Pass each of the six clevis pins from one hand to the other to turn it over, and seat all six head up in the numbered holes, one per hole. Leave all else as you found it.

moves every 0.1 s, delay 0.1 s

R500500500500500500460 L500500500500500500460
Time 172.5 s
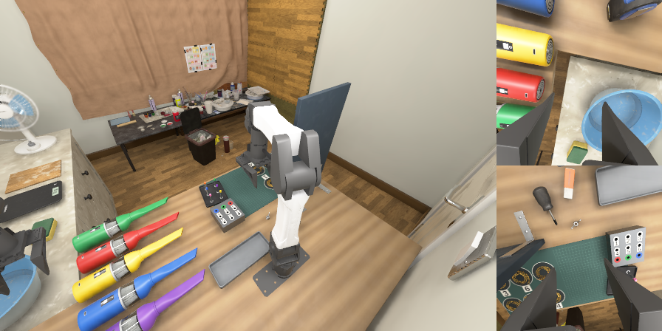C540 R514624373500600499419499442075 L356638296501600500420501440075

R491502503503501502460 L500500500500500500460
R477505509507502506466 L500500500500500500460
R460509513512502509500 L500500500500500500481
R445511516516501512500
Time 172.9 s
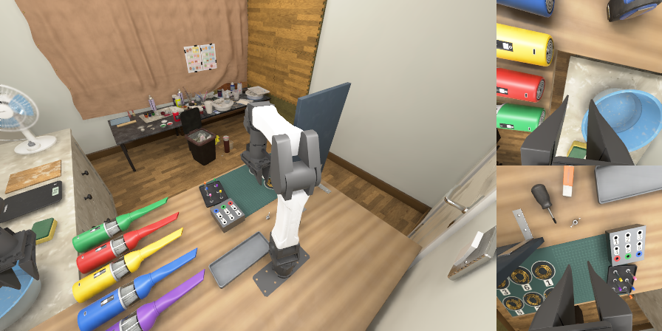C540 R513624374499600500419499442026 L356638296501600500420501440033

R434511516518499514500
R427509517520498516500
R425510519521498516500
R425515521521498515500
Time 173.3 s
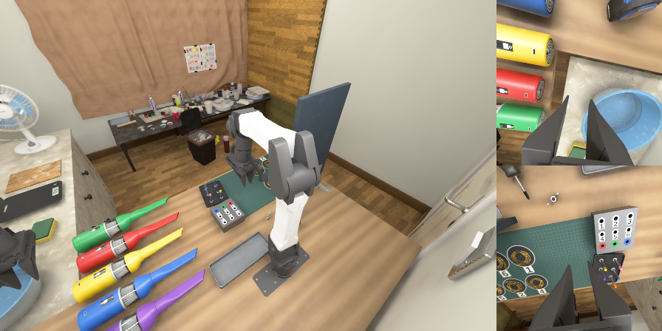C540 R495629377489598514422500438026 L356638296501600500420501440032

R425518521520498514500
R427518520520498514500
R431520518518498513500
R439525515515497512500
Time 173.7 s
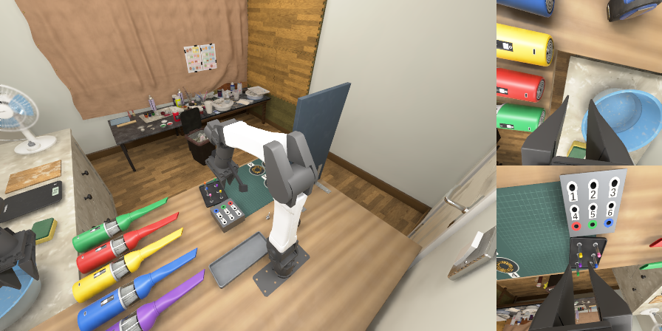C540 R474633379476593528426501433026 L356638296501600500420501440032

R451528513512498509500
R464528511509499506500
R476523510506500504500
R485517509
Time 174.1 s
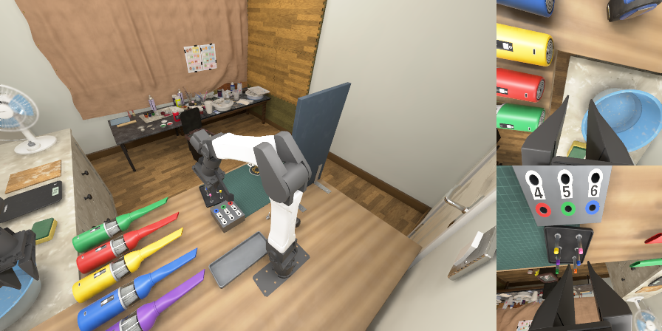C540 R462640380467588535429502429026 L356638296501600500420501440032

R492512507
hold
R498508502
hold
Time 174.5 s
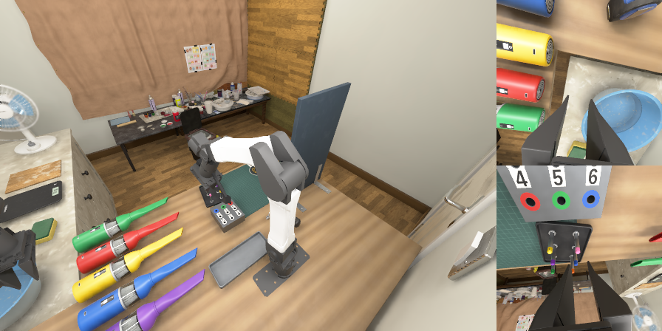C540 R458642382465586538429502429026 L356638296501600500420501440032

hold
R498510499499500499500
R495513498497499499500
R494520497495499498500
R494528496494499497500
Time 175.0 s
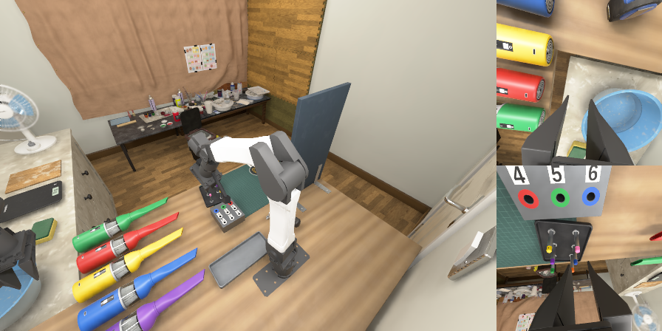C540 R458642383464585538429502429026 L356638296501600500420501440032

R495530496493499496500
R495526497494499497500
R496520497
R496514498497499499500
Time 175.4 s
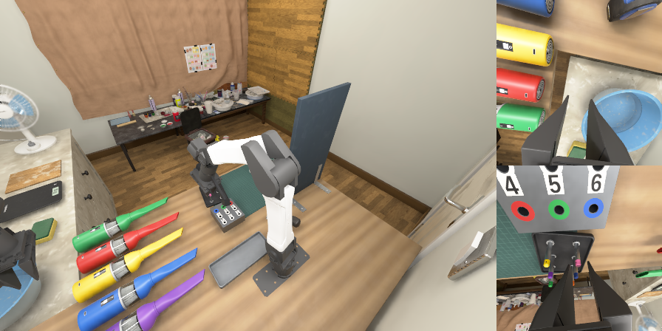C540 R457650382468589533430502429026 L356638296501600500420501440032

R496509498
hold
hold
R497507498498500500474
hold
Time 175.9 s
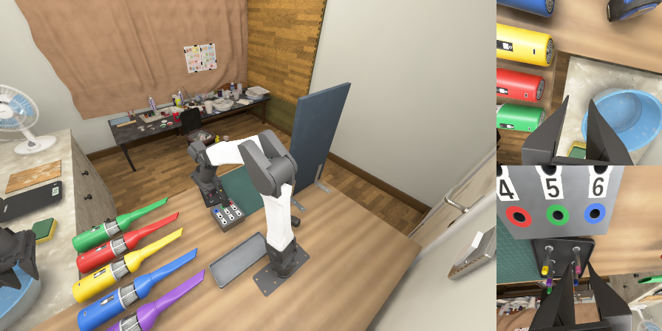C540 R457652382469589532430501429026 L356638296501600500420501440032

hold
hold
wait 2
R491489494497498504500 L508486507508499493500
R487473490495497509500 L518471515517499487500
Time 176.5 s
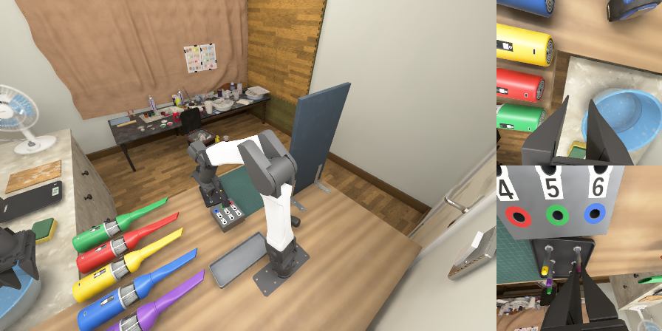C540 R457652382469589532430501429007 L356638296501600500420501440032

R484462489493498518500 L530457531526498482500
R484454491491499527500 L538447546533497481500
R486446492491501535500 L545445556537497480500
R488444494490502540500 L549447563539497479500
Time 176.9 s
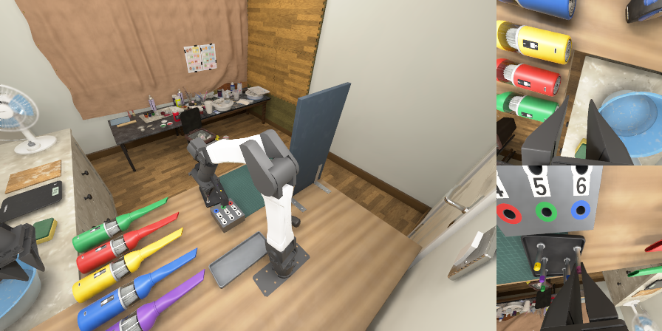C540 R455649381463589528431495427007 L360634299511599511422515440032

R489446491489502542500 L551451567541498478500
R487448488488501543500 L551453571542498477500
R485446488489500545500 L552455571542498477500
R485442489490501546500 L551454570543498477500
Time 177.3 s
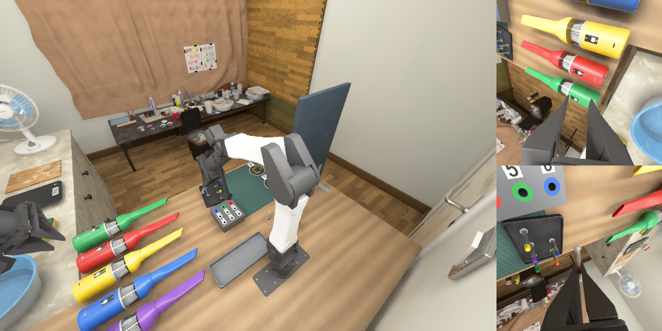C540 R455634381438574525434468432007 L371622315526587542428546449032

R486436490492501547500 L551450569544499478500
R488431489494501547500 L551445566545499479500
R490428488495501548500 L552442562546499479500
R492427485496501548500 L553441558546499479500
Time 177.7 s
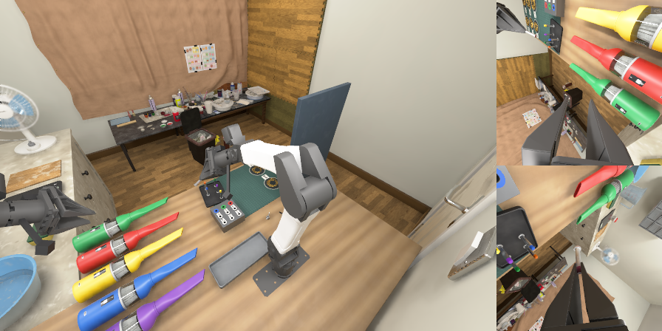C540 R453621378413544523451436440007 L388614333542558570443577470032

R493431479496500548500 L552448556545497478500
R493437473495499546500 L551456554543496477500
R493448473493499542500 L551461550541496475500
R492460475492500537500 L550467548538497475500
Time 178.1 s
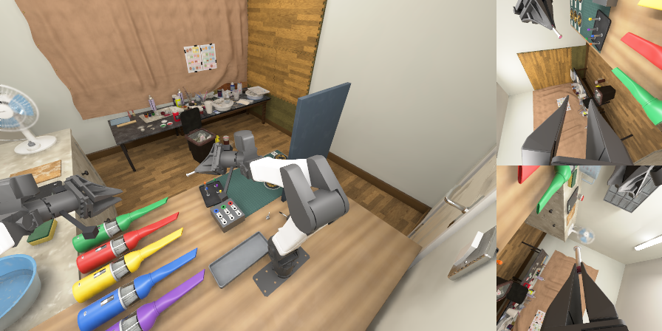C540 R452608374404510525478418447007 L404608348548524584460591497032

R491469478492500530500 L550474544534498475500
R490480483492499524500 L549476537530500477500
R493488489493500517500 L545478527525501481500
R496492494495500512500 L536479518521501485500
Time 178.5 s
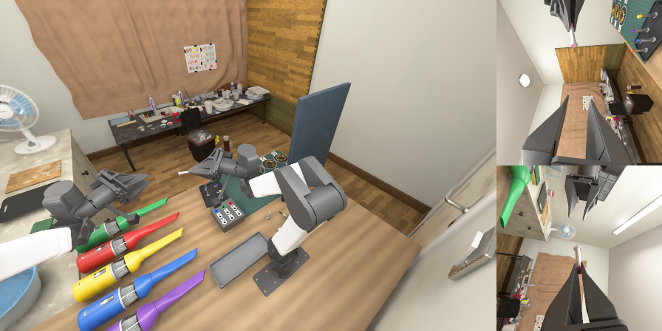C540 R449603367404486524501411455007 L420606362550491586479595522032

R498493497 L524478512
L514481507513499493500
L506486505509499495500
L501491504
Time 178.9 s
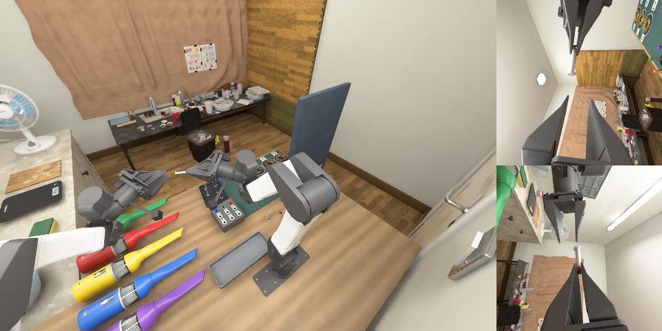C540 R448602365405480524509409458007 L431605366550475583489593534032

hold
hold
L503495499504501499500
L507492495506503500500
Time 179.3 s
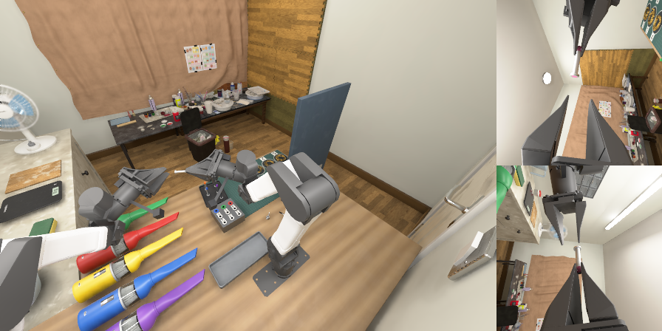C540 R448600365405478524511410458007 L432602366550470582491592539032

L510491496507501500500
L514492498507500500500
L519498501504500500500
L523503504500499500500
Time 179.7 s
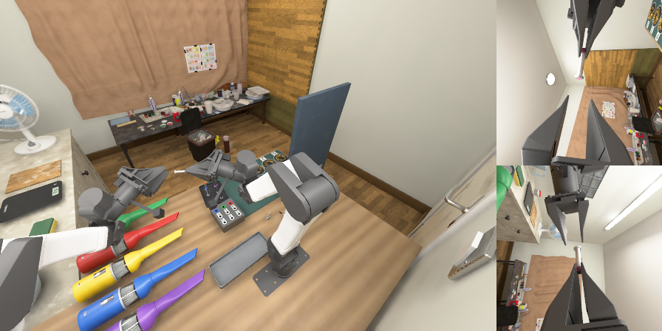C540 R448600365405478524511410458007 L433600365550467580491590543032

L521505505499499500500
L517506505498499500500
L511507505
L506507505
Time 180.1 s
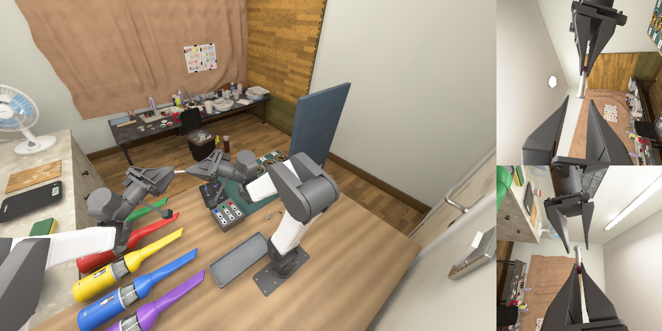C540 R448600365405478524511410458007 L440599364551466579493589544032

L503506505498498500500
hold
hold
L501507504498499500468
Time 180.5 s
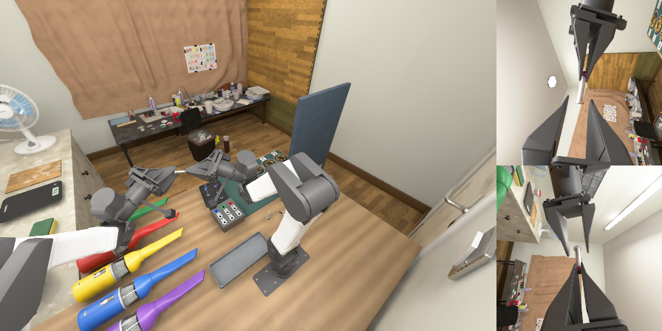C540 R448600365405478524511410458007 L441599364551466579493590544032

hold
hold
hold
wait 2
R500502500499501500519
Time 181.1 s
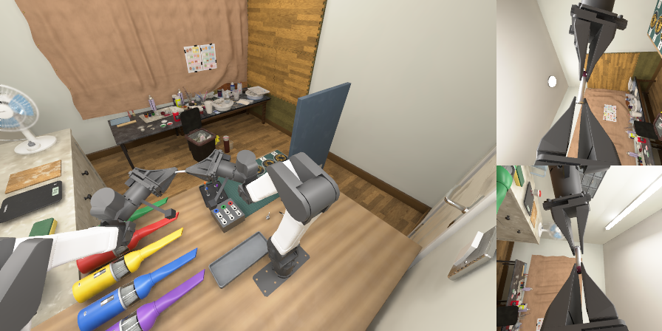C540 R448601365405478524511410458007 L441599364551466579493590544012

hold
hold
hold
R503510498500498496500 L505513502497500505500
R510523496502493488500 L511524498495501512500
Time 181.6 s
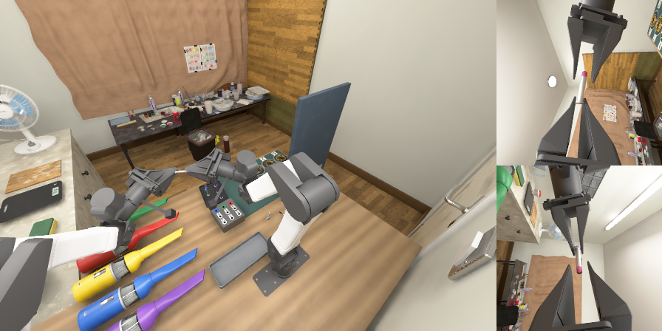C540 R448601365405478524511410458026 L441599364551466579493590544012

R517535498506489479500 L520530496495502522500
R523542502510488472500 L529528494496502530500
R526541508515487468500 L537522493497502536500
R527539513519486466500 L541513493500502540500
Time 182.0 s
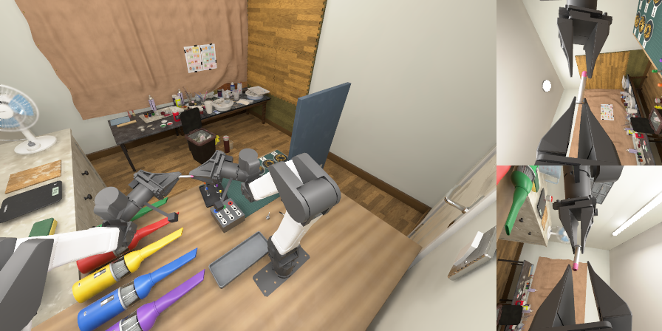C540 R451608367403490520500410456026 L444606365554475580482590540012

R527540517521487464500 L542510493501502543500
R528543520522488462500 L541512495501502545500
R526545519522487460500 L538522496499501547500
R523548517522484458500 L535536495497502548500
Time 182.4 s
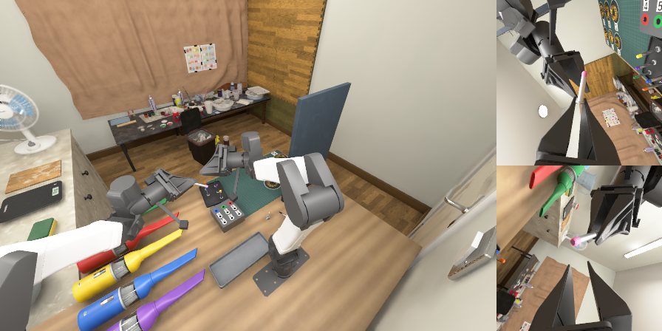C540 R458613376402515515479426436026 L457609363562496578454579541012

R521549518521484457500 L533544495495502549500
R521549520522484457500 L531545495495502550500
R521547522523484457500 L530543497497503549500
R521545524524485457500 L529546500497504548500
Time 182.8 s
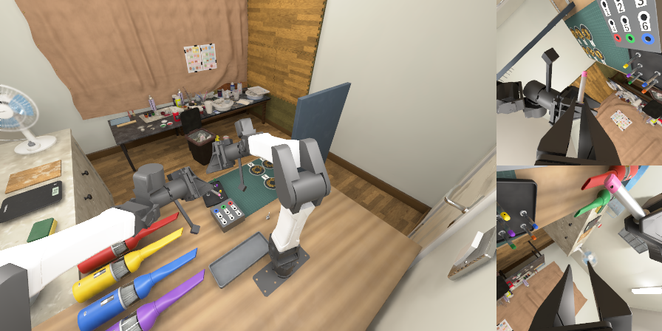C540 R461621385411544511466452419026 L471614362562520576429556543012

R520542526524486458500 L525553501497504546500
R516539527524487460500 L521556502496504542500
R510535527523488463500 L515553502496504536500
R504531526522489468500 L507545502497503529500
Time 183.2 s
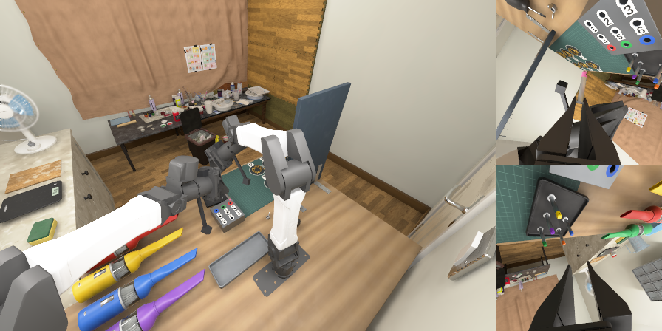C540 R463631391429569513466482408026 L483620363555539574416526548012

R499526523520490474500 L502535502498502522500
R498521517516492480500 L498525502498501516500
R497515514512494485500 L497516503
R497509512509496490500
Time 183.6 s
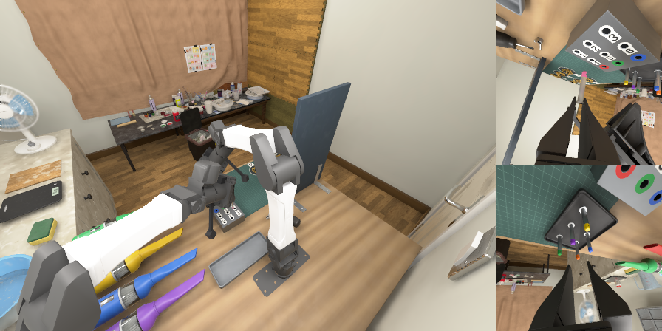C540 R462640395447583518475505403026 L487630363547552571414508551012

R497505511507497494500
hold
hold
hold
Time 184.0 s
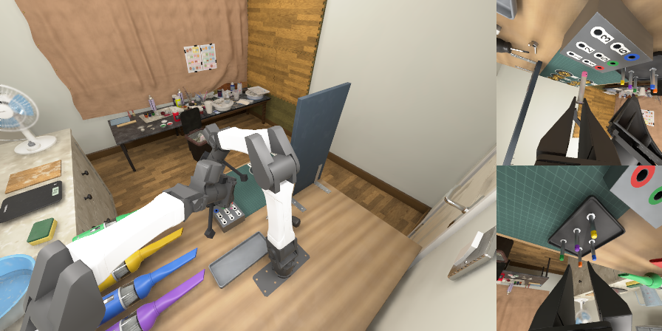C540 R462643396453586521479512403026 L486631363545553572414505551012

hold
R500506504501500497500 L504503507503501501500
R502513503498500496500 L507501512506501500500
R502521503497501495500 L511503514507503499500
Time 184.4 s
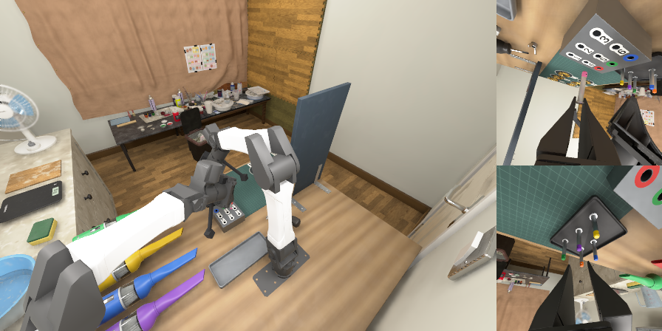C540 R462643397453586522479513403026 L486631363545553572414505551012

R501527504496500495500 L514507515507504498500
R500527504496500495500 L514509514
R499522504 L513510512504504499500
R498516504499500497500 L511507510
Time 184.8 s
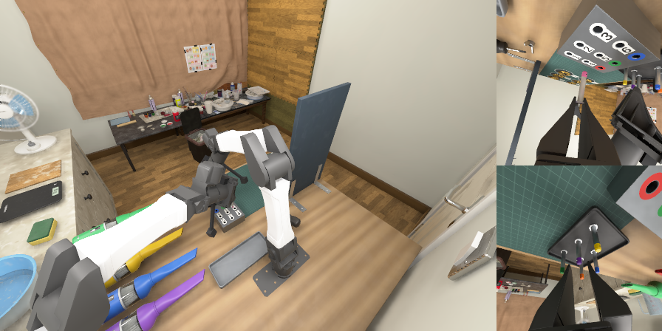C540 R463648396457588518479510403026 L487632366546551573415503552012

R498510505
L509499507
hold
hold
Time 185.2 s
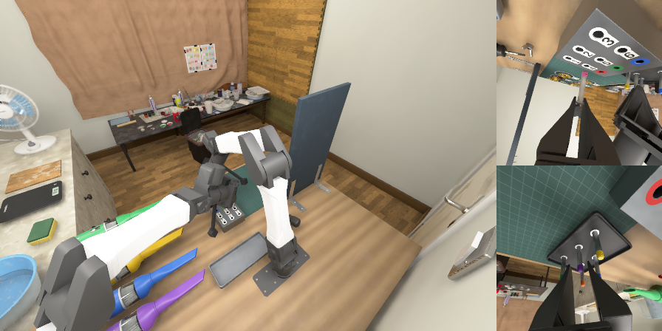C540 R463652397458589517479509403026 L488634367547551572415503553012

hold
R499505503500500499474 L503506506502500500500
L500510507501499501500
L500513507
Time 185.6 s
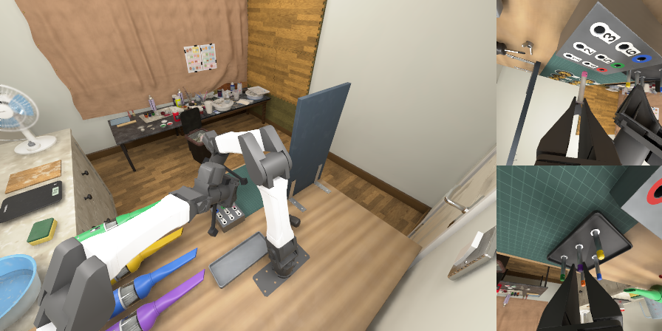C540 R463652397458589517479509403007 L488634367547550573415503553012

R499505503 L500516506500499502500
L501518506
L501518505
L501518506500500501500
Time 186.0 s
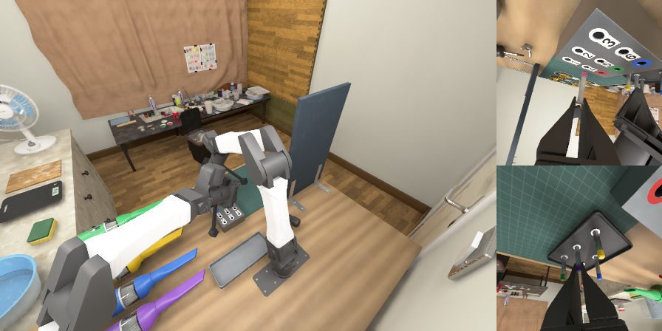C540 R463652397458589517479509403007 L488636368546551573415503552012

L501517506500500501500
L501518505
L501518504499500502500
L501517504
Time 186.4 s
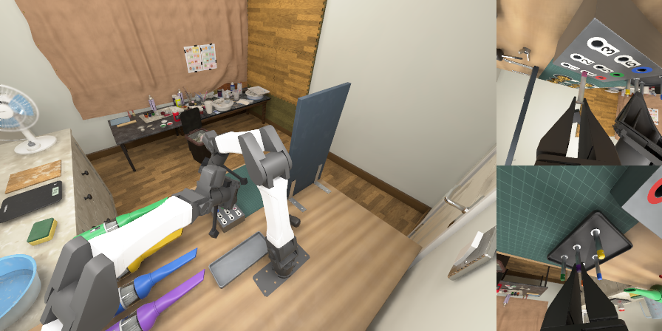C540 R463652397458589517479509403007 L488638368546551573415503552012

L501518504
hold
hold
hold
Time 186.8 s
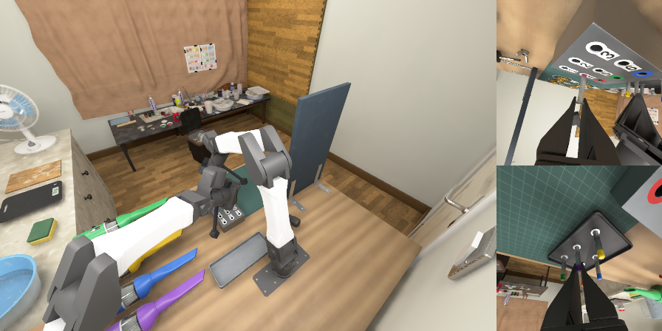C540 R463652397458589517479509403007 L489639369546551573415503552012

L500511502
hold
L500511502499500501509
L501512502
L502515502498501501500
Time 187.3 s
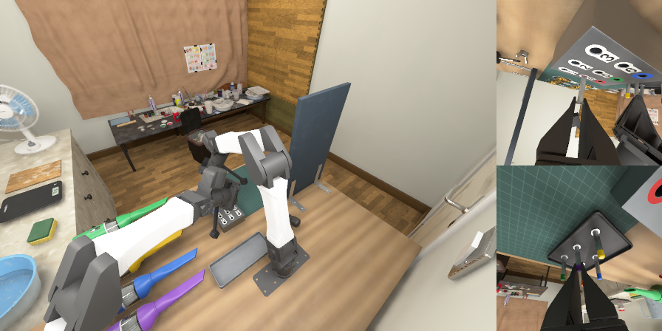C540 R463652397458589517479509403007 L488640369546551573415503552012

L502525500497501502509
L501535499496502502500
L501537497
L500538496
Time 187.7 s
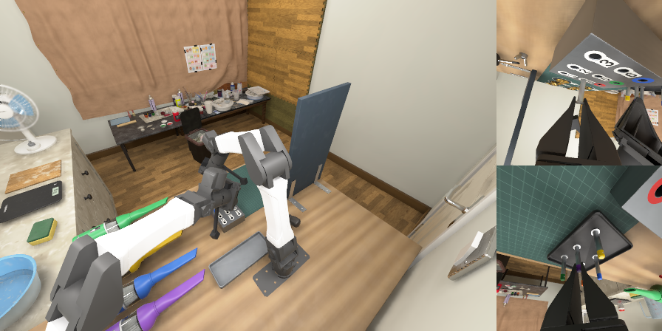C540 R463652397458589517479509403007 L489641369546552572415503552013

L499535495496502502500
L499532495
hold
hold
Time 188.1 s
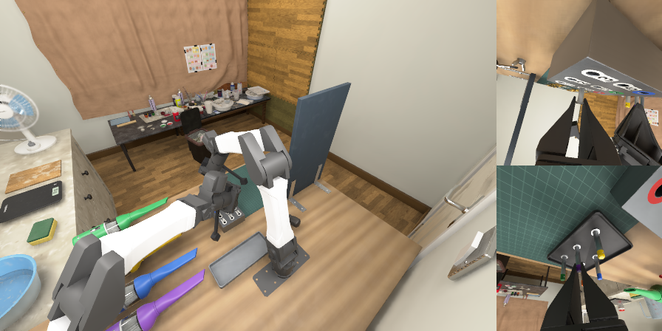C540 R463652397458589517479509403007 L489644369546551572415503552013

hold
hold
R494488493497499503500 L499523495496502502520
R489471485493500508500 L500517495497502501500
R486455482487502517500 L503496498499502496500
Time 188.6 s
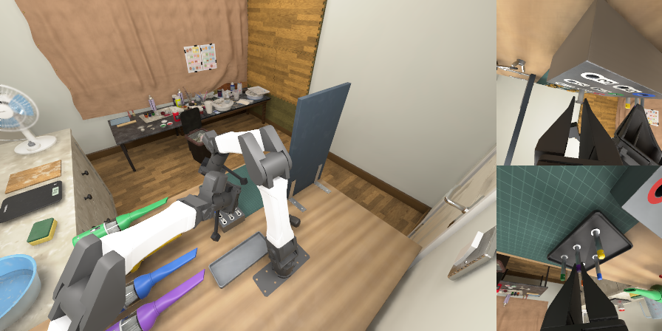C540 R463651397458589517479509403007 L489645369546551572415503552015

R484441483483506527500 L504470502502502489500
R485432485480509534500 L500447503503502478500
R488430487478512538500 L491429503504501467500
R488435485477512540500 L477418501505499460500
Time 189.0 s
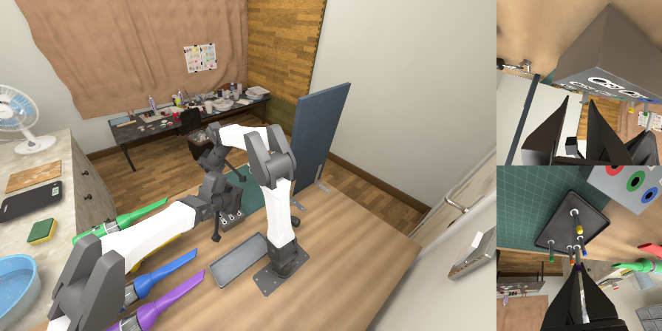C540 R460640394442581508474491404007 L489644368551550570416509554033

R485440481476512541500 L467414500506498457500
R482440479476511542500 L463418497506498456500
R482439478477511542500 L464427492505500457500
R482434480478511543500 L463436487504501458500
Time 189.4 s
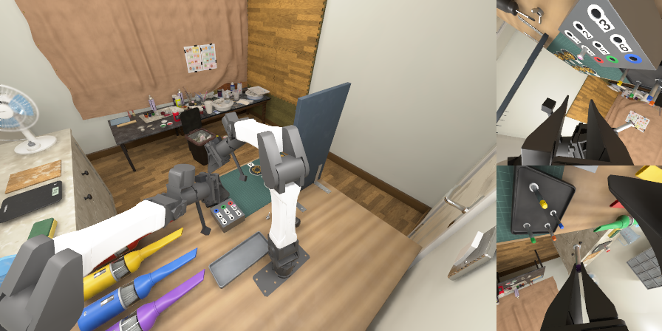C540 R459626391419559504468463413007 L477627369560529574421536549033

R483429481481511544500 L461441485503502458500
R482426476482511545500 L459441484503502458500
R482426469482510545500 L456439483504502458500
R484432465481511545500 L455437483504501458500
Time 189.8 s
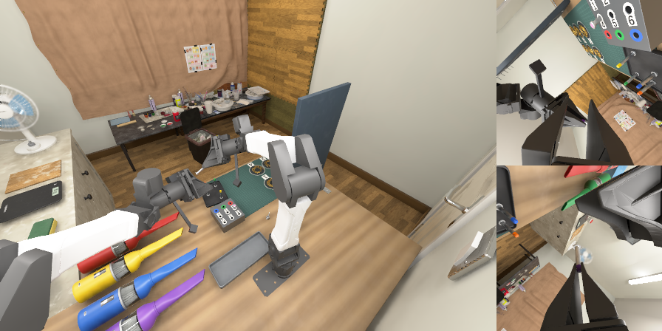C540 R455613384404528508475436427007 L463619366564510576436562546033

R487439464480512544500 L455438482504501458500
R489448462479510541500 L455448484502500459500
R490457463480508537500 L455459487500499461500
R492466470482506531500 L455466491500498464500
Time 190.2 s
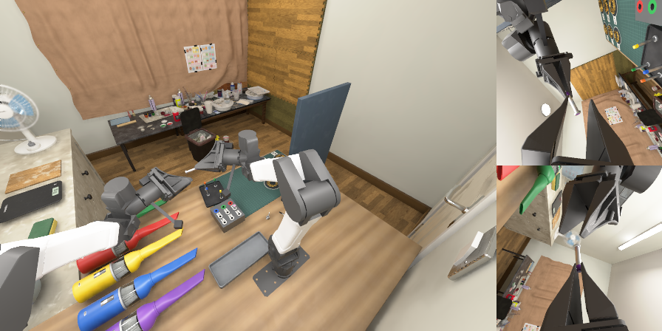C540 R452605373401499516492416446007 L448610364560489579460581542033

R493475477486504524500 L458470495500496467500
R495481485490503517500 L473471497502498473500
R496487493493502512500 L489474499502500478500
R497492498 L500484500501501484500
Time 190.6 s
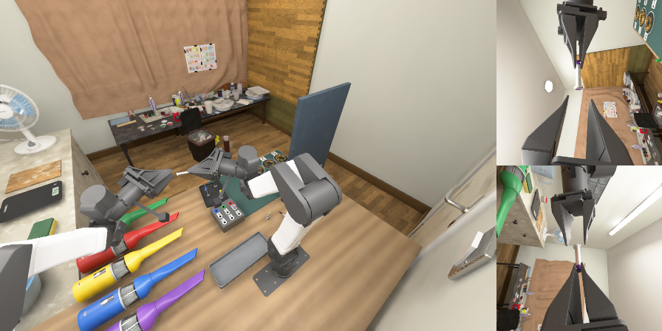C540 R449601366403483519507410458007 L437601363552474581480589542033

L505492501
L506498502500501493500
hold
hold
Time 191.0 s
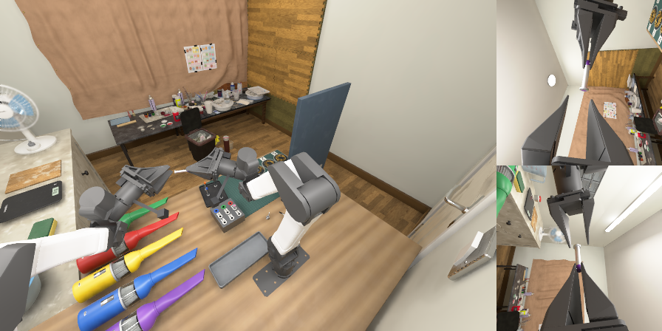C540 R448599365404478520512409460007 L437597362550467580491590543033

hold
L502505506498498498500
L504507508497497499500
L509509508496497499500
L514510508
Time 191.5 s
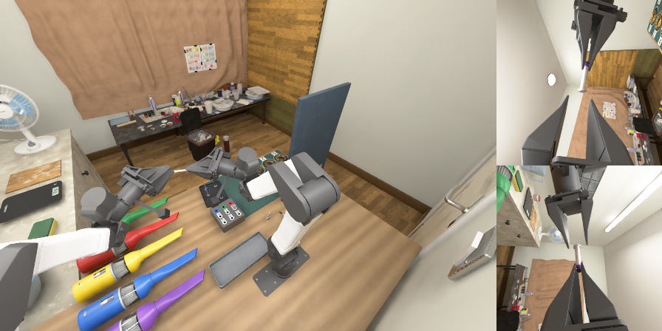C540 R448599365405478521512409460007 L437597363549467581492590542033

L515510507
L514509507
L510509507
L506509507
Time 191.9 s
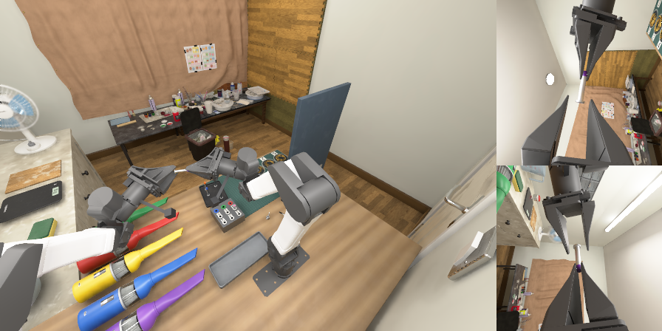C540 R449599365405478521512409460007 L442597363549468581492591541033

hold
hold
hold
L501508506498498501468
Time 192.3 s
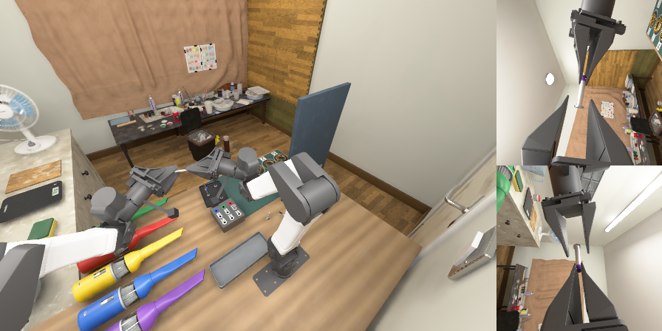C540 R449599365405478521512409460007 L443597363548468582492591541033

hold
hold
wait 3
R500503500498501501519
hold
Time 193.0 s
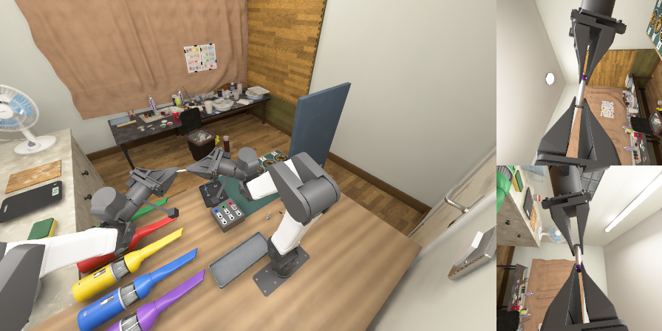C540 R448599365405478521512409460007 L443597363548468582492591541012

hold
R499503500 L502508505498499500500
R503509498500497496500 L506514502497500505500
R510521495504491488500 L513525496496502513500
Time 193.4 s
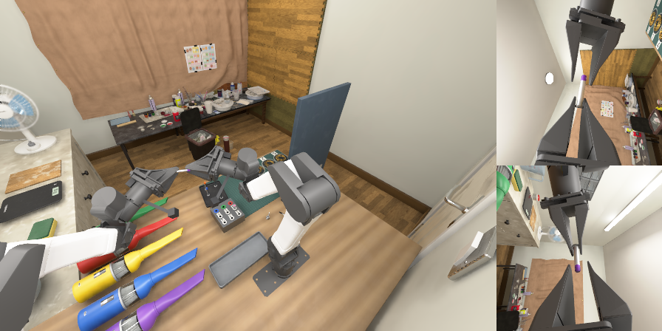C540 R449599365405478521513409460026 L443598364547468582492591540012

R518533496509487479500 L523531493496503522500
R525542500513485472500 L533530491497505530500
R529543504518484469500 L542526489499506536500
R530543505522483468500 L546519487501507541500
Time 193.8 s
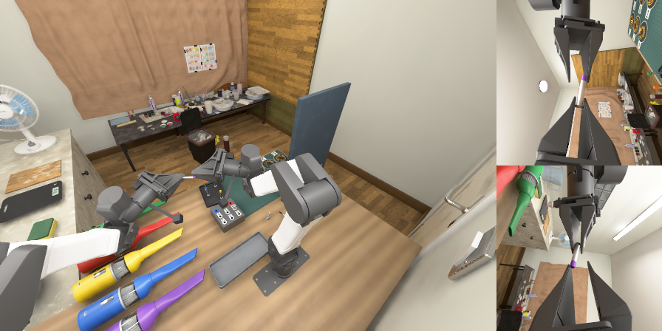C540 R453606367401493515500411455026 L448606363553479582478590537012

R530544508524483466500 L546515488503506543500
R530544511526483464500 L544514492504505545500
R529544511528482463500 L541522494502504547500
R528547510528480461500 L540537496499504549500
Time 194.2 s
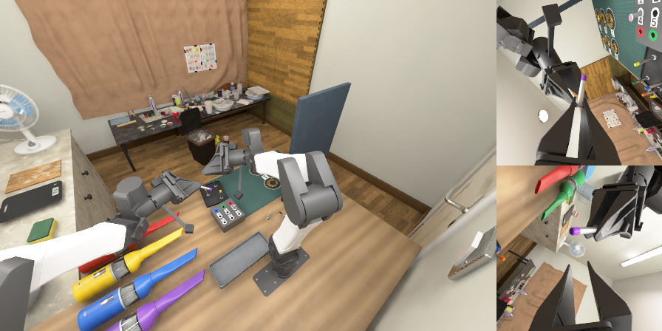C540 R459612374402516508483426435026 L461610361562497578454579540012

R527551509527479460500 L538545495498504550500
R526552512527479459500 L537548494497505550500
R525549515527480459500 L535551495498505550500
R523545518528481460500 L533557498497506549500
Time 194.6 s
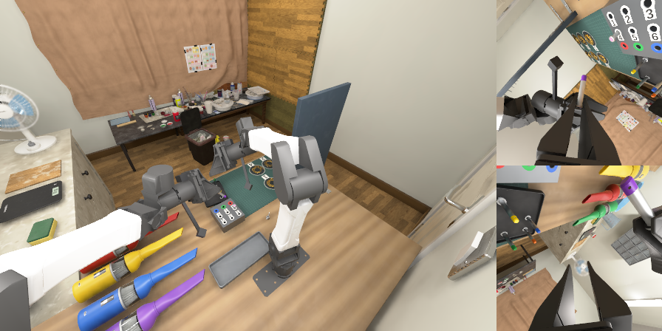C540 R464622382412548501475457413026 L477615359563521575428551547012

R520541522530482461500 L529560499497506547500
R515538527531484464500 L524559502498507543500
R511537525529484466500 L517553503498506536500
R508540518524485469500 L510545503499505529500
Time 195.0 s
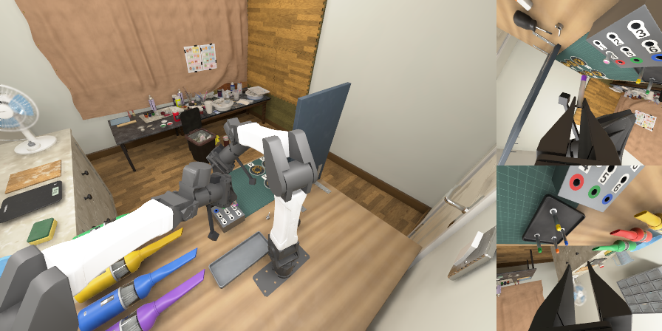C540 R466633386431573504482488402026 L490625360556542571418521553012

R506537512519487473500 L504536503499503522500
R503531509515489479500 L499526502499502516500
R503525506511492485500 L498517503
R503520504508495489500
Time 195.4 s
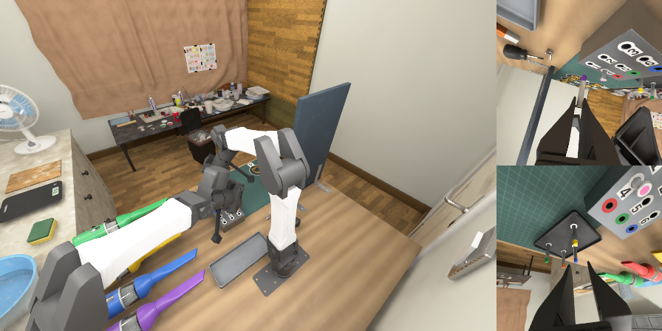C540 R466641387448585509494507400026 L493634360550552569417506556012

R503515504 L499508502500500505500
R502511504503498495500
hold
hold
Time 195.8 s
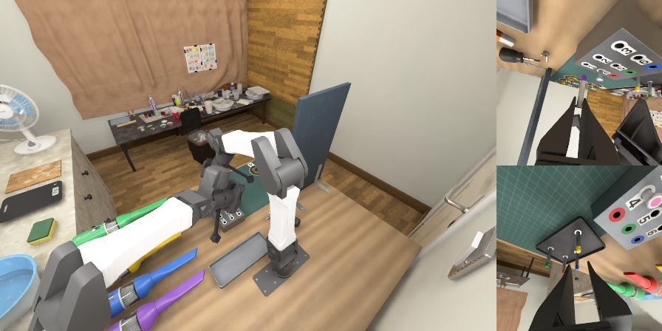C540 R467644388453587512497512401026 L493634360549553569417503556012

L501508501
R501508501 L502509501499501502500
R501509500499499498500 L504512501498501500500
R501512499498499498500 L506513502498502499500
R500514499 L507514503
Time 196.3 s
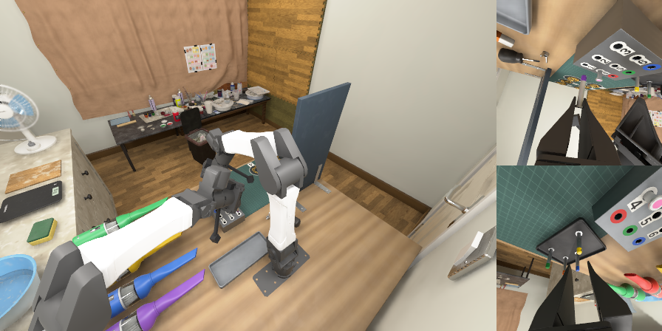C540 R467644388454588512498512401026 L493634360549553569417503556012

R499517499497499497500 L508515504499501498500
R499518498496499497500 L508514504
R500520498496499497500 L507512505500501498500
R500519498496499497500 L506512505500501498500
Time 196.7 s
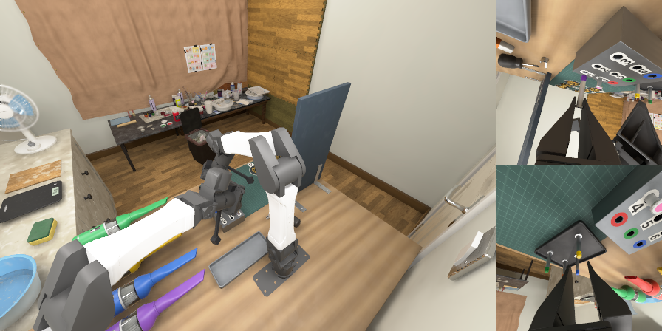C540 R467646388454588510498511401026 L493637360549555568418504556012

R500518498496499497500 L506514505499501499500
R499518498 L506516504
R499518499497499498500 L506516504
R499516499497499498500 L505514504
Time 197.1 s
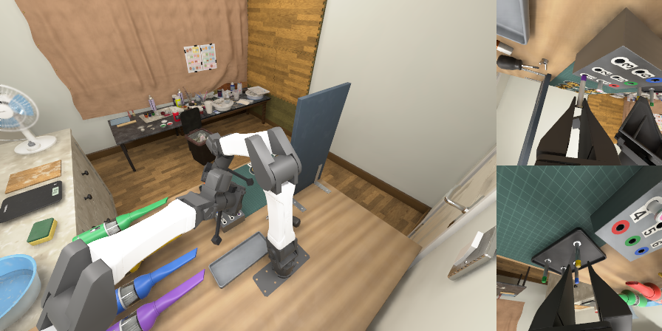C540 R467651387457590507498507400026 L493639361549555568418504557012

R499514499 L505515503498501500500
L504516502
R500509499 L504517501
hold
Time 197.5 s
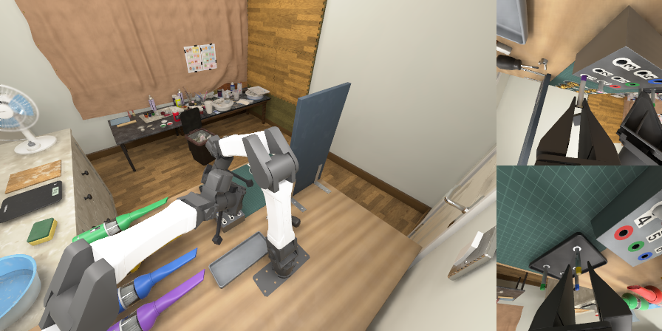C540 R467653387458591505498505400026 L494639362550554568418504557012

R499507499
hold
R499507499499499499500
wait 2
R500507499499499499474 L501524496495501502500
L499528493493501503500
L499519493495501502500
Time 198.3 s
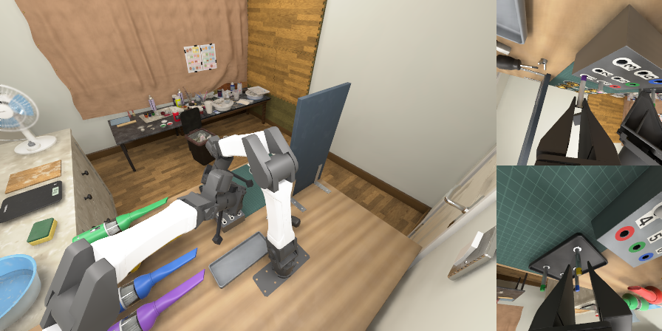C540 R467653388458591505498505400021 L494639362550554568418504557012

L499511494497501500500
L499520493496501501500
L499530493495501502500
L500530493494502502500
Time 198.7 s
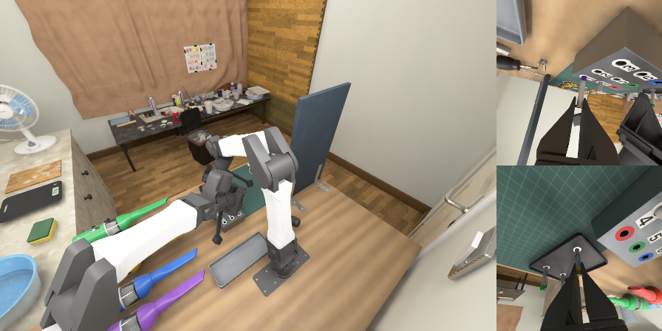C540 R467653388458591505498505400007 L494640362549554568418504557012

hold
hold
L502520497495501502509
L504516500
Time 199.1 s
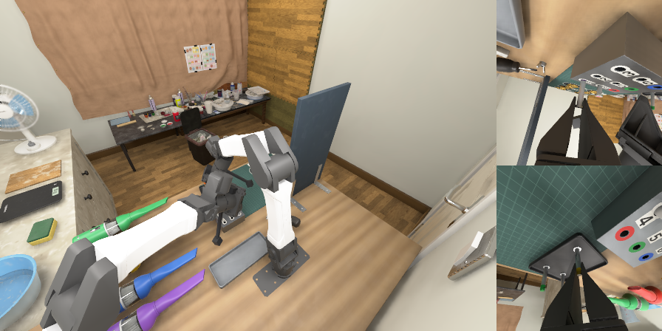C540 R467653388458591505498505400007 L494641362550554568418504557012

L503524500
L502532498496501501509
L500534496496501501500
L500534495
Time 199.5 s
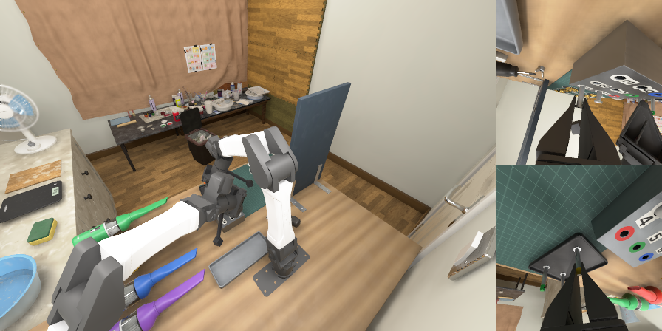C540 R467653388458591505498505400007 L494644362549556567418504557013

L500532495496502501500
L500529494
hold
hold
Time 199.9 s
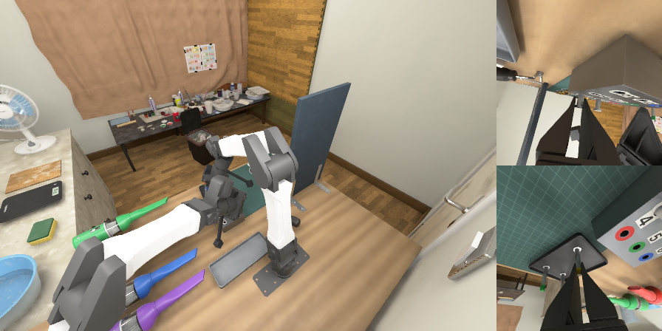C540 R467653388458591505498505400007 L494647362549556567418504557013

hold
R495490492497500502500 L500523494495501502519
R491474487493501506500 L500517495496501500500
R489459485488504513500 L501495499498501496500
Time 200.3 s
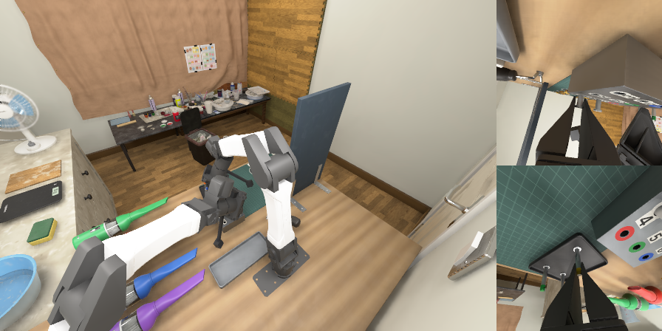C540 R467653388458591505498505400007 L494647362549555567418504557022

R486446487483507522500 L502472503501501490500
R486439490480511528500 L498454504503501481500
R488439490477514531500 L490438504504500472500
R488445485474516532500 L478428503505498465500
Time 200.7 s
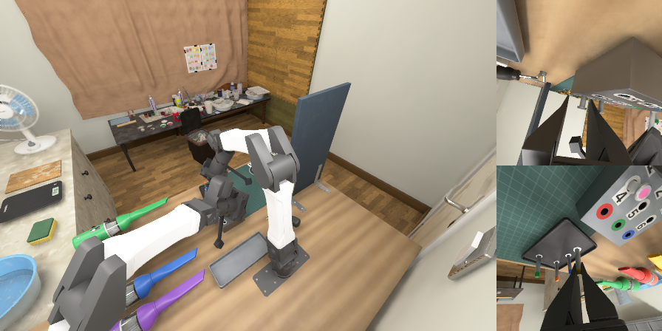C540 R465644386448585498494494400007 L494646362552554566419508558032

R486451479472516532500 L470421502506497462500
R482449481473515534500 L466422501506497460500
R479446487475515536500 L465427498506498460500
R477443492477515537500 L465435495505499461500
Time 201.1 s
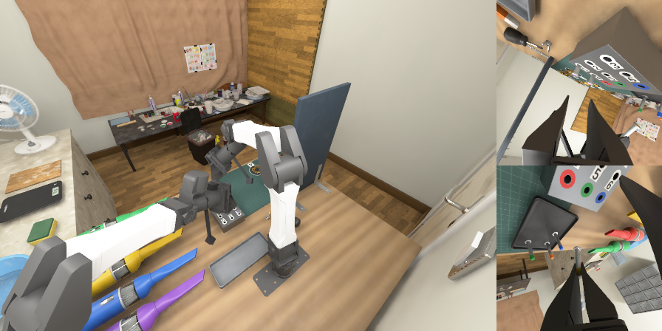C540 R463632384427567492483470406007 L484633363561539569421529553032

R476439497479515538500 L463440493504499462500
R478433497481515538500 L461442492504499462500
R479429495483515538500 L460441491504499462500
R480428486483514539500 L459440490505499462500
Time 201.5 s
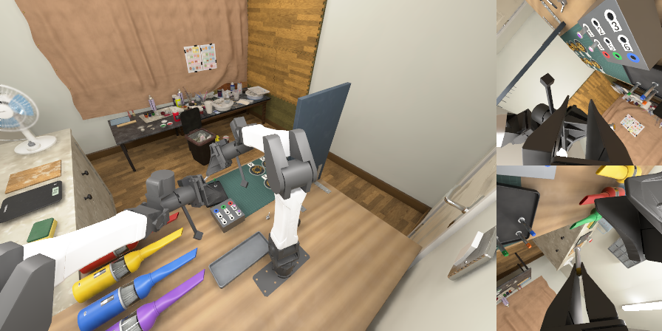C540 R459621382409541495480446418007 L471623362566519573431553549032

R480430477482513539500 L457441490505499463500
R482436473479514540500 L457449491503499463500
R483442473477514539500 L456457493502498463500
R484453475476513536500 L454461495501497464500
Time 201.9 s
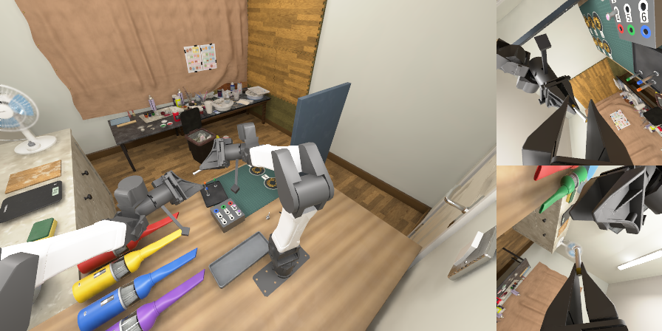C540 R454609377401512505488427433007 L456614362564499577447572545032

R486461478477511532500 L454464497501496464500
R488468481481508527500 L455469500500495467500
R490475485486505521500 L460476502500495470500
R493482491490504515500 L475479503500497476500
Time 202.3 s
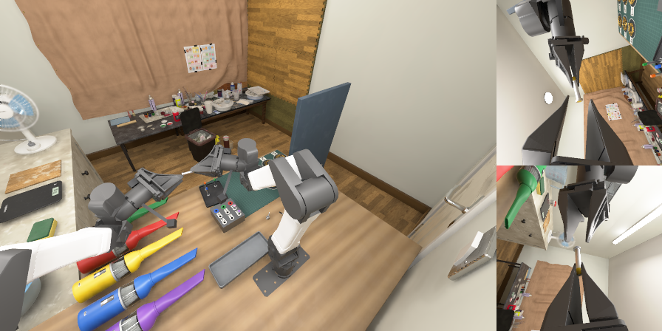C540 R450604369401491514501413451007 L444606362557482580466584543032

R495489496493503510500 L491479504502499481500
R498495499 L501483503502501486500
L505489502502501490500
L506493502
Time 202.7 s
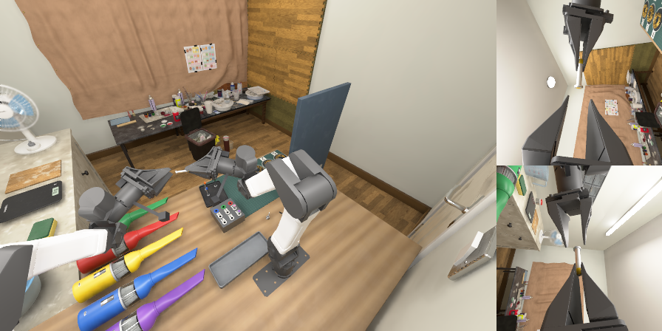C540 R447599365404480517512409459007 L437599362550470582483589543032

hold
hold
hold
L503500506498499497500
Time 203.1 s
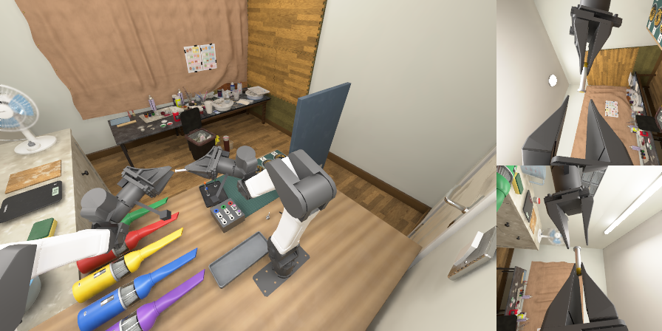C540 R447599366404478518513409460007 L438597362549467581488589544032

L506502507496499497500
L511502508495500497500
L515503507495501497500
L516502507495501497500
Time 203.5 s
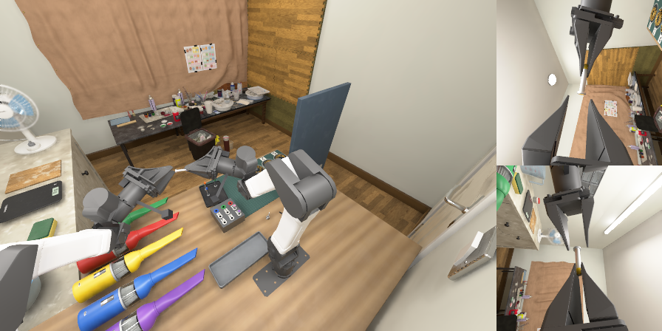C540 R447598366404478518513409460007 L439597362548467581489590543032

L514502506
L510502506496500497500
L506502506
hold
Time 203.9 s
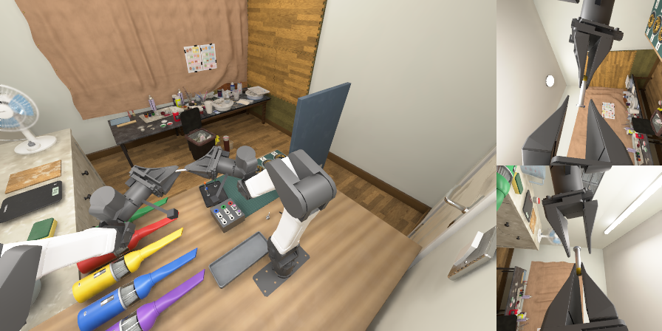C540 R447598366404478518513409460007 L443597363549468581491591541032

hold
hold
hold
L502502505498500499468
hold
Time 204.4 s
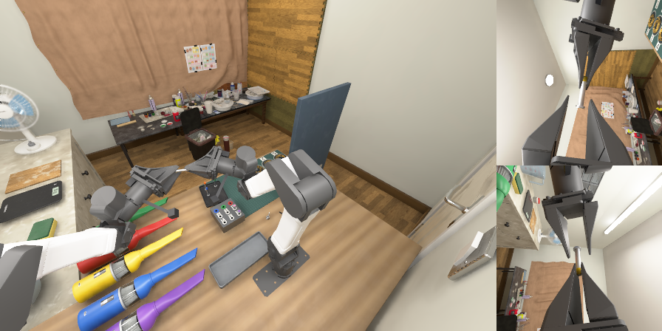C540 R447598366404478518513409460007 L444597363549468581491591541030

hold
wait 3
R499503500498501500519
hold
hold
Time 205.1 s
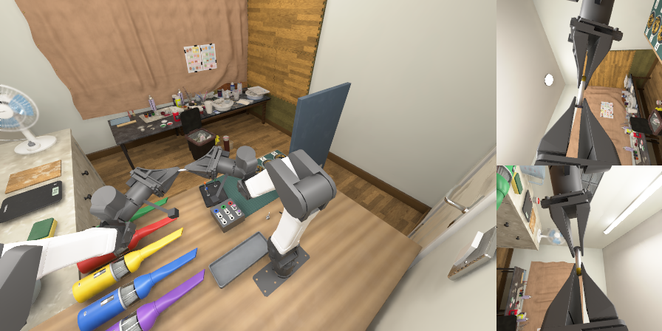C540 R447598366404478518514409460009 L444597363549469582491591540012

hold
R503510500500498496500 L505510502497501504500
R509522498504493488500 L511526497495501512500
R516534501508490480500 L518535495494502522500
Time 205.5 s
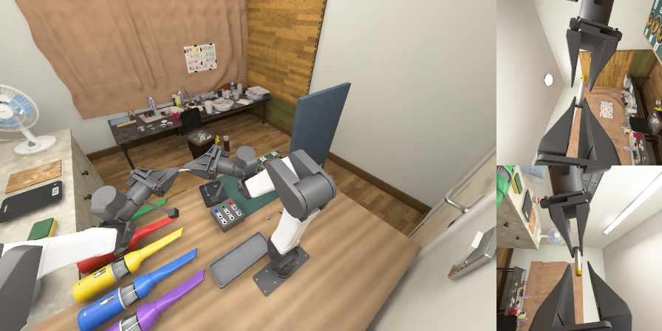C540 R447598366404478518514409460026 L444597363549469582491591540012

R521543507513488473500 L525534493495502531500
R522543513517487470500 L531530492496502537500
R521543515521486468500 L533521491498501541500
R517544515523485466500 L533517491499501544500
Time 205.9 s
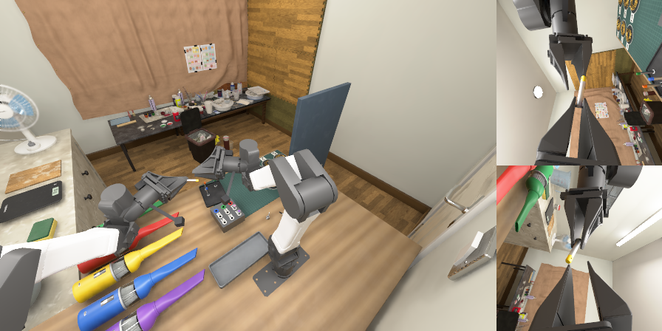C540 R453608371401498511496413451026 L450608363554487583470589534012

R514546514525484463500 L533517493499501546500
R512549513526483461500 L530525494498502547500
R513553514525483459500 L527538495495502549500
R514555514525484458500 L525547495493502549500
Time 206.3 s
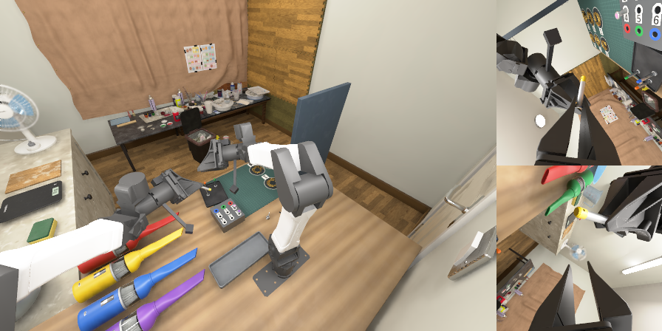C540 R454614380403525505480434428026 L462612361558508581440572536012

R513554515525484458500 L524549496493502550500
R513551517526484458500 L523549497494503549500
R513547521527484459500 L523554498494504549500
R512543522527485460500 L519558498493504546500
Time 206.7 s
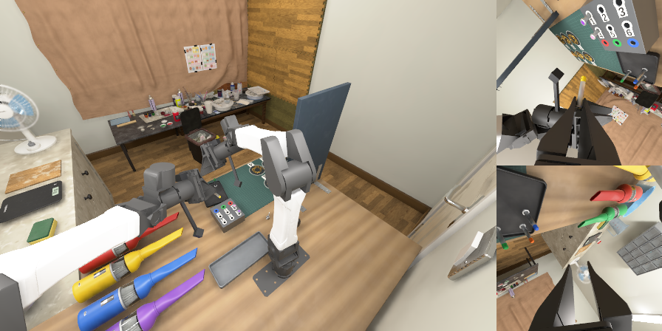C540 R454625385416555502473462412026 L473618360553531579419544538012

R509540523527485462500 L515556500494505542500
R506536520525486465500 L510550503495504536500
R501533517522487469500 L504541504496503529500
R498528515519489474500 L501532504497502522500
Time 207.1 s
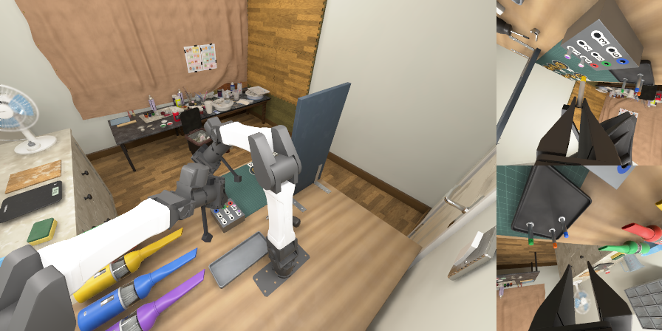C540 R453635390436577507479491403026 L481630361544550575410516542012

R494521515517491481500 L498523503498501516500
R494514514514493486500 L497516503
R495509512
R495504511508497495500
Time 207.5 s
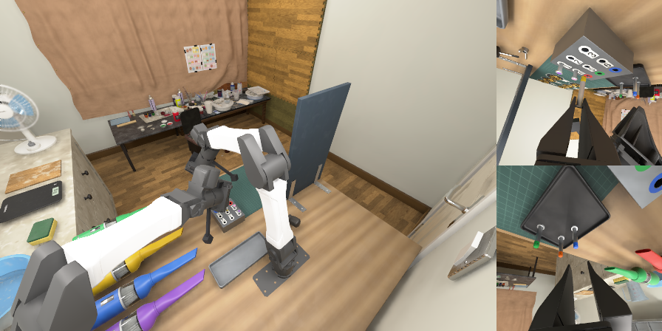C540 R451641391449585512487506401026 L482635362538556574410505543012

hold
hold
hold
hold
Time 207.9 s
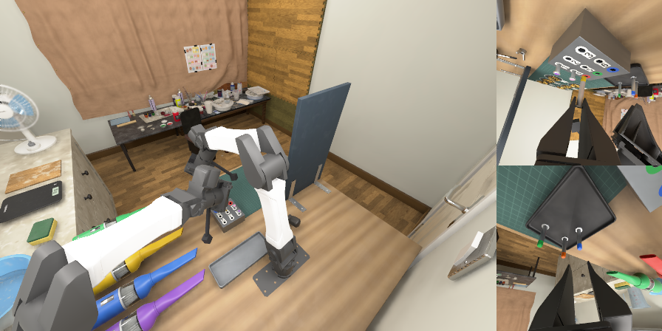C540 R451642392452587515489511401026 L481635362537557574410503542012

R499505502500499497500 L504508503500502501500
R503509499498500496500 L506509505501502499500
R504512498497500495500 L507512505500503499500
R505515497496500495500 L507514506
R504516497496500495500 L506516506
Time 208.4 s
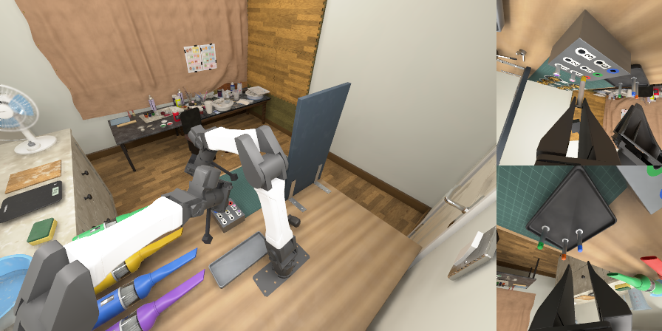C540 R451643392454587514489510401026 L481636362537557573410504543012

R503518498496500495500 L505516506500502500500
R501518500 L505514505
R500519502498499496500 L505514505500501500500
R498518503 L504515504
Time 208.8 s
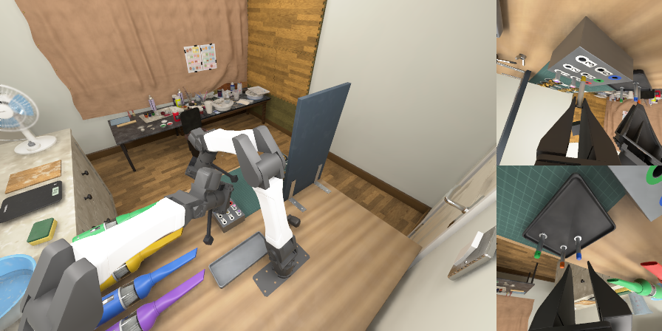C540 R452647392456589511489507401026 L482639362538557573410504544012

R497516504 L504516504499501501500
R497514504500499498500 L504516503
R497512504 L504516503
R498510504500499498500 L503518503
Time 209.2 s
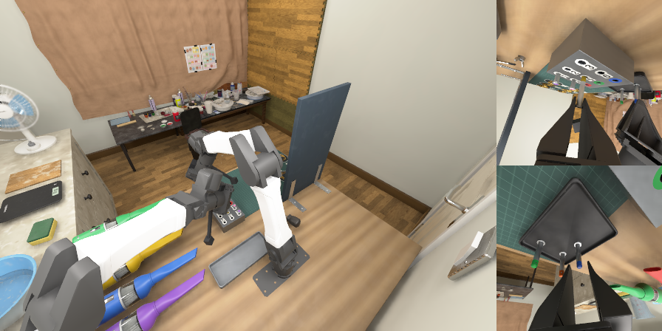C540 R452650392457590510490506401026 L482640363538557573410504544012

R498508503 L502518502498501501500
R498507503 L502519501
hold
hold
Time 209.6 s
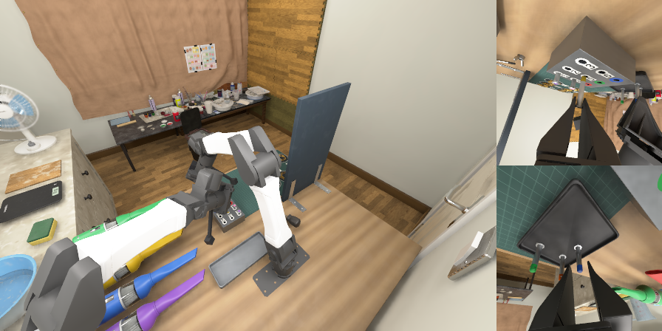C540 R452652392458590509490505401026 L482640363538557573410504544012

hold
R498503503501499499474 L501500501500501501500
L500485500502500500500
L496487497500498500500
L493492493499496500500
L491492492498495500500
L491491491
L491490492
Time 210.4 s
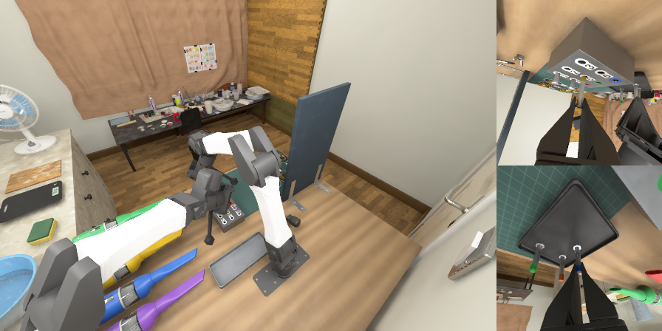C540 R452652392458590509490505401007 L482639363537557574409504542012

L493489492499497500500
hold
hold
hold
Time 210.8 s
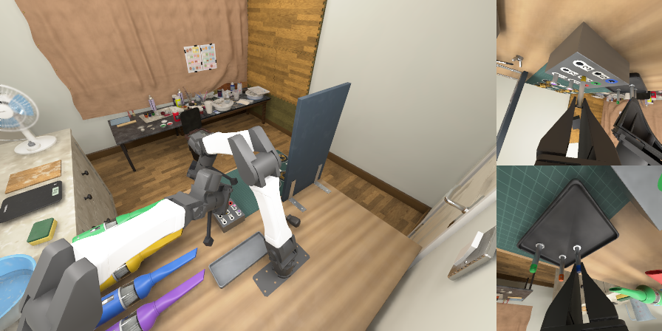C540 R452652392458590509490505401007 L481639362536558573409504541012

hold
L500484500503499498500
L502482503505500497500
L503496503503500498500
L503511502500501499500
L503517501499501499500
L503520501498501500500
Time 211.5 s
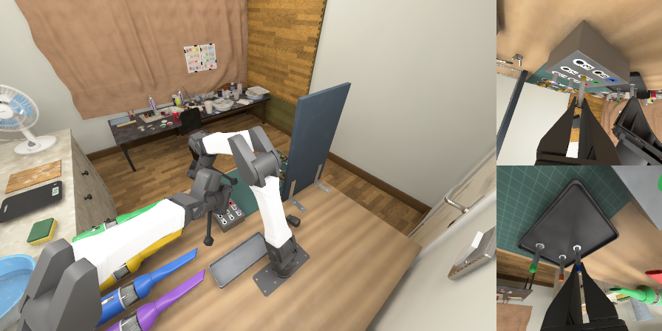C540 R452652392458590509490505401007 L481639362536557574409505541012

L503521500
L504522500497501500500
L503523500
L502524499496501501500
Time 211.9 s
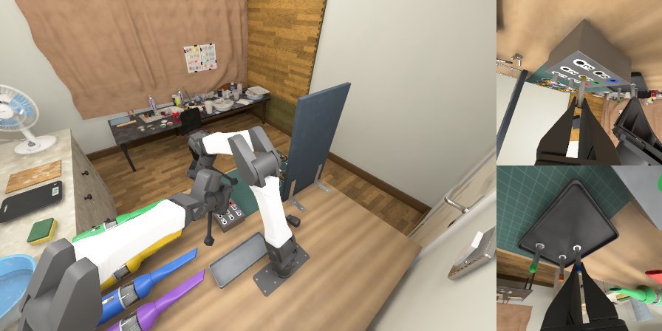C540 R452652392458590509490505401007 L481640363536557574409505541012

L502524499
hold
hold
hold
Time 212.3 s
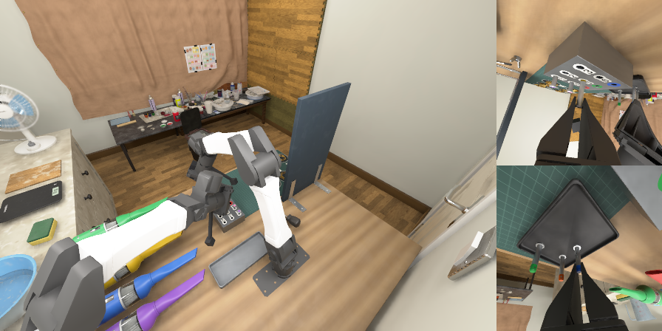C540 R452652392458590509490505401007 L482642363536557574409505541012

L502514499496501501509
L504515501
L504525501495501501500
L503535499495501501509
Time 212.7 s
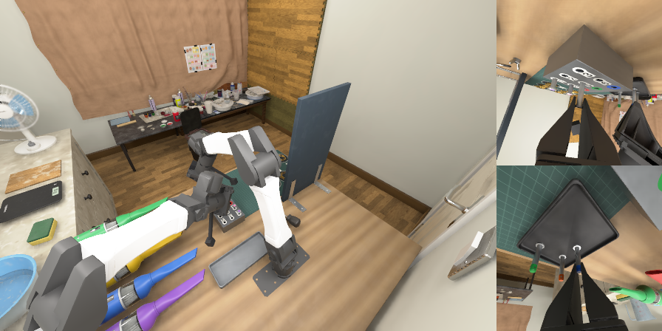C540 R452652392458590509490505401007 L482643363536558573409505541013

L501537498
L501534497496501501500
L500529496
L500527495
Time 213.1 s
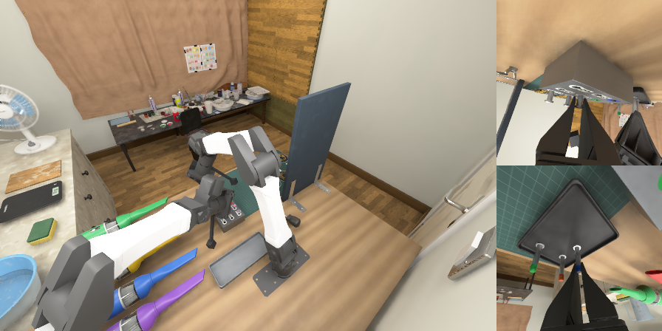C540 R452652392458590509490505401007 L482647364536559572409505541013

hold
L500527495496501501509
hold
hold
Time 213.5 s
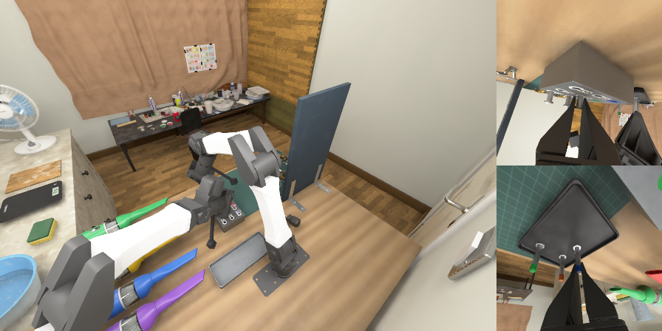C540 R452652392458590509490505401007 L482648364536558573409505541013

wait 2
R493485496498500503500 L501522496496501501520
R488467489494500508500 L502515497497501499500
R485452487488503517500 L502494501499501496500
R484441487482507526500 L503471504502501489500
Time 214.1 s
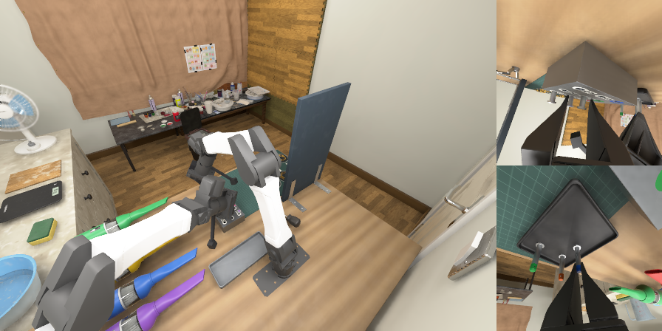C540 R451651391458590508490504401007 L483648364537558573409505542033

R488439486478511533500 L500451505505502479500
R494440487475513536500 L493433505507502469500
R494439487474514538500 L481420502509501462500
R492440483474513539500 L472414500510500458500
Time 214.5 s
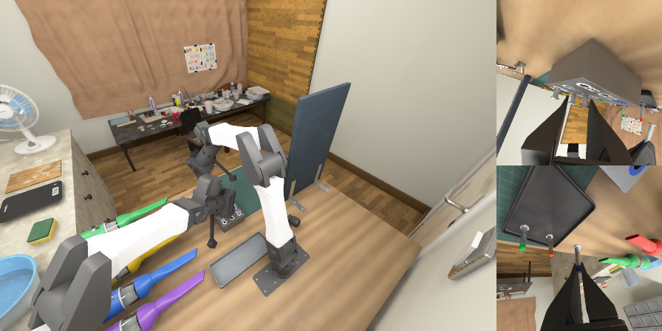C540 R449640390442581500484489402007 L483646364541556572410512543033

R490439481474512540500 L468416498511500457500
R490435482476512541500 L468424495510501457500
R490429484478512542500 L468433491509503458500
R492425485479513543500 L467438489508503458500
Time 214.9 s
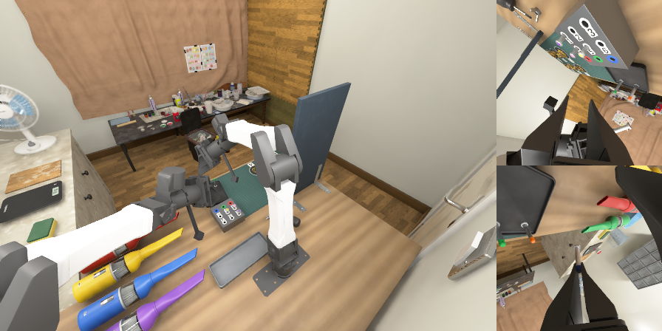C540 R450627388419559496477462411007 L471628364554536576417538541033

R495423482481513544500 L464438488508503459500
R498424477481513544500 L462437487509503459500
R499430471479513544500 L461443488508502459500
R498436466478513543500 L460450490506502459500
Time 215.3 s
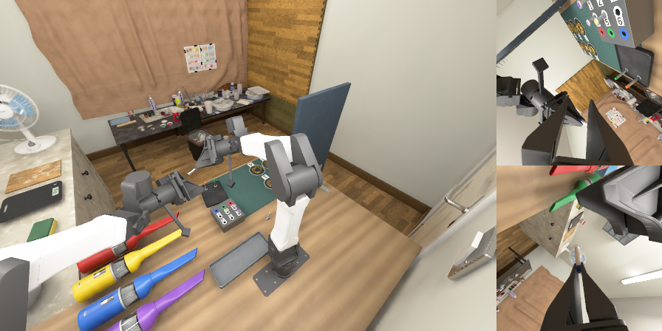C540 R450611382403523503482434427007 L457618363560511579436565540033

R499444463478510540500 L458455490505501460500
R500452464479509536500 L457457491505501461500
R499460469482506530500 L458463495504499464500
R498469476486504524500 L463471500503497468500
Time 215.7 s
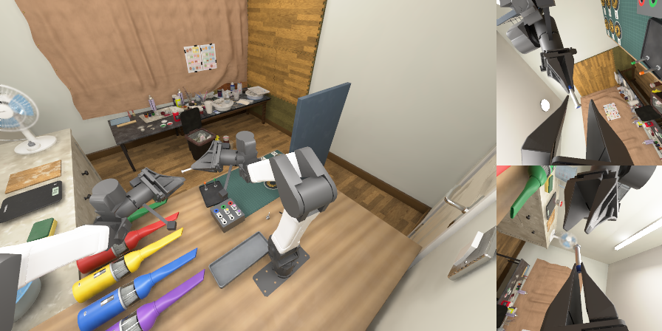C540 R449604373401497512495417444007 L445609362558491581457580540033

R497478485490503517500 L479475502503499473500
R497486492493502511500 L495475503504501479500
R497492497 L504480503504502485500
L507485504503502489500
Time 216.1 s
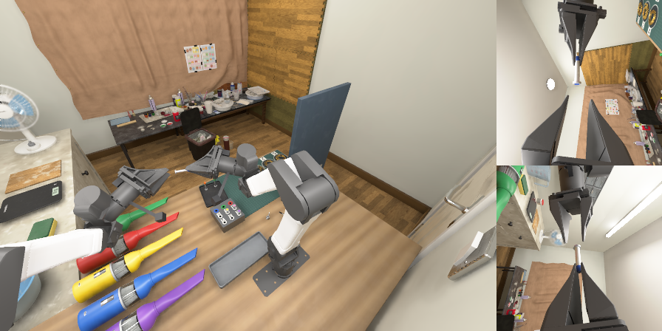C540 R448598365403480516511410457007 L435599362550471582480588543033

hold
L505493503
hold
hold
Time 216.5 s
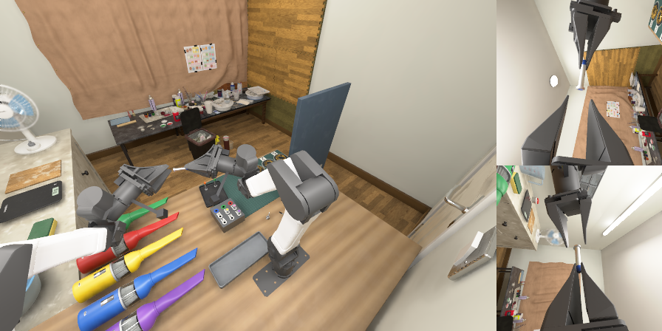C540 R448597365404477517514410458007 L436596362550466580487589545033

L504499502502500500500
L507499501503500501500
L511501503501500501500
L514504505499498500500
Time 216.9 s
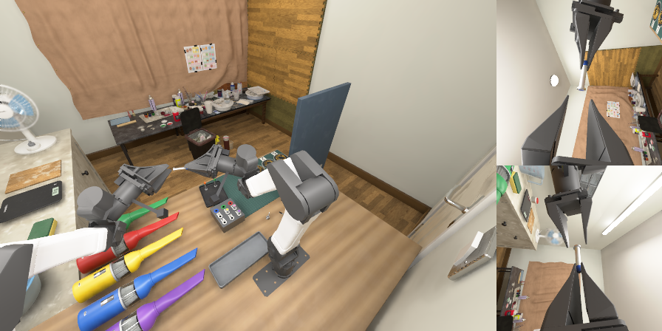C540 R448597365404477517514410458007 L437595362550466580488588545033

L515504506498498499500
L513505506
L509505506
L505505506
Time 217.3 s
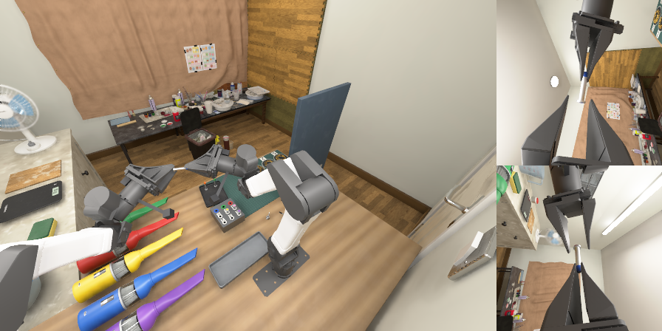C540 R448597365404477517514410458007 L441595362550465580489589545033

hold
hold
hold
hold
L502505505498499500467
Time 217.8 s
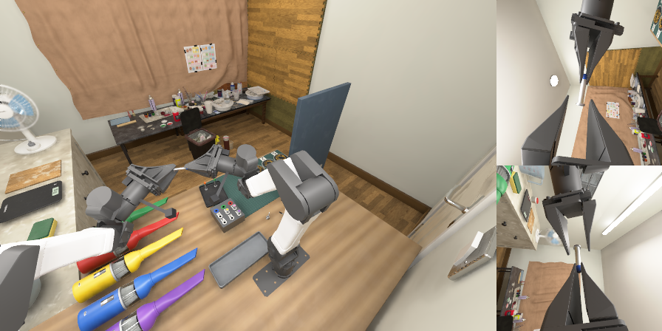C540 R448597365404477517514410458007 L442595362549465580489589545033

hold
hold
L502504504
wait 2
R500504501498501501519
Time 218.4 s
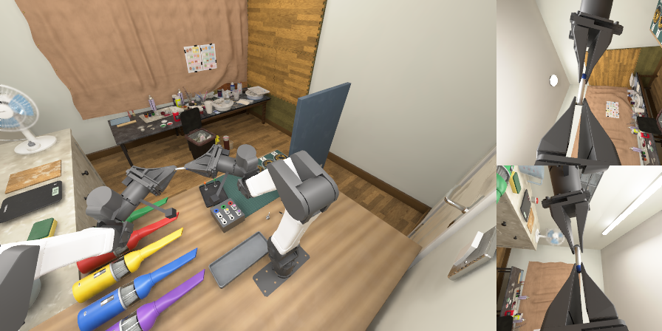C540 R448597365404477517514410458007 L442595362548466580489589544012

hold
hold
hold
R503512502498500495500 L505511501498500505500
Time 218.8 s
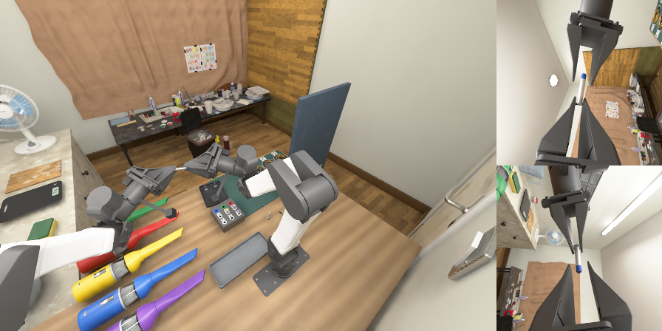C540 R448597365404476517515410458026 L442595362548466581489589544012

R508527504498498486500 L510523495496502513500
R516540510499498477500 L519535489495503522500
R523544515502499470500 L528542484494504530500
R525541522505500466500 L537537481495505536500
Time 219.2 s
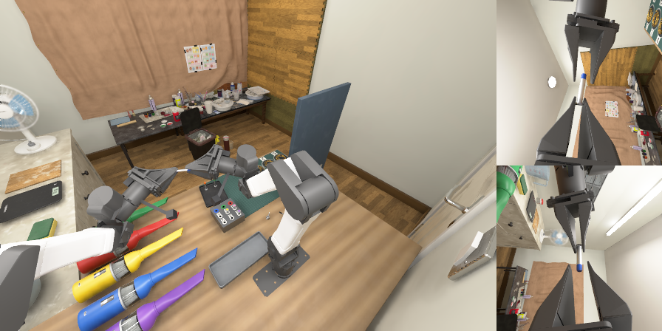C540 R449601367403484518508409459026 L443599363550470581484589543012

R524538527508501464500 L542521483500506540500
R522541532509502461500 L542512485503505543500
R523546535509504457500 L539513488503504545500
R522551535508504455500 L535523492501503546500
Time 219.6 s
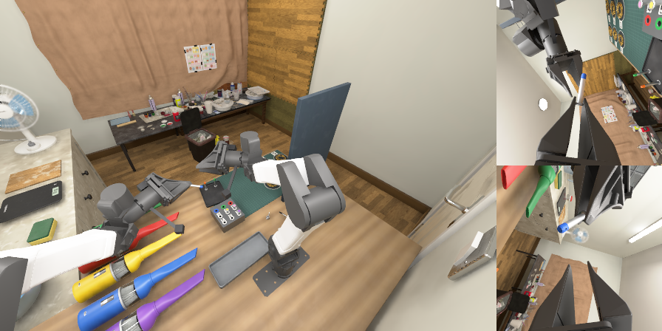C540 R455607377403510522480415452026 L454609358560491579459582540012

R520555533507503453500 L532539494497502548500
R520557530507503452500 L531550494495503549500
R521555529507502452500 L530553492494503550500
R520552529508502453500 L529552492496505549500
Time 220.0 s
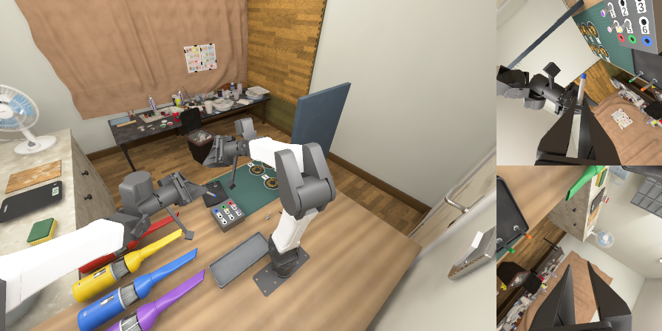C540 R458616389413540529451433445026 L467613356563514576433560544012

R520548531509503454500 L529555493496506548500
R519546532509504455500 L526558495496506546500
R516543532509504456500 L522558499496506542500
R511540529508503460500 L516552501497505536500
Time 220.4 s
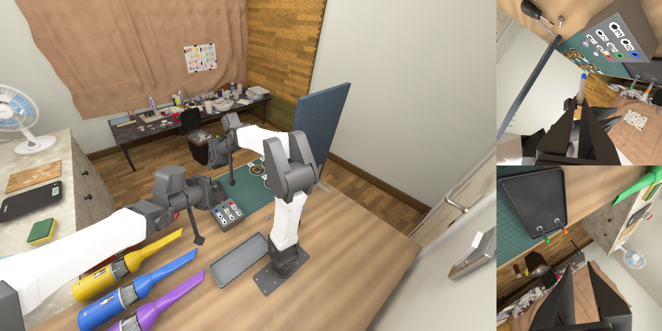C540 R460627398434566535429460442026 L480621354558536573419531550012

R506537525508502464500 L509544503498504529500
R503533518506501469500 L503534504498503522500
R501527512505500475500 L499523504499502516500
R500520508503499482500 L498515504
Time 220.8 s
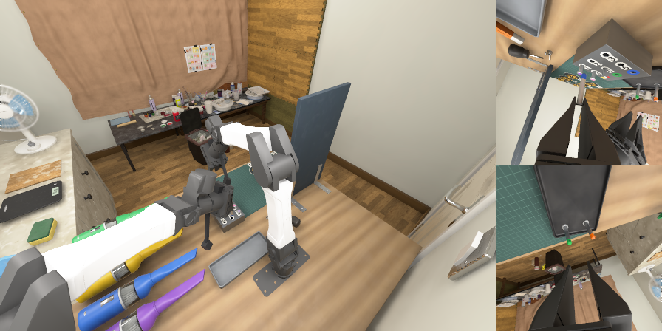C540 R459638405458581541420489441026 L486633355550552569416509554012

R501514506502499487500
hold
R502505504
R501503503501500496500
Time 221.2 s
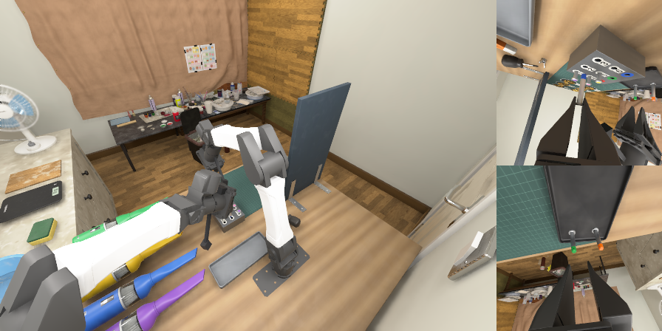C540 R458643406469585542420500440026 L486635355547556569416504555012

hold
hold
R501506501499500497500 L503508505500500501500
R503510500498500497500 L505510507501500500500
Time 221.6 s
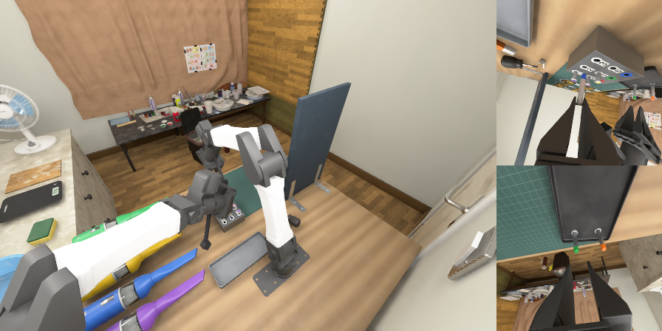C540 R458643406471585543420502441026 L486635355547556569416503555012

R503514500497500496500 L506513507501501500500
R503517501 L506515507
R502519503 L507514506501501500500
R500520505 L506513506500502499500
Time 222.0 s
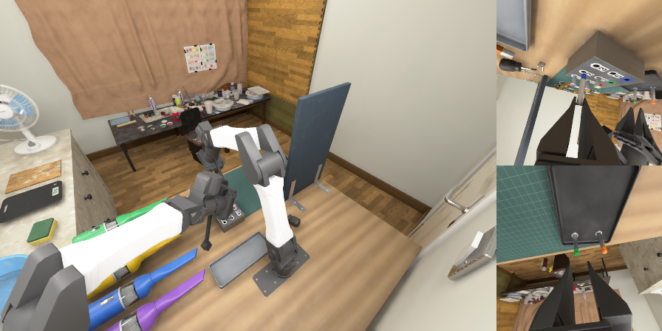C540 R459645406472586542419502441026 L486637356547557568416503555012

R499519505499500497500 L506514505
R499519506499500497500 L506515504
R499517505499500497500 L506515504499502500500
R500514505 L505516503
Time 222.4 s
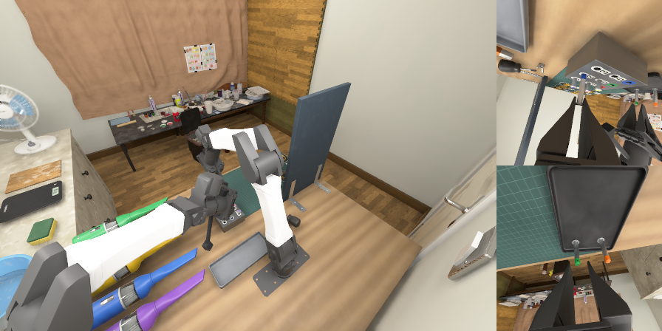C540 R459649407473588540419502441026 L487639357547556568417504555012

R500511505 L504516502
R500508505500500498500 L503514502
hold
hold
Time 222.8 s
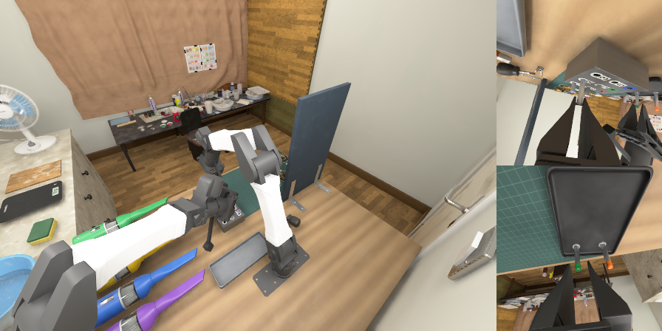C540 R459651407474589539419502441026 L487641357547557568417504555012

hold
hold
R499503505501500499497 L504511502498502501509
R499503505501500499496 L504514502497502501500
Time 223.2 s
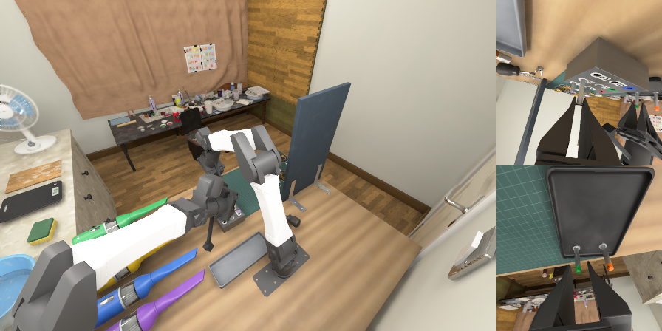C540 R459652407475589538419502441026 L487641357547557568417504555012

L502523500
R500503505501500499497 L500532497496502502509
L499533495
R500503505501500499497 L499534495
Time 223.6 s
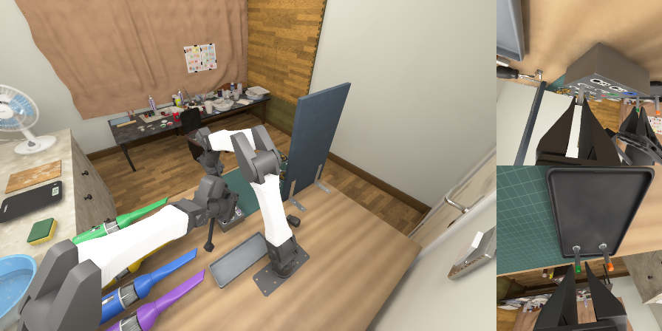C540 R459652407475589538419502441019 L487643357547558567417504555013

L499532495
R499503505501500499497 L499528496496502502500
hold
R499503505501500499497 L499524495
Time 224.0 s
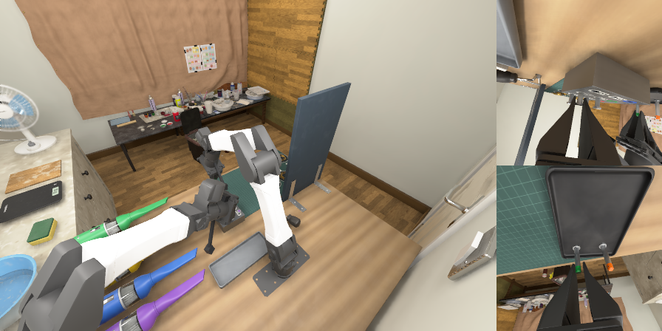C540 R459652407475589538419502441013 L487646357547557567417504555013

hold
R499503505501500499497
hold
hold
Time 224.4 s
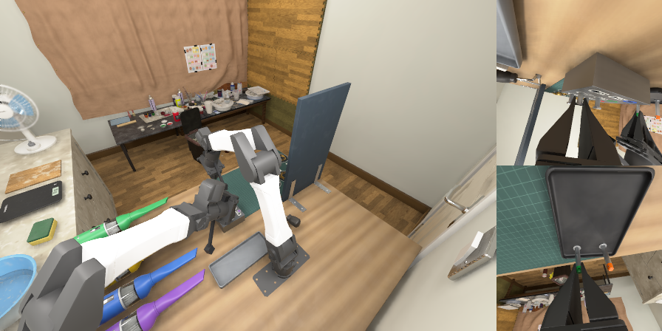C540 R459652407475589538419502441007 L487646357547557567417504555013

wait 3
R492487498500499504500 L499520496496502502520
R485471491498498509500 L499513497497501501500
R483460485494497518500 L502492499499501495500
R483449482491497528500 L503467502501501488500
R484437483491498537500 L498447503503501478500
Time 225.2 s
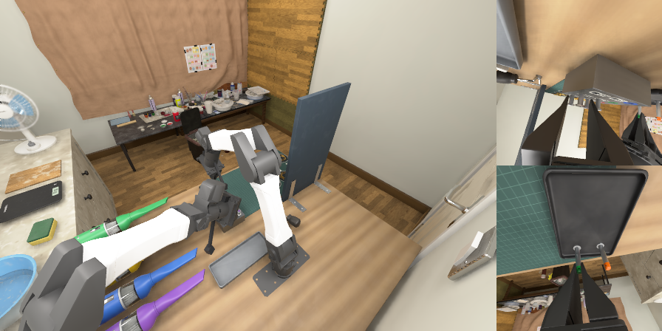C540 R457650405472589536420499440007 L487647357548557567417504556033

R486430485493499543500 L490430505504500468500
R489431482493499545500 L478419505506498461500
R487435477493497546500 L470416505506498458500
R484437472493496546500 L466423503506498457500
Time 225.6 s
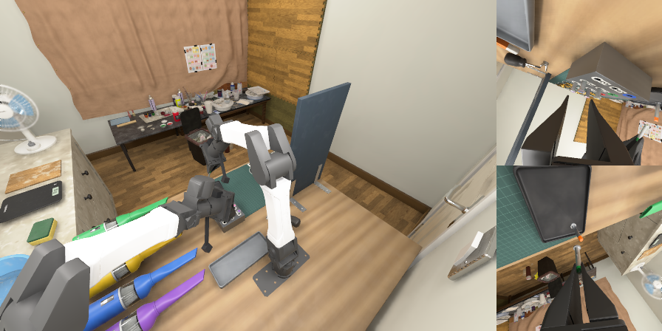C540 R456634402445577532425470441007 L484638357556549567418520554033

R483436469493496547500 L465432499505499457500
R484433467495496547500 L464439496504500458500
R486430465496496548500 L463442494503500459500
R488427464498496548500 L461440493504500459500
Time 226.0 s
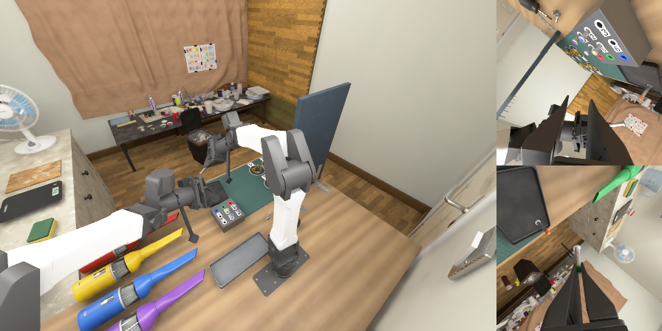C540 R455621395420553527442440445007 L470623359565525572427546550033

R490427462499496548500 L459438493504500459500
R490432455498496548500 L457446495503499459500
R490439448497495546500 L456456498501498459500
R491453449494496542500 L455462499500498460500
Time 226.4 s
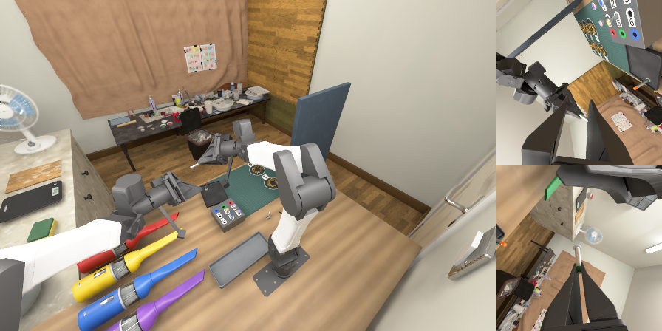C540 R453609386406524526466422447007 L458616360566507575441566546033

R492465455492496537500 L455465501500498461500
R493473464492497531500 L456467506501497463500
R495479474493498524500 L460468509501496467500
R495484483495499518500 L475472508502497472500
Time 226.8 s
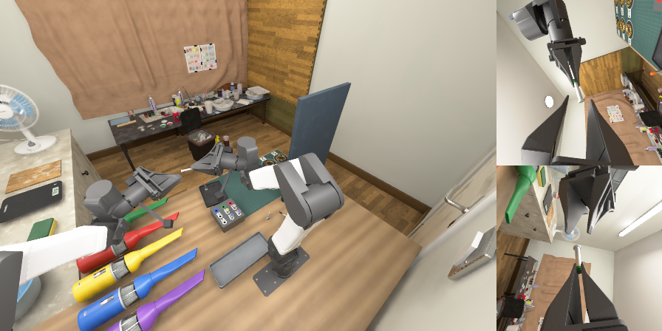C540 R450602370403491522498410456007 L441604361558482579467584544033

R496489490496499512500 L491476506502499478500
R497492495 L502484505502500484500
R499494498 L506491504501501489500
L507496503
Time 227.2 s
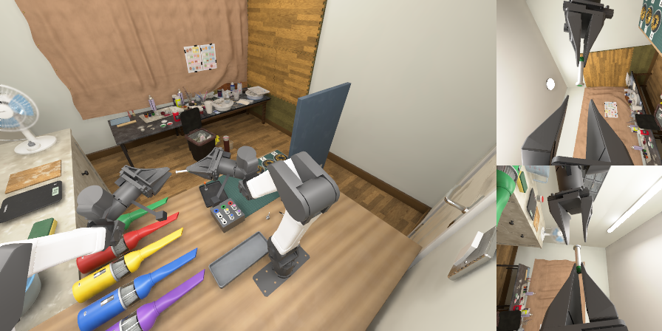C540 R448600366404480520511409460007 L436599363551470580484589543033

L505498503
hold
hold
L502496504501499497500
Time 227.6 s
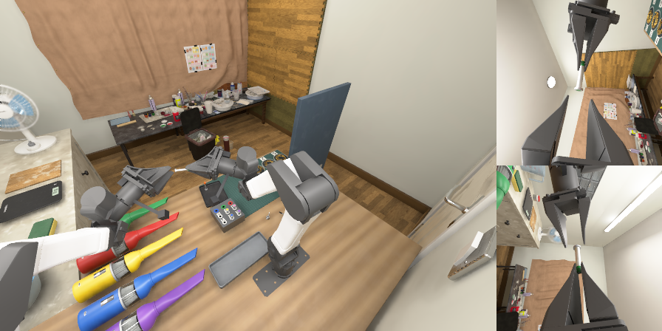C540 R448598366405478520513409460007 L437598363551468580489590543033

L505495504
L510498505499499496500
L515501506497499496500
L516503505
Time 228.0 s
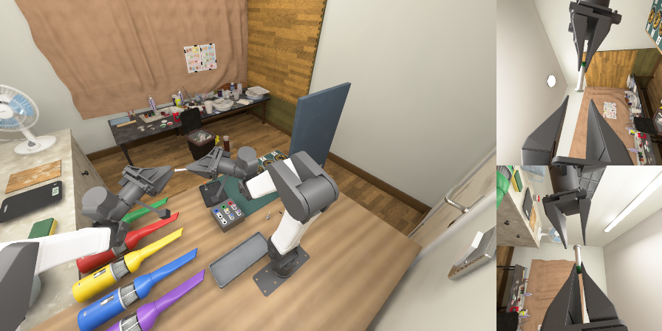C540 R448598366405478520513409460007 L438598363550467580490590543033

L514503505496500497500
L509504505
L505504506
L503503506497499498500
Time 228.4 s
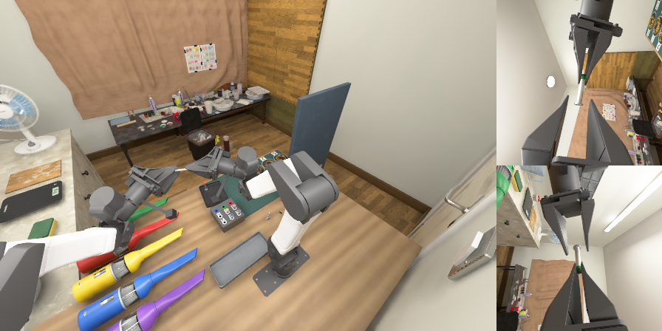C540 R448598366405478520513409460007 L443598363550468580492590542033

hold
hold
L502502504498499498468
hold
hold
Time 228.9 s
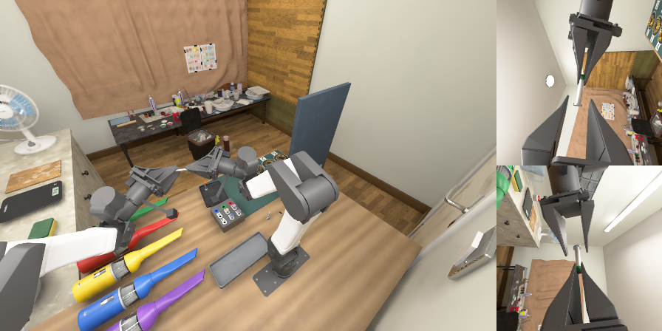C540 R448598366405478520513409460007 L443598363550468581492591541028

hold
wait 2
R499502500499501501519
hold
hold
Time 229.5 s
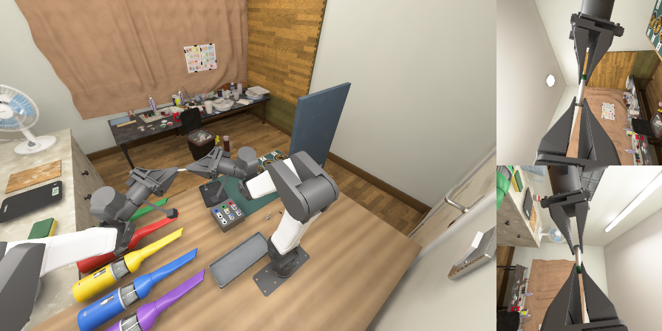C540 R448598366405478520513409461007 L443597363549467581492591542012

hold
R503510501499499496500 L504511501496500503500
R509524503500496487500 L508525497494500512500
R516536508502495478500 L513537493491499522500
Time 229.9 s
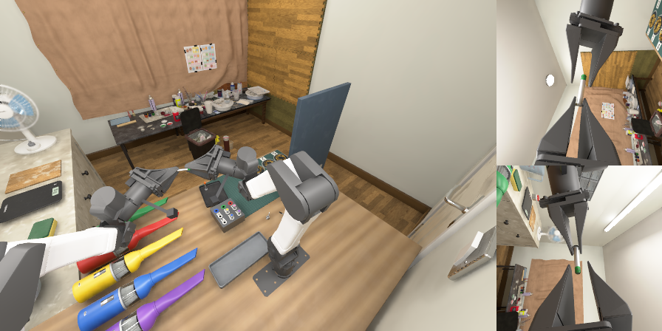C540 R448598366405478521513409460026 L443598363549468581492591541012

R520543515505496470500 L519543488490499531500
R520541521510496467500 L524536485491498537500
R516540526512496464500 L527519486494497540500
R512544527513495461500 L527512487496496543500
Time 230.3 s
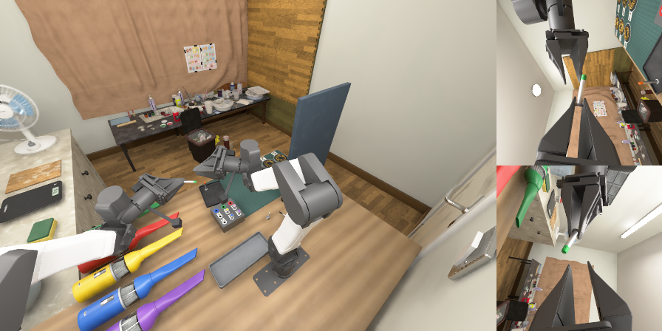C540 R453607373402499520491411455026 L447609362553488584470590532012

R507549526513495458500 L525514487496495545500
R505554526513495455500 L523525489493495546500
R507558527513497454500 L522539491490496548500
R509557526513496453500 L521548491488496549500
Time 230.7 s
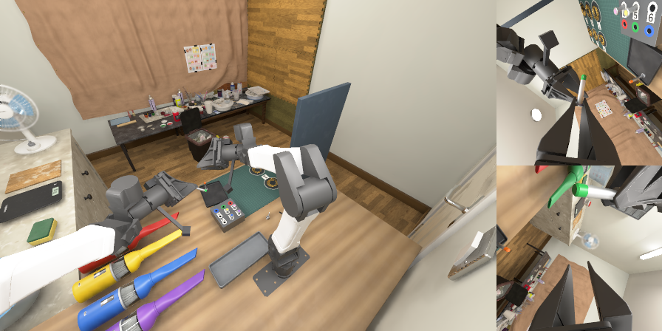C540 R453613383406527521466427441026 L458611358552509585440574530012

R511554525514496453500 L519548490488497549500
R511550527514496454500 L518546491489498549500
R512547527515497454500 L517548495490499548500
R511544527515497455500 L514552498490499545500
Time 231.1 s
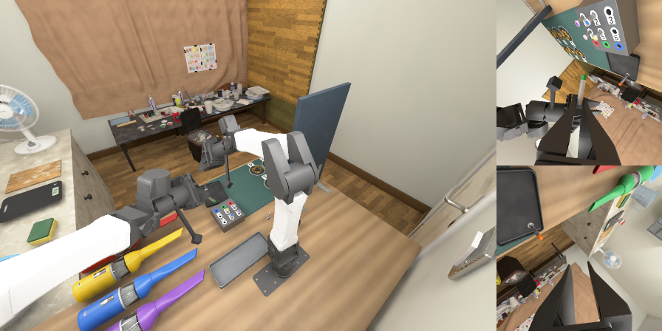C540 R452623391419553523447449432026 L467617356545531584418551526012

R509543526514497457500 L510554500491500541500
R505540524514496460500 L506550501492500536500
R501538520512496464500 L501541503493500529500
R498534515510496470500 L499529504495500522500
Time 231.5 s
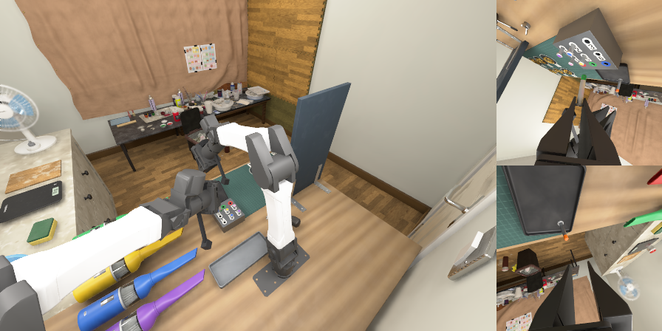C540 R450634398441575529437479425026 L475628356533549581406521525012

R498528510508496476500 L497519504
R500520508506497482500
R501513506504498487500 L497508502
L498507502499500505500
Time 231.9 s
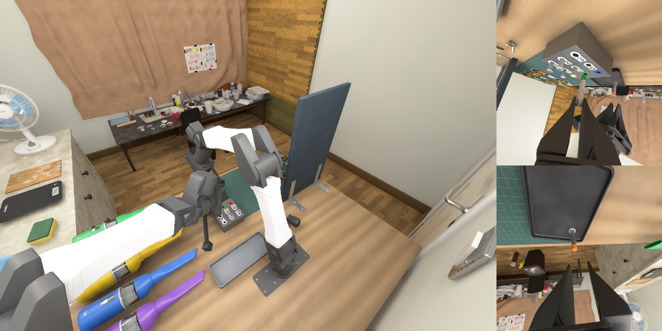C540 R447643401459585533438501421026 L475634357524556579403507525012

R501504505 L500506502
hold
hold
hold
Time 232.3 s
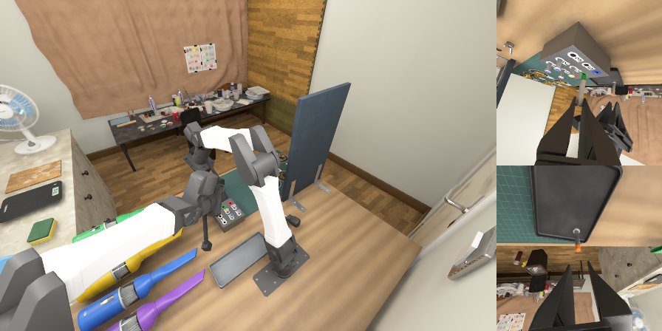C540 R448643402462586535438505422026 L475634357523557579403506525012

R498507497498498498500 L500507505501499502500
R496510494496498498500 L500509507
R496513493495497498500 L501512509
R497516493 L501515509501499502500
R497517494495498498500 L502515508
R497517495495498498500 L502514508501499501500
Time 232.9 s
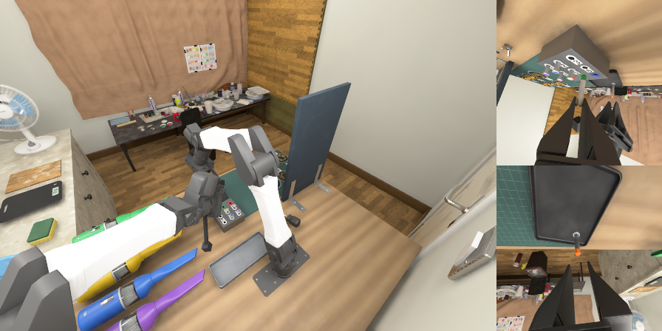C540 R448645401463587533439504421026 L475636357522557579403505524012

R496519497496498498500 L502511507501499501500
R495520499 L502512507
R494519501 L502514506
R494516501 L501515506500499502500
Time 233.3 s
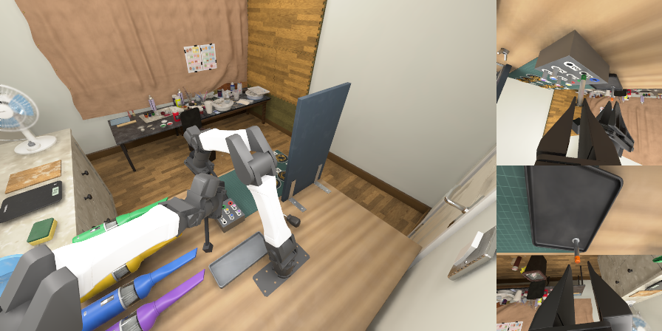C540 R448648401464588531439503421026 L475638358522558579403505524012

R493513502499498500500 L501514506
R493511501 L501516505
R494510501499498500500 L501517504499500502500
R494509500 L501515503
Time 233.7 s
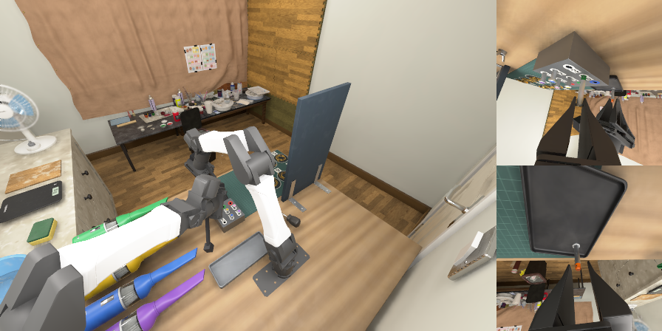C540 R448651401465589530439503421026 L475640359522558579403504523012

L500512503
hold
hold
hold
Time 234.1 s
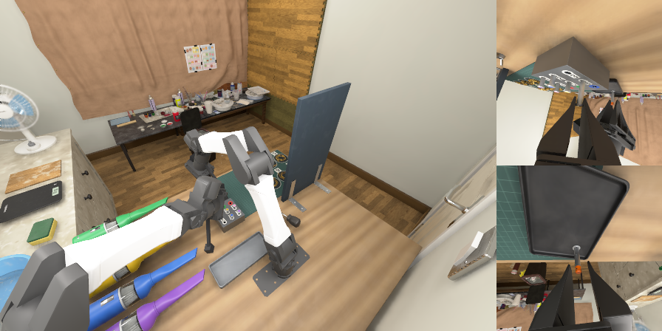C540 R448652401466589529439502421026 L475642359521558578403504523012

R494505500499498501497 L503511502499501501509
R494505500499498501496 L504515501498502501500
L504524499497502501500
R494505500499498501497 L503532497497502501509
L502534496497502501500
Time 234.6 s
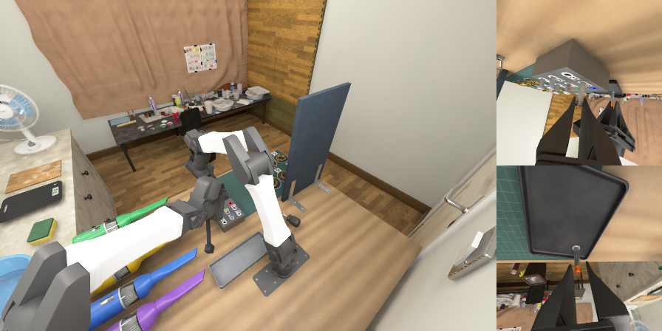C540 R448652401466589529439502421022 L475643359521559578403504523013

R495505500499498500497 L500533495497502501500
L500530495
R495505500500498500497 L500527495496502502500
hold
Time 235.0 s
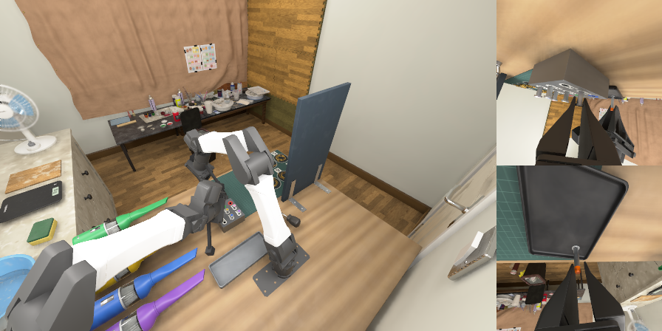C540 R447652401465589529439502421016 L475646359522558578403505523013

R495504500500498501497
hold
R495504500500499500497
hold
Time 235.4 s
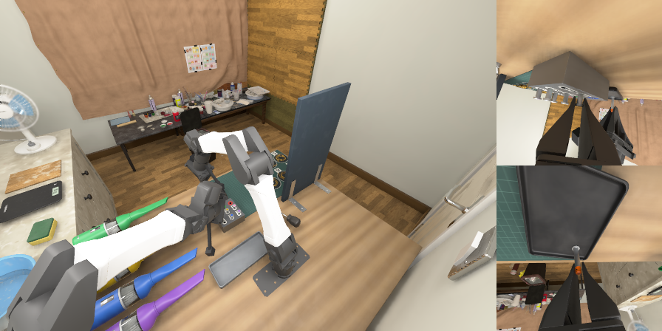C540 R447652401465589529439502421010 L475647359522558578403505524013

hold
R489487494498498505500 L501520495496502502520
R484470490496498510500 L501513496497502501500
R483457489493499519500 L504492499499503495500
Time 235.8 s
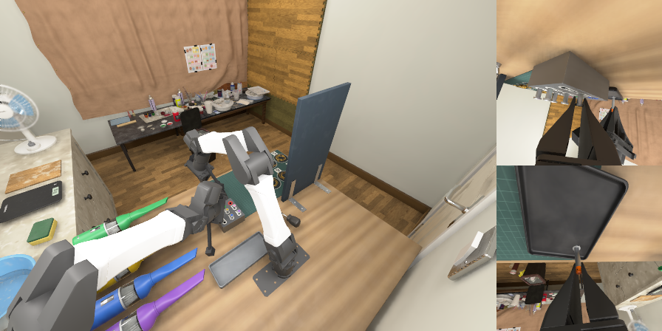C540 R447652401465589529439502421007 L476647359522558578403505524015

R484446490490501528500 L506468503503504488500
R489436490489503536500 L504451504505505478500
R493431489488504540500 L498437503508505469500
R496432485487504542500 L487425502511505462500
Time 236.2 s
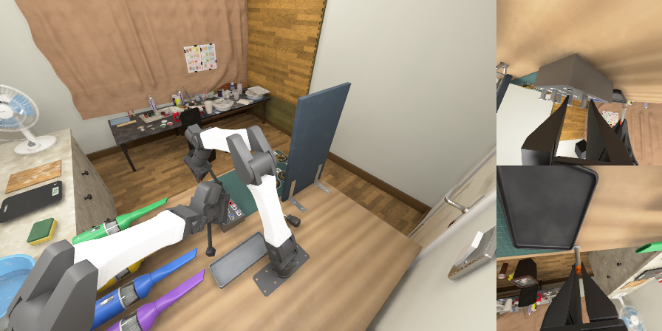C540 R444646398454586523440490421007 L476647359525558577404507526033

R493435480486502543500 L480422501512505459500
R491437476486501544500 L476426500512505458500
R492436474486500545500 L476432498511507458500
R494434473488501546500 L475439495510508459500
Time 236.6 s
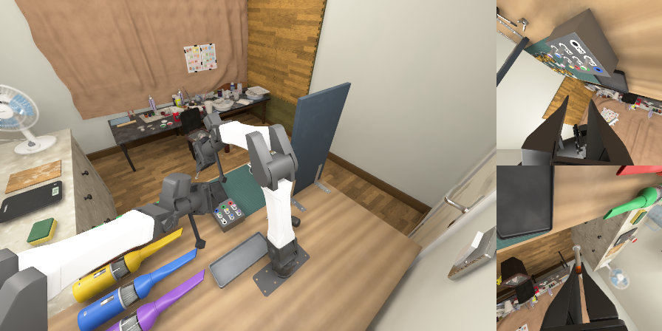C540 R446629396429568519443461427007 L469632359541544580410533528033

R496430472489501546500 L473441494510508460500
R498428470491501547500 L471441493510508460500
R501426467492501547500 L470440491511508460500
R502430459492500546500 L468446492509508460500
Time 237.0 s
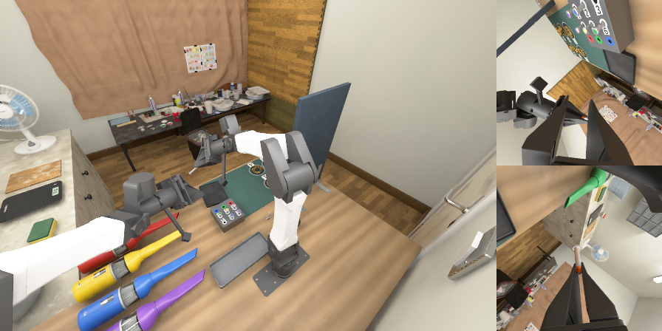C540 R447615388408536517462431438007 L457620360554521582428562532033

R503437452491499545500 L466454493508507461500
R503446452490500541500 L465458494507507462500
R504457457489501537500 L465464497506506463500
R501469465489501530500 L468470501505505466500
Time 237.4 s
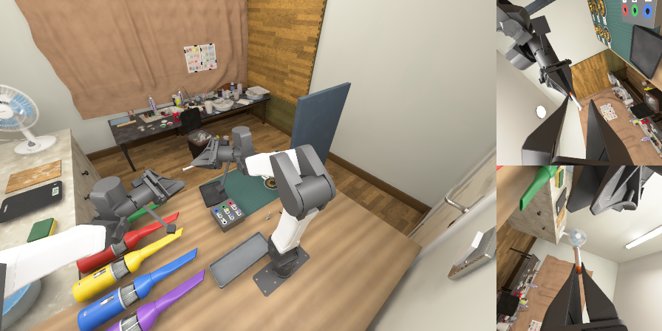C540 R448605377402503518488415448007 L444609360558496581453580538033

R498479474490501523500 L472472505504504470500
R497484484493500517500 L486474506504504475500
R496489492495500512500 L500476506505503480500
R497494498 L509479504505503485500
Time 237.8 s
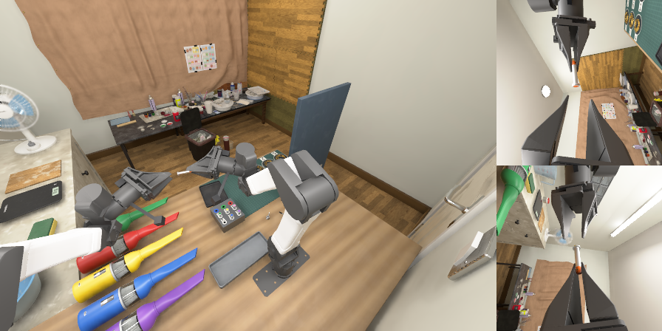C540 R447601367403484518507409458007 L435603362555478580477589540033

L510486503504502489500
hold
hold
hold
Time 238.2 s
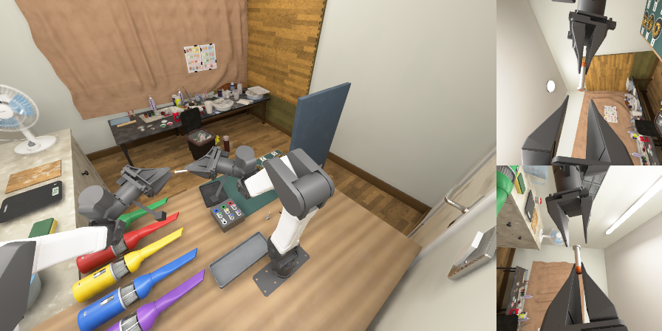C540 R447600366404479518512409460007 L437599362555470578487589543033

hold
L502501506498499497500
L505504507495499496500
L509505507494499495500
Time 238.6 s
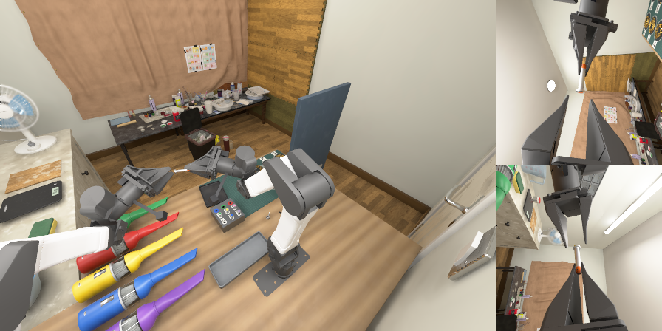C540 R447599366404478518513409460007 L437599362554469578489589544033

L513505507493500494500
L514505506493500494500
L512504505
L507504505495500496500
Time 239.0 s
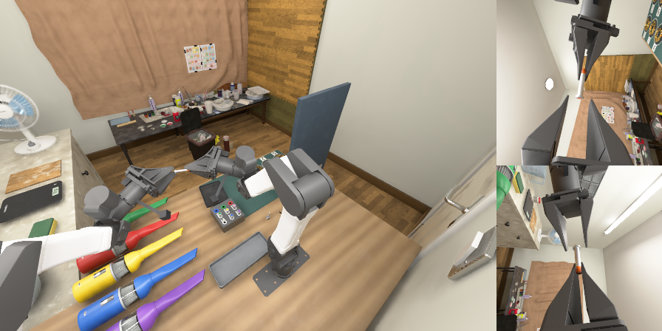C540 R447599366404478518513409460007 L440599363553469579492591541033

L504504505
hold
hold
L503503506496501499500
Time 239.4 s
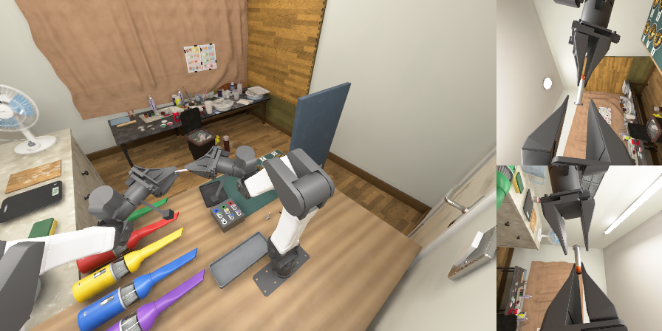C540 R447599366404478518513409460007 L442599363553470579494592539033

L505501507495503500500
L505500507495504500500
L505499507
hold
hold
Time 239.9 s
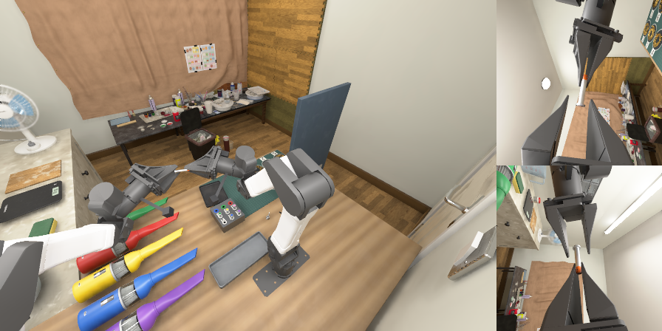C540 R447599366404478518513409460007 L442597364554471579494592538033

hold
hold
L503505503497501499468
hold
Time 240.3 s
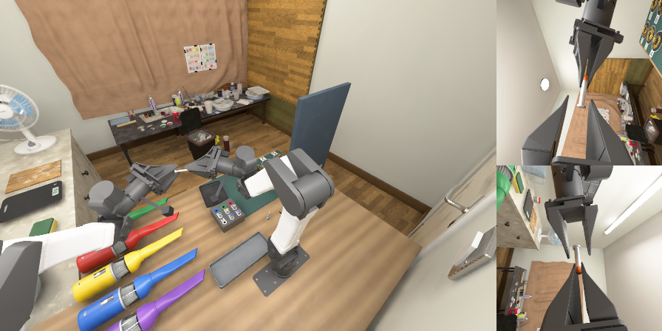C540 R447599366404478518513409460007 L443598364555472579495593537033

hold
hold
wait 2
R500504500498501500519
hold
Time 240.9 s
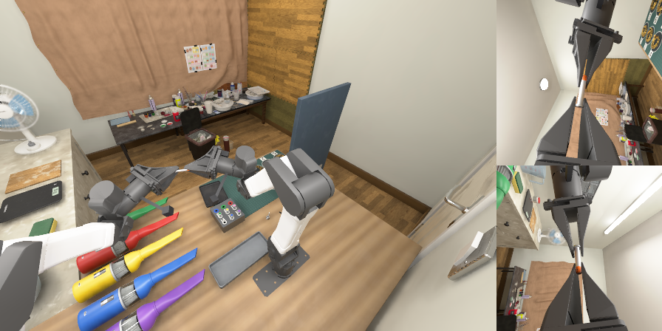C540 R447599366404478518513410459007 L443598364555472579495593536012

hold
hold
R503502498499500500500 L505511499497502504500
R508500495501498500500 L509523492496502512500
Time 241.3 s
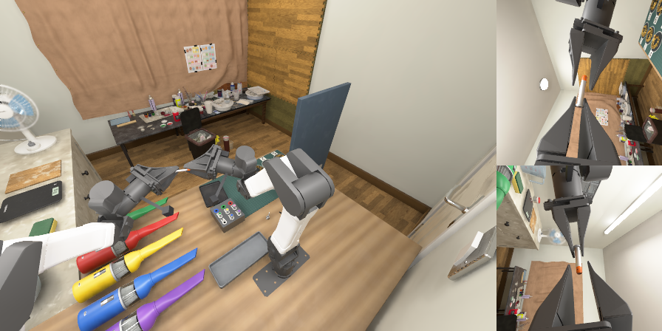C540 R447599366404478518513409460026 L443598364555472579495593536012

R512498496502496500500 L515535487494502522500
R514497501 L521542481494502531500
R515495507502496499500 L527538479495502538500
R514494513500497499500 L530534482496502543500
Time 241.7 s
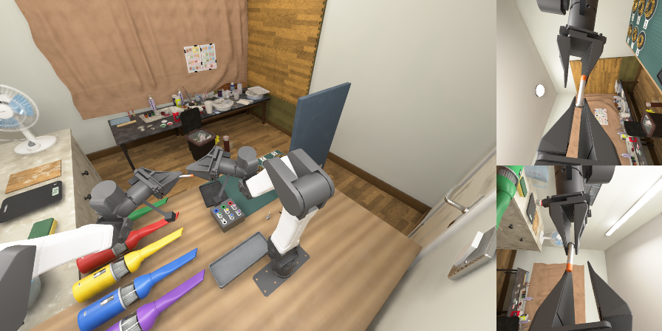C540 R450600367404480517512409460026 L446603362558482579481592535012

R512496516499496497500 L531528483497502545500
R510497518 L531523482499502547500
R509499519497496496500 L530522483500503548500
R508499519 L528528484499503549500
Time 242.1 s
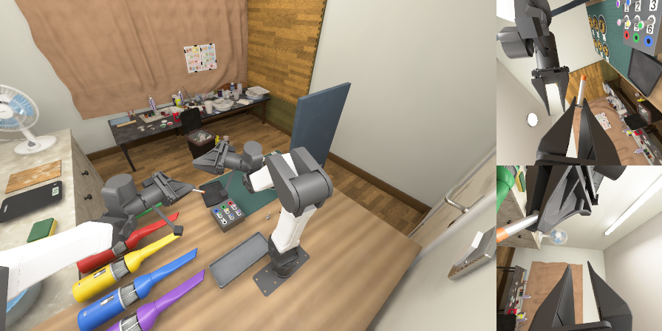C540 R454599372403480516511410459026 L456611357563508577450580533012

R507499519497496496500 L527537484497503550500
R507499519 L525545484495504551500
R506499520497497496500 L524548485495504551500
R505499520 L523548489496505550500
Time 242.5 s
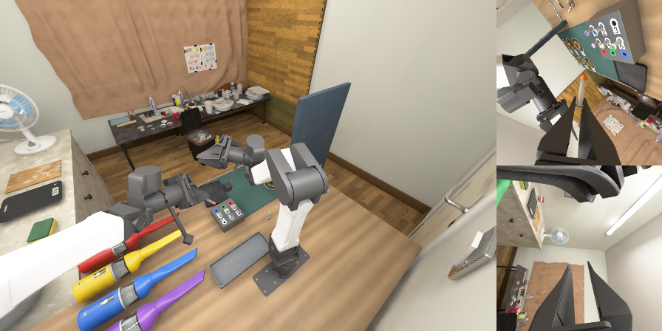C540 R456598378403483515510409459026 L468617353559532574424554537012

R505499520498497496500 L521553494496506547500
R504499522499497496500 L517556497496506543500
R504500522500497497500 L511553499496505537500
R504500521500498497500 L504544501497504529500
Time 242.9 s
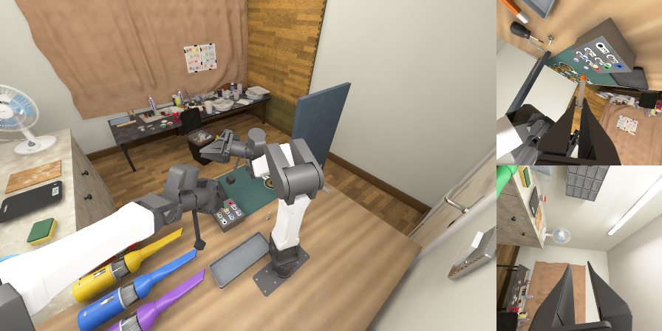C540 R457596384402485514508409459026 L479626352548552570413523543012

R504500518 L500532503498503522500
R503500515500499498500 L497520504
R502499512 L497512505500501510500
R501500509
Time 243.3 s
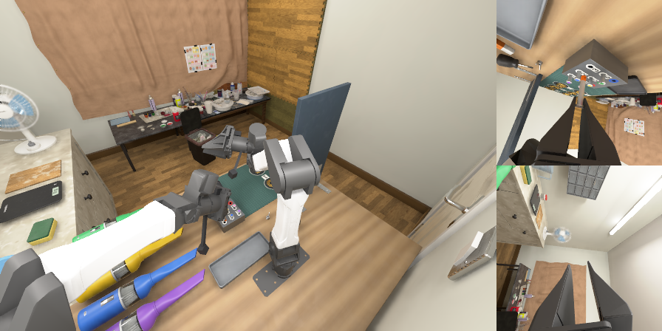C540 R458596388402486514507409459026 L481635352540562568411508545012

R501501507 L498506503500500505500
hold
hold
hold
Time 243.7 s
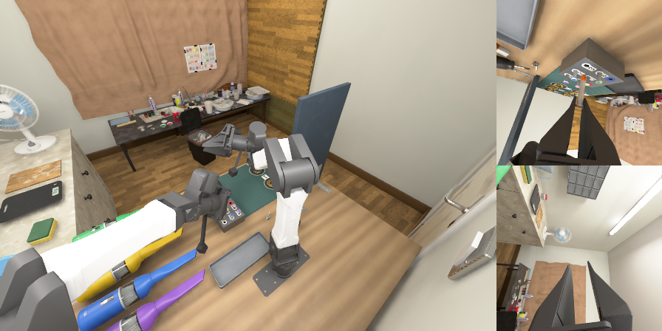C540 R458595390402487513507409458026 L480635352538562568411505545012

hold
L501509503
L500512505500499502500
L501514507
L502514508
L502515508
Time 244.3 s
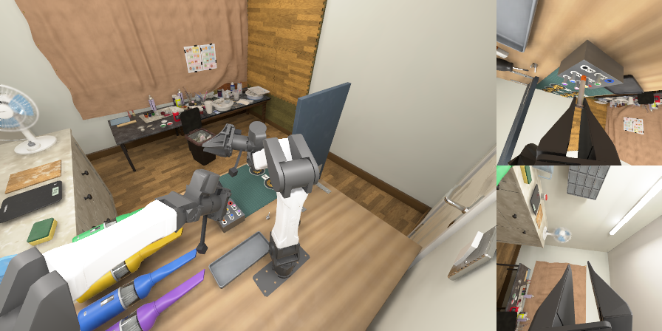C540 R458595390402487513507409459026 L480636352537563568411504545012

L503514508501500501500
L503512508501500501500
L503511507
L503513507501500501500
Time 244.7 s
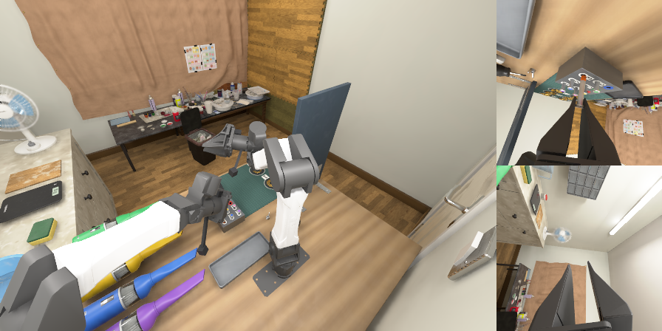C540 R458595390402487513507409459026 L480640353536565567411504544012

L502514507500500501500
L502516506
L501516505499500502500
L501514505
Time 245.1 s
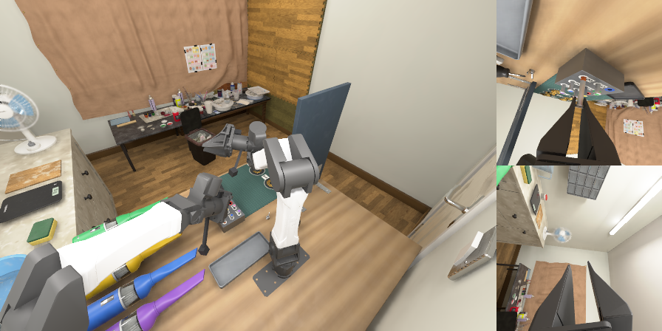C540 R458595390402487513507409459026 L481641353536564567411504545012

L501511505
hold
hold
hold
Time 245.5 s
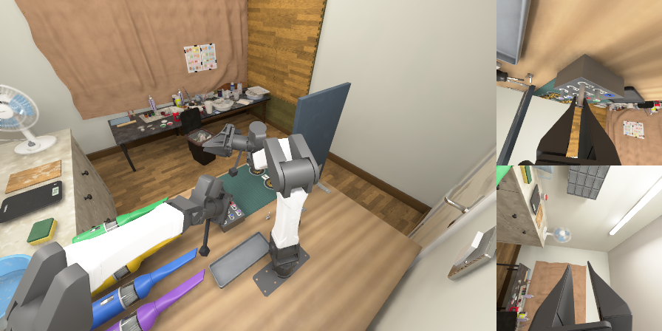C540 R458595390402487513507409459026 L481644354536565566411504544012

hold
L501500504503500500509
L501498502504501498500
L500513500502501499500
L499529498499501501509
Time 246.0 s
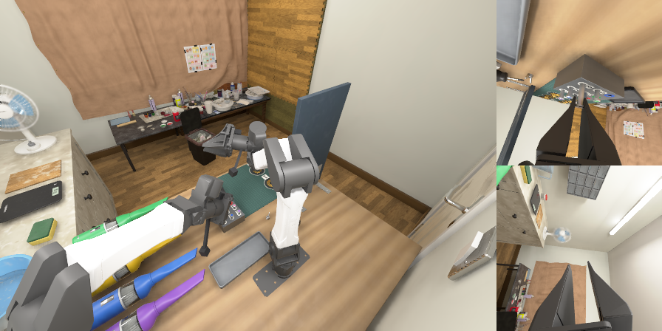C540 R458595390402487513507409458026 L481643354536565567411504544013

L500530497498502501500
L500528497497502502500
L499527496
L499525496
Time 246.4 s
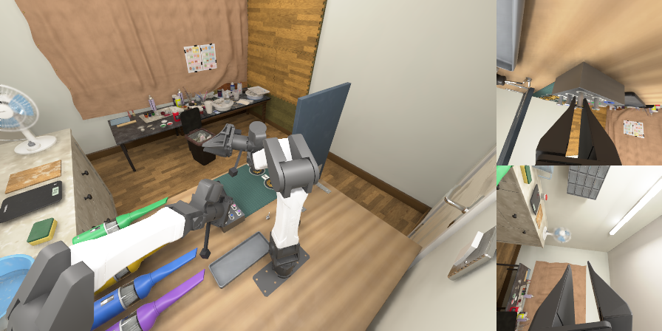C540 R458595390402487513507409458026 L481647354537564567411504545013

hold
hold
L499520496497501502519
L499514497
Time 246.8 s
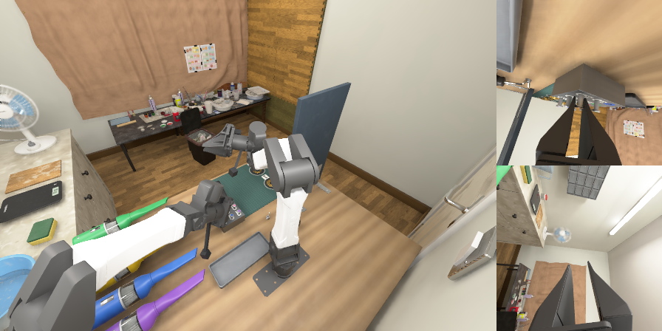C540 R458595390402487513507409458026 L481648354537564567411504545013

L498494495498501502500
L495471493499500502500
L493453489500500503500
L490438485502499503500
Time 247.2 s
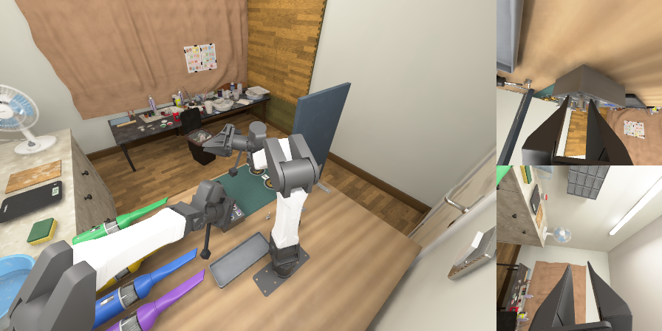C540 R458595390402487513507409458026 L481648353537565567411504545032

L485431475503499502500
L480434464503499502500
L478445455
L476464449499499502500
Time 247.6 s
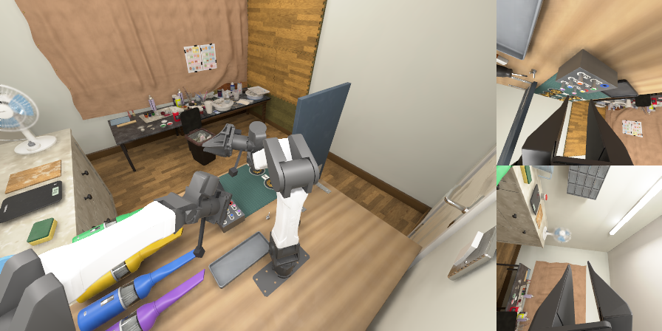C540 R458595390402487513507409458026 L478633349535565567410503544032

L478484452
L482495460
L487500470
L491500479
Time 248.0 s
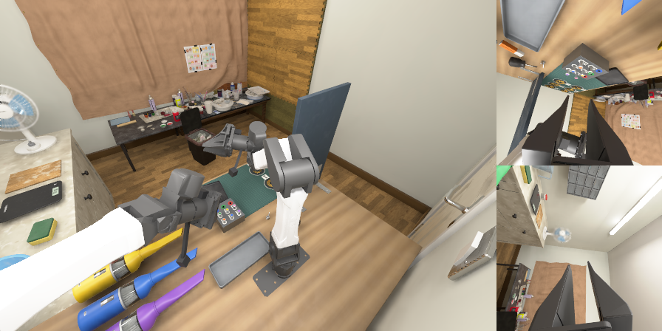C540 R458595390402487513507409458026 L472623337535564568410502544032

L494498486
hold
hold
hold
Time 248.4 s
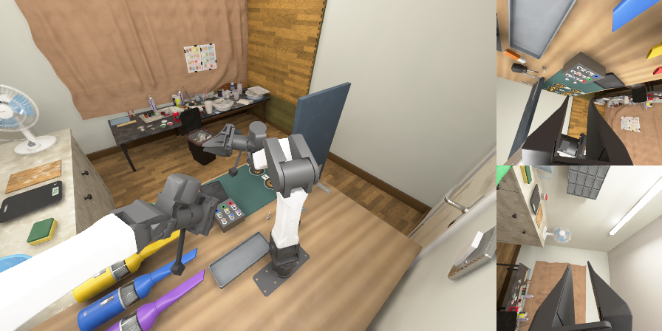C540 R458595390402487513507409458026 L471624333534566567410502544032

hold
hold
hold
hold
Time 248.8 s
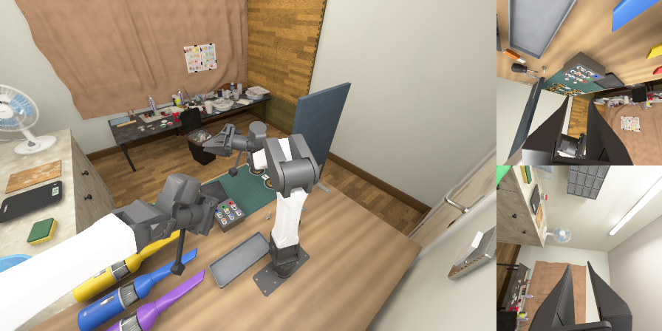C540 R458595390402487513507409458026 L471624333534566567410502544032

hold
hold
hold
hold
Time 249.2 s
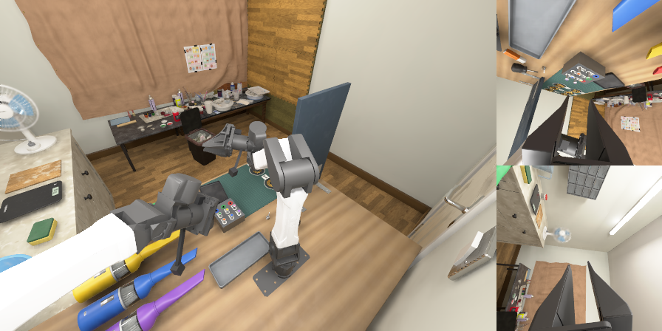C540 R458595390402487513507409458026 L471624333534566567410502544032

done
